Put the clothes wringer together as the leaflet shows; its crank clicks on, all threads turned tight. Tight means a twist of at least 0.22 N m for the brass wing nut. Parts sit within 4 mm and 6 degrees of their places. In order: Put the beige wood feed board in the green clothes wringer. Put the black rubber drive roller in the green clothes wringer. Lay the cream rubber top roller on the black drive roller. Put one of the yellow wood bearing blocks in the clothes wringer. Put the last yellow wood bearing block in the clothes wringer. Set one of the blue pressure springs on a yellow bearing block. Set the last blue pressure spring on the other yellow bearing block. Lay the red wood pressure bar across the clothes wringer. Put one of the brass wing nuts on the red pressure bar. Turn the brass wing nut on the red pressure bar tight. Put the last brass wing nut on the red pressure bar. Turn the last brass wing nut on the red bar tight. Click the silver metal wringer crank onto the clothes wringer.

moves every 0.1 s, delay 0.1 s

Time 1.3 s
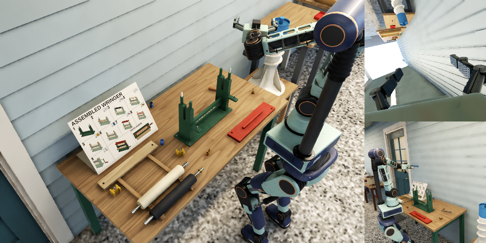C544 R578656566519508598402502519138e649627490

hold
R500498500
R500492500e500492500
R500484500e500483500
R500478500e500479500
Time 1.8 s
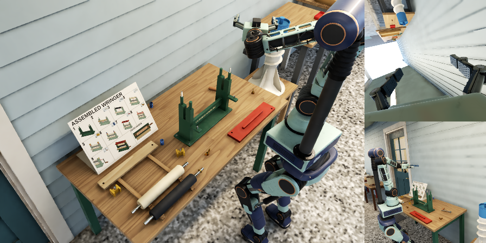C544 R578654566519508598402501519138e650626489

R500474500e501479500
R500476500e501479500
R500479500e500479500
R500479500e500479500
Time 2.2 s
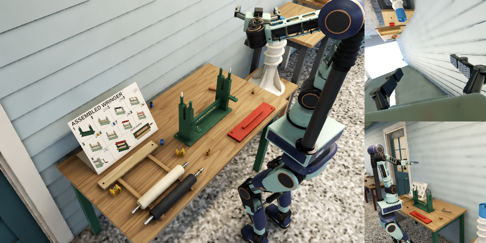C544 R578643566519508598402502519138e650617489

R500480500e500480500
R500480500e500480500
R500482500e499480500
R500487500e498480501
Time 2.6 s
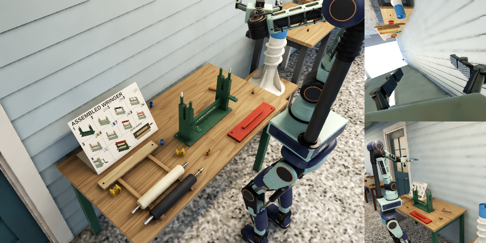C544 R577634566519508598402501519138e650608489

Re498488501
hold
hold
hold
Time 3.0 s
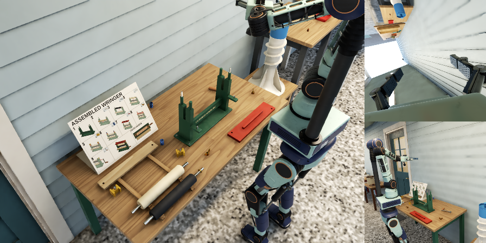C544 R577632566519508598402502519138e649603490

hold
hold
Re501500504
Re501499508
Re501499510
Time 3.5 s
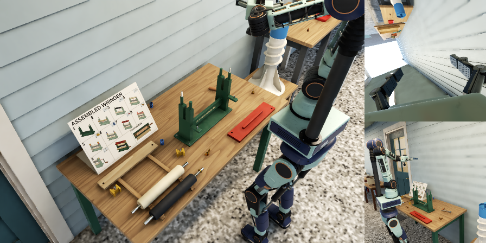C544 R578632566519508598402502519138e650603490

hold
Re500499507
hold
R500500501
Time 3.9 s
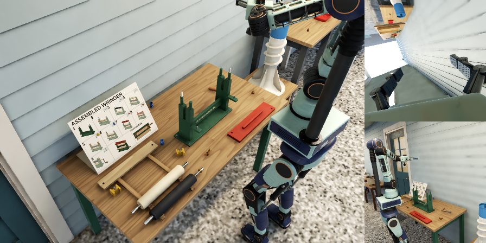C544 R577632565519507598402502519138e650602494

hold
hold
hold
B500502503
B500507509
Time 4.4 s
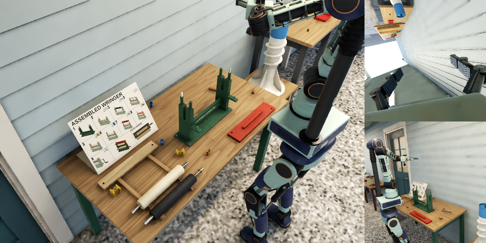C544 R577632566519507598402502519138e650602494

B501514518
B501521526
B501526533
B501530538
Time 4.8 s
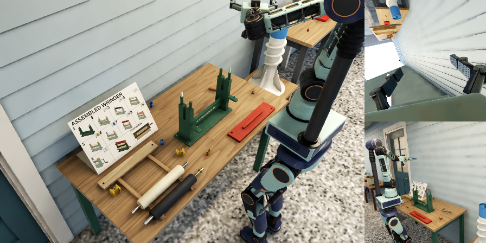C544 R568632558513507599401502513138e645602491

B501533542
B501534544
B501533544
B501533543
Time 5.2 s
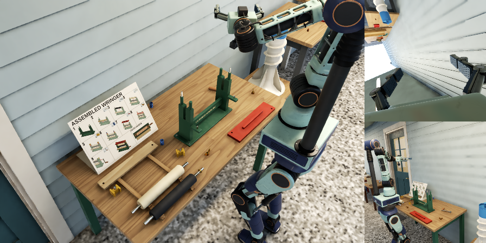C544 R549632539500507600400502500138e635602483

B501531540
B501527535
B501522528
B501516520
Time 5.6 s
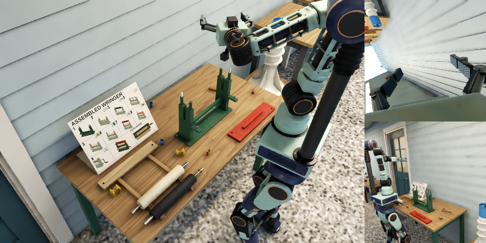C544 R534632519489507599401502489138e625602474

B501509512
hold
hold
hold
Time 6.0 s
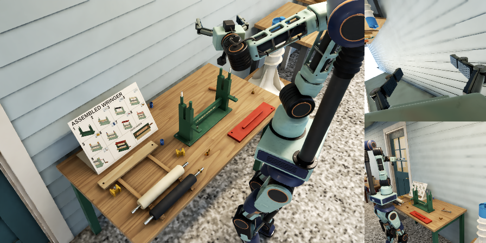C544 R531632514486507599401502486138e622602471

hold
hold
hold
R491506508493506502487
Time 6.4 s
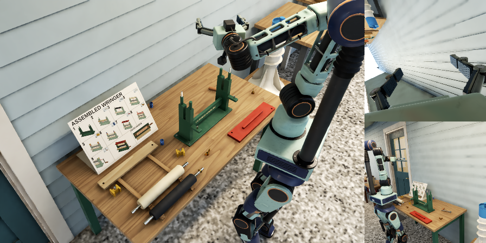C544 R531632515486507599401502486138e623602471

R480513518486514504465
R467523528480521505500
R462531533477526508460
R461539534477528512465
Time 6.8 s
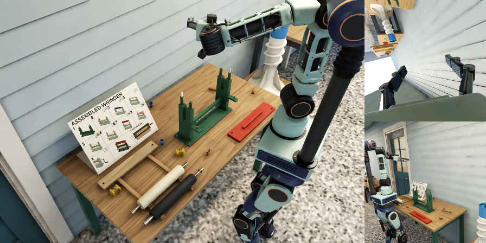C544 R521639523509530595401495511111e606601470

R462544532479526515500
R463548525482525520500
R465551515484524524500
R468556501485524528500
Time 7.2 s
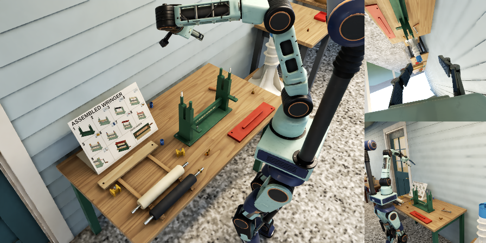C544 R505659535532562572417481553083e573608475

R473559487485524532500
R479557475485525532500
R482555468484527531500
R481554466483529528500
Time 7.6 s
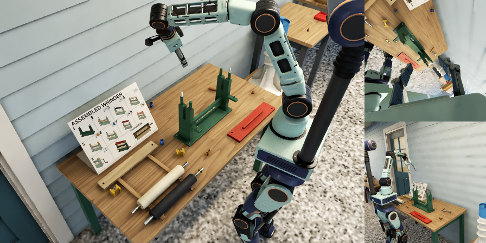C544 R494684529521587544457468584083e565613481

R480553467483531525500
R476554469482534522500
R473556471482536518500
R470558475482538514500
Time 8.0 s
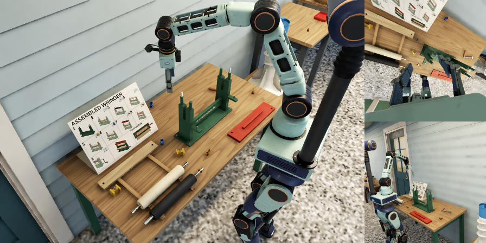C544 R484708516503599515512485598083e566613483

R470558479482539510500
R471557482483540506500
R471558484484541503500
R471559485485541499500
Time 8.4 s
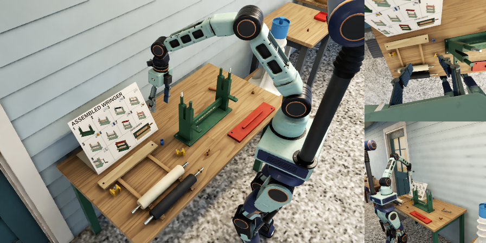C544 R472733507493599492566511574083e554621489

R472560485486541496500
R471560484485542495500
R469557484485541495500
R468554485486540496500
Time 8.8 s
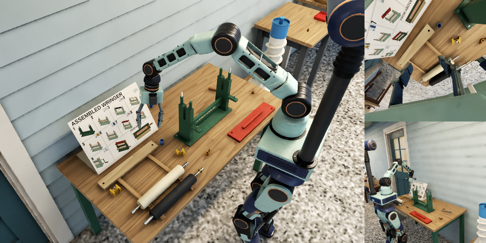C544 R459759501490597476597515518083e538639493

R466551485486538497500
R467546486487536498500
R471541490489532499500
R476535492491527500500
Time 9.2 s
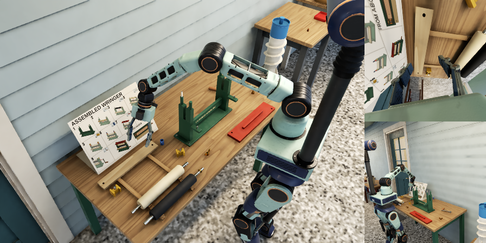C544 R445780495479592466592507462083e527660496

R481530493492523500500
R486522495494516500500
R491515497496511500500
R495506499
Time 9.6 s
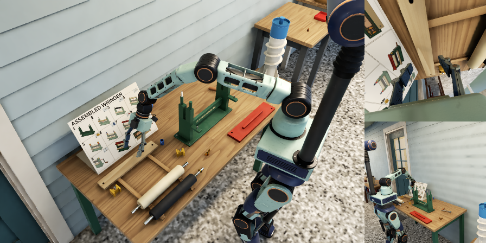C544 R437792493470589465577500436083e524673497

hold
R500499499
R500500499500500500500
hold
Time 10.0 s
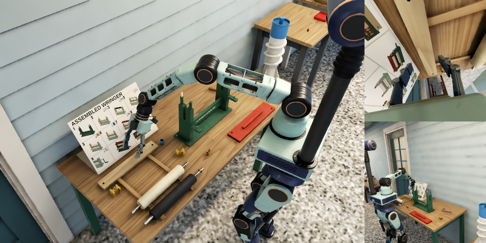C544 R437793493469588465575500434083e523674497

R500502499
R498510495
R495519490
R493524488
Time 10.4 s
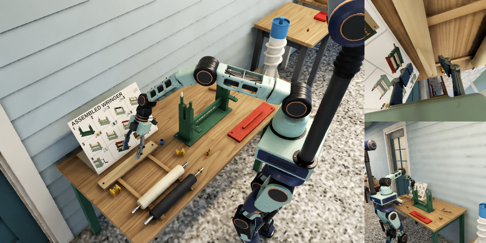C544 R436796491469588465575500434083e523676496

R493523489
R494519492
R495514495500500500500
R497508497
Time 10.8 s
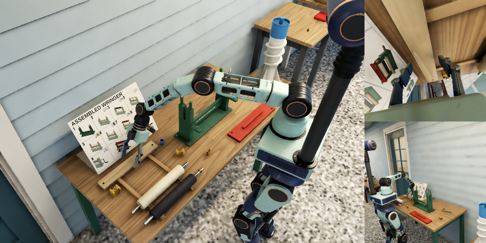C544 R433805487469588465575500434083e521686494

hold
hold
R500499500500500500460
R499500500500500500460
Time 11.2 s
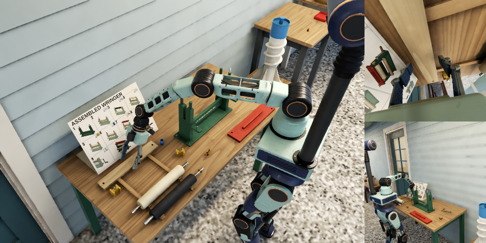C544 R433806486469588465575500434083e521689493

R499500500500500500460
R500501500500500500460
R501500500500500500460
R500500500500500500490
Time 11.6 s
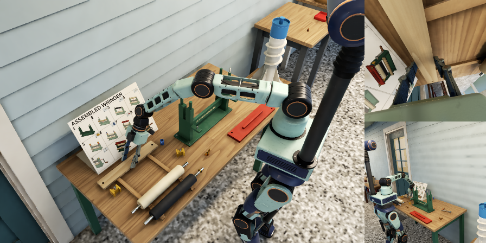C544 R433806486469588465575500434055e521689493

R500500500500500500490
R500500500500500500490
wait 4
R500490500
R501479500
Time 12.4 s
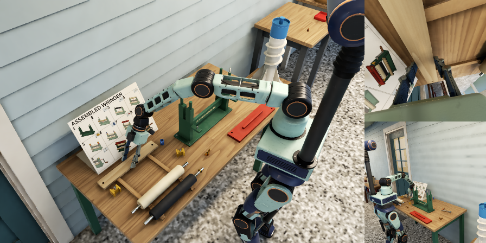C544 R433806486470588465575499434055e521689493

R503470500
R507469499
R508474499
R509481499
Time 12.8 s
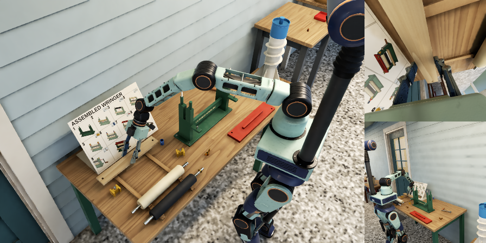C544 R434796486469588465575500434055e522677493

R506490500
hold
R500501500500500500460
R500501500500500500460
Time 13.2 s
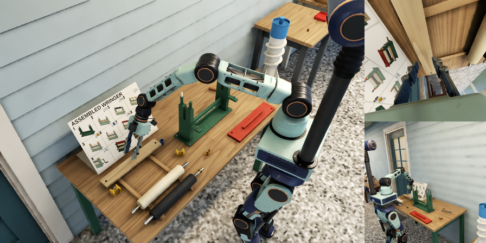C544 R437790486469588465575500434045e523671493

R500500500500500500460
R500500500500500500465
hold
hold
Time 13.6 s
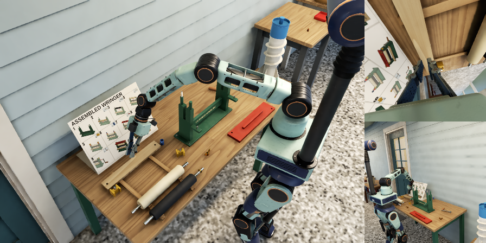C544 R437790486469588465575500434009e523671493

hold
R505501506502500499540
R511503511504499497540
R510506511504498496540
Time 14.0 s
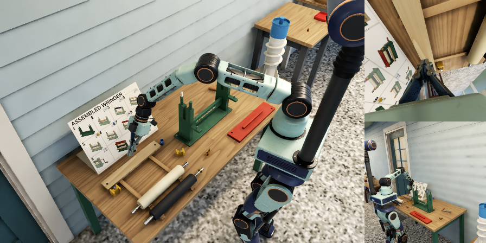C544 R437791487470589466575500434000e523670493

R506509507504499496540
R502510502503499497540
R500508499501500499540
R500505499500500500536
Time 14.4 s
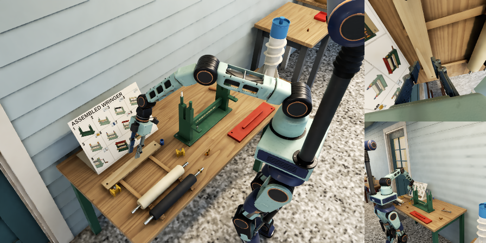C544 R440794490475592470576500435046e522672491

hold
hold
hold
R497510498
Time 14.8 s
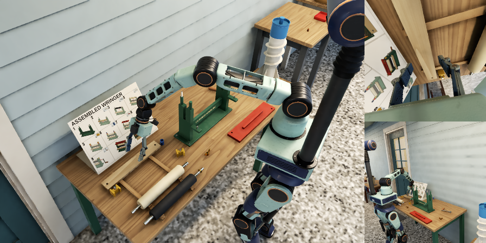C544 R440795490475592470576500435082e522673491

R494520494
R493524492
R493522493
R494519495
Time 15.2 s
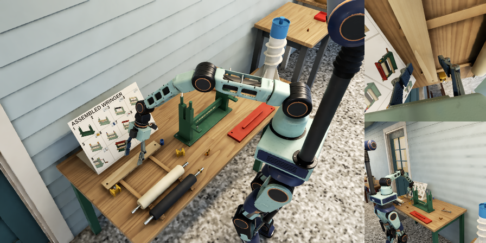C544 R438802488476592470576499435082e521680490

R495515496
R497508497
hold
hold
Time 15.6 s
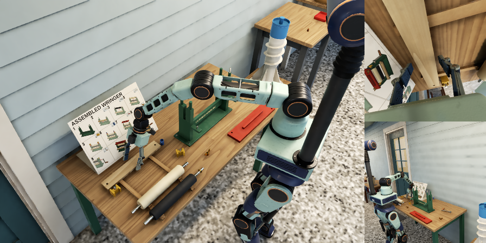C544 R436808486475592470576499436082e520687489

R501500500500500500460
R500500501501500500460
R500500501501500500460
R500500500500500500460
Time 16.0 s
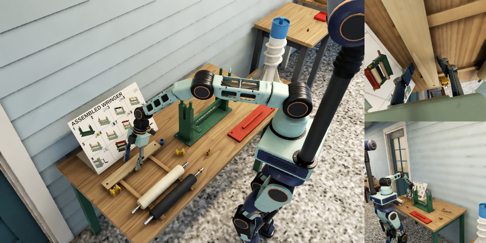C544 R437808486475592471576500435068e520687489

R500500500500500500460
R500500500500500500490
R500500500500500500490
R500500500500500500490
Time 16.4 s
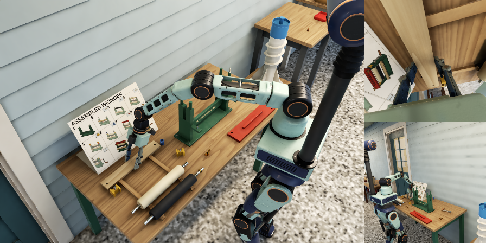C544 R437808486475592471576500436055e520687489

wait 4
R500490500
R501480499
R503471499
R507469498
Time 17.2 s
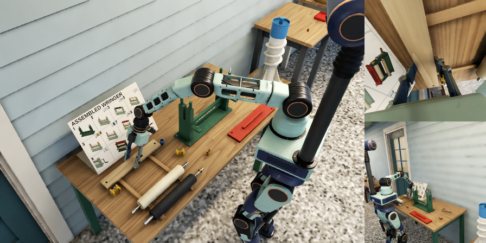C544 R437804486475592471576500435055e520683489

R508473498
R509481497
R505491498
hold
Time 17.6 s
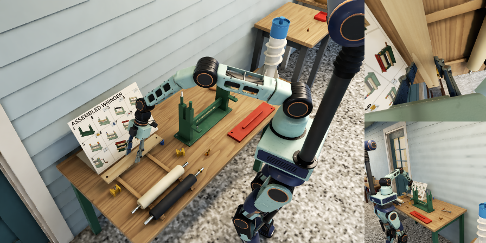C544 R440793485475592471576500435055e522670488

R500500500
hold
R503498500
R513493498
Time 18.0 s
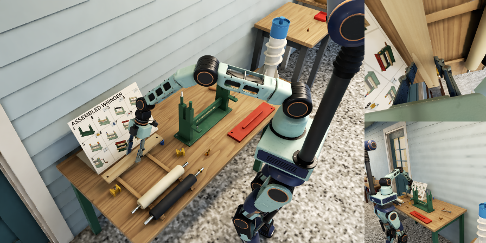C544 R440793485475592471576500435055e522670488

R525486496
R538479493
R545476491
R549475490
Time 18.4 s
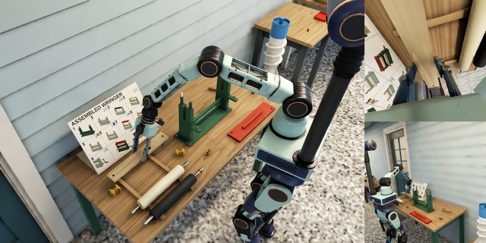C544 R450787483474592471576501435055e527657489

R551475491
R551477493
R551478495
R552479501
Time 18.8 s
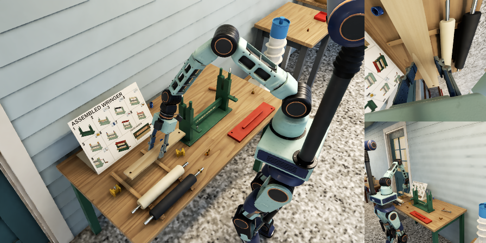C544 R472776480474592471576501435055e539638492

R552481507
R550484514
R549486522
R546489529
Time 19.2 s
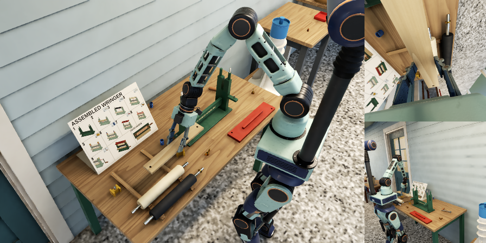C544 R494768483474592471576501435055e553625498

R542491534499501499500
R540493538
R538495541
R536497542
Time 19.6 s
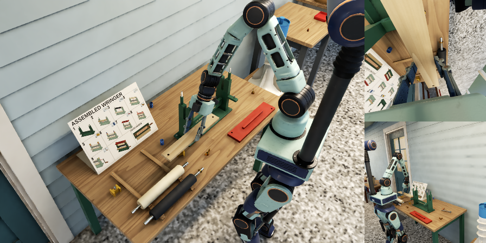C544 R513763497474592470575500434055e567619505

R534498544
R534498545
R533499546
R531501547
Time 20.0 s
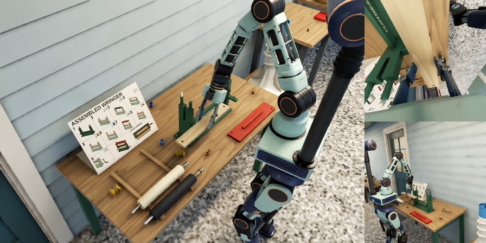C544 R528762516474592470575499434055e575618511

R530504547
R527506546
R525509546
R518513540
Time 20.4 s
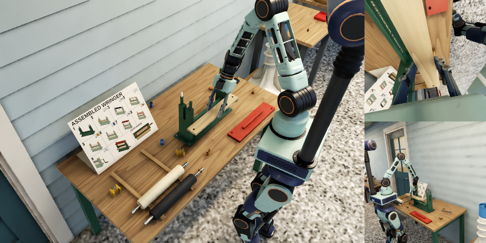C544 R541763536474592469575499434055e580621520

R510515531
R503514520
R499511510
R498506504
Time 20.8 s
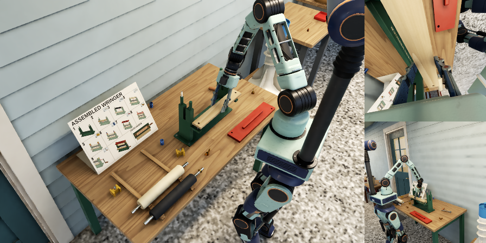C544 R546770550475592469575499434055e580628530

hold
hold
hold
hold
R499504501
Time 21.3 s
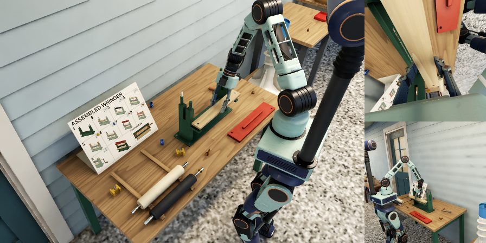C544 R546771551475592470575499434055e579630531

R499508502
R499510502
R500511501
R500511501501501500500
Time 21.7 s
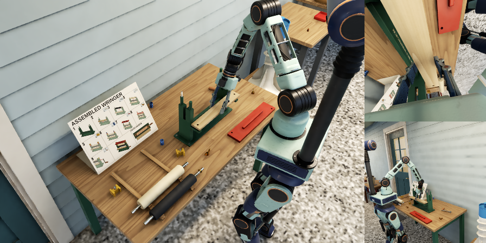C544 R545774551475592470575499434055e579632533

R500510500
R500506500
hold
hold
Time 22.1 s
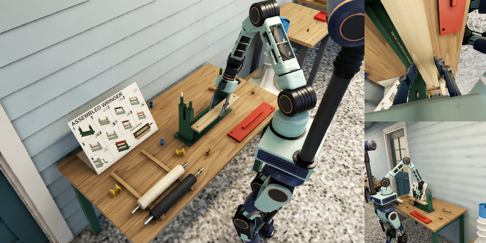C544 R545778552474592471575500434055e578634535

R500501500500500500517
hold
R500500500
hold
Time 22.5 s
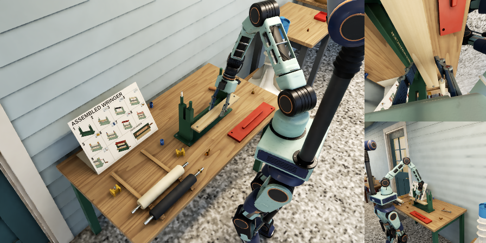C544 R545778552474592471575499434065e578635535

hold
hold
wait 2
R503488503
R506475505500499501500
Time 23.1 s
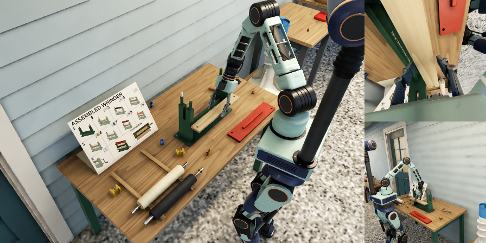C544 R545778552474592471575500434072e578634535

R505462499502494502500
R502456489504489503500
R495458477506482506500
R488464468508475508500
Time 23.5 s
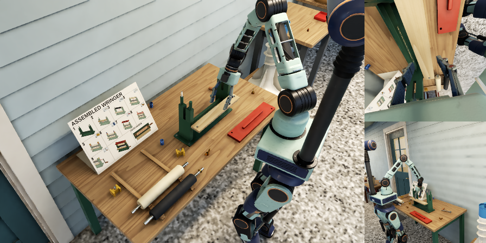C544 R547763551474592471580504440072e582624526

R483475464509471509500
R478485461510469510497
R476493459510468510500
R476499460510469510500
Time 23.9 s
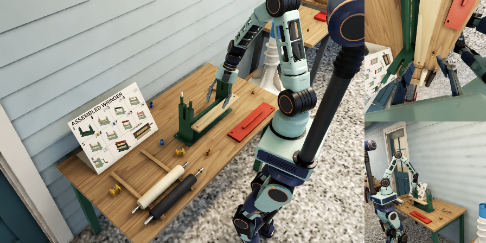C544 R540751536473592473595522479070e587614512

R476503459511469510500
R476506460511469510500
R477509460511469510500
R478511460511469509497
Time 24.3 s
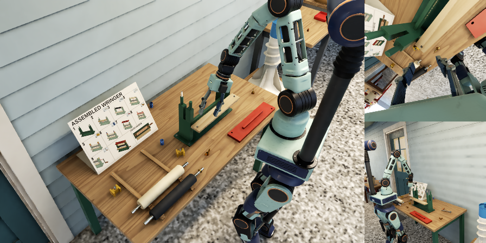C544 R529752518471592475589536529069e587611507

R479512460511470509500
R479513458512469509495
R480514459512469509500
R481514458512469509500
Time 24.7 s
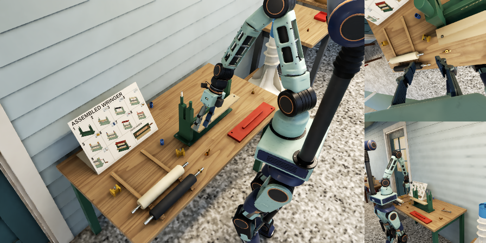C544 R520757500470593477560537571064e582614510

R482514459512469508500
R483515458512469508500
R483515457512469508500
R484515457512469507500
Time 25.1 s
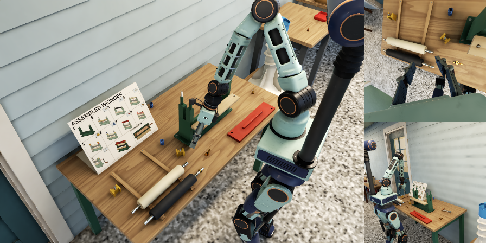C544 R512764481468593480515526595064e570619510

R485516458513469507500
R486518458513469507500
R486519458513469507500
R486520459513470506500
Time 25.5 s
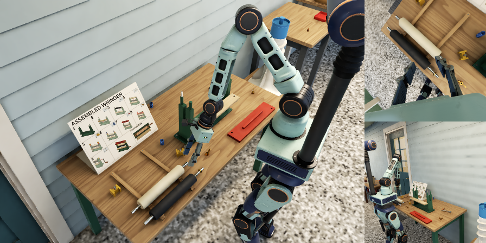C544 R506772463467593482466506594064e554624497

R486523460512473505500
R486526462510477505500
R487527470507485504500
R490524480503492502500
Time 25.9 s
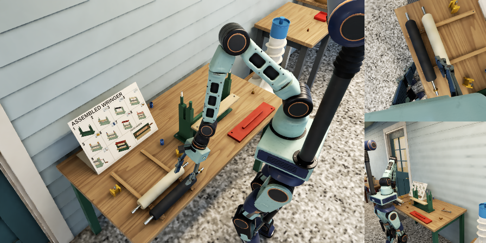C544 R500782446466593485431487571064e540632476

R493519489501496500500
R495513496
R497506498
R499502499500500501500
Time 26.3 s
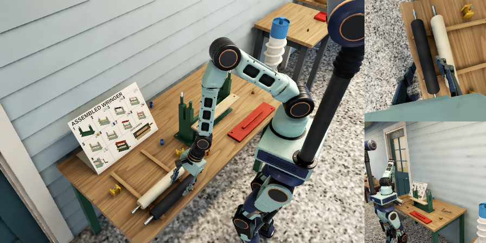C544 R497791440467593485426484565064e534640470

R500500500
hold
R499501500
R496509499
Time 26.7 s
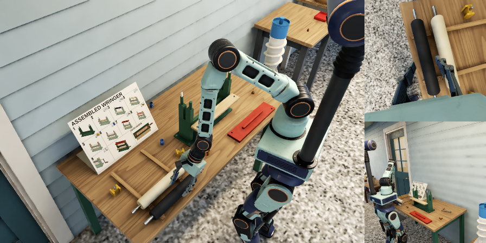C544 R496791440466593485426483565064e534641469

R493519498
R492524497
R491522497
R493518497
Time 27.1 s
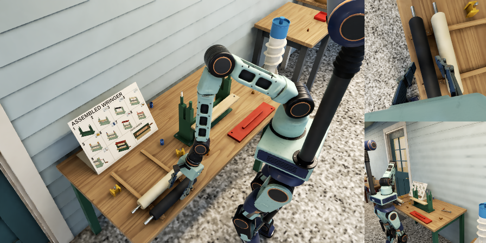C544 R494798439466593485426483565064e530647469

R495514498
R498508499
R499502500
hold
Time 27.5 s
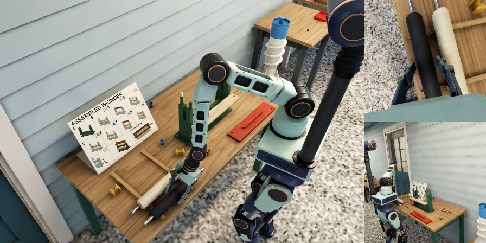C544 R492805438466593485426483565064e526653468

R500500500500500500460
R500500500500500500460
R500500500500500500460
R500500500500500500460
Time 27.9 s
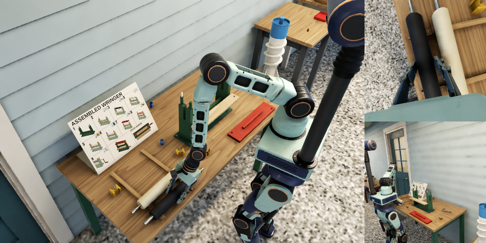C544 R492805438466593485426483565049e526654468

R500500500500500499490
R500500500500500499490
R500500500500500500490
hold
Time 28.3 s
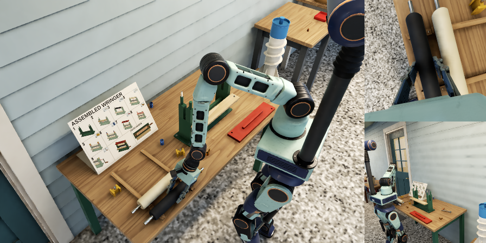C544 R492805438466593485426483565048e526653468

hold
hold
hold
R500490500
R501479502
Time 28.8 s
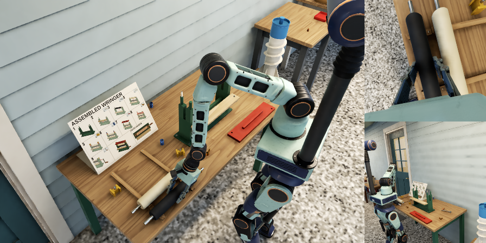C544 R492805438466593485426483565048e526653468

R501469506
R504465511
R504470513
R503479511
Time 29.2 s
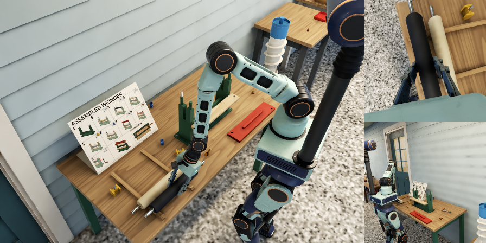C544 R493792441466593485426483565048e532643469

R502489506
hold
hold
hold
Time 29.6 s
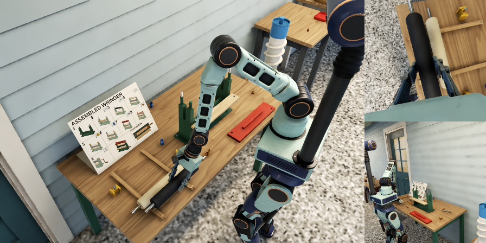C544 R493789443466593485426484565048e535638472

R504487510
R507476521501500501500
R510467532
R513464538
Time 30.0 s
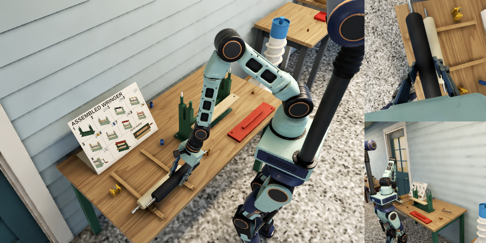C544 R495783449466593486426482565048e538634475

R514463541501500501500
R514464543502501502500
R514466543
R514466544501500502500
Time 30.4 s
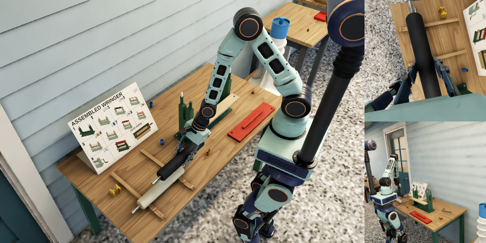C544 R500768467464592487427481565048e553621487

R514467545502500502500
R514469544502500502500
R513469545
R514470546501500502500e547491518
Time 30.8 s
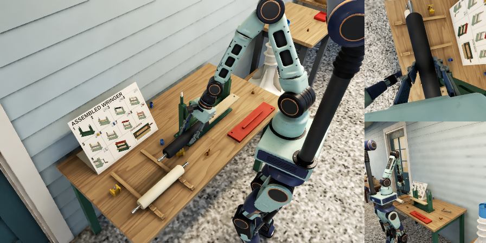C544 R506754486462592488427478564048e573613499

R514471546502501502500e544492511
R514471545502501502500e542495508
R514472547502501502500e540497505
R515472547e537499504
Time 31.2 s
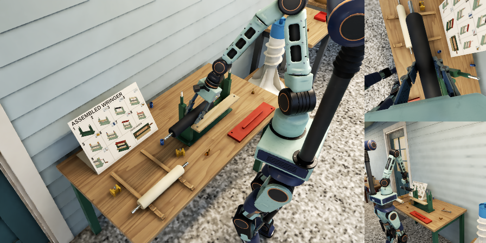C544 R512741506460591490427475564048e593609506

R515474547501501502500e531499502
R515474547502501502500e526500500
R515475548502500502500e524501502
R516477549502500502500e522504505
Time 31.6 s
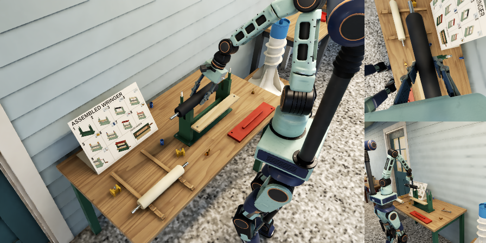C544 R518730527458590491428472563048e608608507

R517480549501501502500e519505508
R518482550502501502500e517507510
R518488549502501502500e516510515
R518497546501501502500e514512519
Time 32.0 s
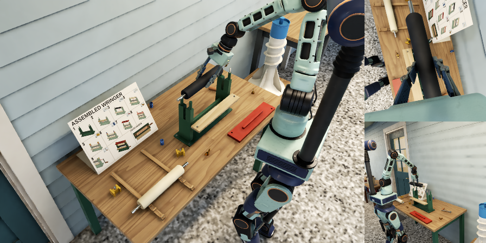C544 R525723548455589493428469562048e617611511

R516511540501501502500e511516524
R512525529e507518527
R507535516501500501500e502519526
R503539507
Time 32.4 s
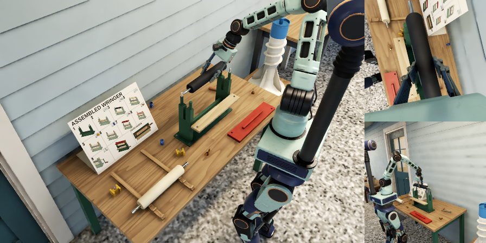C544 R531731564454588493429468563048e621618522

R501536501501501501500
R501530499
R501521499
R500513499
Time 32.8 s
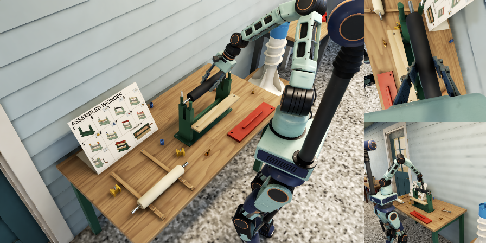C544 R532747565453588495430466563048e620625532

R500505499
hold
hold
hold
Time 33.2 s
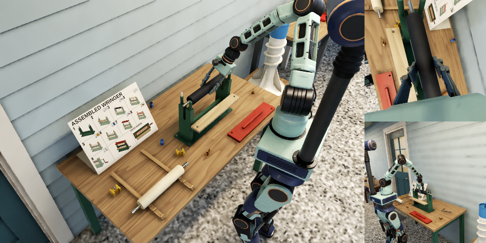C544 R532750565453588495430466563048e620628534

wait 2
R500502500
R500506500
R500509500
R500509499
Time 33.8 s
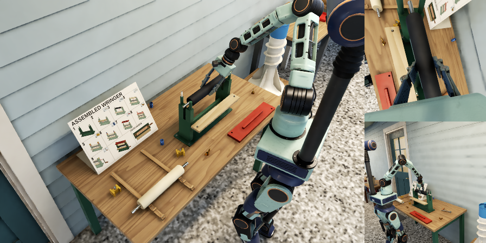C544 R532753565453588495430467563048e619629535

R500515500
R501520500
R501524500
R501525500
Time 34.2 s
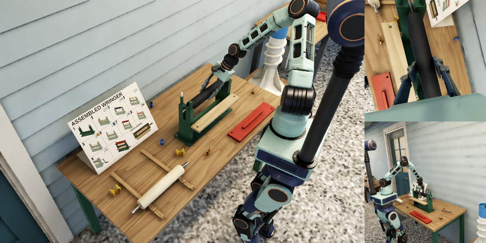C544 R531761565453588494430467563048e618633540

R501522499
R501518499
R501514500
R500509500
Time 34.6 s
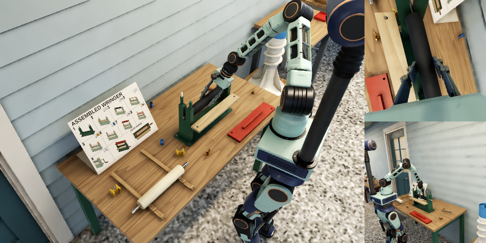C544 R532772565453588495430467563048e615640545

R501503500
R501499500
hold
hold
R500501500500500500516
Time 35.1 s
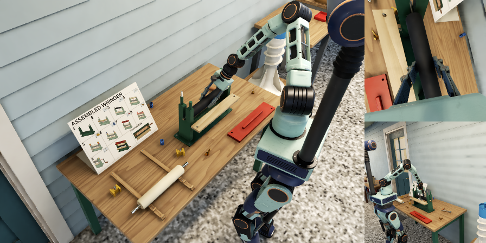C544 R532774564453588495430467563048e615642547

R500500500
hold
hold
hold
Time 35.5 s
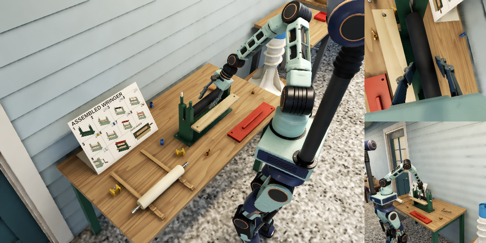C544 R531774565453588495430466563065e615642547

hold
hold
hold
hold
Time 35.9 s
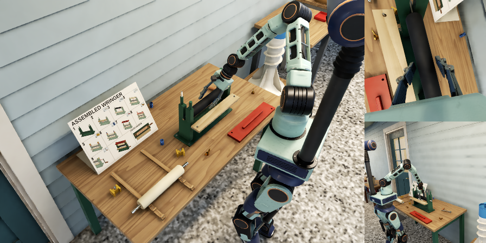C544 R532774564453588495430467563064e615642547

hold
hold
R506489501
R512477501
R513473499
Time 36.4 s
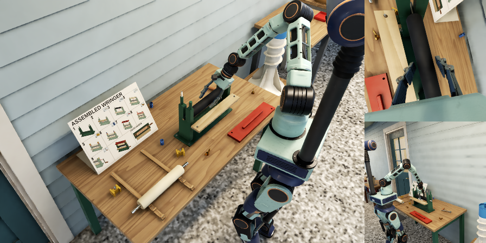C544 R533771565453588495430466563064e616641546

R509475494
R501472485
R495468473
R489466465
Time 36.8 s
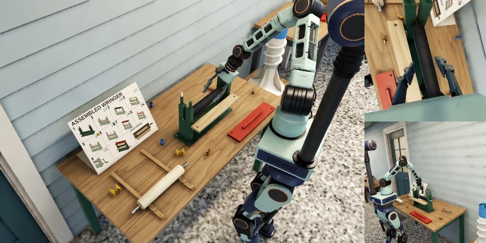C544 R536758561453588495430466563064e621632538

R485465461
R483467459
R481470456
R478476455
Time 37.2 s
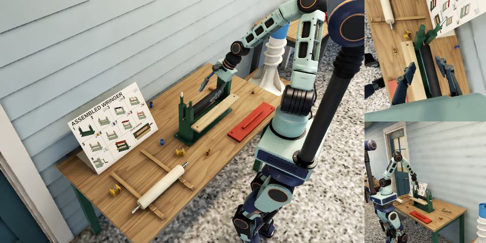C544 R529743544453588495430466563064e618619524

R476481454
R473489453499499500500
R473498453499500500503
R471507454499500500500
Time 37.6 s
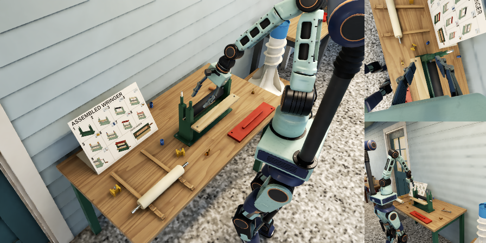C544 R519736523453588495430466563064e611610510

R473514456
R476519461499499500500
R480522464
R482523467
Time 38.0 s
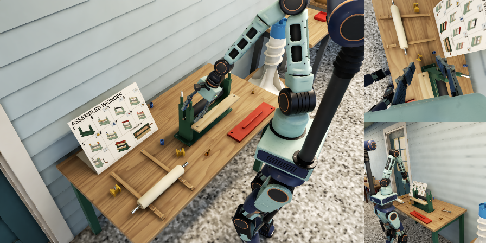C544 R508743505454589494429468563067e594609505

R483524467499500500500
R484525467
R484528464
R483530460
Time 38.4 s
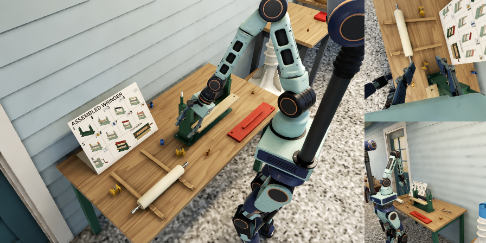C544 R501754491455589494429468563067e576613501

R483532458500500499500e451519473
R484533457e453522470
R485532457e458524471
R485532457e462526470
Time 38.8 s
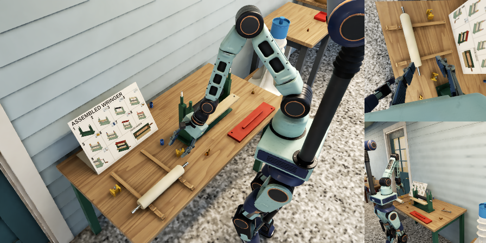C544 R494769473456590494429469563067e555621490

R484532459499499500500e465528470
R483533462e468530471
R484531469e473529477
R486527479500500500500e479526484
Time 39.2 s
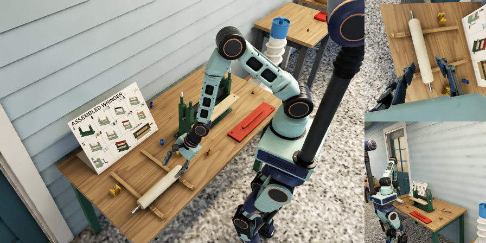C544 R487784456456590494428470563067e539634477

R490520488e485520492
R493514495e490514498
R496507499e495508501
R499502500
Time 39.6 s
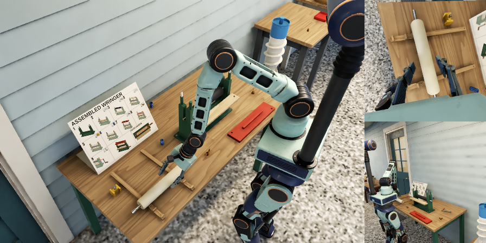C544 R483792451456590494428469563068e532643472

R500500500
hold
R499501500
R496509500
R491518499
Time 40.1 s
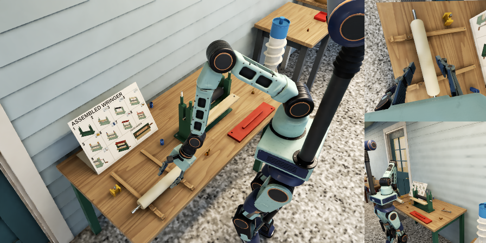C544 R483792451456590494428469563067e532644472

R488523498500501500500
R489522498
R491518499
R493514499
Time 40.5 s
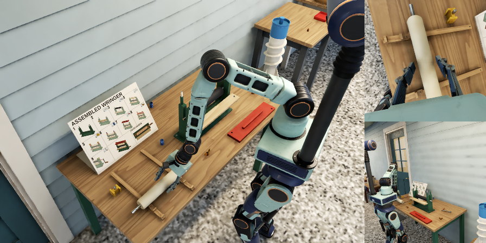C544 R478802451456590494429469563068e527652471

R496508499
hold
hold
R500500500500500500460
R500500500500500500460
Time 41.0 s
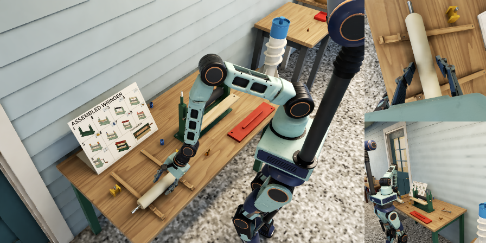C544 R477805450456590494429469563067e525656471

R500500500500500500460
R500500500500500500460
R500500500500500500460
R500500500500500500490
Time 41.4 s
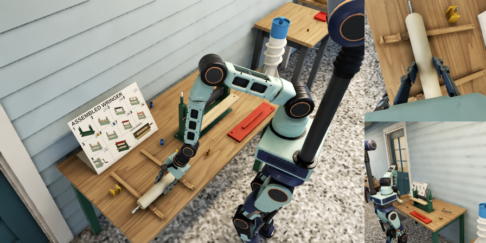C544 R477805450456590494429469563049e525656471

R500500500500500500490
R500500500500500500490
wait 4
R500490500
R501480501
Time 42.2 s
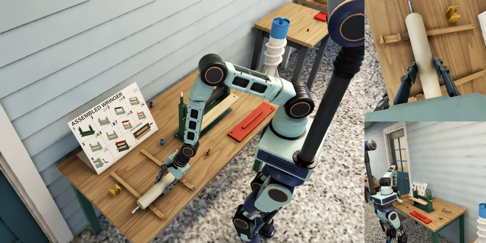C544 R477805450456590494429469563048e525656471

R502469505
R506464508
R506469510
R506479508
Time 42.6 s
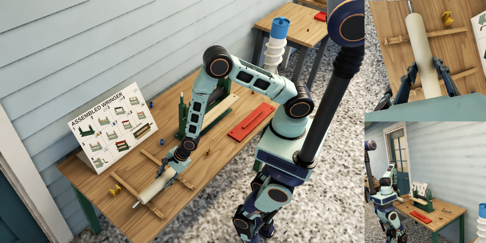C544 R478794452457590494429470563048e530646471

R504489504500500500500
hold
hold
hold
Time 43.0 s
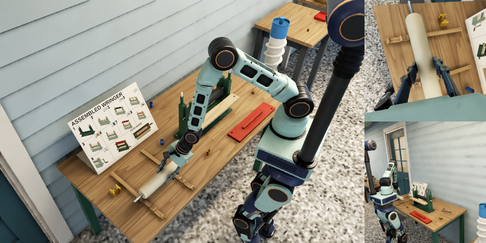C544 R480789454457590494429470563048e533641473

R506487508
R512475516
R518465524
R522464528499500500500
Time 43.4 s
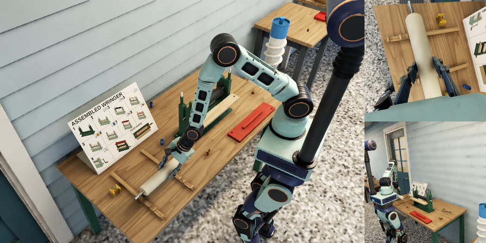C544 R482785458457590494429470563048e536637475

R524464533499500499500
R525465535
R526467536
R526467538499500499500
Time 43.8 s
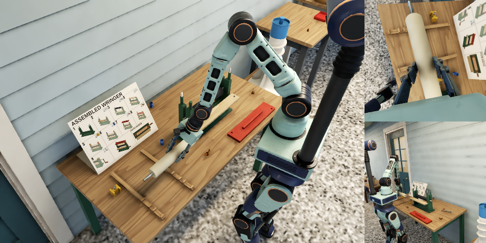C544 R492770471458590492428472563048e551623487

R525468539
R523469539499501499500
R522470538
R521469539
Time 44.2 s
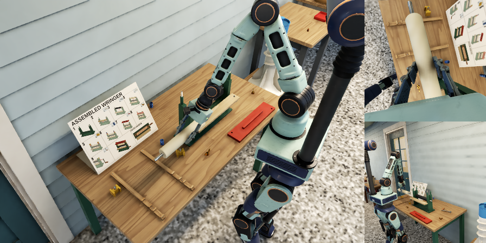C544 R502756487459591491428474564048e572614500

R520468541499500500500e549492513
R518468541499500499500e544493507
R516468541e538495501
R515469542499501500500e532496497
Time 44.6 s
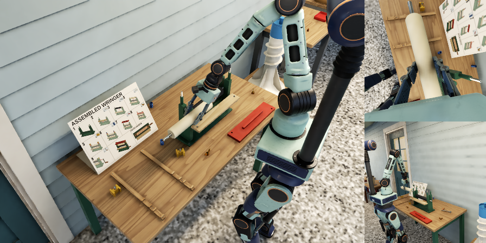C544 R510743505460591489427476564048e593609506

R514468543499501500500
R513470543499500500500
R513472544499500500500
R513473547499501500500
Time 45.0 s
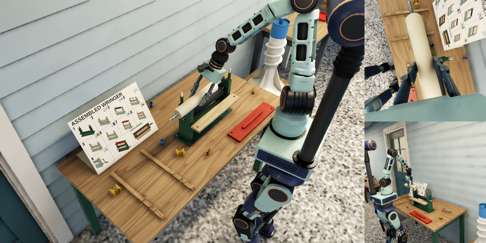C544 R517730523461591488427477564048e605608505

R514477549499501499500
R515482549
R516491549
R518502547
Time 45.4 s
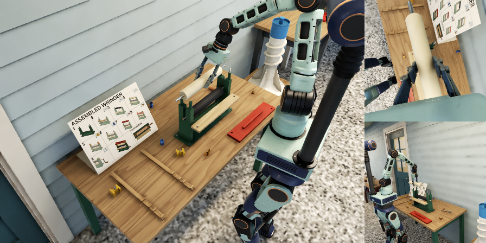C544 R523721545462592486427480565048e610610510

R516517540
R513530532500501500500
R508538519
R504539508
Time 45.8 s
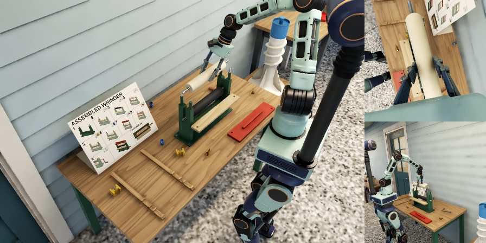C544 R530729562462592486427480565048e613617523

R501535502
R500530499
R500522499
R500513499
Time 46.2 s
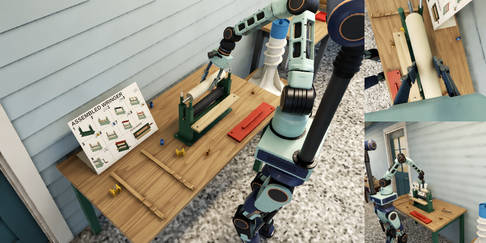C544 R531746565463592486427480565048e612625533

R500504499
R501500499
hold
hold
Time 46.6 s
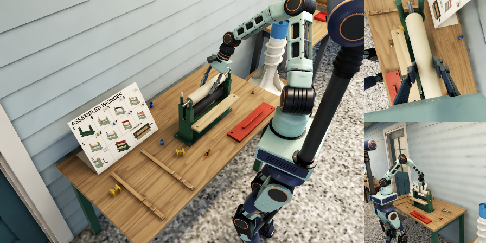C544 R531750564463592486427480565048e611627535

R500502500
R500507500
R501510500
R501510500
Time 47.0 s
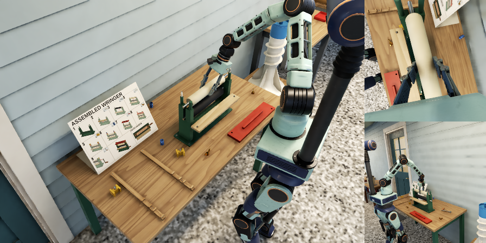C544 R531753565463592486427480565048e611628536

R501511500
R500512500
R500511501
R500509500
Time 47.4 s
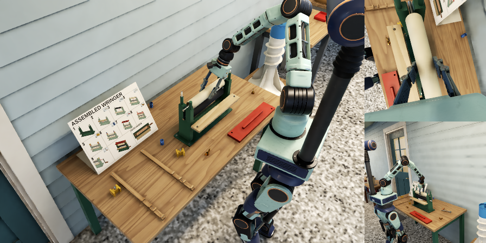C544 R531759564463592486427480565048e610632539

R501504500
R501500500
hold
hold
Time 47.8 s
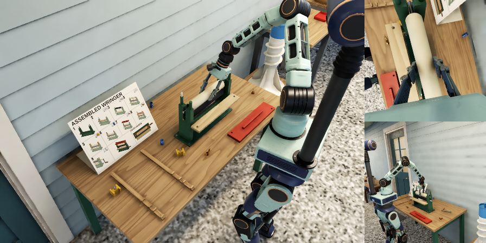C544 R531761565463592486427480565048e609633541

R500501500500500500516
hold
hold
R500500500
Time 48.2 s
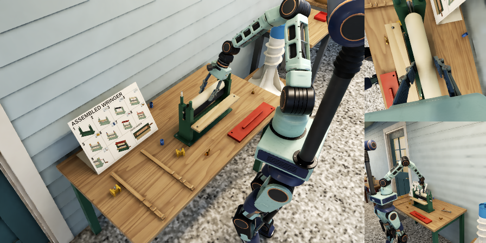C544 R531762565463592487427480565060e609634541

hold
hold
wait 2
R505488501
R510477502
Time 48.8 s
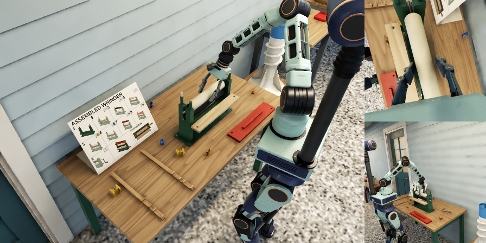C544 R531761565463592486427480565065e609634541

R510474502
R506476498
R497475486499500500500
R489473474
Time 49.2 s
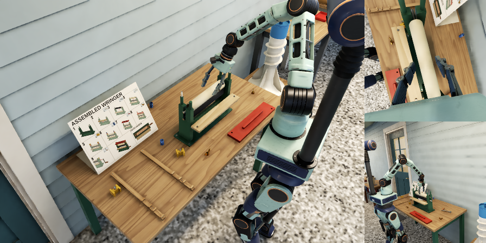C544 R534750565462592487427480566065e614628535

R483473465499500499500
R479474459
R476477456498499499500
R474480455497499499500
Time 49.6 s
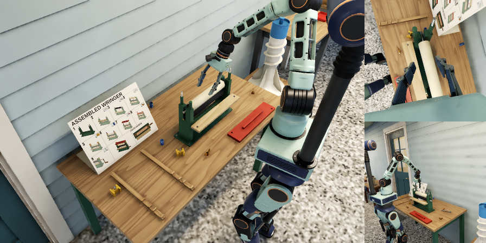C544 R526738549463592486427481566065e611618524

R471486455497500499500
R470492457498500499497
R468499457498500499500
R466505458498500499497
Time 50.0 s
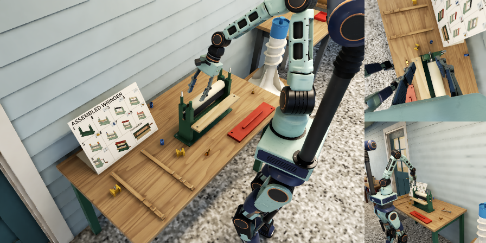C544 R514733529465592483427485566062e603612515

R465511461498500499500
R465516463498500499500
R464520464498499499500
R464523467498500499497
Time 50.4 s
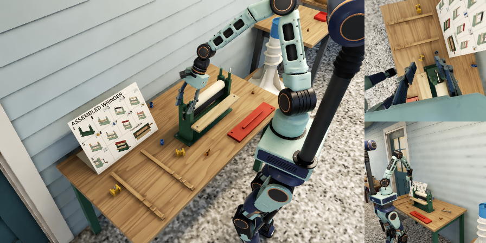C544 R499738512468593480426489566061e589614514

R463526468499500499500
R463527469499500499500
R464527470499500499500
R465528472499500499500
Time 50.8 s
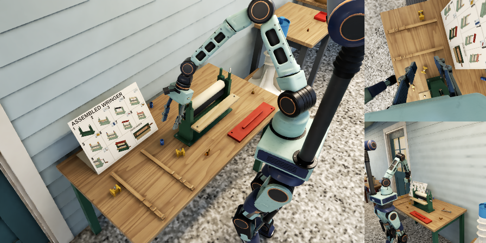C544 R483750498471593478426492566058e570622515

R464529472499500499500
R463530472499500499497
R463530473499500499500
R463529473499501499500
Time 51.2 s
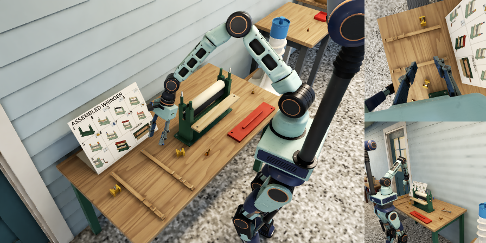C544 R468764485474594477425496566055e551634511

R463528473499501499500
R463528473499500499500
R463528473499500499500
R463527473499500499500
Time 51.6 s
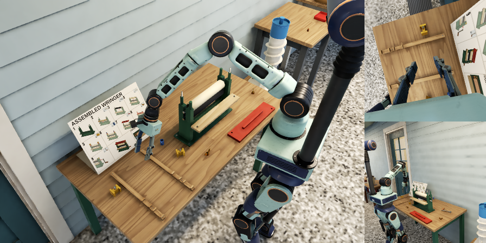C544 R452777473477594475425499566055e535649503

R463526473
R463526474499501500500
R468523477
R475518482
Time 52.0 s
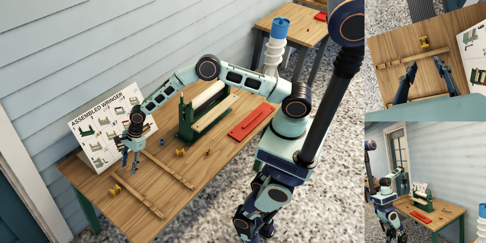C544 R436789461479594474425501566055e523669493

R483512487500500501500
R489509492
R494504497
hold
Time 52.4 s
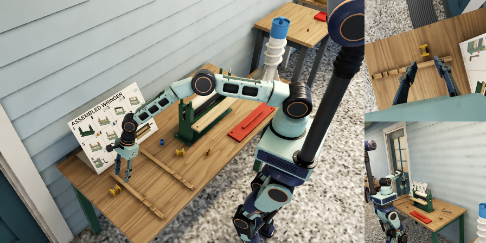C544 R430794456479594474425501566055e520681486

hold
hold
R497510498
R495521495
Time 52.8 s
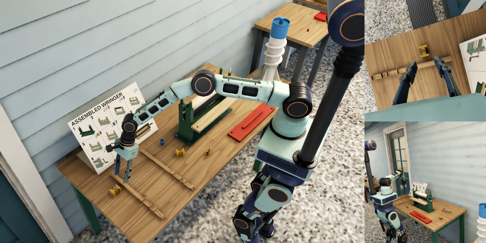C544 R429794456478594474425501566055e520682486

R494526494
R494523494
R495518495
R496515496
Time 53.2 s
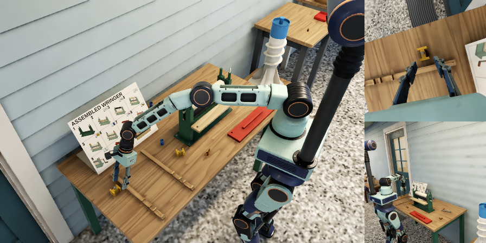C544 R427804453479594474425501566055e518693482

R498508498
hold
hold
R500500500500501500460
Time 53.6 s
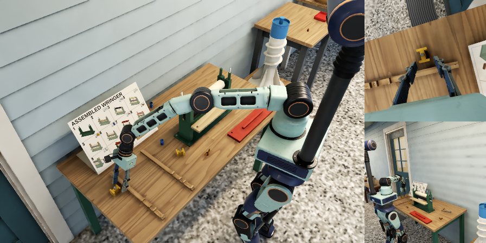C544 R427807452478594474425501566055e519699480

R499501500500501500460
R499500500500500500460
R500500500500500500460
R500500500500500500468
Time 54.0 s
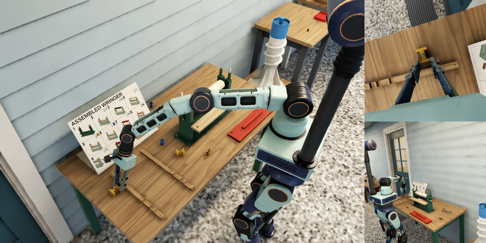C544 R426807452478594475425501567031e519699479

R500500500
hold
hold
R501490501
R502480502
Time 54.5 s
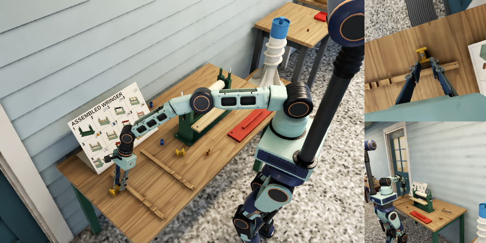C544 R426807452478594475425501567031e519699479

R505473506
R509472508
R510475510
R508482508
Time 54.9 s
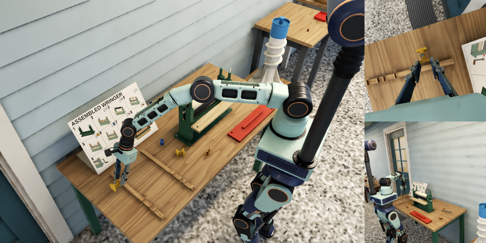C544 R428797454478594475426500567031e519685484

R505491504
hold
hold
hold
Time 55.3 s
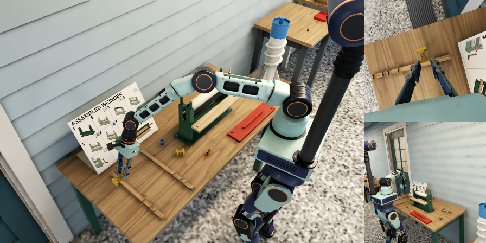C544 R431792457478594475426501567031e520679487

R506489506
R513476513
R520465520
R526463524
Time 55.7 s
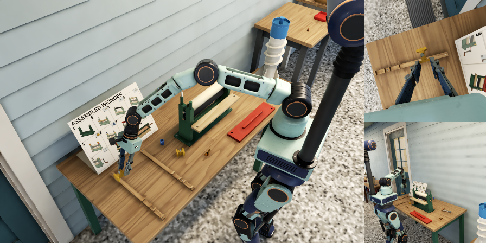C544 R434785461478594475426500567031e522672490

R531464528
R535466529
R536467528
R537468527
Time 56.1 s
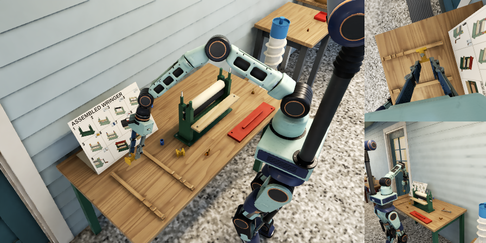C544 R448770473477594474426500567031e532652500

R538469527
R539469527
R539470527
R538470527
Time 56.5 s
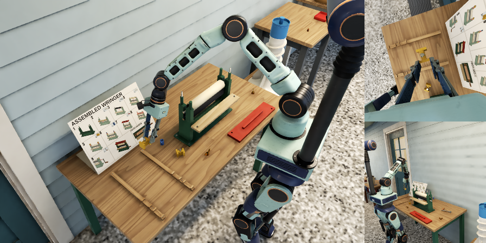C544 R464756484477594474426500567031e547636508

R538470527499500499500
R538470528
R538471530
R537472531500500498500
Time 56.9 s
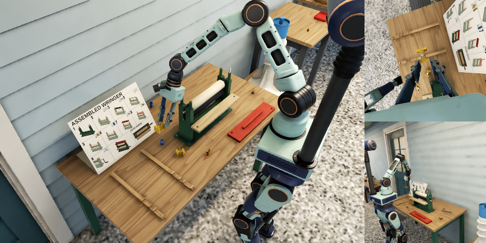C544 R480742497477594474426501568031e565624513

R537473532
R537474534
R536476536
R534480538
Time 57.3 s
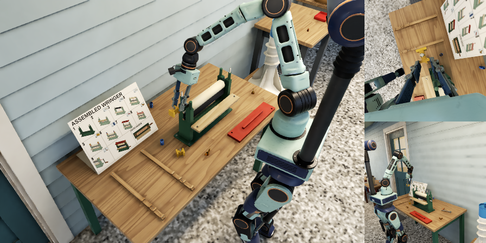C544 R496730511478594474427501568031e581615512

R530486542
R525493545
R516505544
R506517538
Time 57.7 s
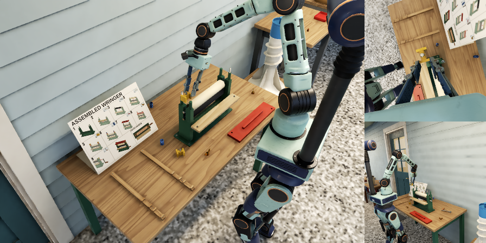C544 R508725530478594473427502568031e592613514

R499525527
R496527515
R496522505
R498516501
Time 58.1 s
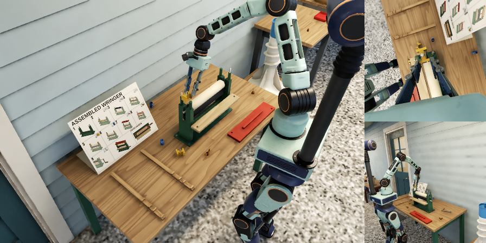C544 R508736539478594473426503567031e589620524

R500508500
hold
hold
hold
hold
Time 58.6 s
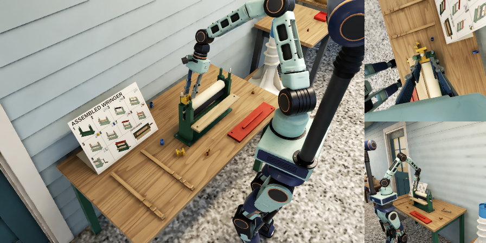C544 R508739540478594473426502568031e588622526

R500509500
R500518500500501500500
R500520500
R500517500500500499500
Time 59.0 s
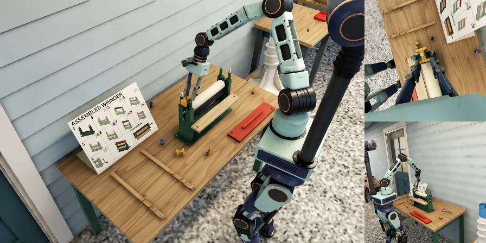C544 R508744539478594473427502568031e587624527

R501514500500500499500
R500513500
R501512499
R501511499
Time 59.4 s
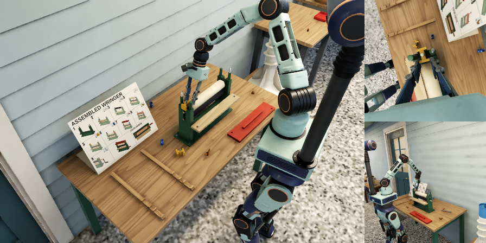C544 R508750539479594473427503568031e585627530

R501507500
hold
hold
R500501500500500500511
hold
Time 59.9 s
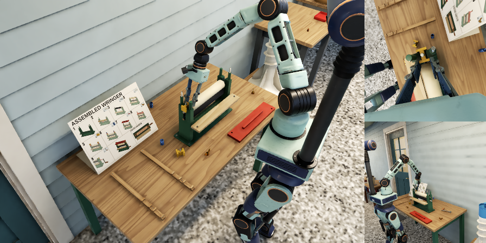C544 R508753539479594473427503568031e585628531

hold
hold
hold
hold
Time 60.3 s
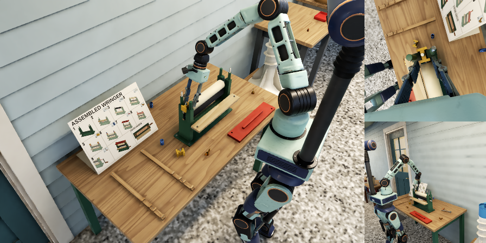C544 R509753539479594473427503568041e585628531

Re495498496
Re490495491
Re487494488
Re486494487
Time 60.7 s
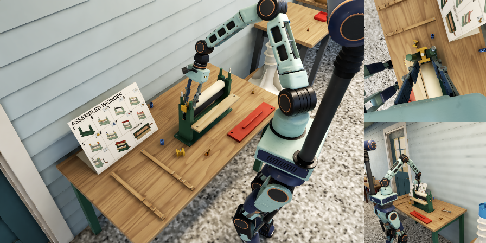C544 R509753539478594473427503568042e583627529

R500500499e489496488
Re494498493
hold
hold
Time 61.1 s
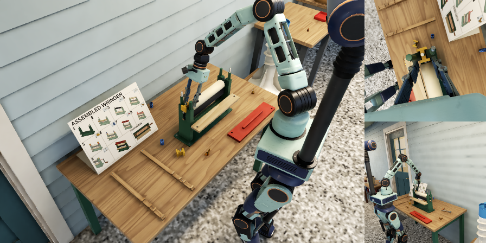C544 R509753539479594473427503569042e579625525

hold
hold
hold
hold
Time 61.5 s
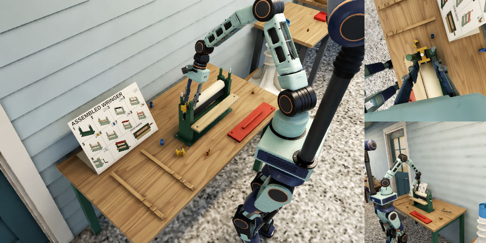C544 R509753539479594474427503569042e579625525

hold
hold
hold
hold
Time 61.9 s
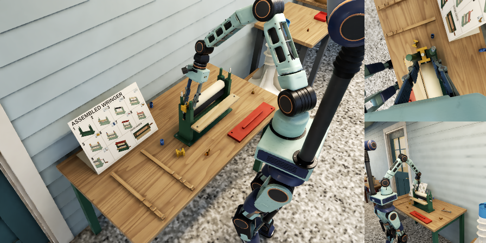C544 R509753539479594474427503569042e579625525

hold
hold
hold
hold
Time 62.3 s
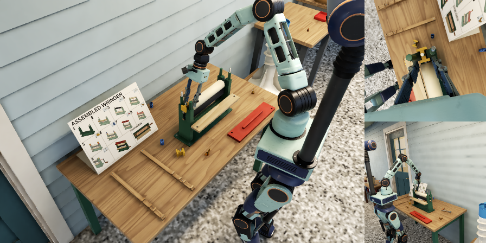C544 R509753539479594474427503569042e579625525

hold
hold
hold
R502489502
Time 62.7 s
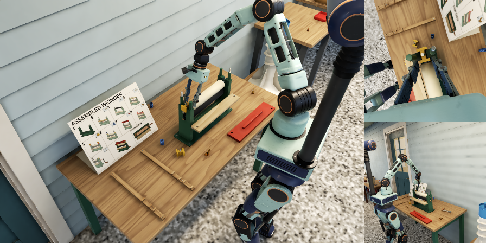C544 R509753539479594474427503569042e579625525

R506477505
R512469504500504500500
R517469499500508500500
R522473487500516499500
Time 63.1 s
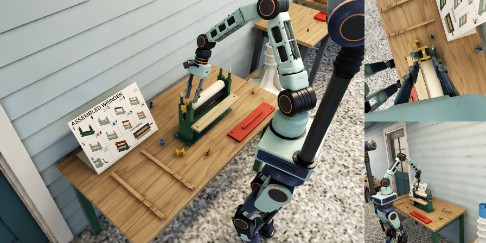C544 R511744541478594474429503570042e583621521

R526480476501525499506
R523492466501530499500
R517504461501533498511
R506516462500533498500
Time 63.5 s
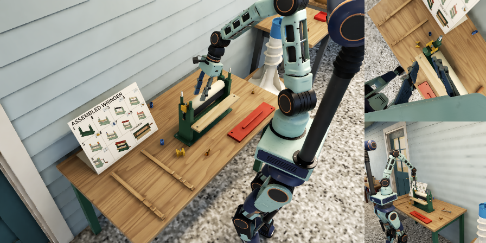C544 R521736531471595484456502590048e592608503

R497523464500533498505
R491525471500530498500
R488524477500526499500
R487524480499525499504
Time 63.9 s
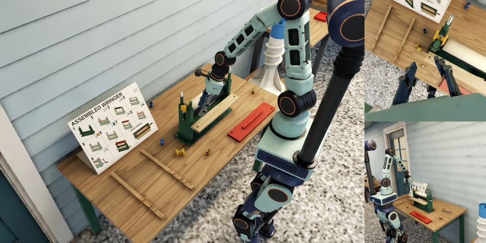C544 R521744516471596500503501600058e588606492

R486524483499524499500e462509485
R484524484499524498500e459512479
R482526484499525498504e455516471
R480529484500528499500e451521463
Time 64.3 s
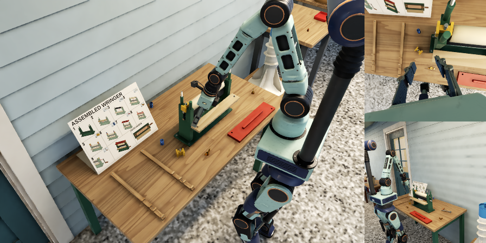C544 R516755509475596510539501592062e572610485

R478532485500531499500e449528457
R477536485499534499500e450535455
R477538487499533499500e455540459
R479539490499532499500e460543465
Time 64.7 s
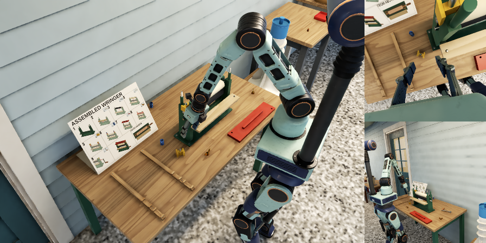C544 R506769503484597520576499565066e551622468

R482538493499527500500e467541475
R487535496500519500500e474535487
R492529499500511500500e481527496
R496519501e488516502
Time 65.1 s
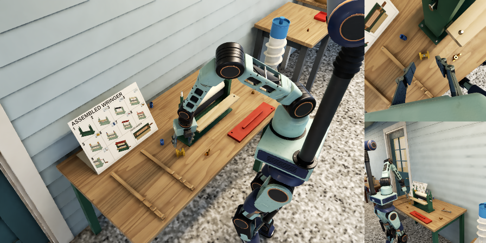C544 R499785500494597524595498531066e536640456

R499512502499501501500e493510504
R500505501e498503503
Re500500502
hold
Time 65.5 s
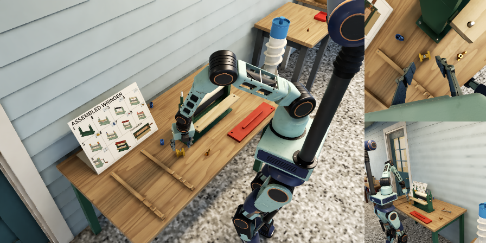C544 R498791500495597524596499527066e532645457

hold
R499510503501500500500
R498521506501501501500
R498525507
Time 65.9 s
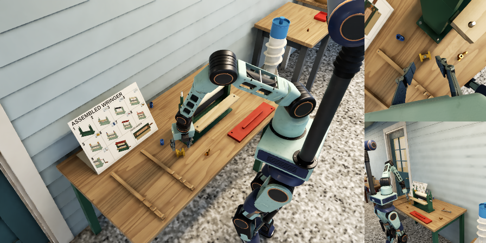C544 R497793501494597524596499527066e532646457

R498523507
R499519505
R499515503
R499508502
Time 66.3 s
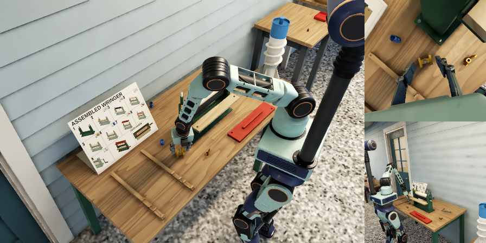C544 R497803504494597524597499526066e527654461

hold
hold
R501500500500500500460
R500500500500500500460
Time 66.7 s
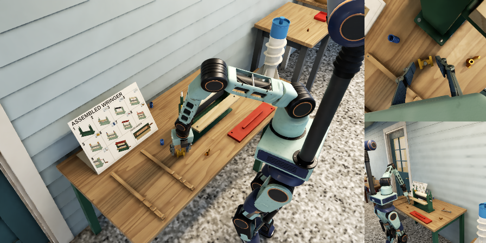C544 R497805504494597524597500526066e526656462

R500500500500500500460
R500500500500500500460
R500500500500500500460
R500500500500500500490
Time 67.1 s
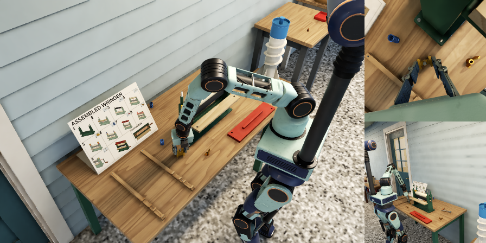C544 R497805504494597524597500526041e526656462

R500500500500500500490
R500500500500500500490
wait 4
R500491500
R501480499
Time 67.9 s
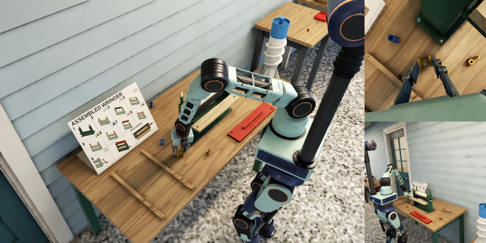C544 R497805504494597524597499526041e526656462

R501472496
R502470493
R501474494
R502480496
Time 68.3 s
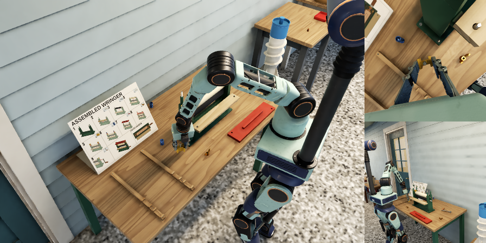C544 R497792502494597524597500526041e531647459

R501490498
R500497499
hold
hold
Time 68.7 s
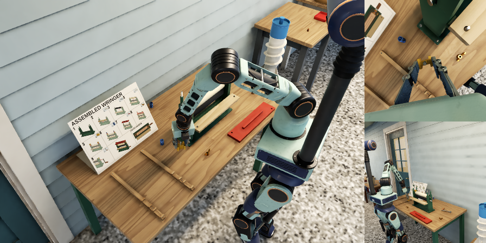C544 R497789501494597524597500526041e534643456

R503487499
R508473498500499500500
R516462501500498500500
R524459507500497499500
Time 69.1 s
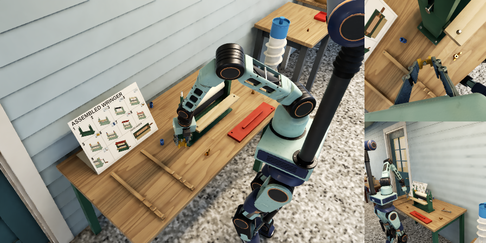C544 R499781501493597524596500527041e537638455

R529458514500496499500
R531462518500494499500
R531465523500493499500
R531466528500494499500
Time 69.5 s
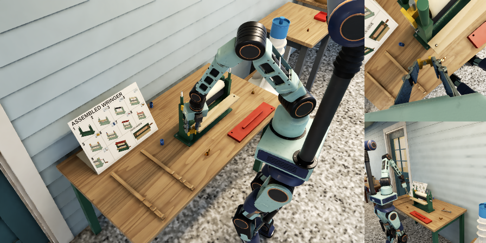C544 R512763507492597523594500534041e552622460

R529468532500494499500
R526470535500493499500
R522470539501493500500
R519471540501494499500
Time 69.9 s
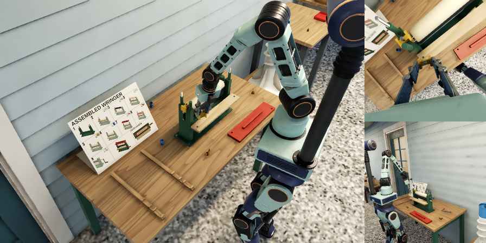C544 R524749522490597522590500544041e568610470

R515472542500494499500
R513473544500494499500
R510474545501494500500
R508474546501493500500
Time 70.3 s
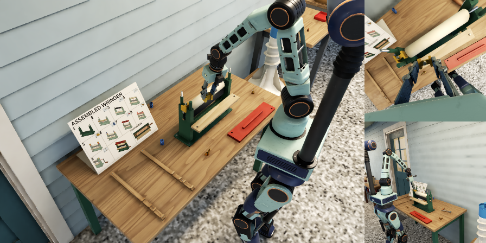C544 R531736540488597520585499552041e580606479

R507474547500493500500
R507475548500493500500
R508477547501493500500
R511479547501494500500
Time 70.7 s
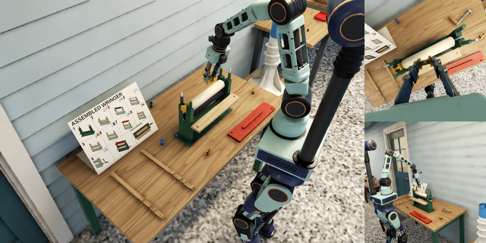C544 R534725561486597518579500561041e582606485

R517482546501494500500
R522486545501493499500
R529492543501493500500
R534500539500494500500
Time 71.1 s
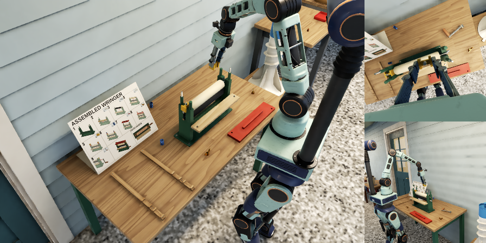C544 R541718581485597517572499569041e581609494

R535513531500495500500
R532525523501496500500
R522534514501497500500
R513538506
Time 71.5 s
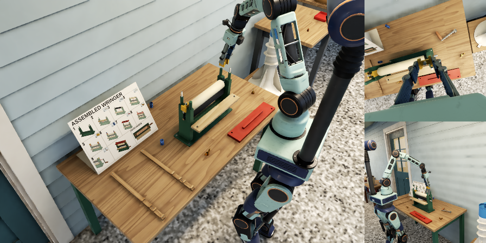C544 R556726593483597515567500574041e582612506

R505536502
R501531500
R500523500
R500515500
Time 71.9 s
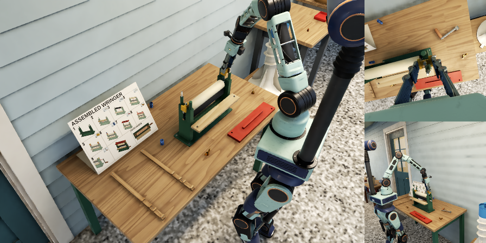C544 R558741594483597515566500575041e580617514

R500508499
hold
hold
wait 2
R500505500
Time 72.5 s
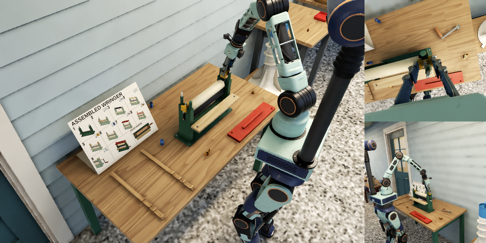C544 R558743594483597515566500575041e579618516

R501510501501500501500
R501513500
R501512500
R500512499
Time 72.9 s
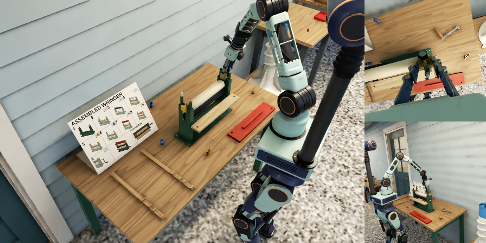C544 R558747594482597516566500575041e579619518

R500512500
R501508500
hold
hold
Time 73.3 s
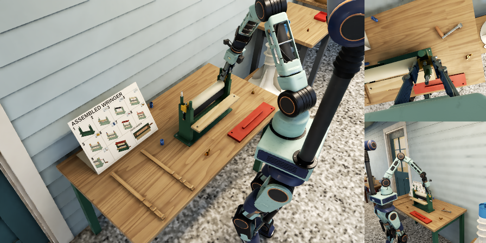C544 R558751594482597516566500575041e579621520

R500501500
R500501500500500500515
hold
R500500500
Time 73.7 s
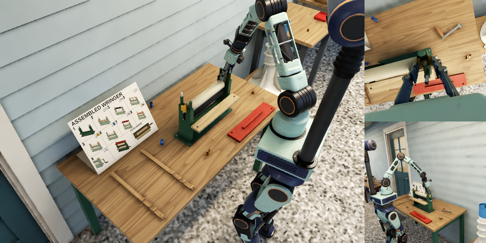C544 R558752594482597516566500575043e579621520

hold
R500499500
hold
hold
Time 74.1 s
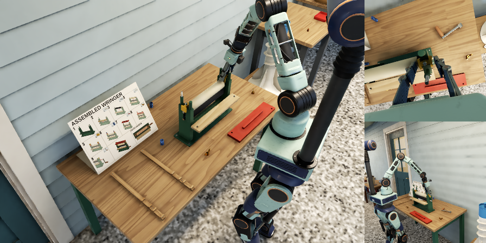C544 R558752594482597516566500575056e579621520

hold
hold
hold
hold
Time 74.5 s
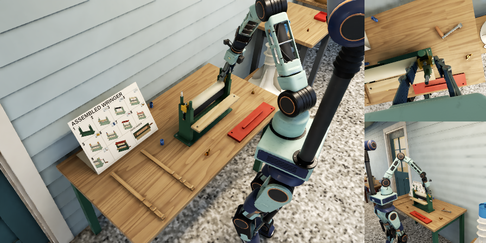C544 R558751594482597516566500575056e579621520

hold
hold
hold
hold
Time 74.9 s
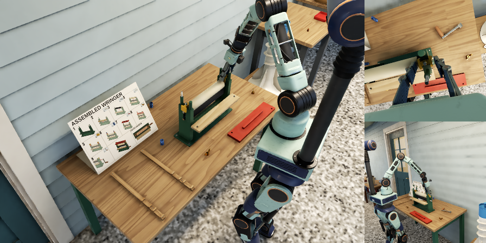C544 R558751594482597516566500575056e579621520

hold
hold
hold
hold
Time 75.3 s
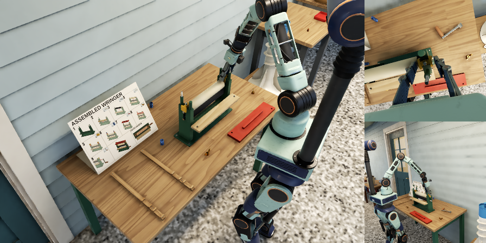C544 R558751594482597516566500575056e579621520

hold
hold
hold
hold
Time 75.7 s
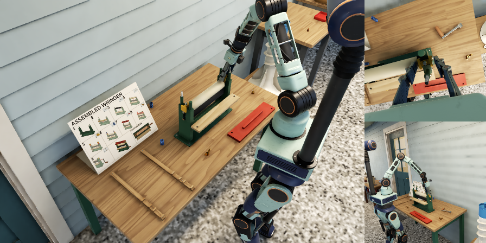C544 R558751594482597516566500575056e579621520

hold
hold
R502488498
R503475496
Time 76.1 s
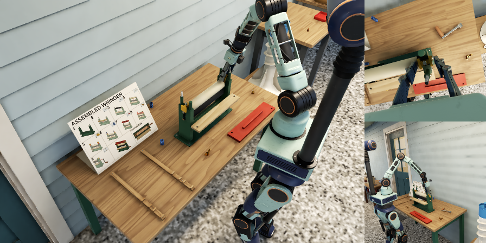C544 R558751594482597516566500575056e579621520

R497466497
R487464501
R472465503500498500500
R460469501501497501500
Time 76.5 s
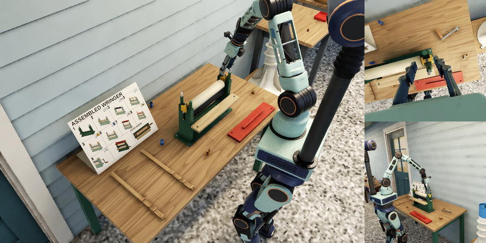C544 R556738593482597517566500575056e581616512

R452475496502497502500e487498485
R450480491502497503497
R450487485502497503500
R450491481502496503500
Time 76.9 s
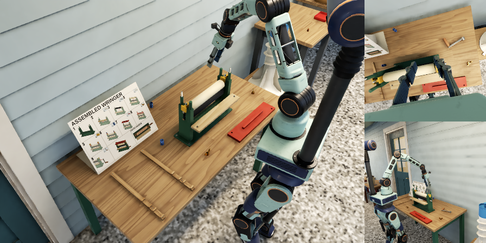C544 R537727591479596518563500578053e576615506

R450496476502496503500
R452500473502496503500
R455503470502496503500
R457506468502497503496
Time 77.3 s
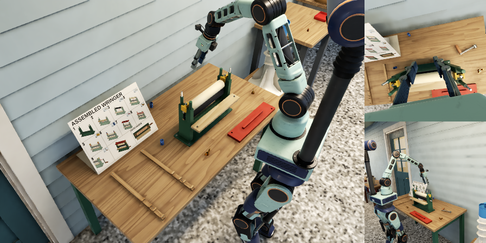C544 R515725581474595519559499581053e571614501

R458510464502497503500
R461513463502496503497
R465515462501496503500
R466518461501496503500
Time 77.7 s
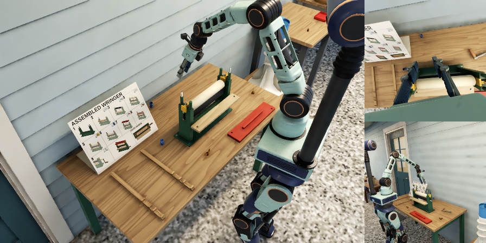C544 R498729566470593521554499584048e567615495

R469521460502496503500
R472523459502497503500e485505487
R476526459501497504500e485506489
R479529459501496504500
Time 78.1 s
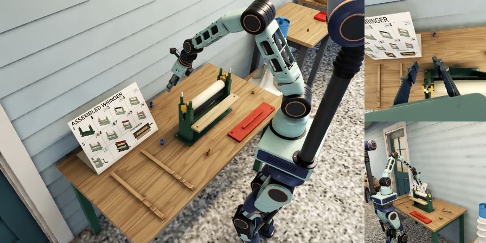C544 R484738549465591522550499587048e561617489

R483533460501496503500
R486535461501497502500
R491538464
R496542466500499501500
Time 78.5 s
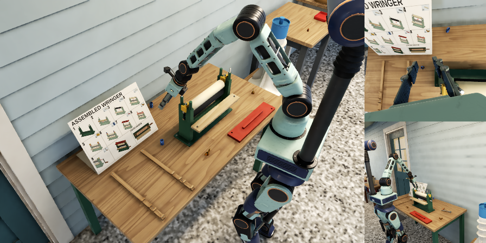C544 R476752531460589521546499589048e553621486

R502546472
R507549478
R509549487
R509549494
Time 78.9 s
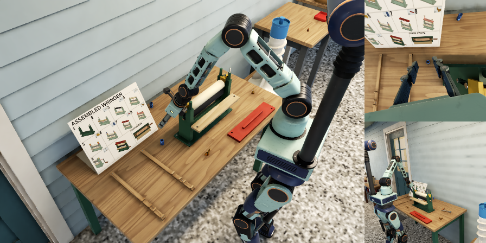C544 R477772519459589522545499589048e544631490

R506544501
R501535505
R498523505
R497514503
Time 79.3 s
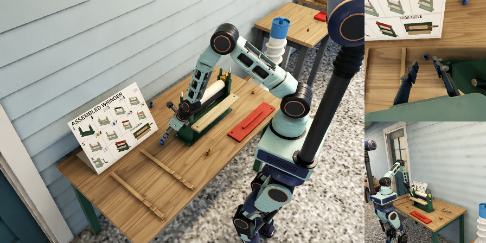C544 R480791518459589521545499589048e537644501

R498507502
hold
R500500500
hold
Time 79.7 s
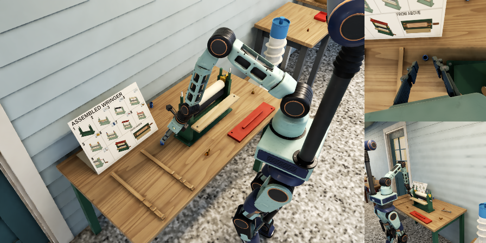C544 R479795519459589521545500589048e535648503

R500502500
R496509502
R491518505
R489523506
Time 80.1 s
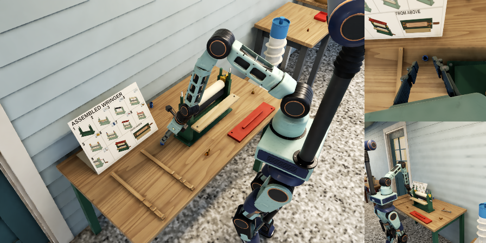C544 R478797520459589521545500589048e535650503

R489522506
R491517504
R493513503
R496507502
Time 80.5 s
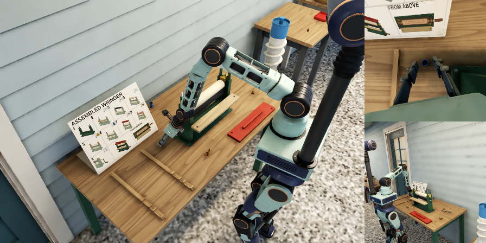C544 R473806522459589521545499589048e531659505

hold
hold
R500500500500500500460
R500500500500500500460
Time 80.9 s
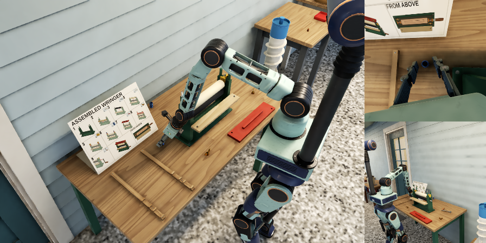C544 R473807522459589521545499589047e530661505

R500500500500500500460
R500500500500500500460
hold
hold
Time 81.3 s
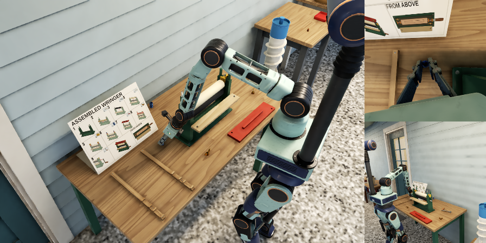C544 R473807522459589521545499589019e530661505

hold
hold
R500490499
R501480499
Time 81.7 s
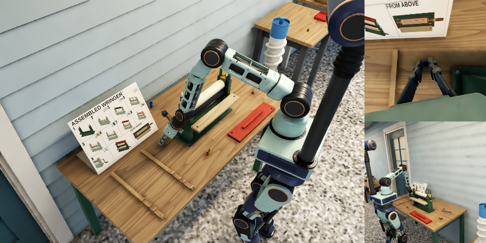C544 R473807522459589521545499590019e530661505

R502473497
R503471495
R504475495
R504481496
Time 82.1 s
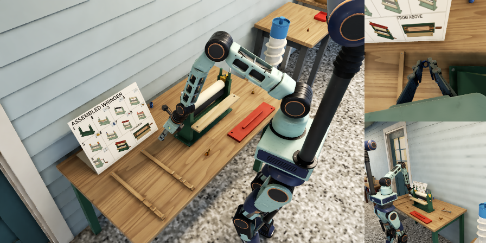C544 R474795521459589521545500589019e533651502

R502490498
hold
hold
hold
hold
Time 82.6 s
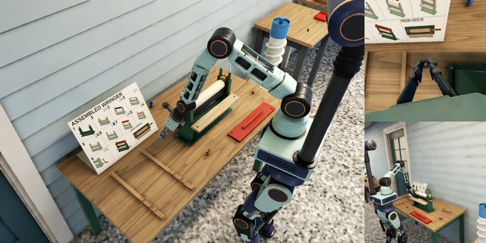C544 R474792520459589521545499589019e535647499

R501487496
R503472493500501500500
R506459491500504500500
R508452490500506500500
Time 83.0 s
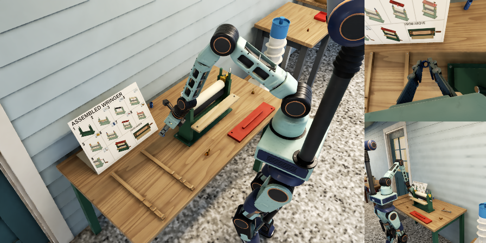C544 R475784518459589522546500589019e537642496

R511449491500506500500
R513449492500506500500
R515449495500507499500
R517450497500507499500
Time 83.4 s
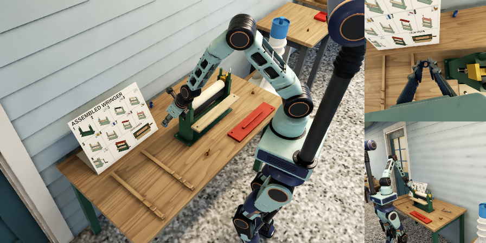C544 R480761515460588525554500584019e547625480

R519451500501507500500
R523453504501507500500
R526455509500507500500e533486465
R528459515500507499500e532488476
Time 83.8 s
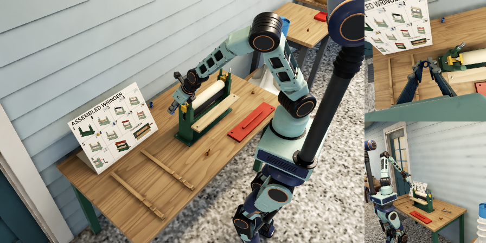C544 R489739515463588529562500579019e562615460

R529467522501505499500e529487494
R528479529e521489509
R522495532e509493520
R516510532
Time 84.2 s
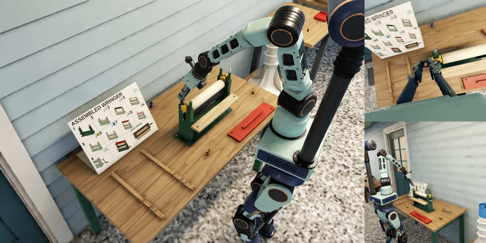C544 R501727525464588531566500575019e575609457

R508521523
R503525512
R501521504
R501515501
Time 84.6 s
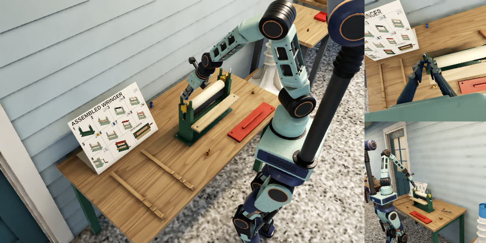C544 R504736534465588532566499575019e571609468

R501507500
hold
hold
hold
R500504500
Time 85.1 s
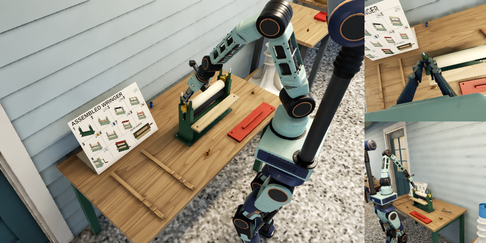C544 R504739533465588532566499575019e570610472

R500509500499501500500
R500511500
R499509500
R500509500
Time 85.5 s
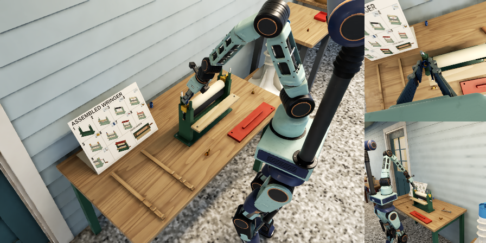C544 R504742534466589531567500575019e568610474

R500509500
hold
hold
hold
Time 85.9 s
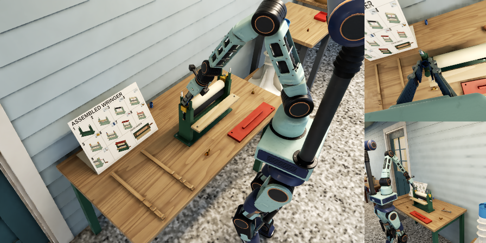C544 R504745534465589531567500575019e567611478

R500501500500500500517
hold
hold
hold
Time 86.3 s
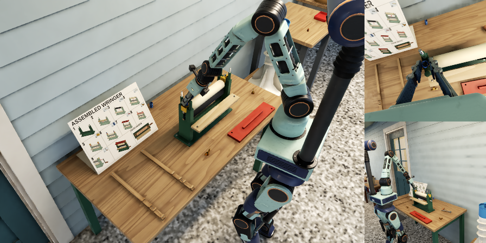C544 R504746534465589531567500574029e567611478

hold
hold
hold
hold
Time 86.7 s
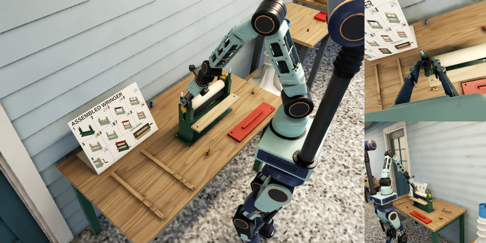C544 R504746534465589531567500575036e567611478

hold
hold
hold
hold
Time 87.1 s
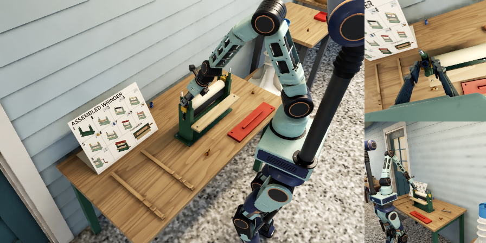C544 R504746534465589531567500575036e567611478

hold
hold
hold
hold
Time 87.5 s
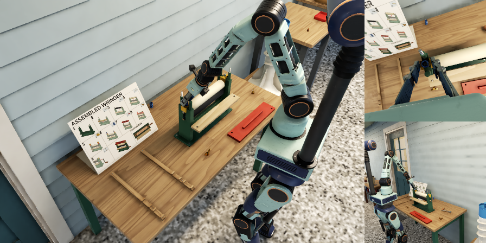C544 R504746534465589531567500575036e567611478

hold
hold
hold
hold
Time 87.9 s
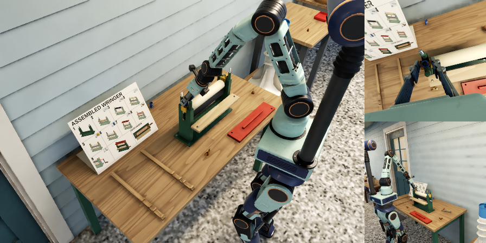C544 R504746534465589531567500575036e567611478

hold
hold
R504489496
R508478493
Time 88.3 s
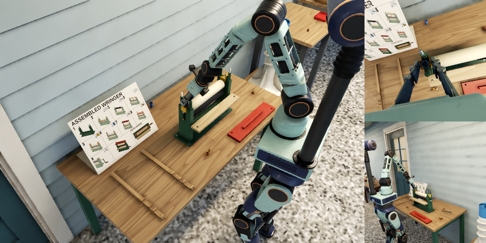C544 R504746534465589531567500575036e567611478

R508470497
R505468507
R498466521
R492468532
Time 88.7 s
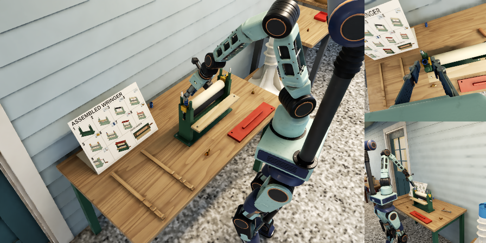C544 R507733533465588531566500575036e575608468

R485480542e483507509
R479495547e469514518
R476510546e463519526
R475520543e462523530
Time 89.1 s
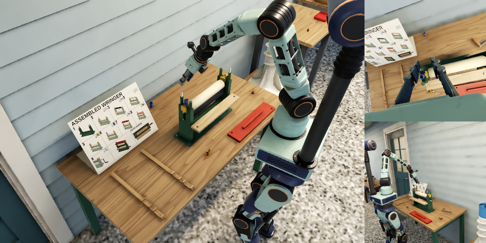C544 R501724550466589531567500575036e569610471

R474528539
R474533535
R475537532
R475540530501500502504
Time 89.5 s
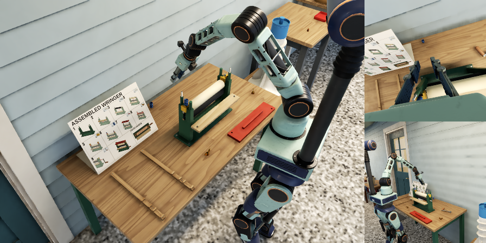C544 R490736567466589531567500575036e552622485

R475542527502500502500
R475542524503500502507
R475543521503500503500
R476544519502500503504e484538526
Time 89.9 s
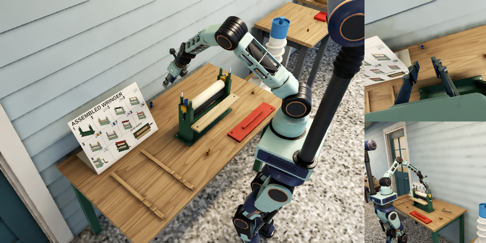C544 R479754579465588532566499575044e541638498

R476547517502500503500e484542524
R475547514502499503500
R475547513502500503500
R476545511502500502500
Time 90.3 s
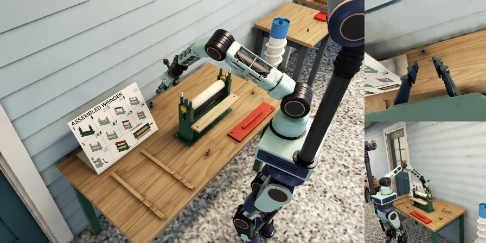C544 R469774586462586534566500575048e534656508

R479539508502500502500
R483533508502500502500
R488523507
R492514505
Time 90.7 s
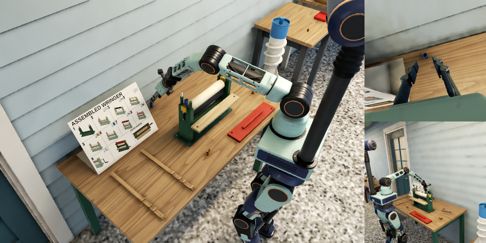C544 R460792590460585535566500575048e529675512

R496506502
hold
R500500500
hold
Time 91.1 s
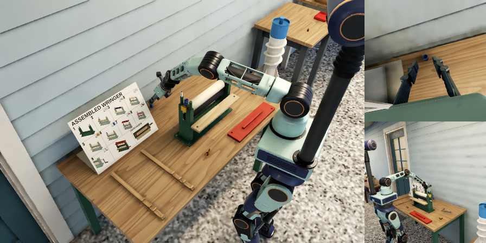C544 R458795591460584536566500575048e529680513

R499502501
R495509504
R492517508
R490522510
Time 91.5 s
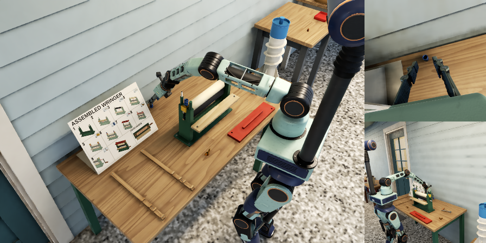C544 R457797592460584536566500575048e529683513

R490521510
R491517507
R493513505
R496507503
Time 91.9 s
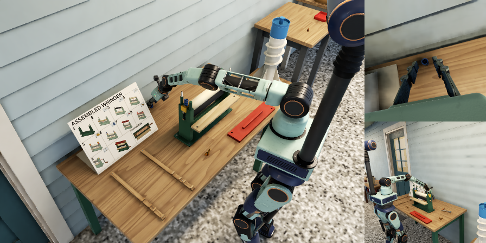C544 R453806596460585535566500576048e530699515

hold
hold
R500499500500500500460
R500500500500500500460
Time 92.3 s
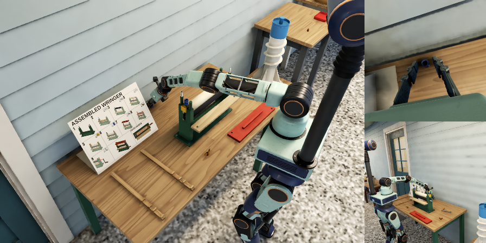C544 R452808596460584535566500576048e530702516

R499500500500500500460
R500500500500500500460
R500500500
hold
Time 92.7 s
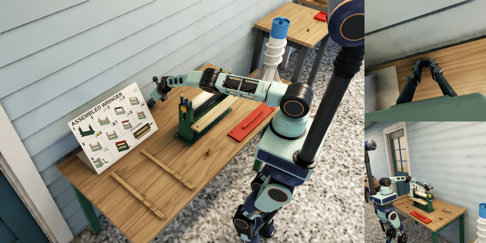C544 R452808596460584535565500576019e530702516

hold
hold
R500491500
R501481500
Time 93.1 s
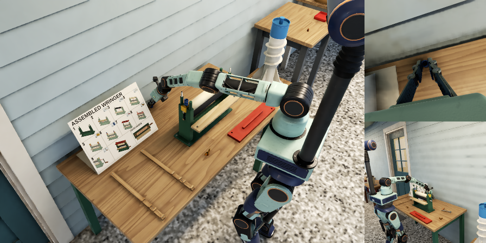C544 R452808596460584535565500576019e530702516

R504472499
R508471499e496466494
R509475499e497471495
R510482499
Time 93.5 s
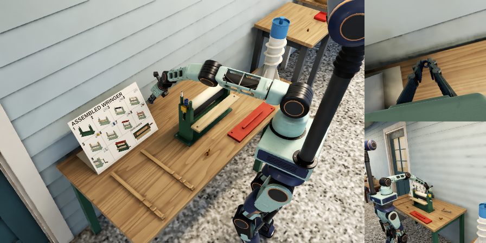C544 R453797597459584536566500576019e529690514

R506492500
hold
R501501500
hold
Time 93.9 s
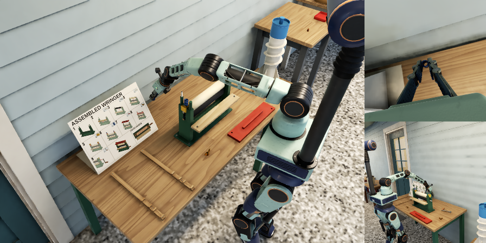C544 R456792597460584535566500576019e529684514

hold
R510490500
R521480500
R531469500
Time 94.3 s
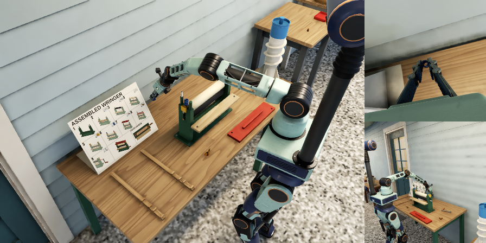C544 R458791596460584536566499575019e529681514

R537466499
R541464499
R542464499
R542464500
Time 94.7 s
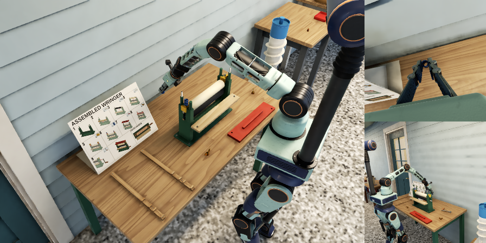C544 R473777597459584536566499575019e539658518

R542464501e530458501
R542464501e529461497
R542465501e529464494
R542465501e529467491
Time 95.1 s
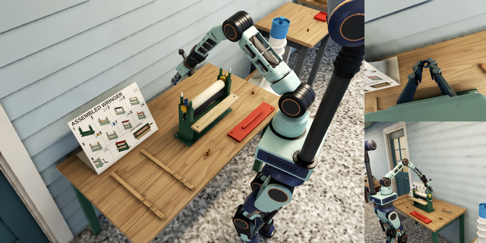C544 R491761597459584536566500575019e553639520

R543464501e528469488
R544464501e527471485
R543466501e526474484
R544467501e526476484
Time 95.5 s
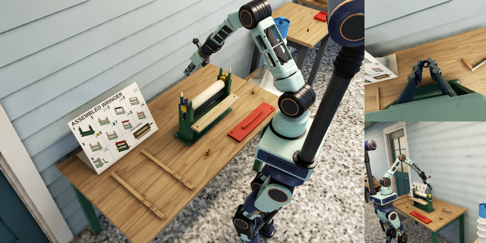C544 R509745597459584536566500575019e566625515

R545468501e526478484
R547471500e527480484
R549476499e526483485
R553483498e527486488
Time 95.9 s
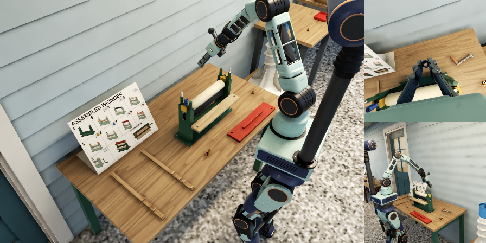C544 R528731597459584536566500575019e578615508

R553492496500500500500e525489492
R548506494
R540517493
R527524494
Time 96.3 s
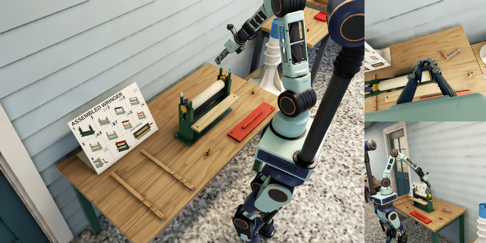C544 R550728596459584536566500575019e589610505

R515525496
R506522498
R501515500
R500508500
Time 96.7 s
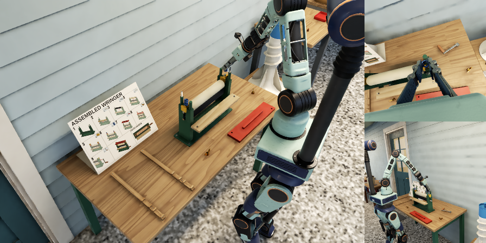C544 R558738594459584536566500575019e592612511

hold
hold
R500504500
R500508500
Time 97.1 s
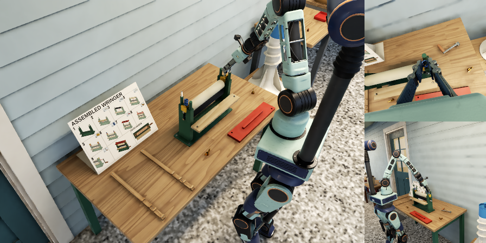C544 R558740594459584536566500575019e591613512

R500510500
R500509500
R500509500
R500509500
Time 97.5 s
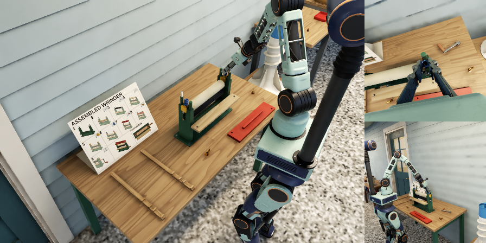C544 R558743594459584536566500575019e591614515

R500506500
hold
hold
hold
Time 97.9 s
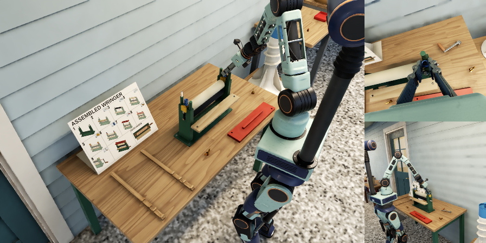C544 R558746594459584536566500575019e591615517

R500501500500500500517
hold
R499500501
hold
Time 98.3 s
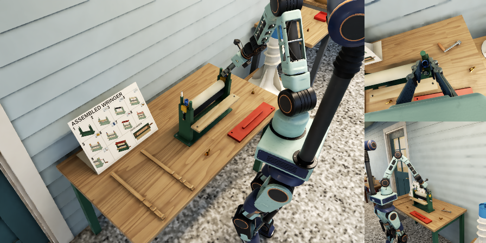C544 R558746594459584536566501575029e591615517

hold
hold
hold
hold
R506489495
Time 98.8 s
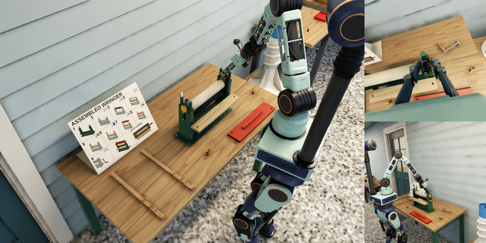C544 R558746594459584536566500575036e591615517

R511478490
R515466487
R516461487
R521461490500500499500
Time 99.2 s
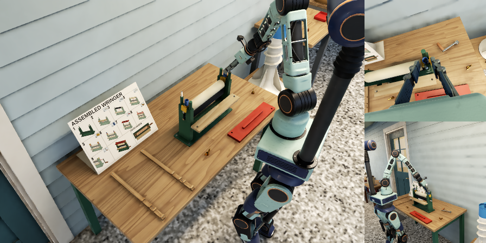C544 R562737591459584536566500575036e594610508

R527467493501499497500
R533484498504495493500
R538500502507491488500
R539518501509486481500
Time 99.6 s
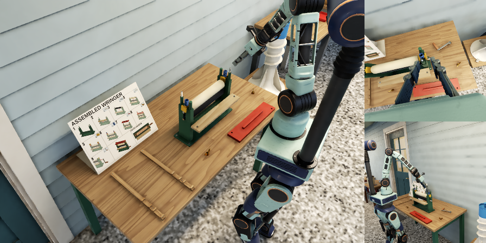C544 R573723588462585537564495577036e600605496

R538531498510481475503
R533540494509479473500
R529544490506478473500
R523545486502477473500
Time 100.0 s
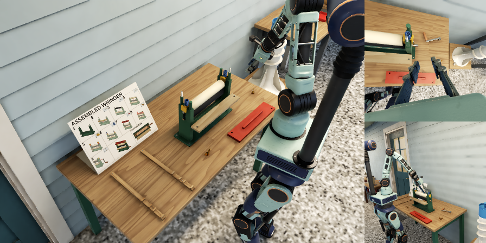C544 R589735587480589542535466588039e601606500

R518546482498477474500
R512547478495475475500
R507547475493474477503
R502546473491473479500
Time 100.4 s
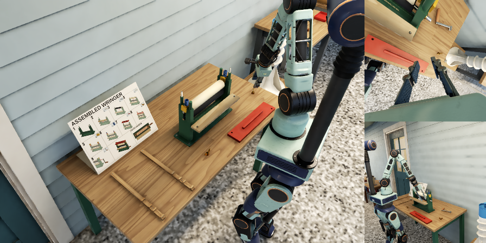C544 R598755579500593537488463592039e599611512

R500546473489473482500
R497545475487473485500
R497543479487475488500e458534524
R497539485490481492500
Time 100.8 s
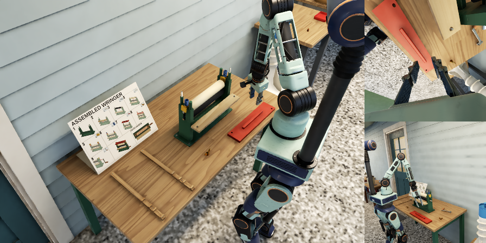C544 R598775568514596525443487581042e583623525

R499534491493488496500
R501524498497494499500
R501515500499498500500
R501507500
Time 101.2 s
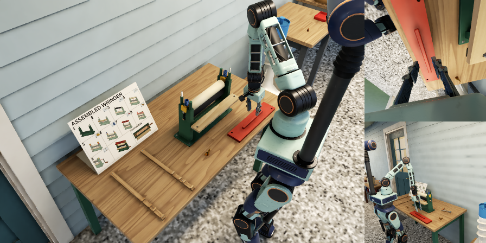C544 R598790564517597518427500568042e576635534

hold
R500500500
hold
R500502501
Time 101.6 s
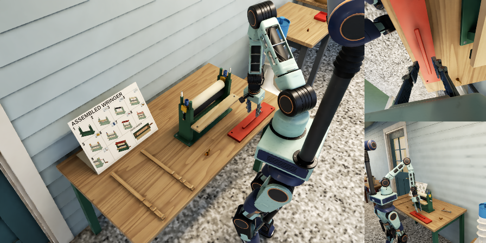C544 R598791564517597518427500568042e576637536

R502510502
R505520504
R505524506
R505523505
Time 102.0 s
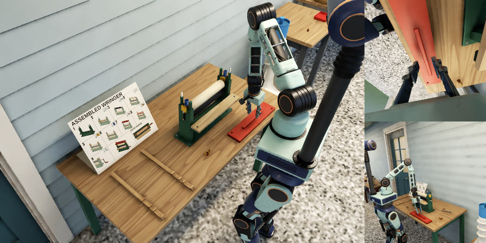C544 R599796565517597518427501568042e578641540

R503519504
R502515502
R502508501
R501502501
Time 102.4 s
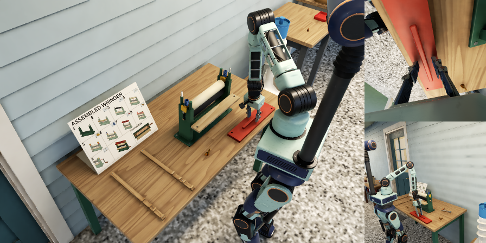C544 R601805566517597517427501568042e579649546

hold
R500500500500500500460
R500500500500500500460
R500500500500500500460
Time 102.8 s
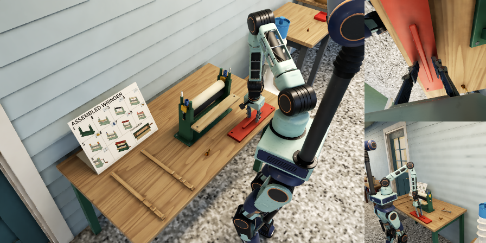C544 R601805566517597517427501568040e580649546

hold
hold
hold
hold
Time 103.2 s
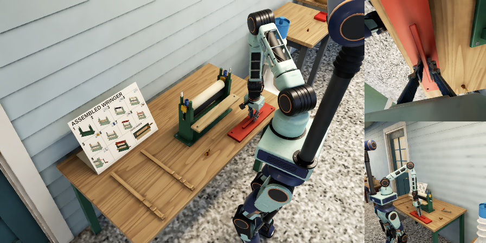C544 R601805566517597517427501568015e580649546

hold
R500490500
R499479500
R496471499
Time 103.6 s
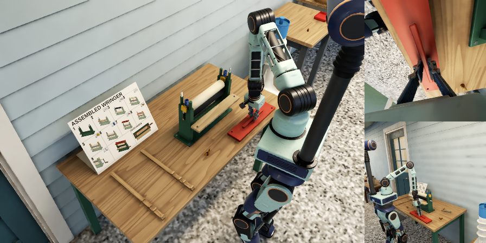C544 R601803567517597517427501568015e580648545

R493468498
R493472498
R493479499
R496489499
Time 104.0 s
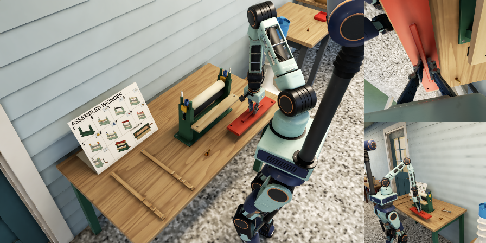C544 R598790566517597518427500568015e576637536

hold
hold
hold
hold
R494487499
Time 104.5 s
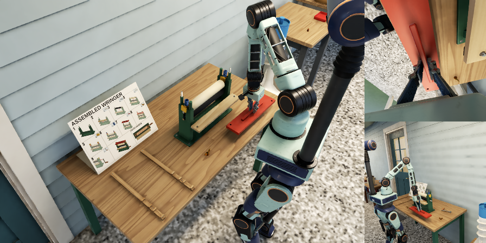C544 R598789566517597518427501568015e575635534

R487473498
R483459497e477475456
R482452498e475474447
R481447499e480475443
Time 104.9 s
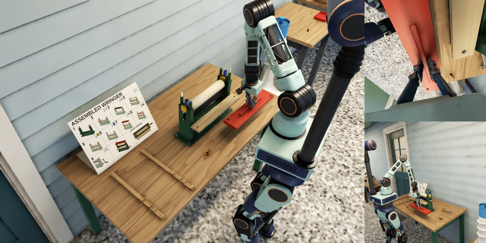C544 R592776565517597517427500568015e570628523

R482447499
R482448500500499499500
R482449502
R480449502
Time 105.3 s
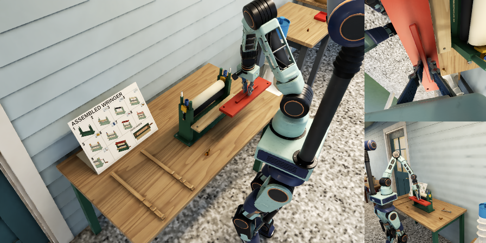C544 R584752565517597518426500568015e565617499

R477451501e506488465
R473453501e505491470
R468456502500499500500e505494476
R463461502
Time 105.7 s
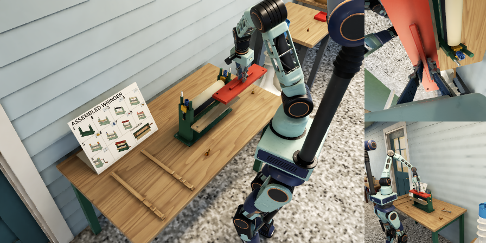C544 R573731566517597518426500568015e568611484

R458466501
R453474501
R450483500500499500500
R448492500e476514497
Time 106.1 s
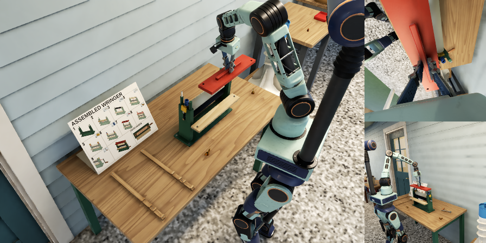C544 R553718566517597518426501567015e567612477

R451501499e473517498
R457508498
R469511499
R482512500
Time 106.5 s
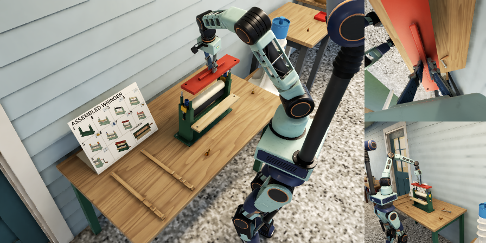C544 R533719565518597518425501567015e556618477

R493511500
R499506500
hold
hold
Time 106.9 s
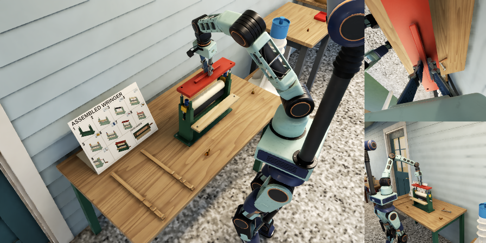C544 R530723565517597518425501566015e552621478

R501504500
R500509501
R500511501
R500510500
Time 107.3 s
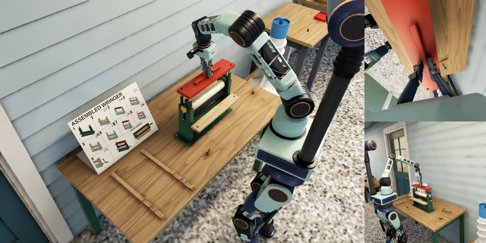C544 R530726565517597518425501566015e551622479

R501511499
R500512500
R500512500e492506500
R500510500e493506500
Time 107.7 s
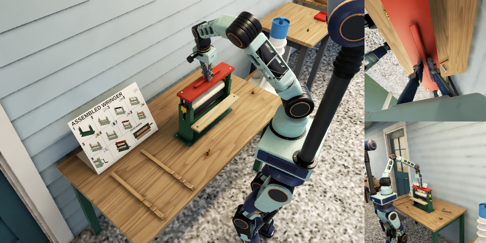C544 R530732565517597518425501566015e549624480

R500506500e497503500
hold
hold
R500501499500500500514
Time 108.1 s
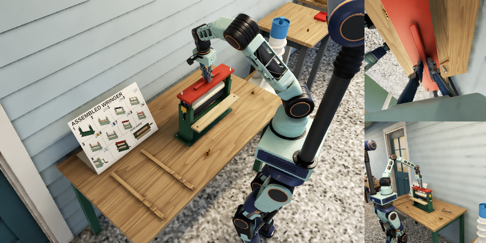C544 R530734565517597518425500566015e547625480

hold
R500500500
hold
hold
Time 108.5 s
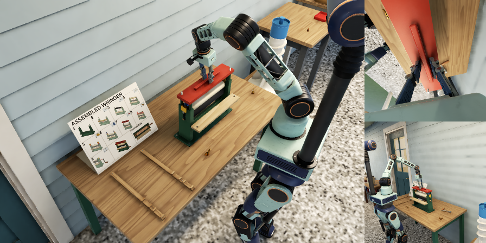C544 R530734565517597518425500566029e547625480

hold
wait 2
R498487497
R495474492500499500500
R493466481499495500500
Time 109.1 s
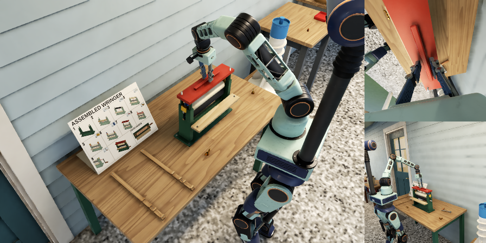C544 R529730564517597518425500566029e548624479

R492466470498491500503
R494475463497487499500e527480478
R497487459496484499507e527482481
R500499459496482499500e527484486
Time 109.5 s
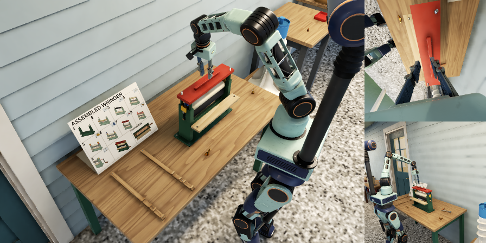C544 R527718551514597518416502554034e559616471

R503508461495481499506e526487491
R505516463495481499500e523489495
R506522467496482499506e518492498
R507526469496481500500e513494499
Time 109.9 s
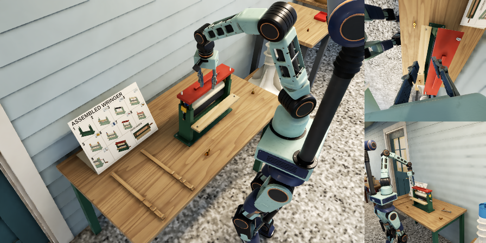C544 R528722534511598515404506528045e571610466

R508529471496481500506
R507531474496481500500
R507532476496481500506
R507535478496481500500
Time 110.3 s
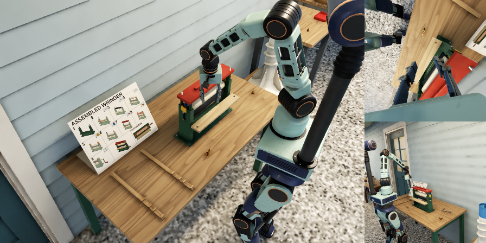C544 R532735522507599512400507499056e574608466

R507535480496482500505
R506536482496482500500
R505537483497481501500
R504538484497481501500
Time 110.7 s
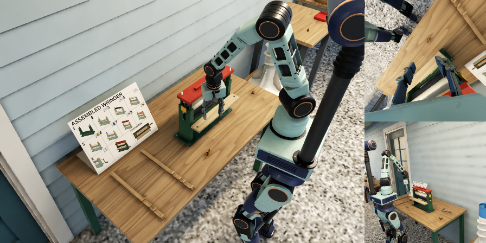C544 R535751514505600508405507471065e569610469

R502538486497481501500e481512527
R501539488496481501500e481515537
R499539491496481501500e480518541
R496540493497481501500e478524542
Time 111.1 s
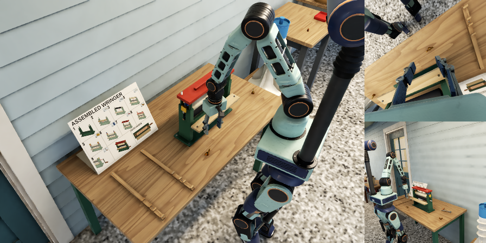C544 R536769508503600504417505444065e560616480

R493541494497483501500e476529541
R491539497498487501500e477530534
R491535499498491501500e479530525
R494526500e485523516
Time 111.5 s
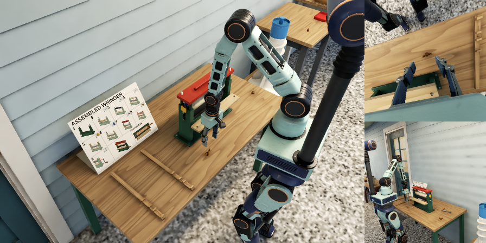C544 R533787506502600501432502426065e549628496

R498516501500499501500e490515509
R500508500
hold
R500500500500500500500
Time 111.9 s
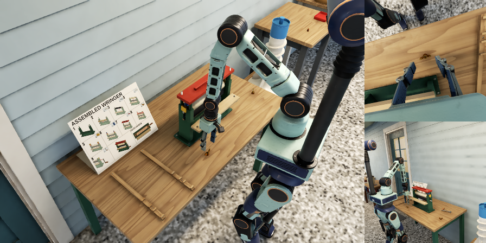C544 R532793506501600500434501425065e544635500

hold
R500501501
R500511500500498500500
R500521500500497500500
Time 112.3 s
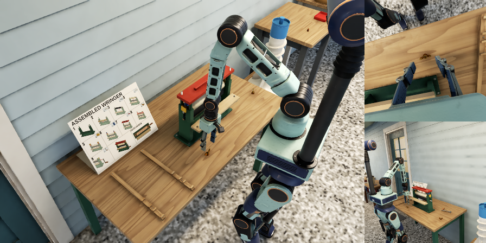C544 R532794506501600500434501425065e544635500

R500525500500497500500
R500525500
R499521500500499500500
R500515500
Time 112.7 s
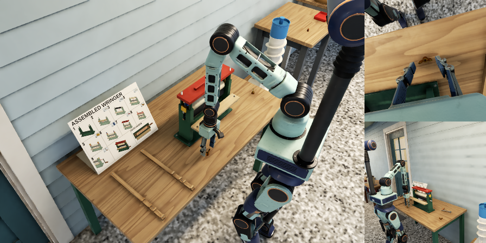C544 R532804506501600500437501422065e538645503

R500508500
hold
hold
R500500500500500500460
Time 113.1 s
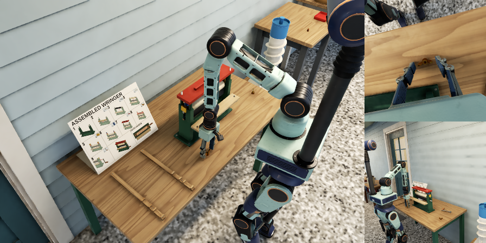C544 R532807506501600500437501422065e535649503

R500500500500500500460
R500500500500500500460
R500500500500500500460
R500500500500500500460
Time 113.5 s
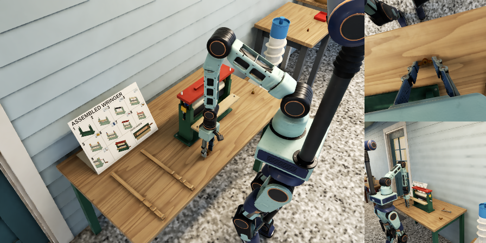C544 R532807506501600500437501422044e535649503

R500500500500500500490
R500500500500500500490
R500500500500500500490
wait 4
R501491500
R501481499
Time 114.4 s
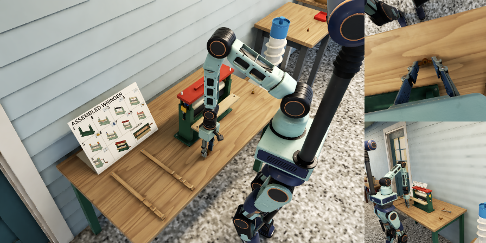C544 R532807506501600500437501422044e535649503

R502473497500499500500
R503471496
R503474496500498500500
R503481497
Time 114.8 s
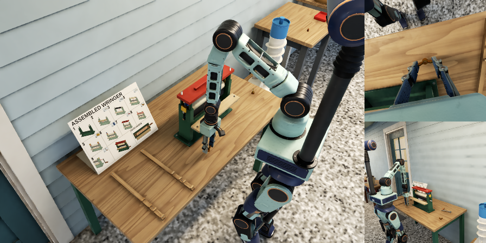C544 R533797505501600500438501422044e541639501

R501490499
hold
hold
hold
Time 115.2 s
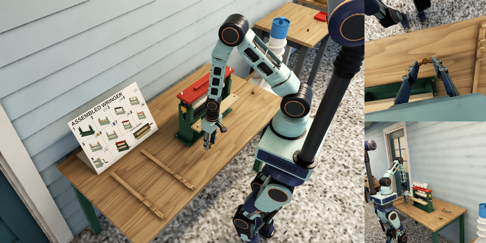C544 R534792504501600500439501421044e545634499

R501488499500499500500
R501473499
R501460500500498500500e534468498
R500453501500497500500
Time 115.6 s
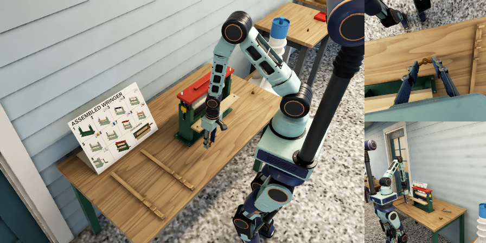C544 R534786504501600500440501420044e549629498

R497450504500497500500
R496451505499497499500e548472500
R493451507499496499500
R491450510499496499500
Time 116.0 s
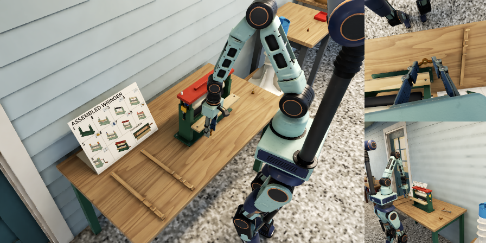C544 R532765505501600500443500418044e568614497

R489451511499496500500
R487453512499496500500
R483454516499496500500
R480457518499496499500
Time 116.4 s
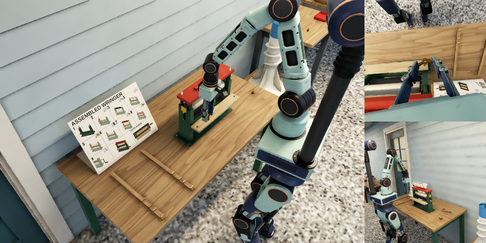C544 R528744510500600499449500414044e584607492

R477460522499495499500
R474464526500495500500e501503516
R470472530500496500500e496509529
R468480533500497500500e490514534
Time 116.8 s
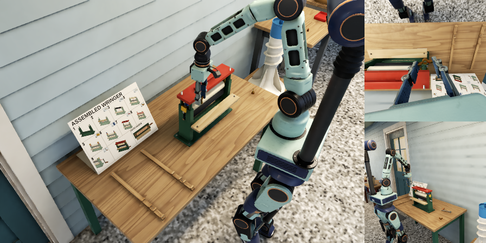C544 R518726519501600499455499411044e586607494

R465490533499496500500e484519536
R466499532500497501500e480522535
R472507528500498501500
R479511521
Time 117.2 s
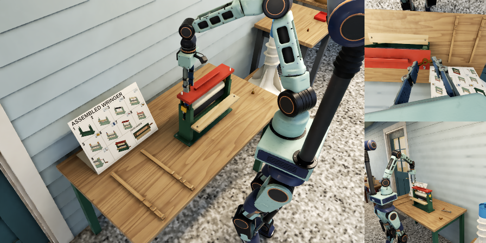C544 R504721533502600498459499409044e580615509

R488513512
R494511504e497507509
R499506501e501503506
hold
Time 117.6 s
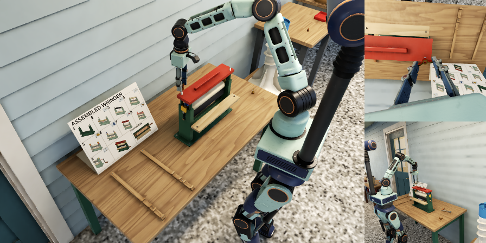C544 R498726539502600498460499408044e574620516

hold
R499500499
R499501500
R500505500500500499500
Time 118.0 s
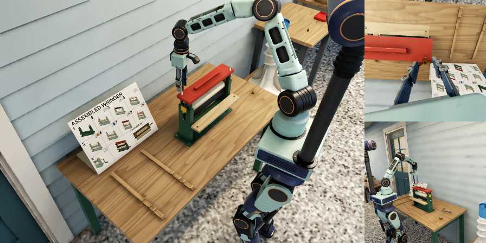C544 R498726539501600498460499408044e575621517

R500510500e498506507
R500512500501500499500e499507510
R500512500e499506509
R500507500
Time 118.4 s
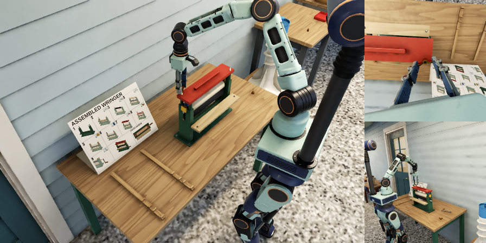C544 R498730539503600498460500408044e574623519

hold
hold
R500500501500523500500
R500500501501546500500
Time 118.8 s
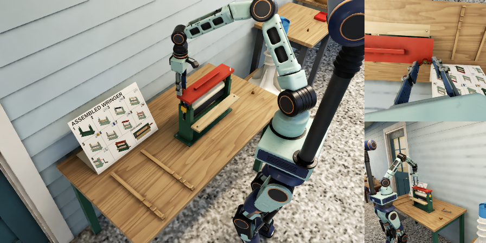C544 R498732539503600499460500408044e574624520

R500500501502555500500
R500500501501555499500
R500500501501556499500
R500500501502555499500
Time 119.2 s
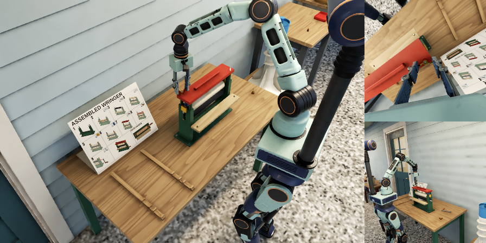C544 R498732539502600498408501461044e571621515

R501500500502555498500
R501500500501555498500
R501500500501556498500
R501500500501556498500
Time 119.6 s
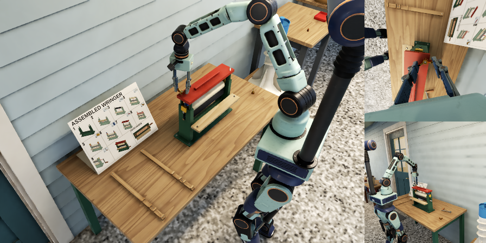C544 R498732539501600499409502542044e569619509

R500500500500555498500
R500500500500555499500
R500500500500555499500
R500500500500556499500
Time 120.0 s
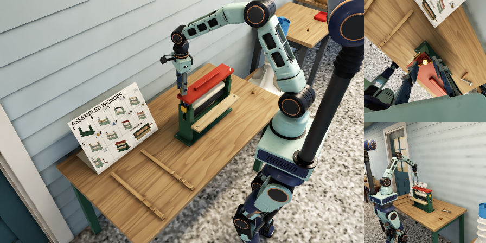C544 R498732539502600499470502595044e565619504

R500500500501556499500
R500500499501556499500
R500501499501554499500
R500501499502555499500
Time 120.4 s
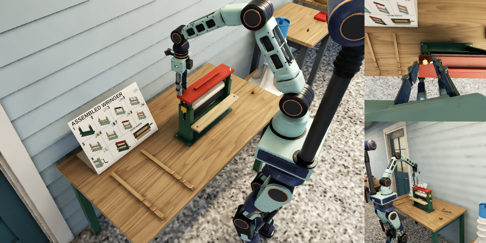C544 R498732539502600498552501586044e562619499

R500501499502556498500
R500501499502555498500
R500501499501555498500
R500501499501556498500
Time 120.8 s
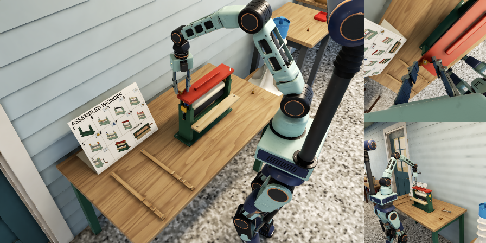C544 R498732539502600499598499520044e560619494

R500501499501555498500
R500501499501555498500
R500501499500556498500
R500501500500555498500
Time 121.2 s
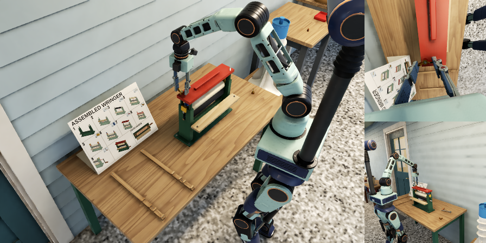C544 R498732539502600500580498440044e556619489

R500501500500555498500
R500502500500555498500
R500502500500555499500
R501502500501552499500
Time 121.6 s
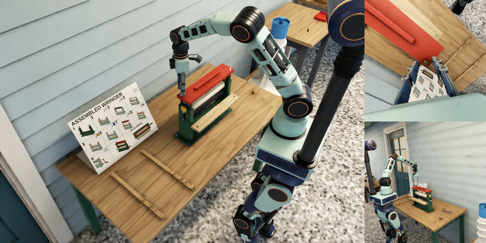C544 R498732539503600499509499400044e552622484

R501502499501533499500
R501502499500512499500
hold
hold
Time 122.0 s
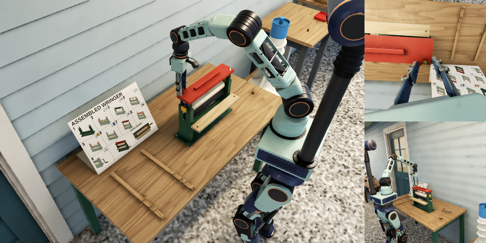C544 R498732539502600499460500408044e550623481

R500502499500499500516
hold
hold
R500500501
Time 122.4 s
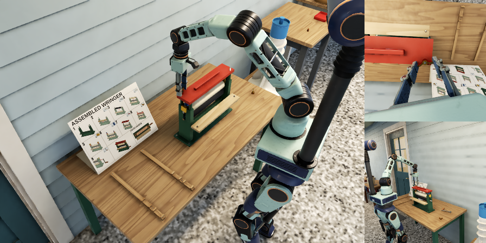C544 R498732539502600498460500408052e550623481

R500499501500496500500
R500499501499477500500
R500500500499456501500
R500500500499446501500
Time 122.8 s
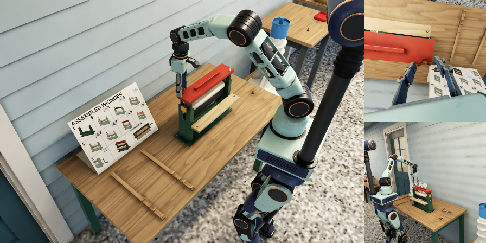C544 R498732539503600498474499403060e550623482

R500499500499444501500
R500499501499444501500
R500500501499444501500
R500500500499445501500
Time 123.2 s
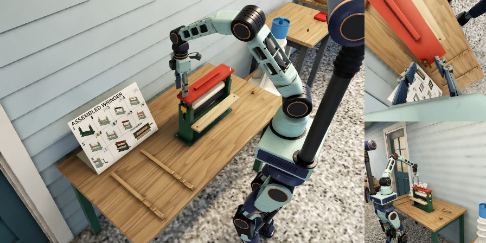C544 R498732539503600498553497415060e554621488

R500500500499445501500
R500500500499445501500
R500499500499445501500
R500499500499444501500
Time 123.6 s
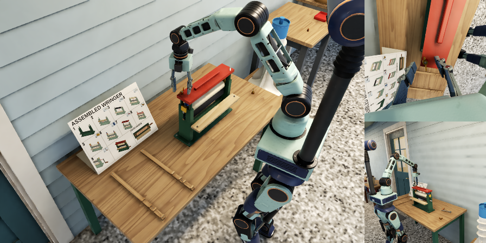C544 R498732539503600499598497482060e557620493

R500500500499444501500
R500500500499445501500
R500500500499445501500
R500500500499445501500
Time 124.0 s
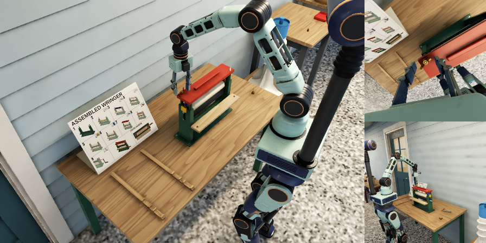C544 R498732539503600499578499562060e561619497

R500500500499444500500
R500500501499444500500
R500500500499445501500
R501500500499445501500
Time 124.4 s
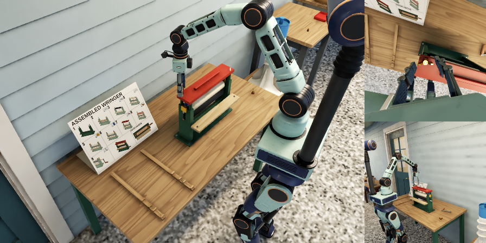C544 R498732539503600499506501600060e564619502

R500500500499445501500
R500500500499445500500
R500500500499444500500
R500500500499444501500
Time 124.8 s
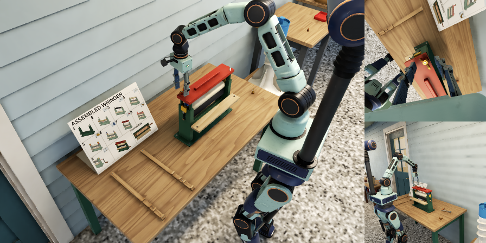C544 R498732539503600498431503572060e567620507

R500500501499444501500
R500500501499445501500
R500500500499445501500
R500500500499445500500
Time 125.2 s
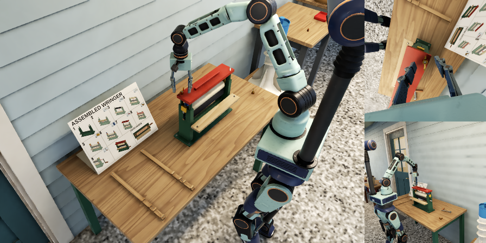C544 R498732539503600498400502496060e570621513

R500500500500444500500
R500500500499444501500
R500500500499449501500
R500500500499468500500
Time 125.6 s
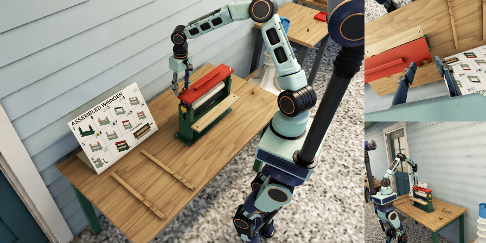C544 R498732539503600499436501423060e573623519

R500500500500488500500
R500500500
hold
R500500500500501500477
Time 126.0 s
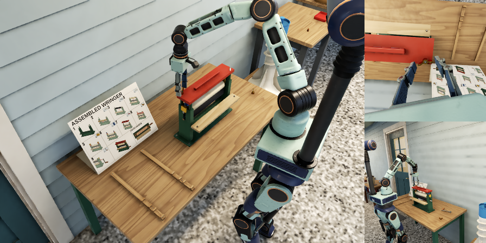C544 R498732539502600499461500408060e574624521

hold
hold
hold
hold
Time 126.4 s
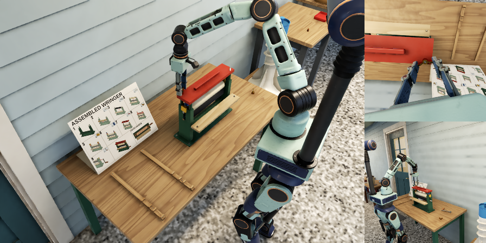C544 R498732539502600499460500408044e574624520

hold
R500500500500504500500
R500500500500523500490
R500500500500544499500
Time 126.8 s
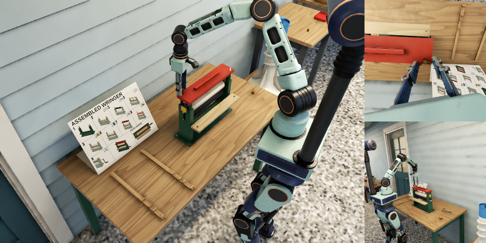C544 R498732539502600499458500409044e574624520

R500500500501554499500
R500501500501556499500
R500500500502555499500
R500500500502554499500
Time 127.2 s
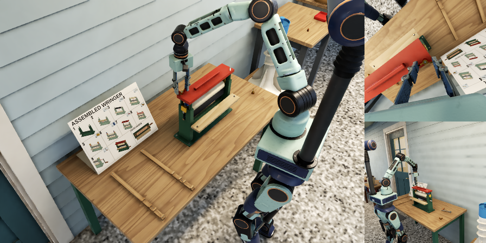C544 R498732539502600498408501462044e571622515

R500500500501555498500
R499501500501555498500
R499501499501556498500
R499501499501555499500
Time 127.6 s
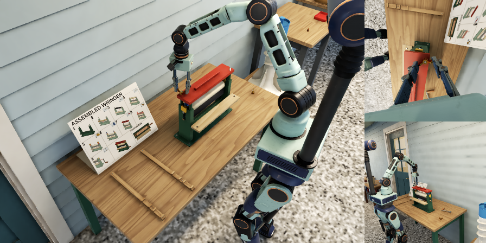C544 R498732539502600498410502543044e568620509

R499501500500555499500
R499501500500556499500
R499501500501555499500
R498501500501554499500
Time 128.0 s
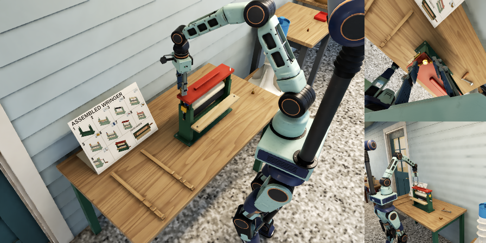C544 R498732539502600498471502596044e565619504

R498501500501555499500
R498501500501556499500
R499501500501556499500
R499501500502554499500
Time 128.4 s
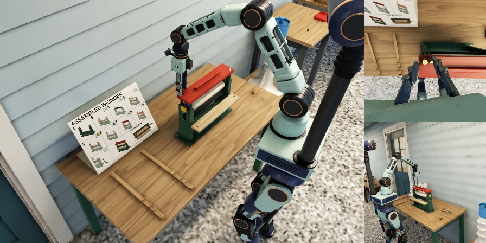C544 R498732539503600498552501585044e562619500

R499501501502555498500
R499501501502556498500
R499501501502556498500
R499501501501555498500
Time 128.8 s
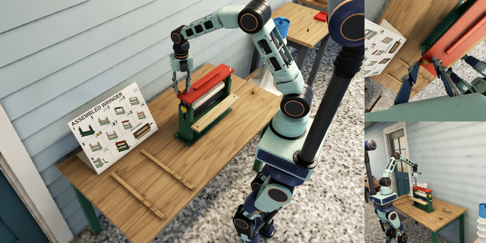C544 R498732539502600498598499519044e559619495

R500501501501556498500
R500501500501555498500
R500501500501555498500
R500502500500556498500
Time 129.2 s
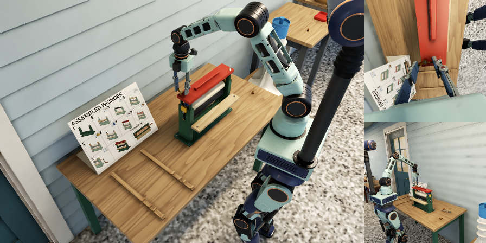C544 R498732539501600499580498441044e556620490

R500502500500555498500
R500502500500555498500
R501502500500555498500
R501502500500552498500
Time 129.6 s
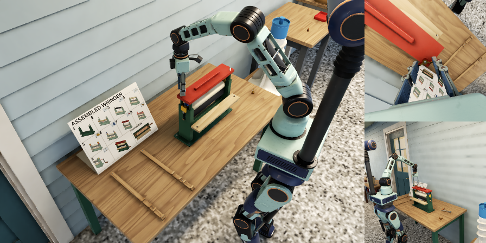C544 R498732539502600499509499400044e552622485

R501502499500532499500
R501502499500512499500
hold
hold
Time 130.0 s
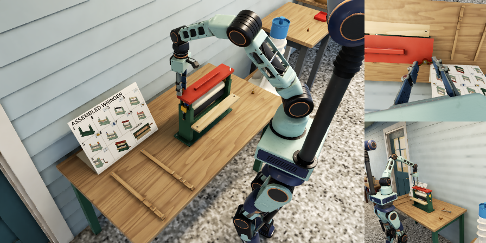C544 R497732539502600498460499408044e550623482

R501502499500499500516
hold
hold
hold
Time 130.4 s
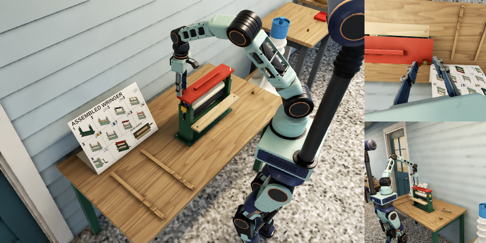C544 R498732539502600498460499408054e550623482

R500500500500496500500
R500500500500476500500
R500500500499456500500
R500499501499447501500
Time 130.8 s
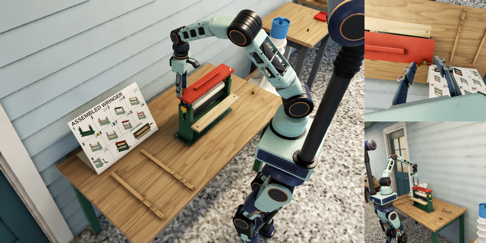C544 R498733539503600498474499403060e550623482

R500499501499445501500
R500500500499445501500
R499500500499445501500
R500499500499444501500
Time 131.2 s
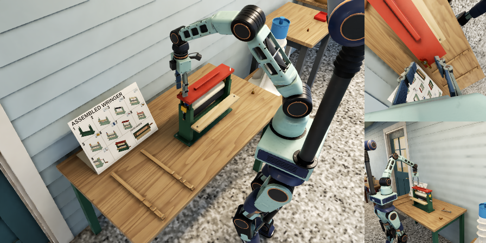C544 R498732539503600498553497415060e554621488

R500499500499444501500
R500500500499444501500
R500500500499445501500
R500500500499444501500
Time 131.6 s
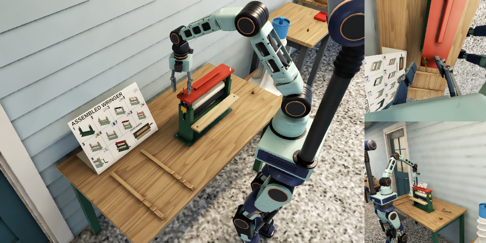C544 R498732539503600499598497483060e558620493

R500500500499445501500
R500500500499445501500
R500500501499445501500
R500500501499444500500
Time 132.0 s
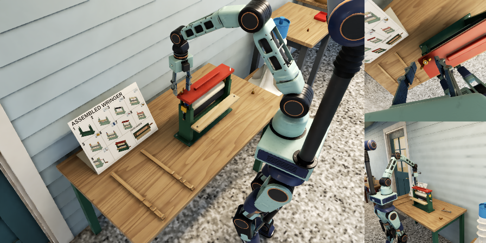C544 R498732539502600499579499562060e561619498

R500500500499445500500
R500500499499445501500
R501500500499444501500
R500500501499445501500
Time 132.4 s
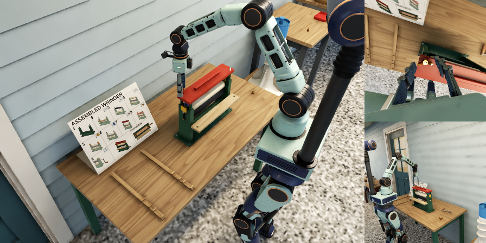C544 R498732539503600498507501600060e564619503

R500500500499446500500
R500500500499444500500
R500500500499444501500
R500500500499445501500
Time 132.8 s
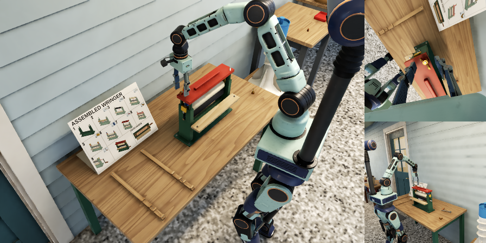C544 R498732539503600498430503571060e567620508

R500500500499445501500
R500500500499445500500
R500500500499444500500
R500500500499444501500
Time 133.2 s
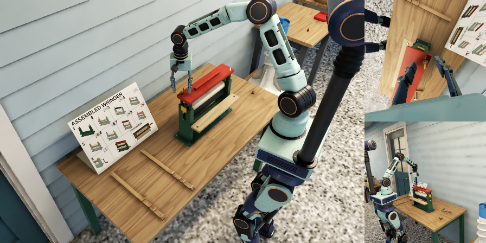C544 R498732539503600498400503497060e569621513

R500500500499444501500
R500500500499445501500
R500500501499449501500
R500500501500468500500
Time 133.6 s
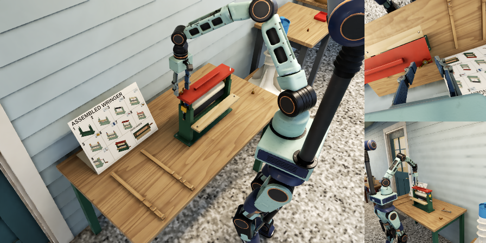C544 R498732539503600498436500423060e573623519

R500500500500488500500
hold
hold
R500500500500501500477
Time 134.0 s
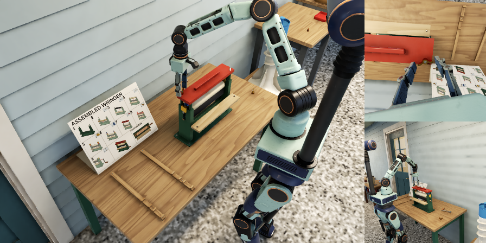C544 R498732539502600499461500408060e574624521

hold
R500500500
hold
hold
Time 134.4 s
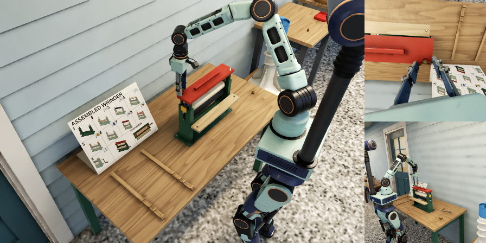C544 R498732539502600498460500408044e574624521

hold
R500500500500504500500
R500500500500523500490
R500500500501544499500
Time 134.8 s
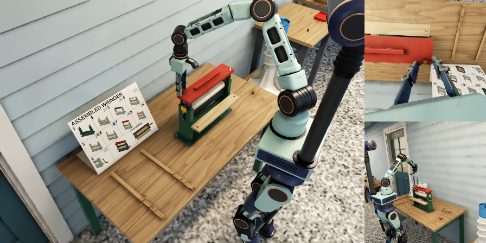C544 R498732539502600498458500409044e574624521

R500500500501554499500
R500500500501555499500
R500500500502555499500
R500500500502556499500
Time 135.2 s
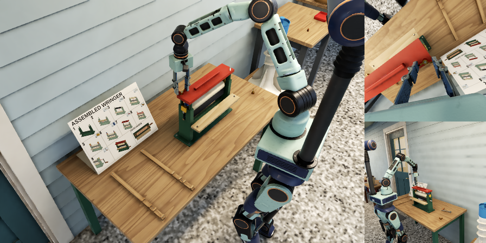C544 R498732539502600498408501461044e571622516

R500500499501555498500
R499500499501555498500
R499500499501555498500
R499500499500555498500
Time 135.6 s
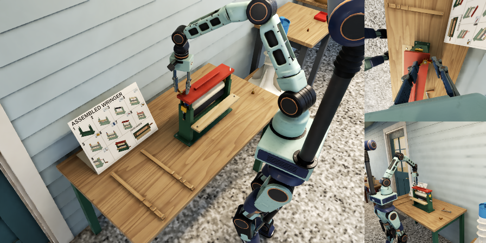C544 R498732539502600499409502542044e568620509

R499500499500555499500
R499500500500555499500
R498500500500555499500
R498501500501555499500
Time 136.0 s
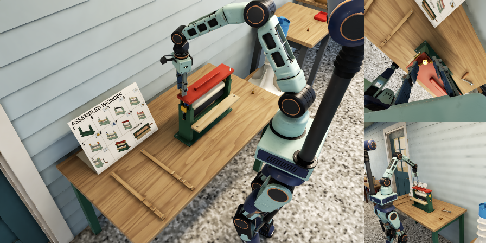C544 R498732539502600499471502596044e565619504

R498501500501556499500
R498501500501556499500
R498501500502555499500
R499501500502556499500
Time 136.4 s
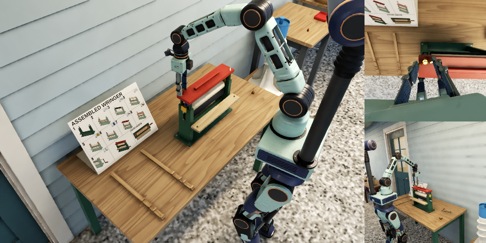C544 R498732539503600497551501586044e562619500

R499501501502556499500
R499501501502556498500
R499501501501555498500
R499501501501556498500
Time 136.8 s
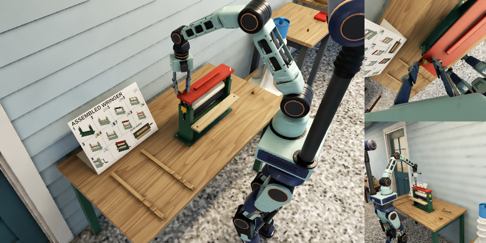C544 R498732539502600498598499519044e559619495

R500501501501555498500
R500501501501555497500
R500501500501555497500
R500501500500556498500
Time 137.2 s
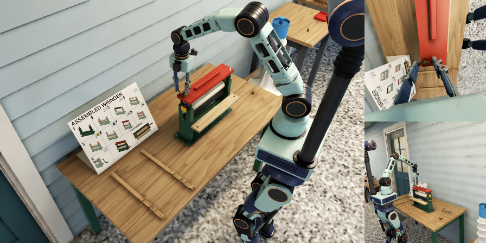C544 R498732539502600498580498440044e556620490

R500501500500556498500
R501502500500555498500
R501502500500555498500
R501502500500551499500
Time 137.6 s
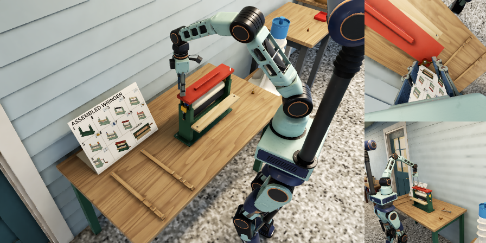C544 R497732539502600499508498400044e552622485

R501502499500532499500
hold
R501502499500501499500
hold
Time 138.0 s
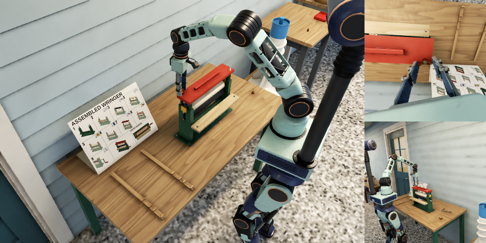C544 R497732539502600498460499408044e550623482

R501502499500500499516
hold
hold
R500500500
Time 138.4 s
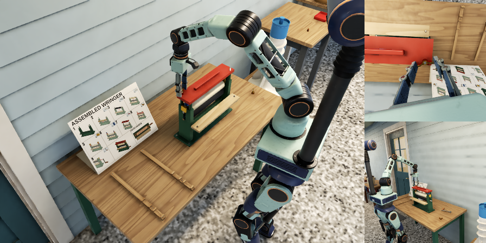C544 R498733539502600498460499408058e550623482

R500500500500496500500
R500500500500476500500
R500500500500456501500
R500499501499447501500
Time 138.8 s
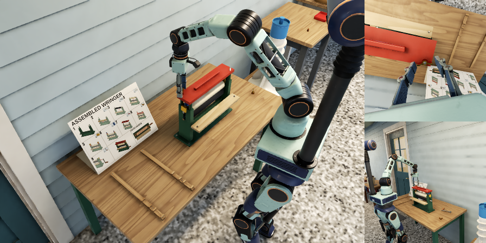C544 R498733539503600498483499401060e550623483

R500499500499444501500
R500500500499444501500
R500500500499445501500
R500499501499445501500
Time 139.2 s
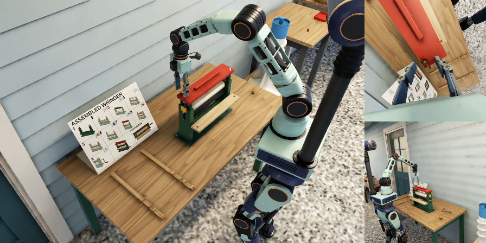C544 R498733539503600499562497421060e554621488

R500499500499444501500
R500500500499444501500
R500500500499444501500
R500500500499444501500
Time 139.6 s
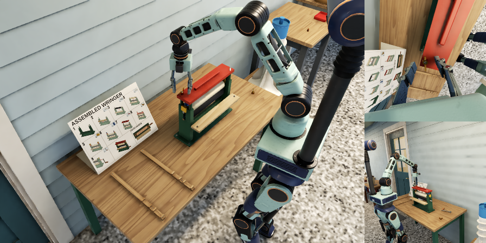C544 R498733539503600499600497494060e558620493

R500499500499445501500
R500500500499445501500
R500500501499445500500
R500500500499444500500
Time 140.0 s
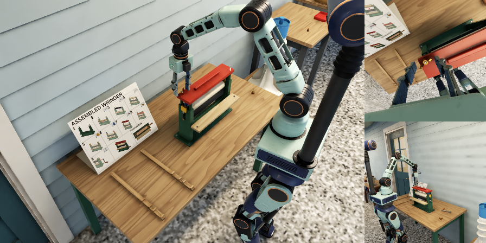C544 R498733539502600498572499570060e561619498

R500500500499445501500
R500500500499444501500
R500500500499445501500
R500500500499445500500
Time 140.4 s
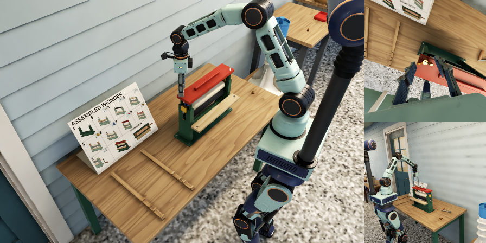C544 R498733539502600498497502600060e564619503

R500500500499444500500
R500500500499445501500
R500500500499444501500
R500500500499444501500
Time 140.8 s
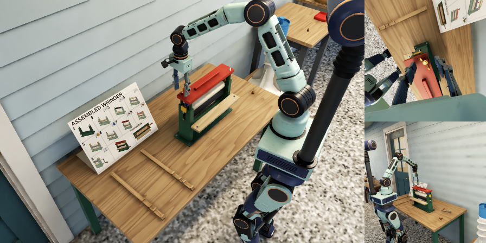C544 R498733539503600498423503564060e567620508

R500500500499445500500
R500500501499445500500
R500500501499445501500
R500500500499444501500
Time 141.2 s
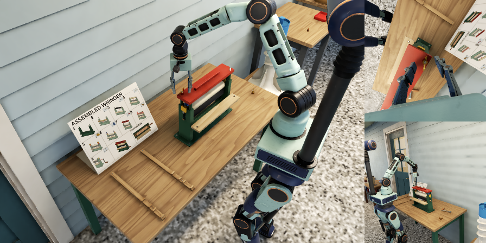C544 R498733539503600498401503485060e569621513

R500500499499445501500
R500500500499445500500
R500500501499449500500
R500500501499468500500
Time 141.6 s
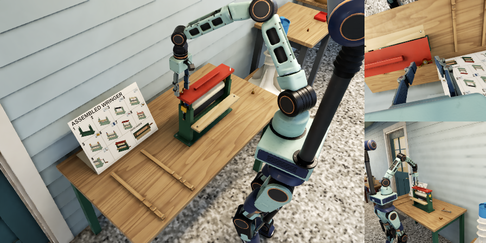C544 R498733539503600499444500417060e572623519

R500500500500489500500
hold
hold
R500500500500500500477
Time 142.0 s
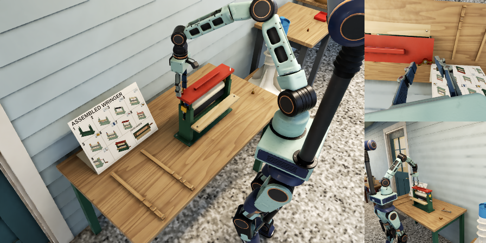C544 R498733539503600499460500408060e573624521

hold
hold
hold
hold
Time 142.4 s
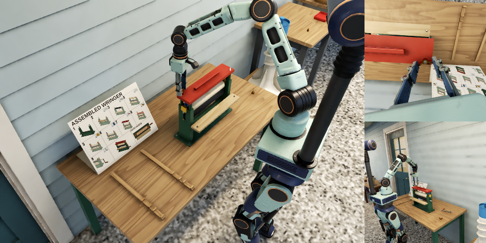C544 R498733539503600499461500408044e573624521

hold
R501500500500504500500
R501500500500523500490
R500501500501544500500
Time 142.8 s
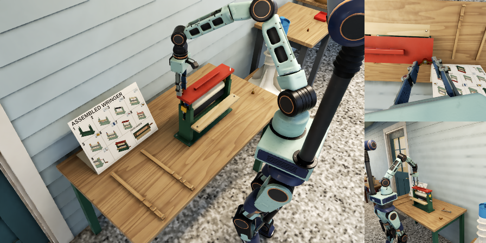C544 R498733539503600498455500411044e573624521

R500501500501553500500
R500501500501555499500
R500501500501555499500
R500501500502556499500
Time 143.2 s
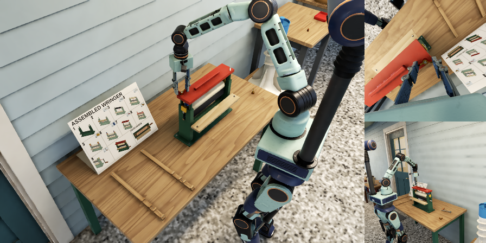C544 R498733539502600498405501469044e571622516

R500501499502555498500
R499501499501554498500
R499501499500554498500
R499501499500555499500
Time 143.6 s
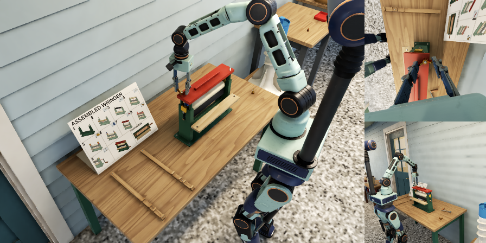C544 R498733539502600499413502549044e568620510

R499501499500556499500
R499501500500554499500
R498501500501555498500
R498501500501555498500
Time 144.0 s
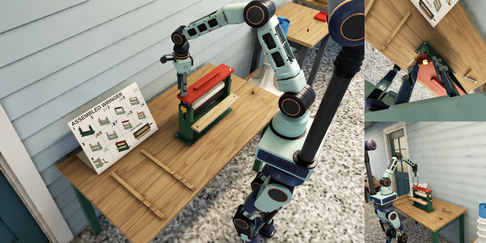C544 R498733539502600498478502598044e566619505

R498501500501554499500
R498501500501555500500
R498501500502556500500
R499501500502555499500
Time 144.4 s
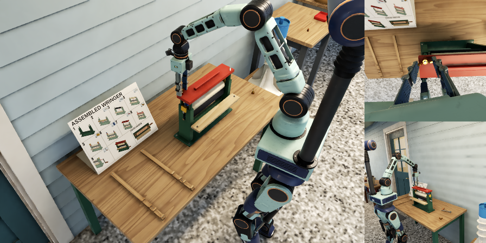C544 R498733539502600497557501582044e562619500

R499501501502555499500
R499501501501555498500
R499501501501555498500
R499501501501554498500
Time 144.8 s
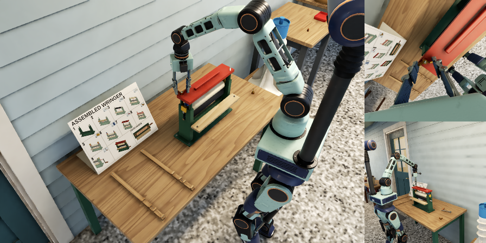C544 R498733539501600497599499513044e560619495

R499501501501555497500
R500501501501555497500
R500501500501554498500
R500502500501554498500
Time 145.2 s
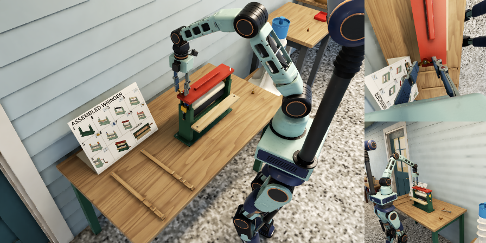C544 R498733539502600498577498436044e556620490

R500502500501555498500
R501502500500555498500
R501502500500555498500
R501502500501555498500
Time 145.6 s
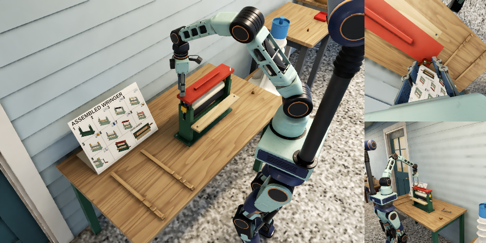C544 R497733539502600498504498400044e552622485

R501502499501555498500
R501502499501551498500e486510483
R501502499501532498500
hold
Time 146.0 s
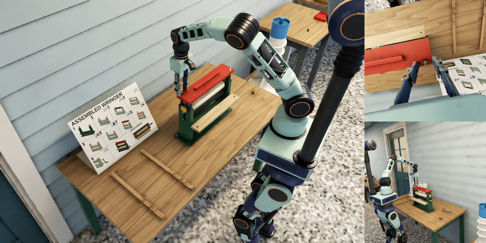C544 R498733539502600498435500424044e548625480

hold
R500502499500501500500
hold
R500502499500500500516
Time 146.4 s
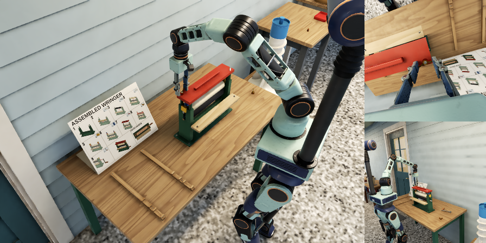C544 R498733539503600499432501427043e547625478

hold
hold
hold
hold
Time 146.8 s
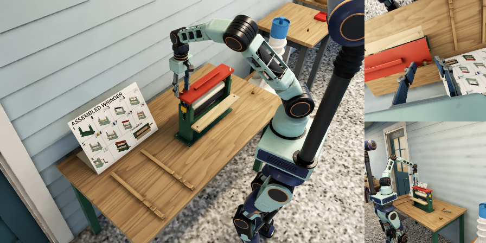C544 R498733539503600499432501427060e547626478

hold
R500500500500500500477
hold
hold
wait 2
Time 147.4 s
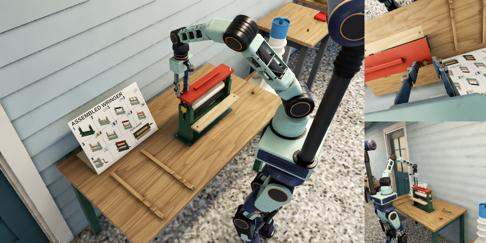C544 R498733539503600499432501427044e547626478

hold
R500500500500506500500e494505494
R501501500499517499490e482518480
R501501500500522499500e472530469
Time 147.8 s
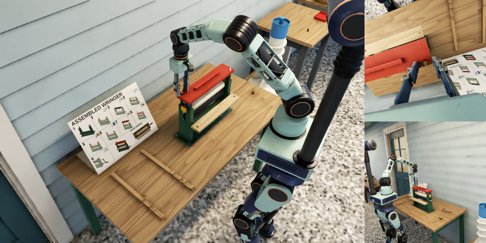C544 R498733539503600499429501429044e546626477

R500501500501513499500e479523476
hold
R500501501501501500504
hold
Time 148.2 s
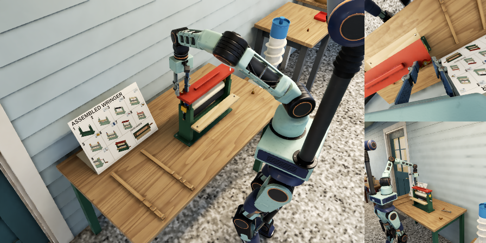C544 R498733539503600498417501444042e538634468

hold
hold
hold
R500500500500499500518
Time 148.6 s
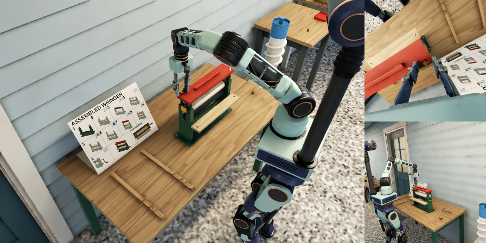C544 R498733539502600499416501445042e538634468

hold
R500500500
hold
hold
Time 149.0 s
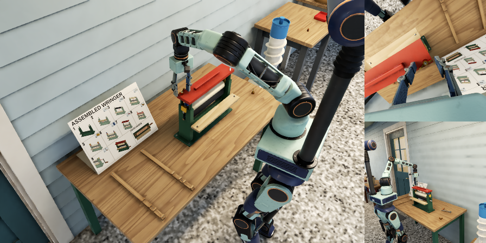C544 R498733539502600499417501444060e538634468

hold
R500500500499477500500
R500500500499457500490
R500499500500467501500
R500499500500486501500
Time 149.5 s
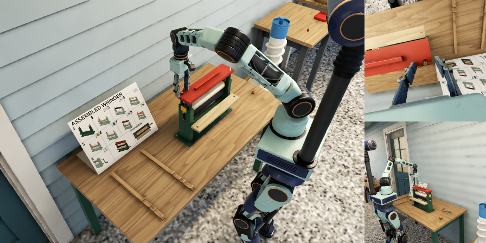C544 R498733539503600498444500417057e540632471

R500500500500496500500
hold
hold
R500500499500500500486
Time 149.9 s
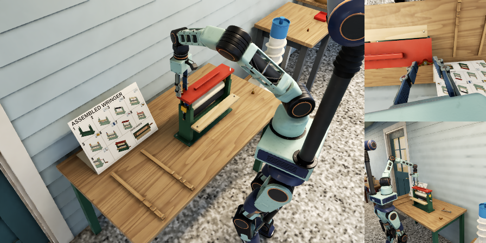C544 R498733539503600499449500414050e541631471

hold
hold
hold
R500500500500501500500
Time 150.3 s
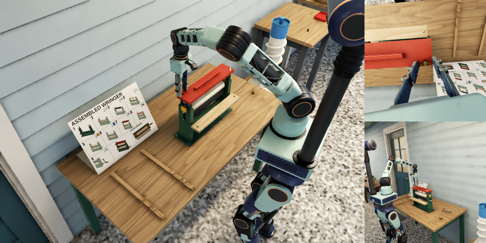C544 R498733539503600499450500414044e541631471

R500500500500505500500
R500500500500509500490
R500500500500511500500
R500500500500510500500
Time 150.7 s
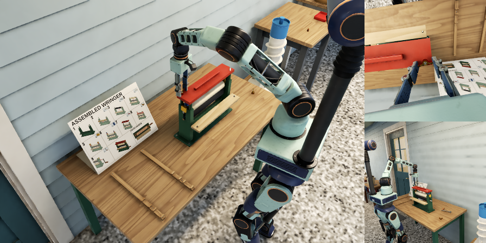C544 R498733539503600499444500417044e541631471

R500500500500507500500
hold
hold
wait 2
R500500500500502500516
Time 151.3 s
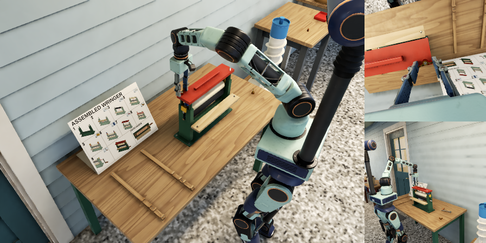C544 R498733539503600498438500421043e540632471

hold
hold
hold
hold
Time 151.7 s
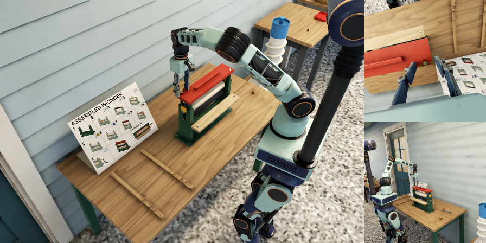C544 R498733539502600498437500422060e540632470

hold
R500487500
R502474502500499500500
R511466510500496500500
R521466519500492500500
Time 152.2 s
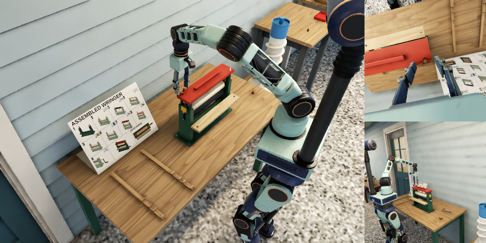C544 R498727539502600498437500422060e542630470

R530470527499486500500
R536477530499479500500e517486518
R540482533499472501500e518487521
R540488533499468501500e519488524
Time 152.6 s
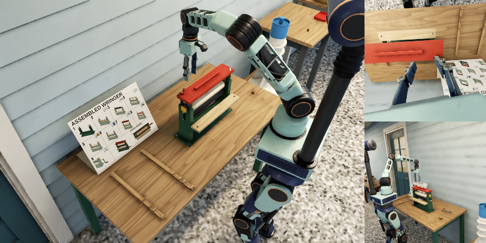C544 R510714550503600498455500411060e550623476

R542493536500465501500
R542497535500464500503
R542501535500464500500
R542504535500464501500
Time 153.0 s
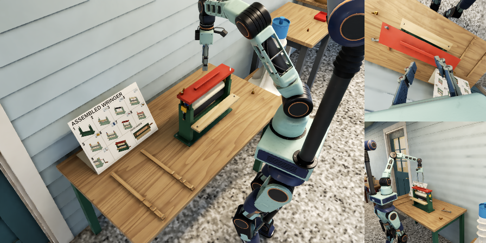C544 R528711565502600498504498400060e558618487

R542508535500464501500
R542511535500463501500
R540514534500463501500
R541517534500463501500
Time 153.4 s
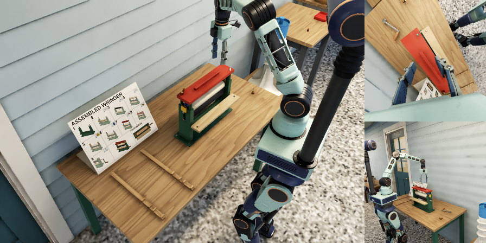C544 R546714580502600497555497417063e564618500

R540519533500463501500
R539522531500464500503
R538525531501464501500
R537526530501464501500
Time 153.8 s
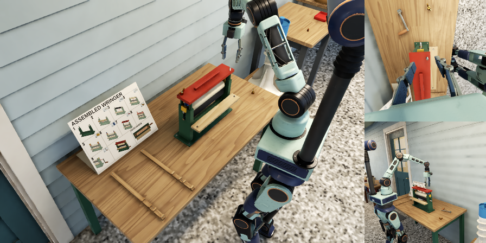C544 R564723595502600497591497459063e570622515

R537528530501464501500
R535531528501464501500
R534534528501463501500
R534535527501463501500
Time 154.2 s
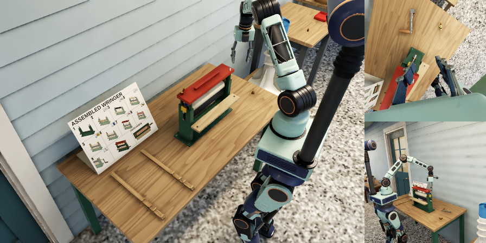C544 R579735608501600497599499511066e578629529

R533536526501464500500
R531538525501464500500
R529539523501464501500
R529541522501464501500
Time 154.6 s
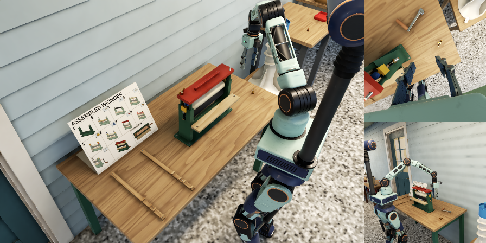C544 R593751619501600497579500561066e588640543

R526543520501465501500
R524546519502466500500
R521546517502472500500
R518547513501478500500e514539516
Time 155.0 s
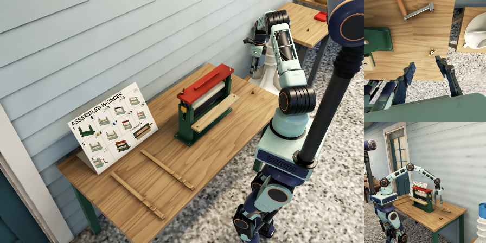C544 R605771628501600498538502593066e599655553

R513543509501485500500e509535512
R507536506501491500500
R503524503
R501517501
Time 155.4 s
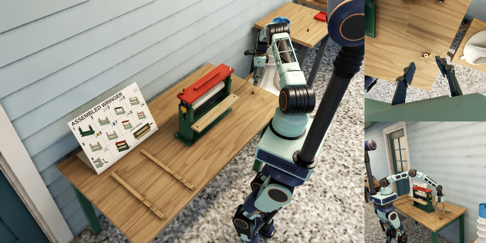C544 R611789632500600498513502599066e604670559

R500508501501500500500
hold
hold
hold
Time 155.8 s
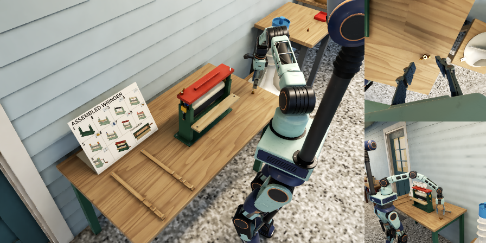C544 R611794632500600499513501599066e604674560

hold
R501510500500496500500
R501520500500492500500
R502526499500492500500
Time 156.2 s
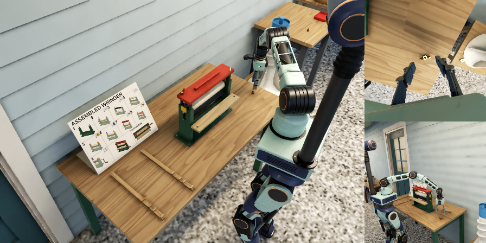C544 R611796632500600499509501600066e605675560

R501525500500493500500
R500522500500496500500
R500517500
R500509500
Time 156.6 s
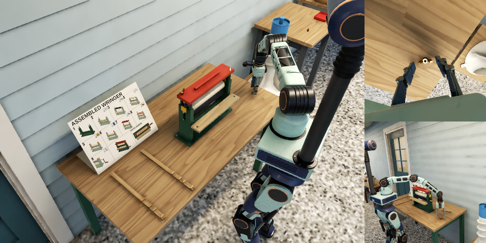C544 R612807632500600499500501600066e606684561

hold
hold
R500500500500500500460
R500500500500499500460
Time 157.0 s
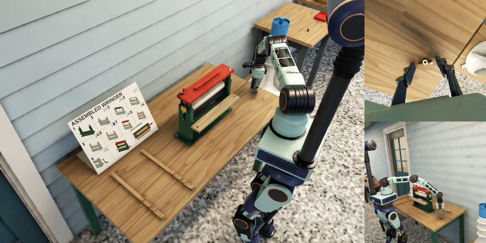C544 R612808632500600499500501600065e606686562

R500500500500500500460
R500500500500500500460
R500500500500500500490
R500500500500500500490
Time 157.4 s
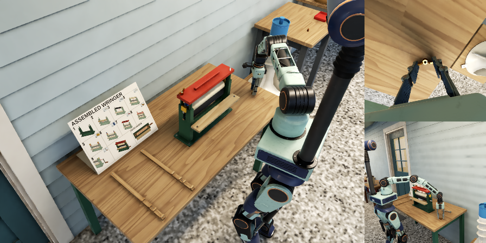C544 R612808632500600499500501600044e606686562

R500500500500500500490
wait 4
R500491500
R500481500
R499472499500498500500
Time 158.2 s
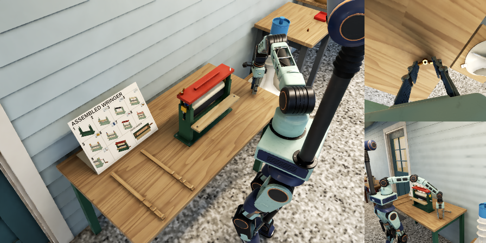C544 R612805632500600499500501600043e606684562

R498471498500496500500
R497475498500495500500
R497481498499495500500
R498490498
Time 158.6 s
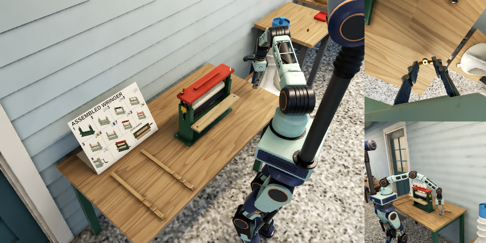C544 R611794631500600500494500600043e606673560

R499497499
hold
hold
R497487497500498500500
R493474494501496500500
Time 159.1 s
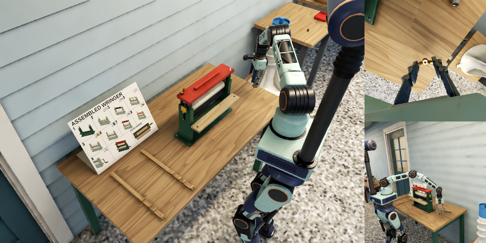C544 R610793631500600499493501600043e606672560

R488465491501491500500
R486464488499485500500
R486466489499482500500
R487471489499482500500
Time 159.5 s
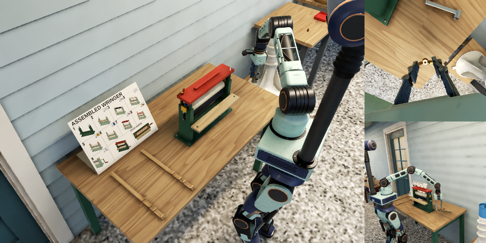C544 R606779628500600500479500598043e604658555

R488473490499482501500e496477489
R490473491499482501500e498479489
R492472493500482500500
R493471493500482500500
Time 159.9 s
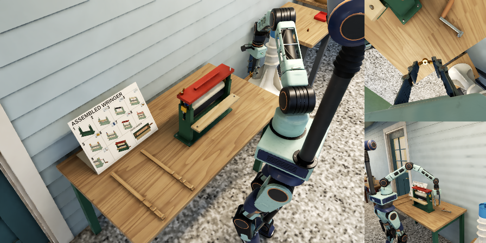C544 R601767623500600499453501588043e603647550

R493471493500482500500
R493471493499482500500
R494471492499482500500
R493471492500482501500
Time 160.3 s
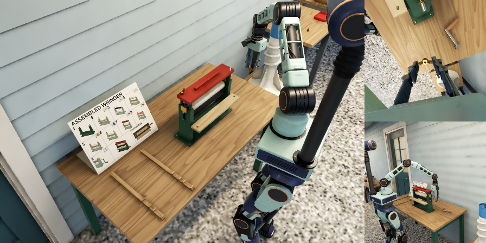C544 R598754620500600499431501572043e604638545

R493471492500482501500
R492471492499482500500
R491472492499482500500
R490472491500481500500
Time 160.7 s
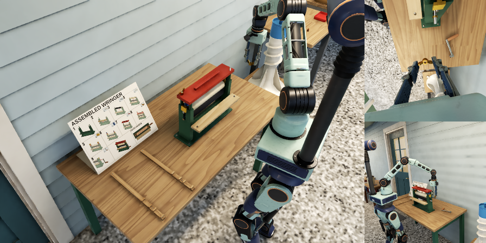C544 R595741617499600499414500551043e605631539

R490473490500482500500
R490473489499482500500
R487474488499482501500
R486475487499482501500
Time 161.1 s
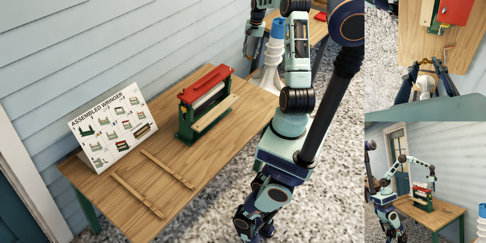C544 R590729613499600498403500525043e606625533

R484477487499482500500
R483480486500482500500
R480483484500481500500
R478487482499482500500
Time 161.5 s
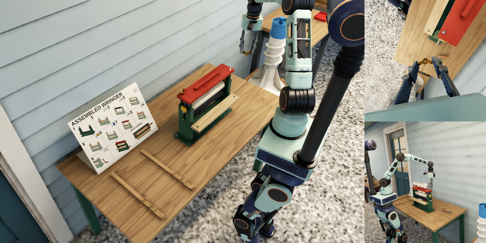C544 R584719607499600498400499497043e605620527

R477493482499482500500e507496494
R476499481499482500500e517499499
R475506481500482501500e517502502
R473513480500484501500e513504505
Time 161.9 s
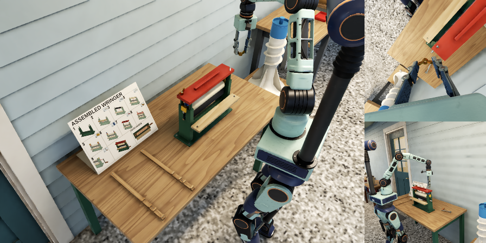C544 R574715599500600497405499470043e608618524

R475520482499488500500e510507509
R481522487499493500500e505508510
R488519492499497501500e502506508
R494513497500499501500
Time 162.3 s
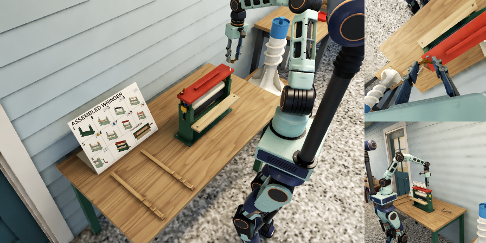C544 R564723591501600496412499453043e612620527

R499507499
hold
hold
hold
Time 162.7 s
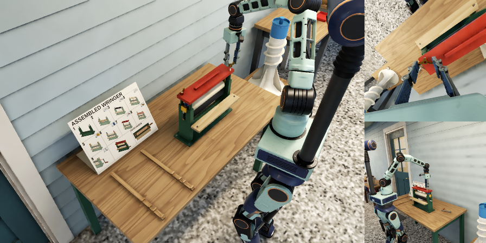C544 R562727590500600496412498452043e612621528

R500504500
R500507500
R500509500
R500508500
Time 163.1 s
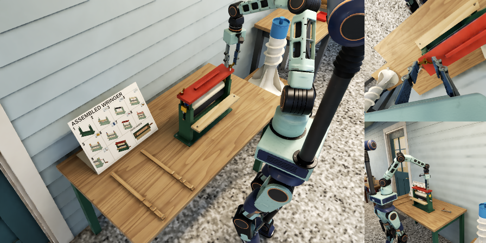C544 R562729590500600496412498452043e612622529

R500508500
R500507500
R500504500
hold
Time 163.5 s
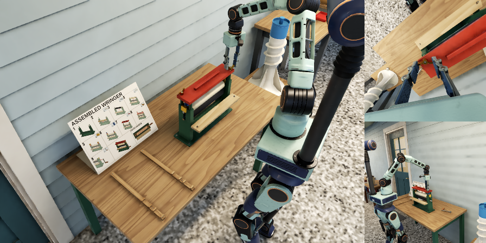C544 R562732590500600496412498452043e612623530

hold
R500501500500523500500
R500501500500546499500
R500502500500555498500
R500502500499555498500
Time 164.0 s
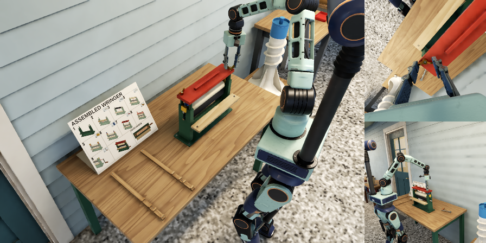C544 R562732590499600496401499484043e609621529

R500501500499556498500
R500501500499555497500
R499501500499555497500
R499501500499556497500
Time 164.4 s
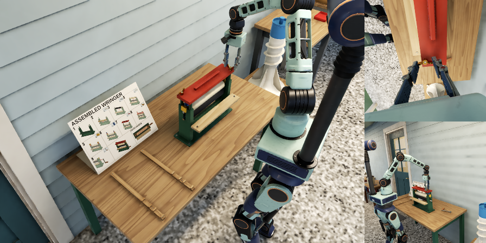C544 R562732590499600496422501562043e603619526

R499501500499556498500
R499501500499556498500
R499501500499555498500
R499501500498554498500
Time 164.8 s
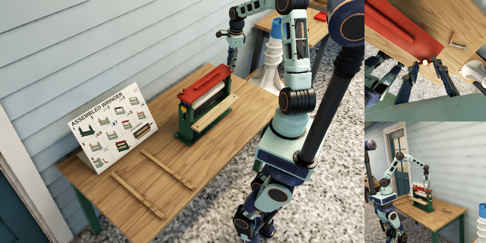C544 R563732590499600497495503600043e597618523

R499501500499556499500
R498501500499555499500
R499501500499555499500
R499501500499556498500
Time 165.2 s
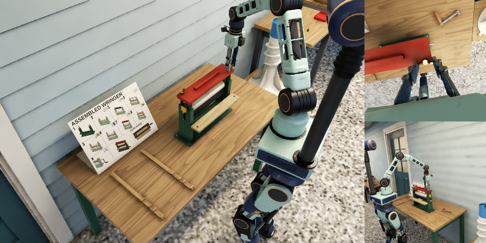C544 R563732590500600496570503571043e592618521

R499501501499557498500
R499501501499556498500
R499501501500555497500
R499501500500555497500
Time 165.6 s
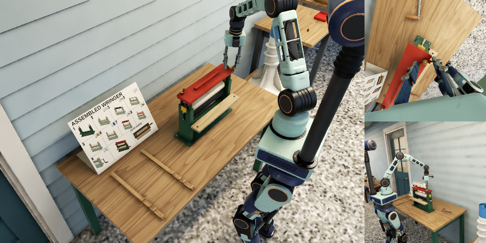C544 R562732590499600495600501495043e587618520

R499501500499555497500
R499501500499556497500e489503498
R499501500499555497500
R499501500499556498500
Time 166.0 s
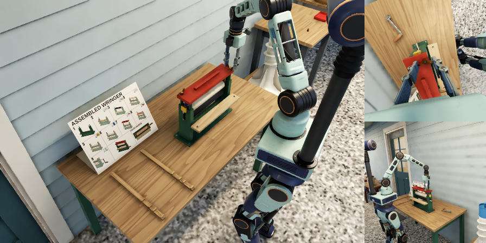C544 R562732590499600496564498423043e581618518

R499501500498556498500
R499501500498556498500
R499501500498555498500
R500501500499555498500
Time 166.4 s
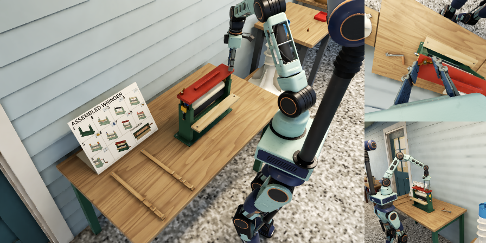C544 R562732590500600497485496401043e576620516

R500502500499555498500
R500502499499552498500
R499502499499532499500
R499502499499511499500
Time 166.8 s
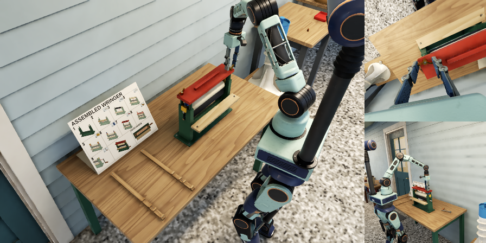C544 R562732590499600496418498443043e570622514

hold
hold
R499502499500499500516
hold
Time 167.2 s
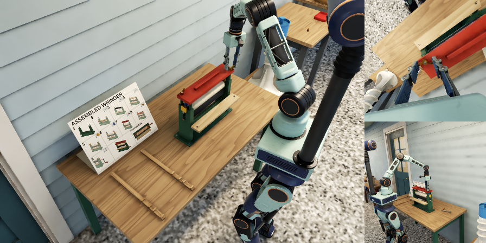C544 R562732591500600496412498452043e569623514

hold
R501500500500500499500
R501499500500496500500
R501500500501477501500
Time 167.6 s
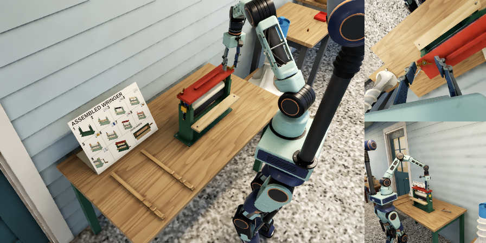C544 R562732590500600496412498452060e568623514

R501500500501456501500
R500499501501446502500
R500499501500445502500
R500500500500445502500
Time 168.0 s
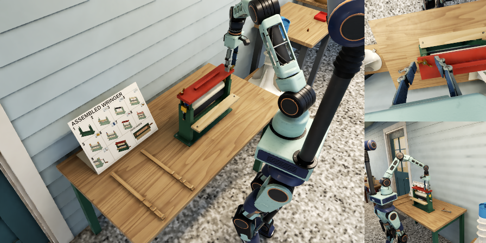C544 R562732590500600496451497413059e573621515

R500500500501445502500
R500500500501445502500
R500499500500444502500
R500500500500444502500
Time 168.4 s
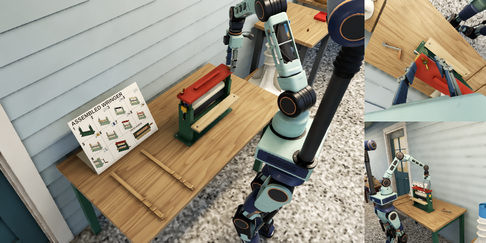C544 R562732590500600496531497405059e578619517

R500500500501445502500
R500500500501445502500
R500499500500444501500
R500500501500444501500
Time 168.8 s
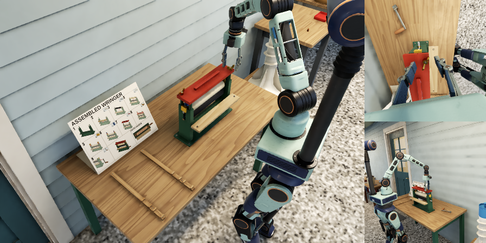C544 R562732590500600496591499459059e584618519

R500500500500445502500e516499505
R500500500500445502500
R501499500501444502500
R500500500501445502500
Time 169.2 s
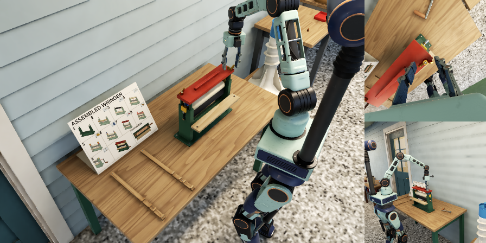C544 R562732590500600496591502542059e590618521

R500500500500445502500
R500500500500445501500
R500500500500445501500
R500500500500444502500
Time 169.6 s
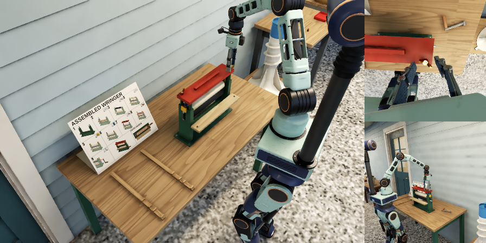C544 R562732590500600496531504595059e595618523

R500500501500444502500
R500500500500445501500
R500500499500445501500
R500501500500446502500
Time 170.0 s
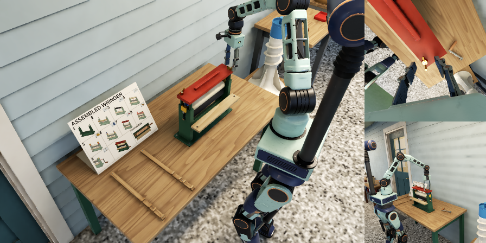C544 R562732590500600496449504586059e600619525

R500501500500445502500e517504507
R500500500500445502500
R501500500500446502500
R500500500500444502500
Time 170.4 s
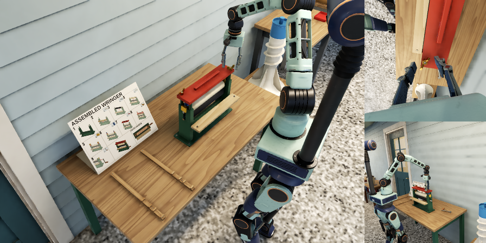C544 R562732590500600496402501520059e606621528

R500500500500449501500
R500500501501468501500
hold
hold
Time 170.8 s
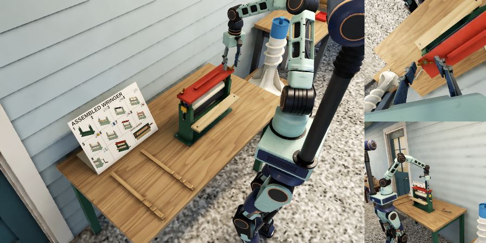C544 R562732590500600496412498453059e611623530

R500500500500500500500
hold
hold
R500500500500500500477
hold
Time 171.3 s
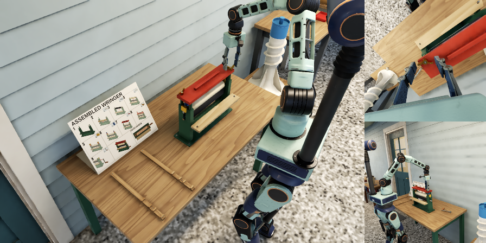C544 R562732590500600496413498451059e611623530

hold
hold
hold
hold
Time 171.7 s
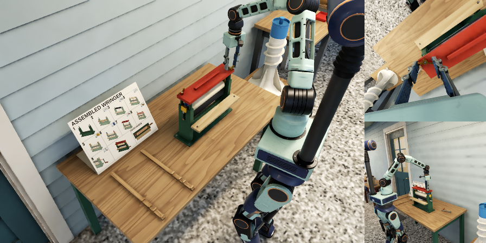C544 R562732590500600496413498451044e611623530

R500500500500504500500
R500500500500524499490
R500500500499544499500
R500500500500553499500
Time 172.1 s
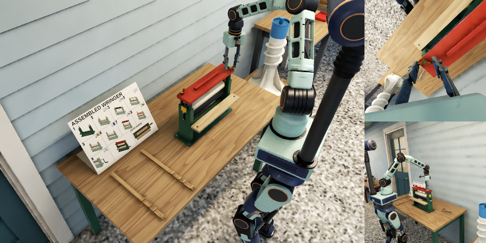C544 R562732590500600496403499474043e610622530

R500500500500556498500
R499500500500556497500
R499500500499555497500
R499500500499554497500
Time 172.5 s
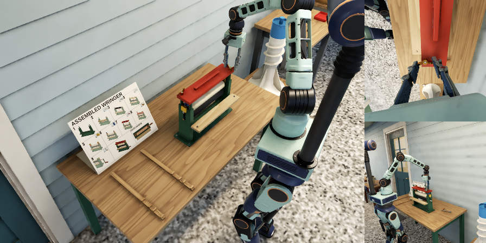C544 R562732590499600497416501555043e605620527

R499500500499554498500
R498500500499556498500
R498500500499556498500
R498500500499555498500
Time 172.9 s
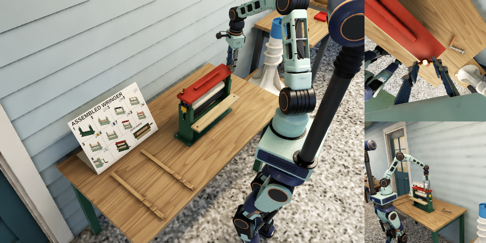C544 R563733590499600497484503599043e599618524

R498500501498555498500
R498500501498555499500
R498500501499555499500
R498500501500556499500
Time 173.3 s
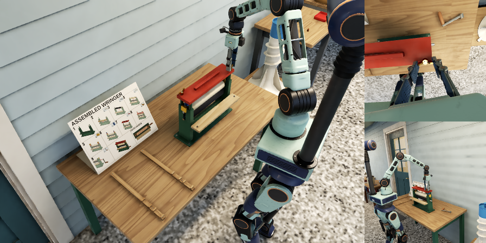C544 R563733590500600496562503578043e593618522

R498500501500556498500
R498500502500556498500
R499500502500555498500
R499500502500555497500e490501497
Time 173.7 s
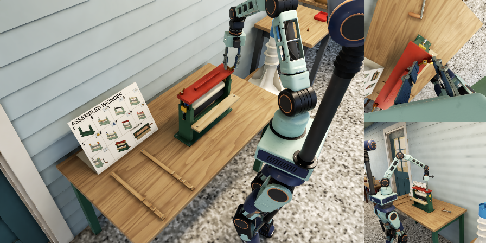C544 R562733590499600496600501506043e588618520

R499500501500556497500
R499500501499555497500
R499500501499556497500
R500500501499555497500
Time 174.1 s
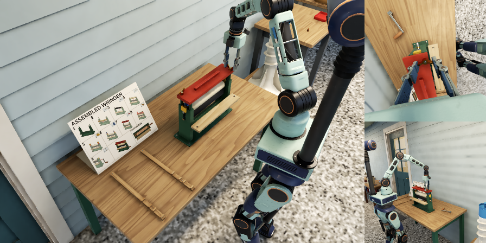C544 R562733590499600496571498430043e583618518

R500500501499555497500
R500500501498555497500
R500500500498555498500
R500501500499556498500
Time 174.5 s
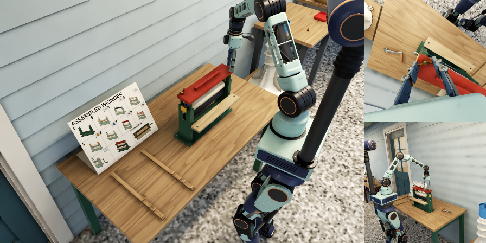C544 R562733590500600496496496400043e577620517

R500501500499555498500
R500501500498556498500
R500501499499552498500
R500501499499533498500
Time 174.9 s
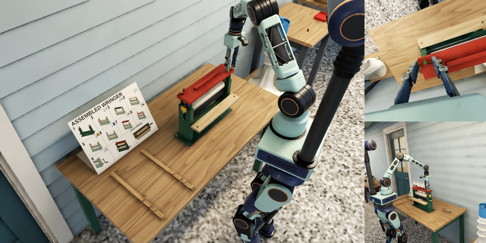C544 R562733591500600496423497436043e571622515

hold
hold
hold
R500501499500500500516
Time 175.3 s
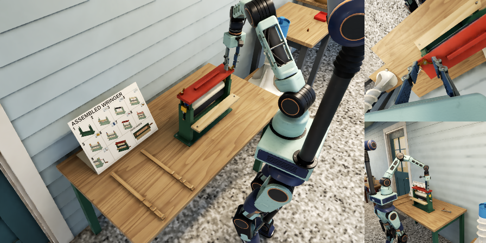C544 R562733591500600496412498452043e568623515

hold
hold
hold
R500499500501487500500
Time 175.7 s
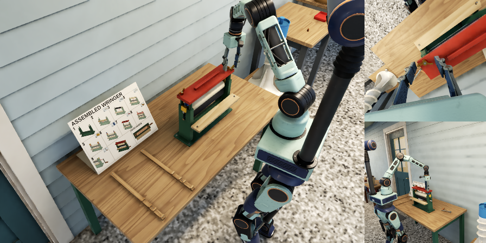C544 R562733590500600496412498452059e568623514

R500499500501465501500
R500499501501450502500
R500500501500445502500
R500500500500445502500
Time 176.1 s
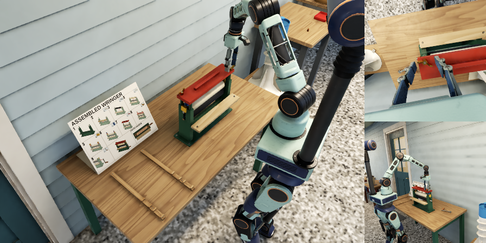C544 R562733590500600496451497413059e572621515

R500500500501445502500
R500500500501445502500
R500499500501445502500
R500499501500444502500
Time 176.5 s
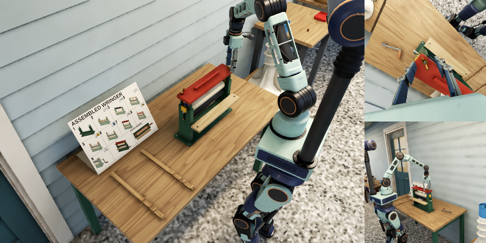C544 R562733590500600496531496405059e577620517

R500500500500444502500
R500500500501444502500
R500500500501446502500
R500500500500444501500e515499506
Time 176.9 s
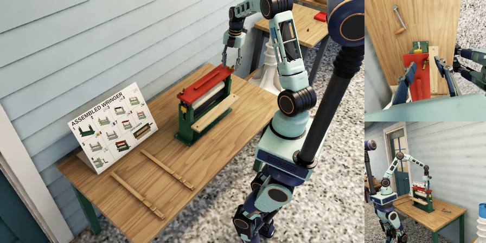C544 R562733590500600496592499460059e583619519

R500500501500444501500
R500499500500446502500
R500499499500445502500
R500500500501445502500
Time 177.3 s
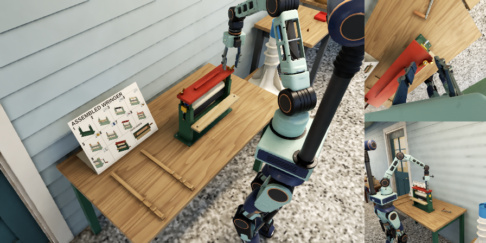C544 R562733590500600496591502541059e589618521

R500500501501445502500
R500500500500445502500
R500500500500445501500
R500500500500444501500
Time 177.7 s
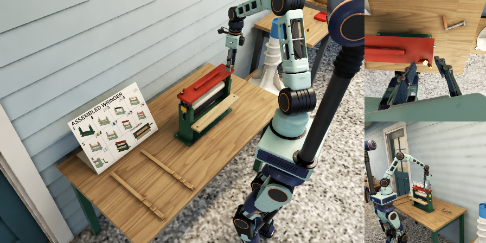C544 R562733590500600496530504595059e594618523

R500500500500445502500
R500500500500444502500
R501501500500445502500
R500500500500445501500
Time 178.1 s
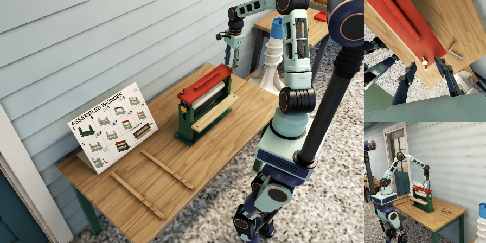C544 R562733590500600496449504586059e599619525

R500500500501445501500e516504506
R500500500501444502500
R501500500500445502500
R500500500500445501500
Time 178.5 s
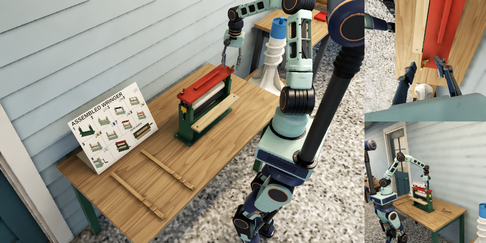C544 R562733590500600496402501520059e606621528

R500500500500444501500
R500500500500458501500
R500500501500479501500
hold
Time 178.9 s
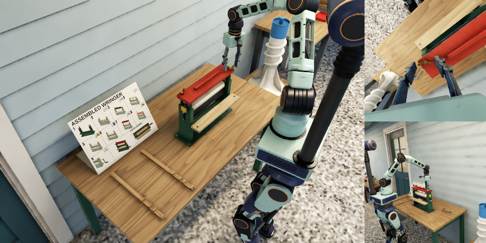C544 R562733590500600496412499453059e611623530

hold
R500500500500501500477
hold
hold
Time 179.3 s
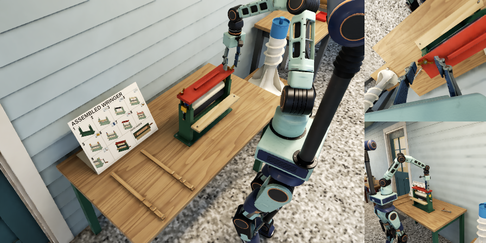C544 R562733590500600496412498452055e612623531

hold
hold
hold
R500500500500504500500
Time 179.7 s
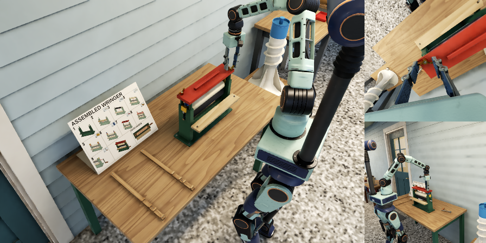C544 R562733590500600496412498452044e612623531

R500500500500523500490
R500500500500544499500
R500500500499554498500
R500500500499555498500
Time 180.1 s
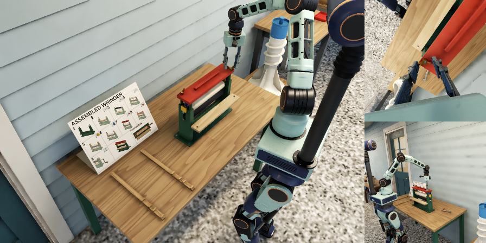C544 R562733590499600496400499495043e609622529

R499500499500555498500
R499500499500555497500
R499500500499555497500
R499500500499556497500
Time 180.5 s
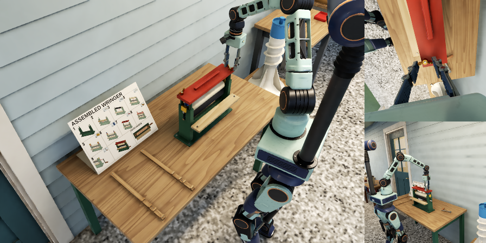C544 R563733590499600497429501570043e603620526

R498500500499555497500
R498500500499555498500
R498500500499555499500
R498500501499555499500
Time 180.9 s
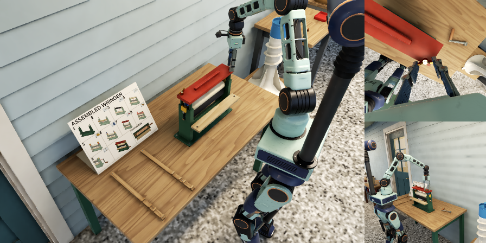C544 R563733590500600497505503600043e597618523

R498500501498555499500
R498500501499555499500
R498500501499555499500
R498500501499555498500
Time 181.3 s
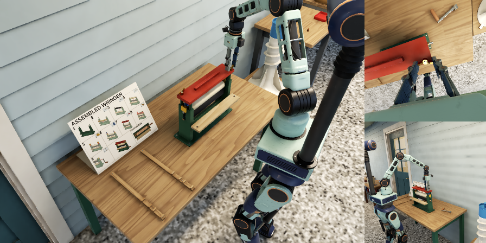C544 R563733590500600496577503563043e592618521

R498500502500555498500
R498501502500556498500
R499501502500556497500
R499501502500555497500
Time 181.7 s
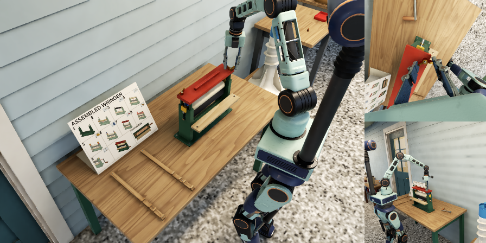C544 R562733590499600496599501485043e586618520

R499500501500555497500
R499500501499555497500e489502497
R500501501499555497500
R500501501499555497500
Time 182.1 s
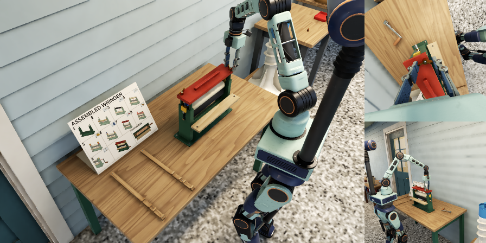C544 R562733590499600496555498417043e581619518

R500501501499556497500
R500501500498556498500
R500501500498556498500
R500501500498556498500
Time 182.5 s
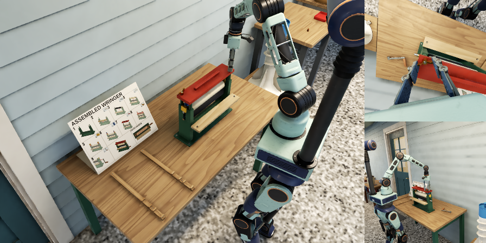C544 R562733590500600497475497403043e575620516

R500501499499556498500
R500501499499551498500
R500501499499532499500
R500501499500511499500
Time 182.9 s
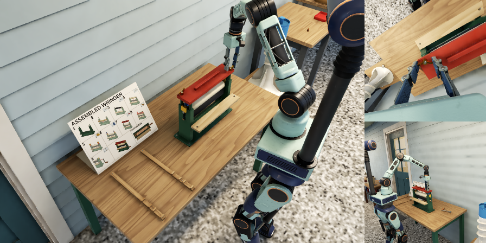C544 R562733591499600496415497448043e569622515

hold
hold
R500501499500500499516
hold
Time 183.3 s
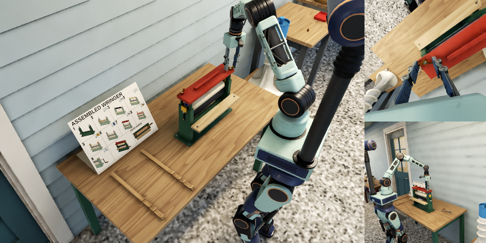C544 R562733591499600496412498452043e568623514

hold
hold
R500500500500495500500
R500500500500476501500
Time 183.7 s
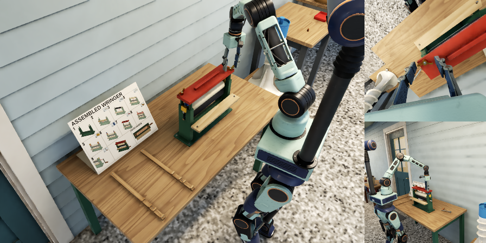C544 R562733590500600496413498451059e568623514

R500499501501456502500
R500499501501446502500
R500500500500445502500
R500500500500445502500
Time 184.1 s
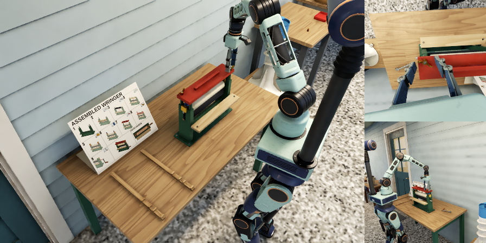C544 R562733590500600496460496408059e572621515

R500499500501445502500
R500499500501445502500
R500500500501444502500
R500500500500445502500
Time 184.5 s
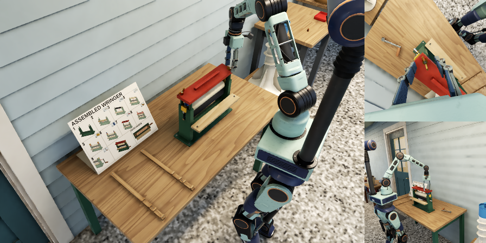C544 R562733590500600496542497409059e578620517

R501500500500446501500
R500499500501444502500
R500500500500445502500
R500500500500445502500e516499506
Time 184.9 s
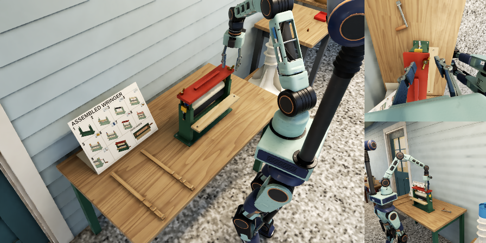C544 R562733590500600496595499470059e584619519

R500500501500445502500
R501499501501444502500
R500500500501444502500
R500500500500446501500
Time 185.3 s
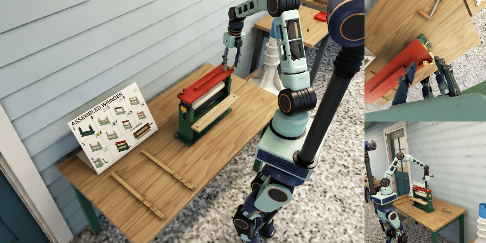C544 R562733590500600496586502551059e590618521

R500500500500445501500
R500500500500444502500
R500500500500444502500
R500500500501444502500
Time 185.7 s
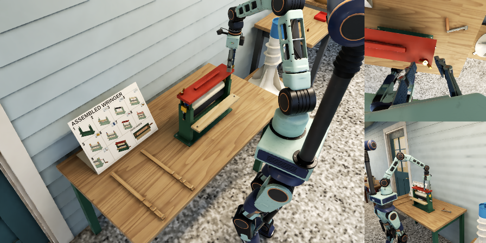C544 R562733590500600496520504598059e595619523

R500500500501444502500
R500500500500445501500
R500500500500444501500
R500500500500444501500e516504507
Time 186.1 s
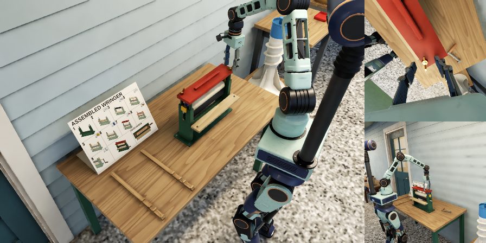C544 R562733590500600496440503580059e600619525

R501500500500445502500
R501500500500445502500
R500500500500445502500
R499500500500445501500
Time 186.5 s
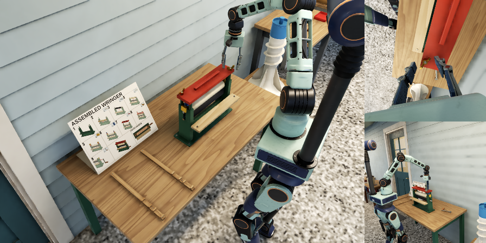C544 R562733590500600496401500510059e607621528

R500500500500448501500
R500501500500468501500
R500500500500489501500
R500500500
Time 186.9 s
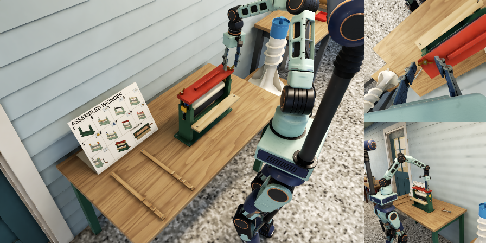C544 R562733590500600496413498452059e611623531

hold
R500500500500501500477
R500500500
R500500500500500500500
hold
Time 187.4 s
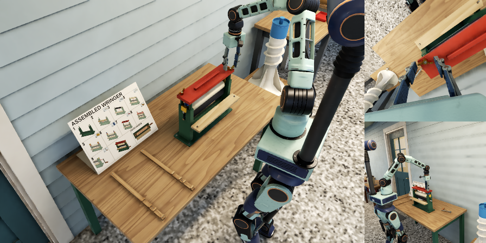C544 R562733590500600496412498452051e612623531

hold
hold
R500500500500504500500
R500500500500523499490
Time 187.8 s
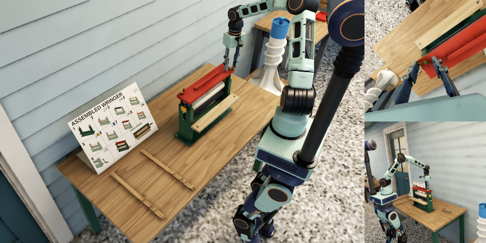C544 R562733590500600496412498452044e612623531

R500501500500543499500
R500501500500552498500
R500501500500554498500
R499500500500555497500
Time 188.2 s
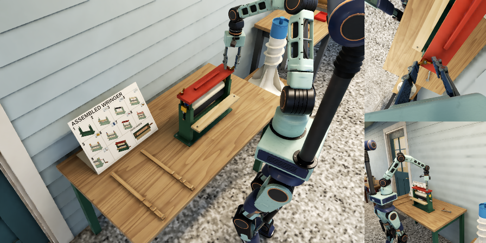C544 R562733590499600496400499504043e608621529

R499500500499555497500
R499500500499554497500
R499500500499554498500
R498500500499554498500
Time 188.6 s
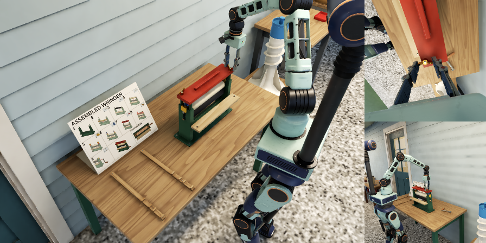C544 R563733590499600496436502577043e602619526

R498500500499554498500
R498500500499555498500
R498500501499555498500
R498500501498555499500
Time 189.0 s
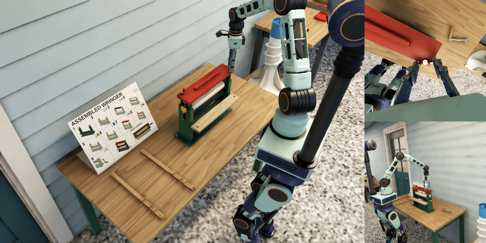C544 R563733590500600497513503599043e596618523

R498500501499555499500
R498500501499554499500
R498500501500554499500
R498500501500555498500
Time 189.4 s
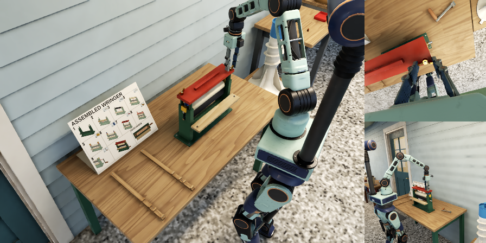C544 R563733590500600496582502558043e590618521

R499500501500555498500
R499500501500554497500e490501497
R499500501500554497500
R499500501499554497500
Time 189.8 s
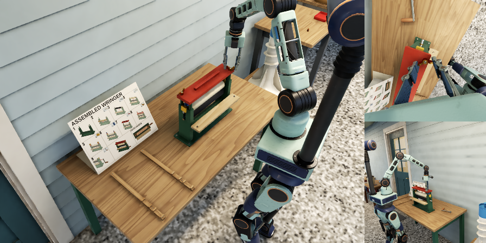C544 R562733590499600496598500478043e586618519

R499500501499555497500
R499500501499555497500
R500500501499556497500
R500500500499555498500
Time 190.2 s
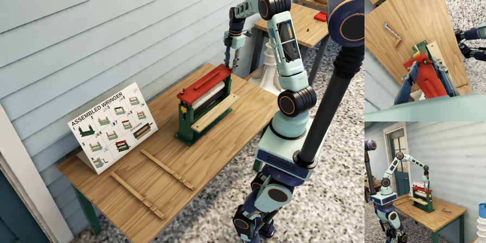C544 R562733590499600497550497414043e580619518

R500501500499555498500
R500501500498555498500
R500501500498554498500
R500501500498555498500
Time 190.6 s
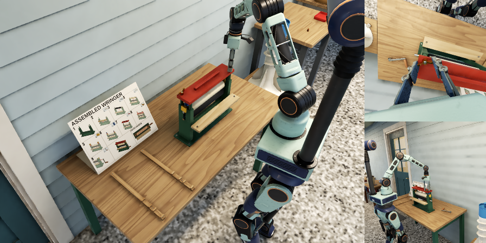C544 R562733590500600497471497404043e574620516

R500501499499555498500
R500501499499555498500
R500501499499551498500
R500501499499532498500
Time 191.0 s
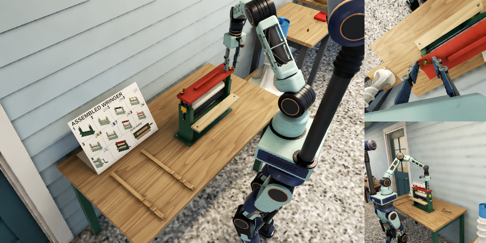C544 R562733591499600496410498457043e568623514

R499501499500512498500e491505498
hold
hold
R499501499500501500516
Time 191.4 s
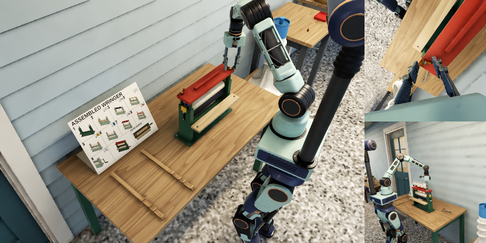C544 R562733591500600496401499484043e564625513

hold
hold
hold
hold
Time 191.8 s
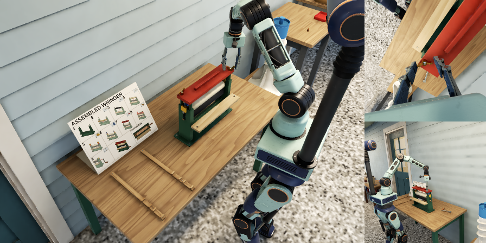C544 R562733590500600496401499484060e564625513

hold
hold
R501487501
R501473502500498500500
R501463506500490501500
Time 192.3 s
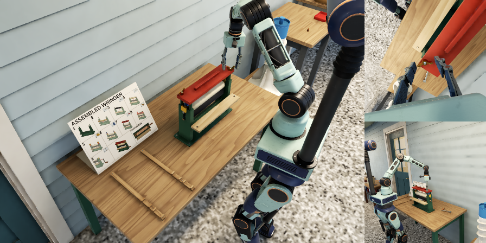C544 R562731590500600496401499485060e565624513

R501462510501481502500
R502469517502473503500
R503482522502468504500
R503495525502466504500
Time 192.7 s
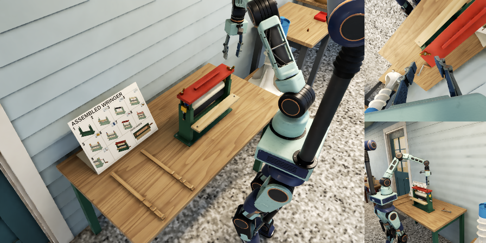C544 R562716595498600498409497460060e570620512

R503505525503466503497
R503512522504466503500
R503517520504466503500
R503520518505466503500
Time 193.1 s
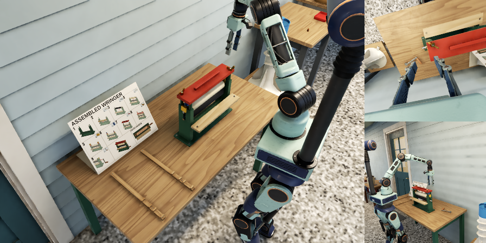C544 R564717605494600498441495420057e574624521

R503521515505466503500
R502522513505466503500
R502524513506466503497
R501525511506466503500
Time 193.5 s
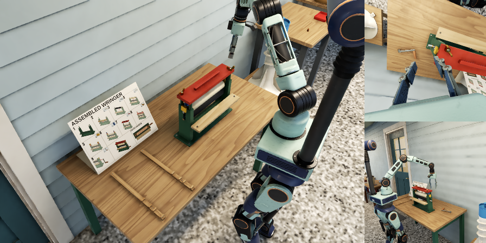C544 R565726612489599500488499401057e578628529

R501524510507466503497
R500524510507466502500
R500525509507467502500
R499524509508467502500
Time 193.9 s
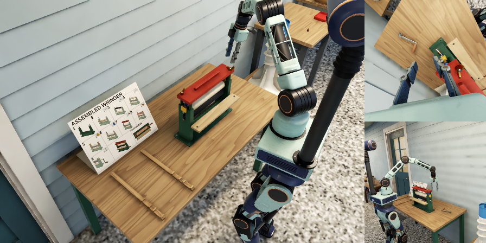C544 R565738617485599502539508408052e583632535

R500525508508466501500
R500525508509467501500
R499525508509467501496
R499524508509467501500
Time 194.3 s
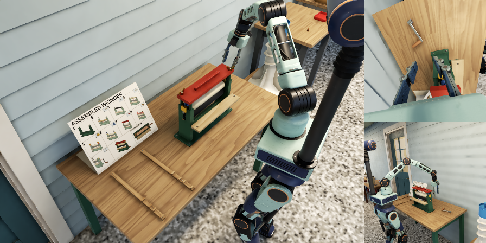C544 R565749620480598504578518441052e588637540

R499525508509466501500
R498525508510467501500
R498525508511467501500
R498525508511467500500
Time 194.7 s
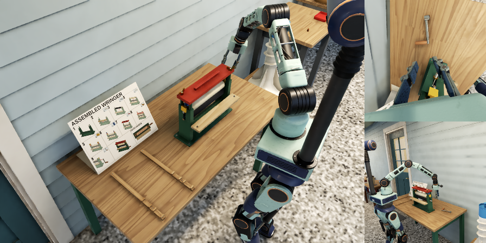C544 R564760624476597506596525489048e594643546

R498526508511467500500
R498526508511467500500
R498525508512467499500
R498525508513468499500
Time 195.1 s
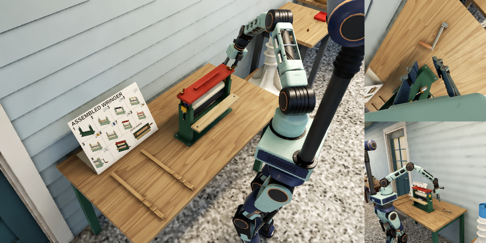C544 R563771627472596508589523540048e600651552

R497525508513468500500
R497527508512469499500
R497529509512471499500
R496530509510477499500
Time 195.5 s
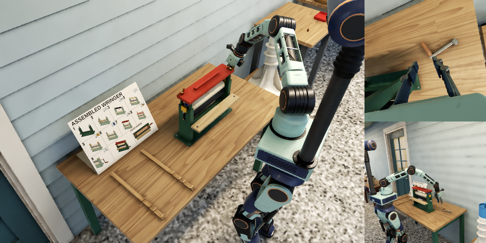C544 R562783630468594510559511580048e606662557

R496529509507484499500
R496523506504490500500
R497515503502496500500
R499506502
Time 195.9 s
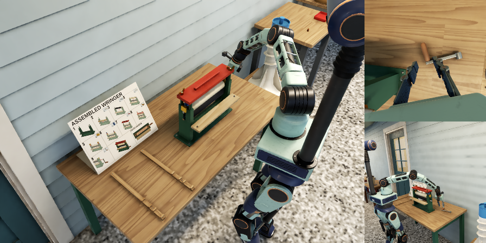C544 R560795634465593511535502594048e608675560

hold
R500500500
hold
R499502500
R496510502
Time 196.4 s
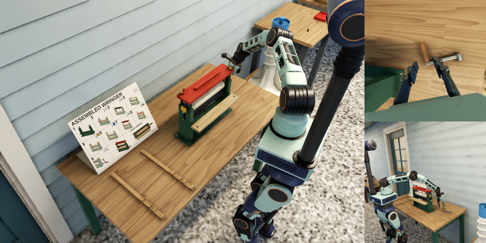C544 R560797634465593512535501594048e608676561

R493519503
R492523504
R492522504
R494518503501500500500
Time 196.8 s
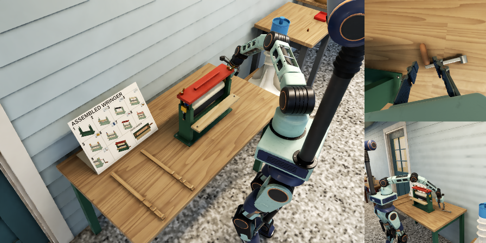C544 R557804635465593511534501594048e605683561

R495514502
R497508501
hold
hold
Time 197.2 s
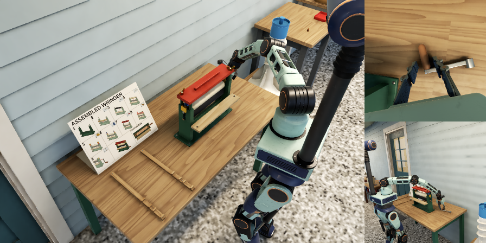C544 R555810636465593512534501594048e603690562

R500500501500500500460
R500500501500500500460
R500500500500500500460
R500500500500500500460
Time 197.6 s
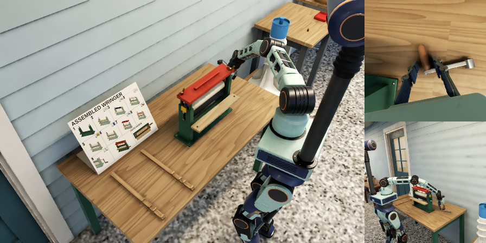C544 R555810636465593512534501594040e603690562

hold
hold
hold
hold
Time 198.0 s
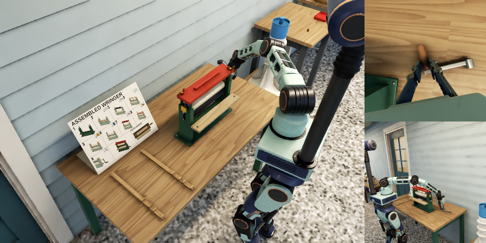C544 R555810636465593512534501594023e603690562

R500492500
R500483501500501500500
R501477504500505500500
R501476505499508500500
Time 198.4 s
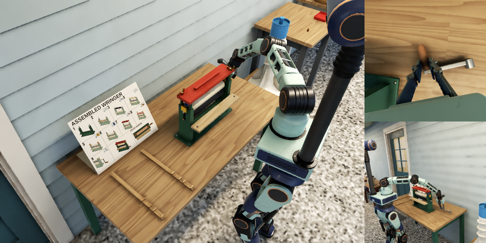C544 R555807636465593512535501594023e603687562

R501478507499511500500
R502480508499512501500
R502484507499512501500
R501489505500510500500
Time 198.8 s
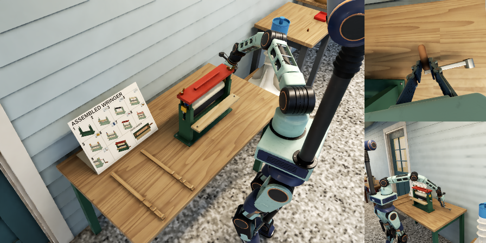C544 R556797639467593516549502587023e602679561

R500494503500506500500
hold
hold
hold
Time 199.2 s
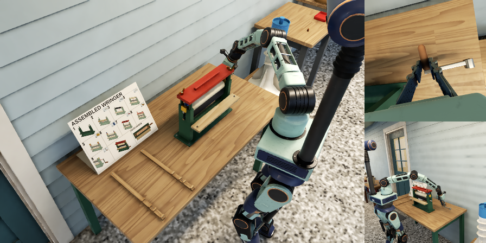C544 R556794641469593519557503582023e601676560

R501489505500505500500
R504478511500511500500
R504471514499520501500
R504470513498527502500
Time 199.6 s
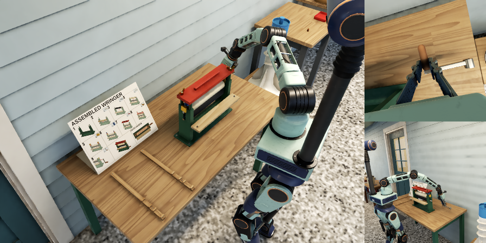C544 R557790643470593521564503577023e600673560

R503469511499532502500
R502468509499533502500
R501468506499532502500
R500467503499533502500
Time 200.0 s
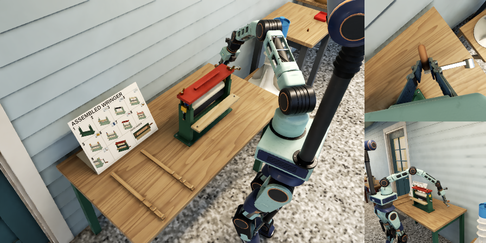C544 R558777648479593531591507541023e591662555

R497469497500532502500
R495470492500533502500
R493477485500533502500
R490485479501533503500
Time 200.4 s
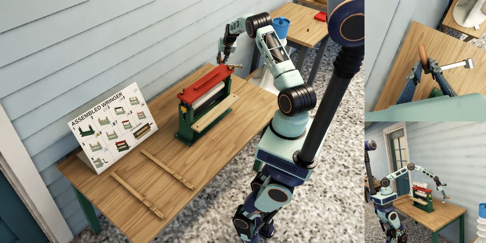C544 R557763648493592537599510494023e576653547

R489497475501532502500
R490506475501530501500
R491514478501525501500
R493517482501519501500
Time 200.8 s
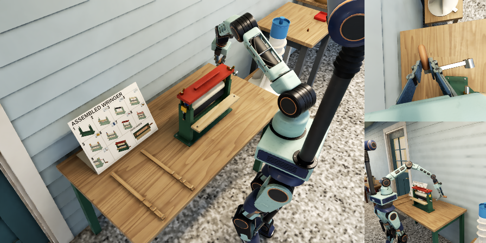C544 R553760638508592539585514449023e559651535

R495515488500511501500
R496511492500505500500
R498505496
hold
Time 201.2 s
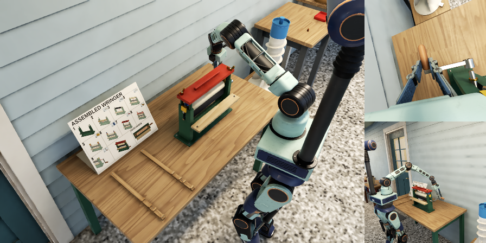C544 R551766632515591538573516434023e551656531

R500500500
hold
R500500499
R497499496
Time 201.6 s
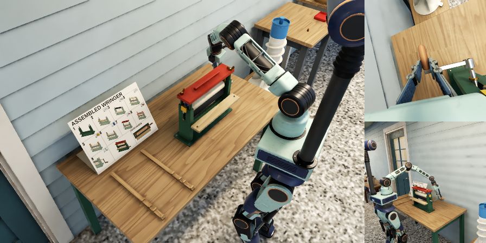C544 R550767632515591538573516434023e550656531

R493499492499499500500
R492499491
R493500491
R493500492
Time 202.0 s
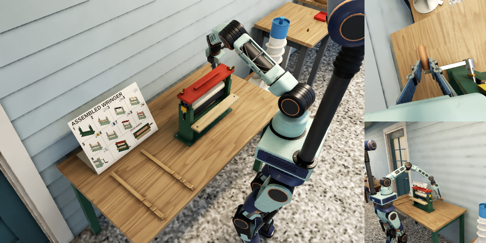C544 R548767629515591538574515434023e549655529

R494499493
R495499494
R495499494
R495499494
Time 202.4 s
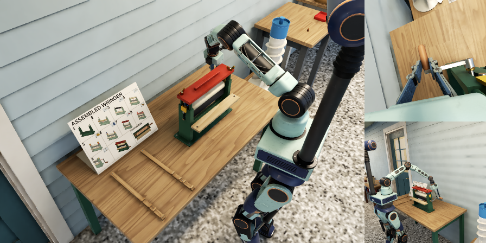C544 R546767626514591538574516434023e547654527

R495499494
R495500494
hold
hold
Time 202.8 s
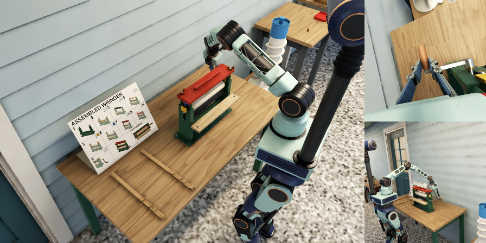C544 R545767626515591539574516435023e547654526

R498500497
R500500499
R501500501
R502500502
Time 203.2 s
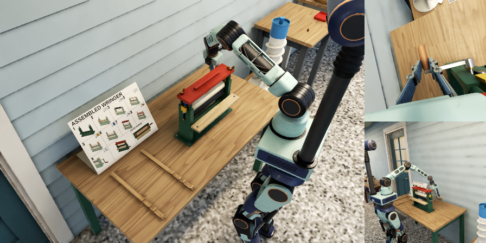C544 R545767626515591538574516434023e547654526

hold
hold
R501502501498500502500
R500504500496500504500
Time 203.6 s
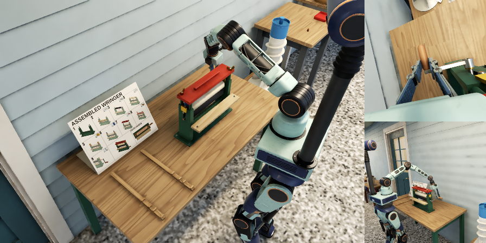C544 R545767626515592537574515434023e547654527

R500506501495499506500
R500508501494499507500
R501509501493499507500
R501509501493499507500
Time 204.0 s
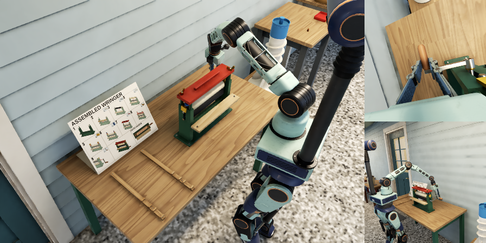C544 R546769626507595530574515434023e554653533

R501510501492499507500
R501510501492499508500
R501510500493499508500
R501509500493499508500
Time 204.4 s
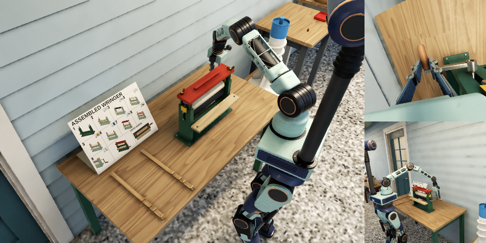C544 R546773627497598518574514434023e562656541

R502510500493499507500
R502511500493499507500
R502512499493499508500
R503512499493499508500
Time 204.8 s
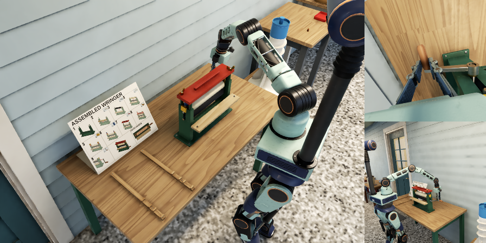C544 R547777627487599507574514434023e570662548

R503513498493499507500
R504513498493499507500
R505515497493499507500
R506515496493499507500
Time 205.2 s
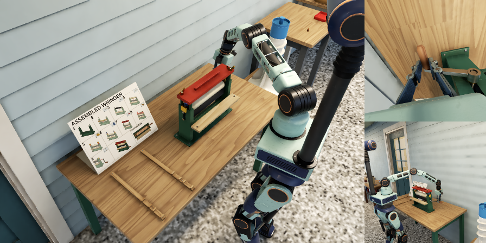C544 R548783626477597495574514434023e578671554

R507515495493499507500
R509517493493499507500
R512520490493499507500
R514520488494499507500
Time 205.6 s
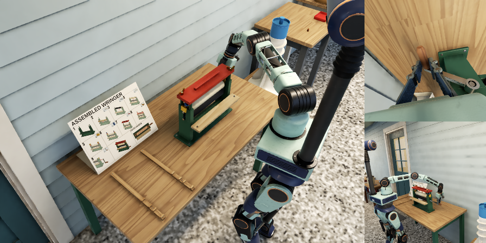C544 R551790624468593483574514434023e586683559

R516519486496499505500
R519519484498499503500
R520515482
R521511481
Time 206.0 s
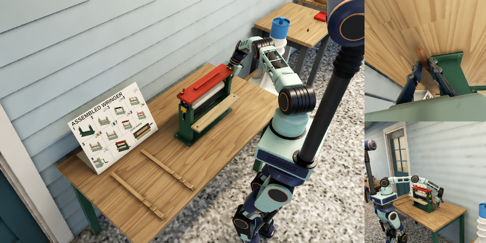C544 R557798619461589476574514434023e592689560

R519507483500500501500
R516504486
R512502489
R511501490
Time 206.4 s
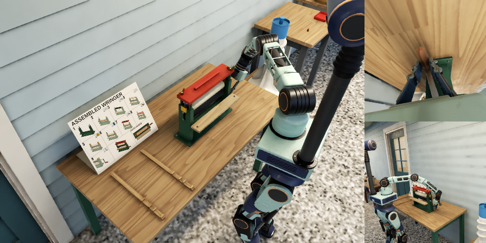C544 R565802612461589476573514434023e596683561

R509500492499500499500
R507499495498500498500
R504498497498500498500
R504498497499499498500
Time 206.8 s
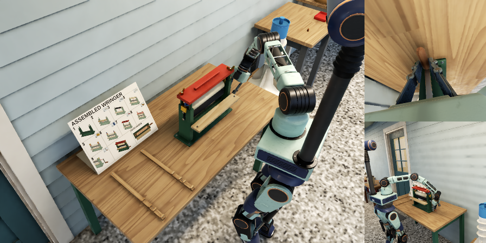C544 R568803609462589474574512433023e596681561

R503498498499499498500
R503498498499500499500
hold
hold
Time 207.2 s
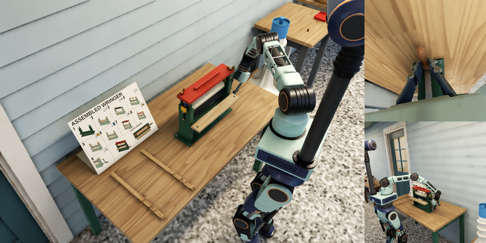C544 R569803608465589473574509433023e595682560

R501498500500500500500
hold
R500499500500500501519
hold
hold
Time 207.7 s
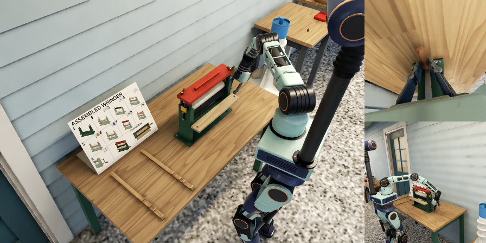C544 R569803608465589472574508433027e595682560

hold
hold
hold
R505488504
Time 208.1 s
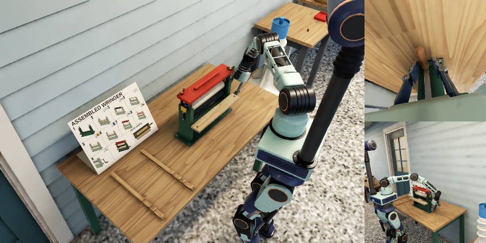C544 R570803608464589472574509433042e596682560

R511475507500500500505
R515466509
R516461508500500501512
R519456507499500502500
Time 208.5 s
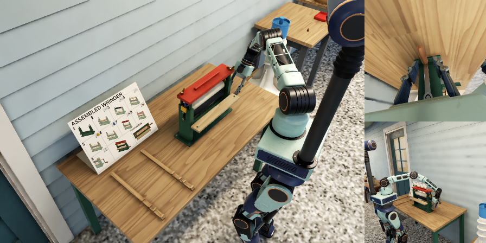C544 R574791611464589472574509433049e598677560

R522454505497500503516
R523453505497500504500
R522455503497500504515
R519459503497499504500
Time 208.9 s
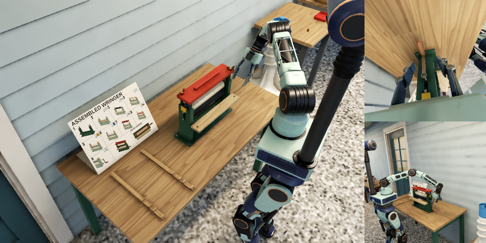C544 R584771614460586470573511433070e604667558

R515467503498499503506
R511477502498500502500
R507485500
R503493500
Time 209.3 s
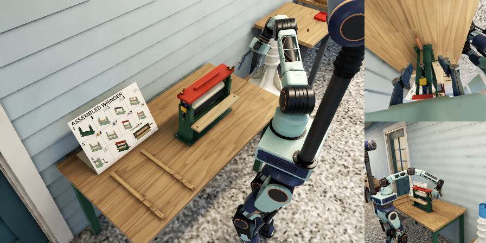C544 R590758615457584468573512432080e610663557

R501498500
hold
hold
R499492506
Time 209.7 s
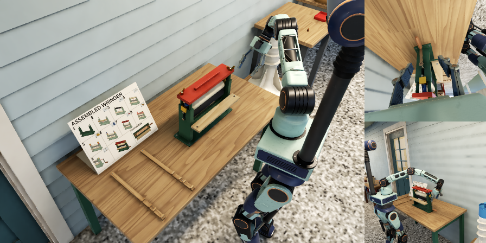C544 R590757615457584467573512432080e610663557

R496484511500500500496
R486486515500500499500
R476495515499499498489
R470511512499499497500
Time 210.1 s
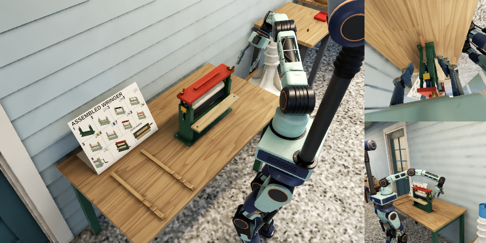C544 R586752620458584467573511433075e610666558

R470525506499500497485
R476537499499500496500
R481546493500500496486
R487549489500500496500
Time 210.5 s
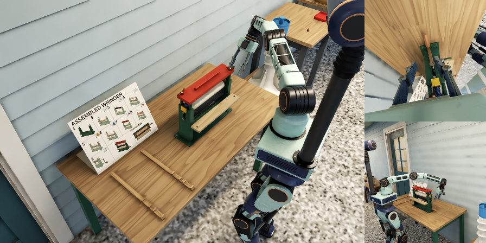C544 R574765621463586465575505433054e603678561

R492548486500500496500
R495548485500500496500
R497546486501500496500
R496539488501500497500
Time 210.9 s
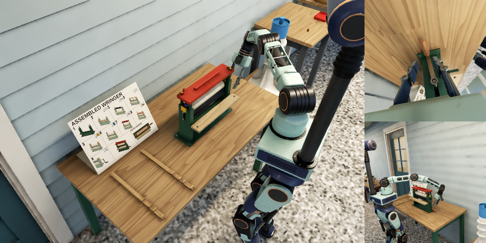C544 R571786614468588464575500434048e597683561

R495531489
R494523492500500499500
R494518493
R494515495
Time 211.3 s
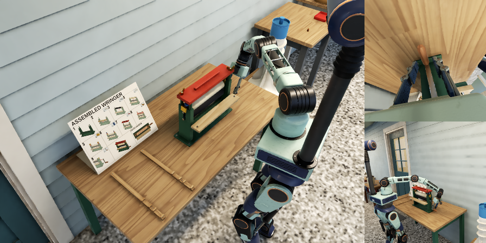C544 R569798610471589465575499434048e594687561

R495512495
R497507497
hold
hold
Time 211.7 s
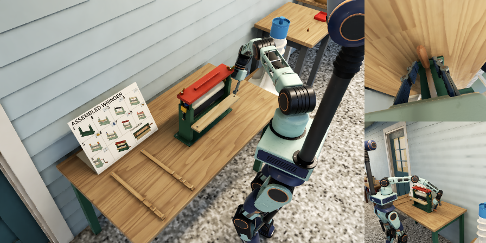C544 R567803608471589465575499434048e593689561

R501499501500500500460
R501500500500500500460
R500500500500500500460
R500500500500500500463
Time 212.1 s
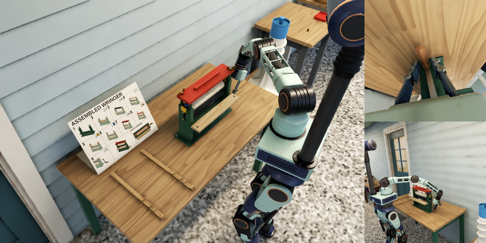C544 R568803608471589465575499434030e593689561

hold
hold
hold
hold
R493498506
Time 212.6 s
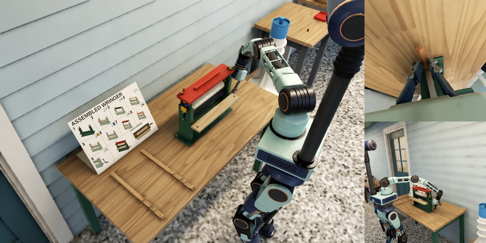C544 R568803608471589465575499434023e593689561

R485497513
R480494518
R480492519
R482491518
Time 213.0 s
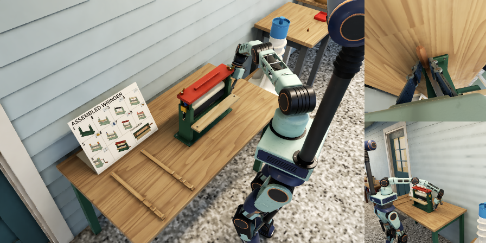C544 R563802612471589465576499434024e592697560

R489492510e504545493
Re503519496
hold
hold
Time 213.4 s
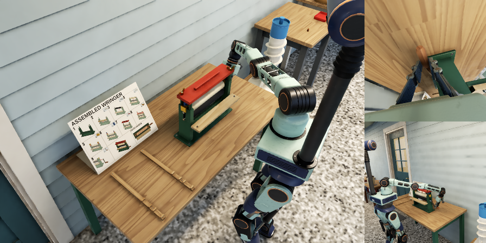C544 R557799617471589465576499434023e593713558

hold
R500499501500500500519
hold
hold
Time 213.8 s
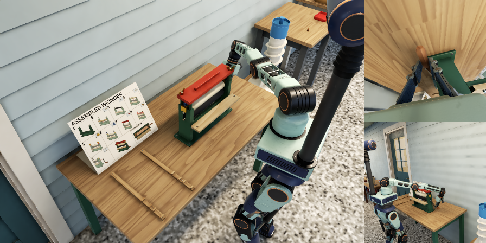C544 R557799617471589465576499435026e593713558

hold
R500501500
hold
hold
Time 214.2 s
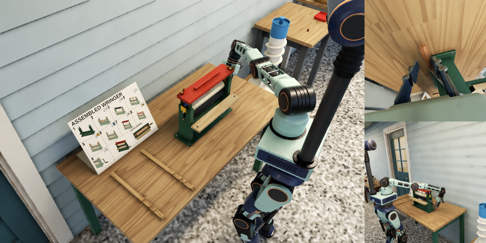C544 R557798617471589465575499434042e593713558

hold
R504488504e501486502
R509475508500500500505e504482504
R512467509e507485503
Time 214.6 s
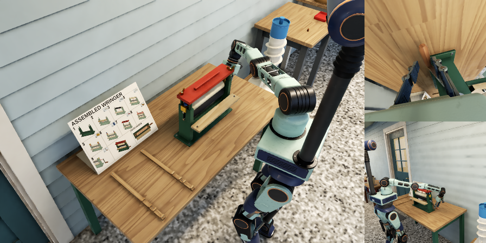C544 R558797617471589465575499434042e593711558

R508479505e505493501
hold
R500501499
hold
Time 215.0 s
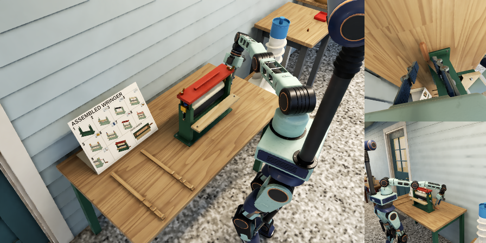C544 R561788620471589465575499434047e595707560

hold
hold
hold
R500509497e497491501
R500518493
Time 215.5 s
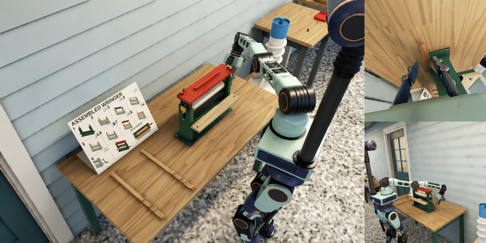C544 R561788620471589465575499434047e595707560

R498520493
R495518493
R494517494
R495514496
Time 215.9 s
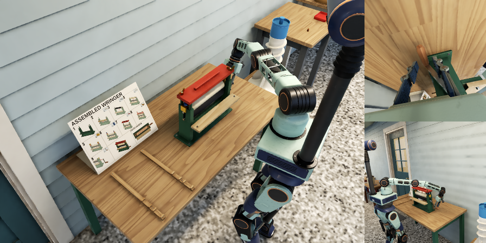C544 R560797616471589465575499434047e593703560

R497508497
hold
hold
R500500500500500500460
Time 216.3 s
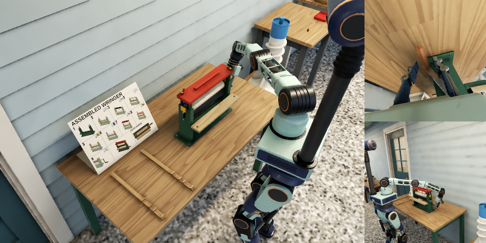C544 R559800615471589465575499434047e592703560

R500501500500500500460
R500500500500500500460
R500500500500500500462
hold
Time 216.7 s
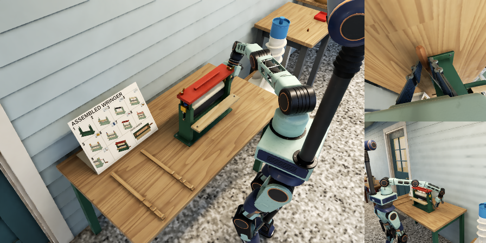C544 R559800615471589465575499434023e592703560

hold
hold
hold
R507504494
R514507488
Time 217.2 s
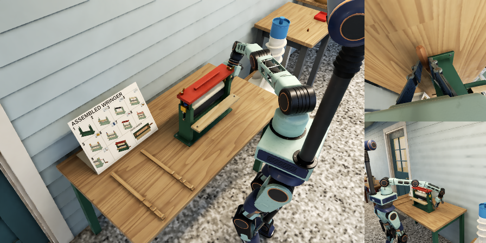C544 R559800615471589465575499434023e592703560

R517506485
R514503488
R511501490
R510500492
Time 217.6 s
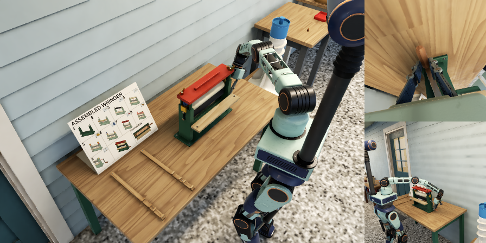C544 R565802610471589465575499434023e592693560

R509500492499500499500
R508500494498499498500
R505500495498499498500
R504500497498500499500
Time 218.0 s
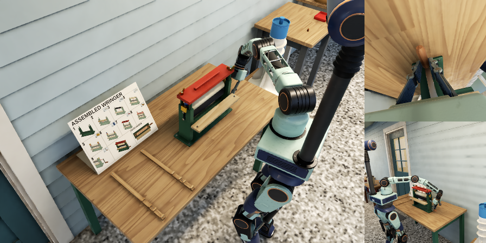C544 R568803608473589464575496434023e592689560

R503500498499500499500
R502500498499500499500
hold
hold
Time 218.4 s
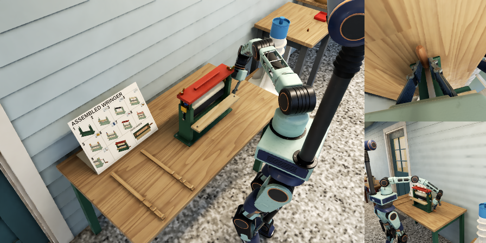C544 R569803607475589462575493434023e592690560

hold
R500500500500499500519
hold
hold
hold
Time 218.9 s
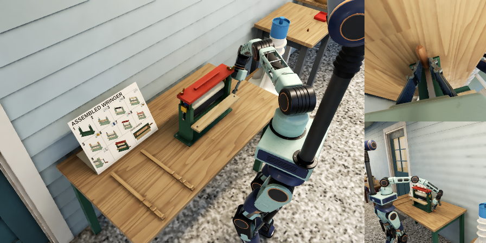C544 R569803607475589461575492434023e592691560

hold
hold
hold
hold
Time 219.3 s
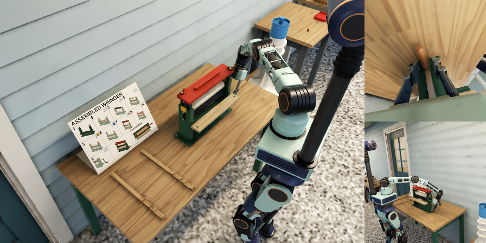C544 R569803607475589462575493434042e592691560

hold
hold
R504488505
R508475510500501500505
R512465513500501501500
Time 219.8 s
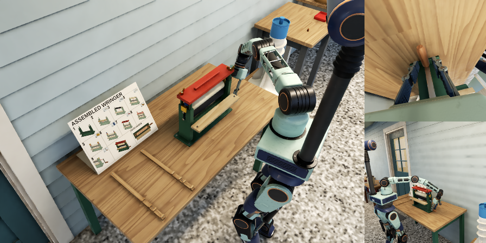C544 R570799608475589462575493434042e592690560

R514461512499500501514
R518456509498500502500
R521454506498500503514
R523453504497501504500
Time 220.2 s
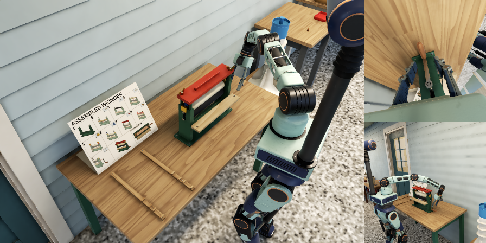C544 R577781613473588461575494434058e597683561

R522454503497501504515
R519461502497500503500
R516467502498500502506
R511477501498500502500
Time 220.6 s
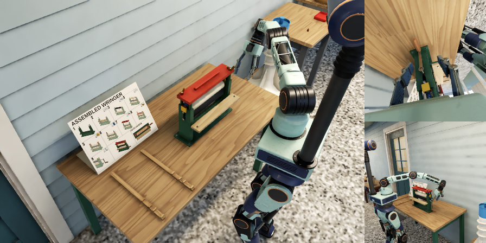C544 R586763614468585458574495433079e604675560

R507485501
R503494500
hold
R500500500
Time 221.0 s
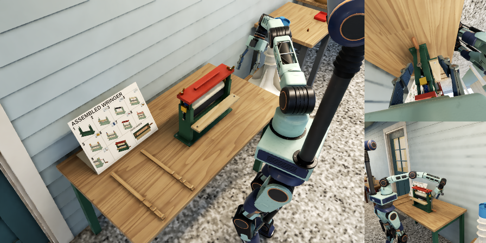C544 R588757615466584457574495433080e607674560

hold
R498500499500500500492
R490498495499500501500
R480495491498500503484
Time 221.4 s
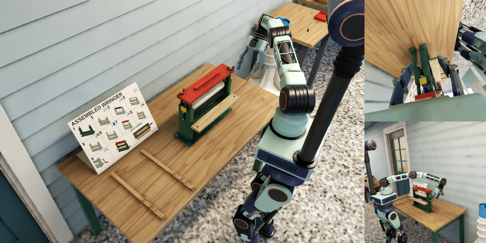C544 R588757615466584457574495433074e607674560

R473494488497500504500
R470494487497500504486
R469493486498499504500
R471493486498499504489
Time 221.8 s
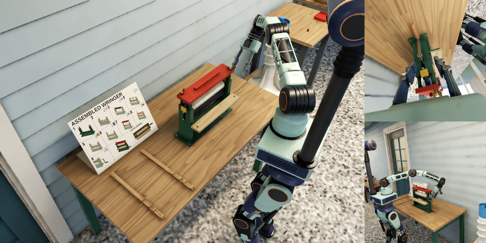C544 R576755609462580454575497433052e603669559

R475494488498500504500
R481496492498500503500
R489498495
R496499498499500501500
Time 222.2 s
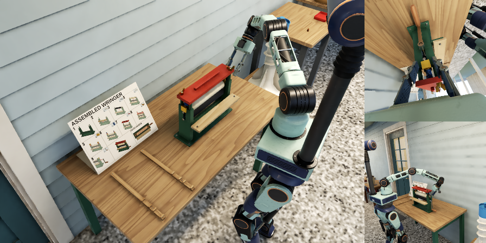C544 R566752605458577451575499434046e599664557

hold
hold
R499504498
R496508495500500500497
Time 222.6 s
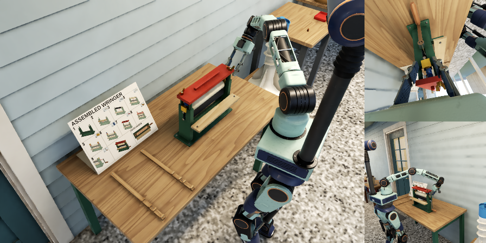C544 R566752604458576451575499434046e599664557

R495509494
R495508495500500500496
R496508495
R496506496
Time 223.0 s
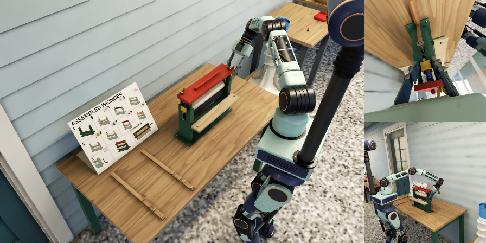C544 R564756602458576451575499434041e598664557

R498503498
hold
hold
R500500500500500500485
hold
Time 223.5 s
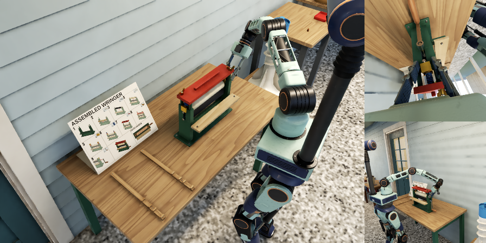C544 R563757601458576451575499434041e598664557

hold
hold
hold
hold
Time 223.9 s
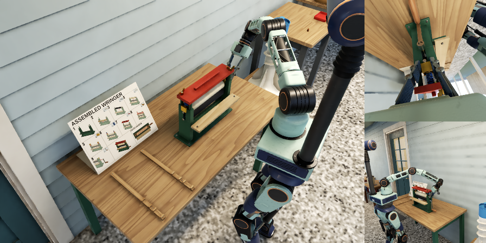C544 R563757601458576451575499434031e598664557

R501500499500500500494
hold
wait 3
R500500499500499500511
hold
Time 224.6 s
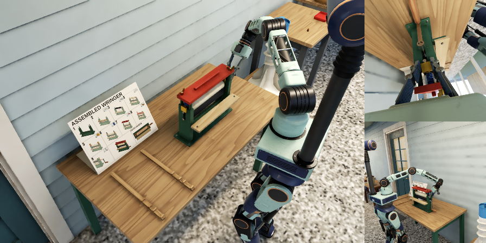C544 R563757601458576451575499434031e598663557

hold
hold
hold
hold
R506493505500500500504
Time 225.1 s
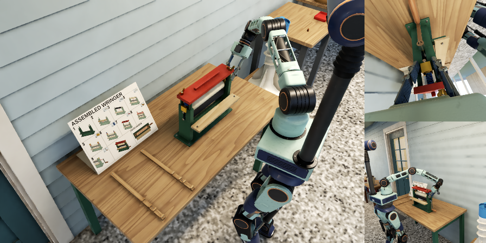C544 R563757601458576451575499434042e597663557

R512487510500500499513
R521489515501501498500
R527496516502501497518
R533503517502500496500
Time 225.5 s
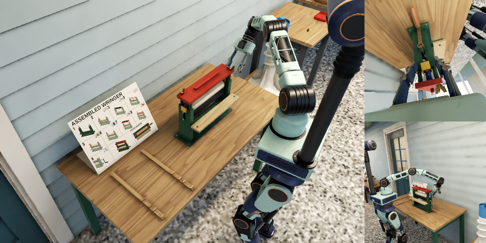C544 R569753606459578452575498434057e600665557

R535507516503500495515
R534508515503501495500
R528507513503501496508
R520506510502500497500
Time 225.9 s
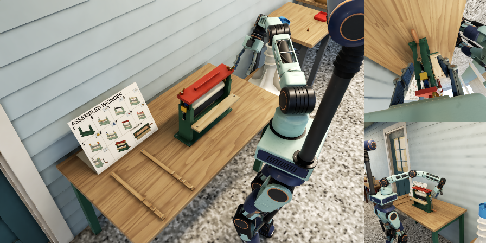C544 R584756613464582456574496433077e605671559

R512503506
R506502502501500499500
R503501501
hold
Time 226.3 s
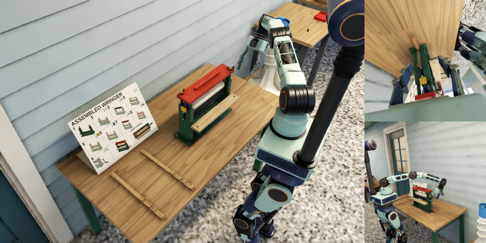C544 R589757615466584457574496433080e608675560

hold
hold
hold
hold
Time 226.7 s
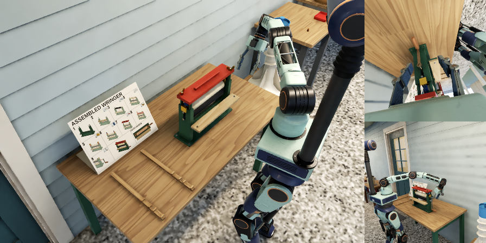C544 R589757615466584457574496433080e608674560

hold
hold
hold
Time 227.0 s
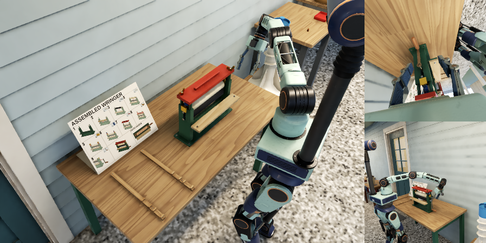C544 R589757615466584457574496433080e608674560

hold
hold
hold
hold
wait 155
done
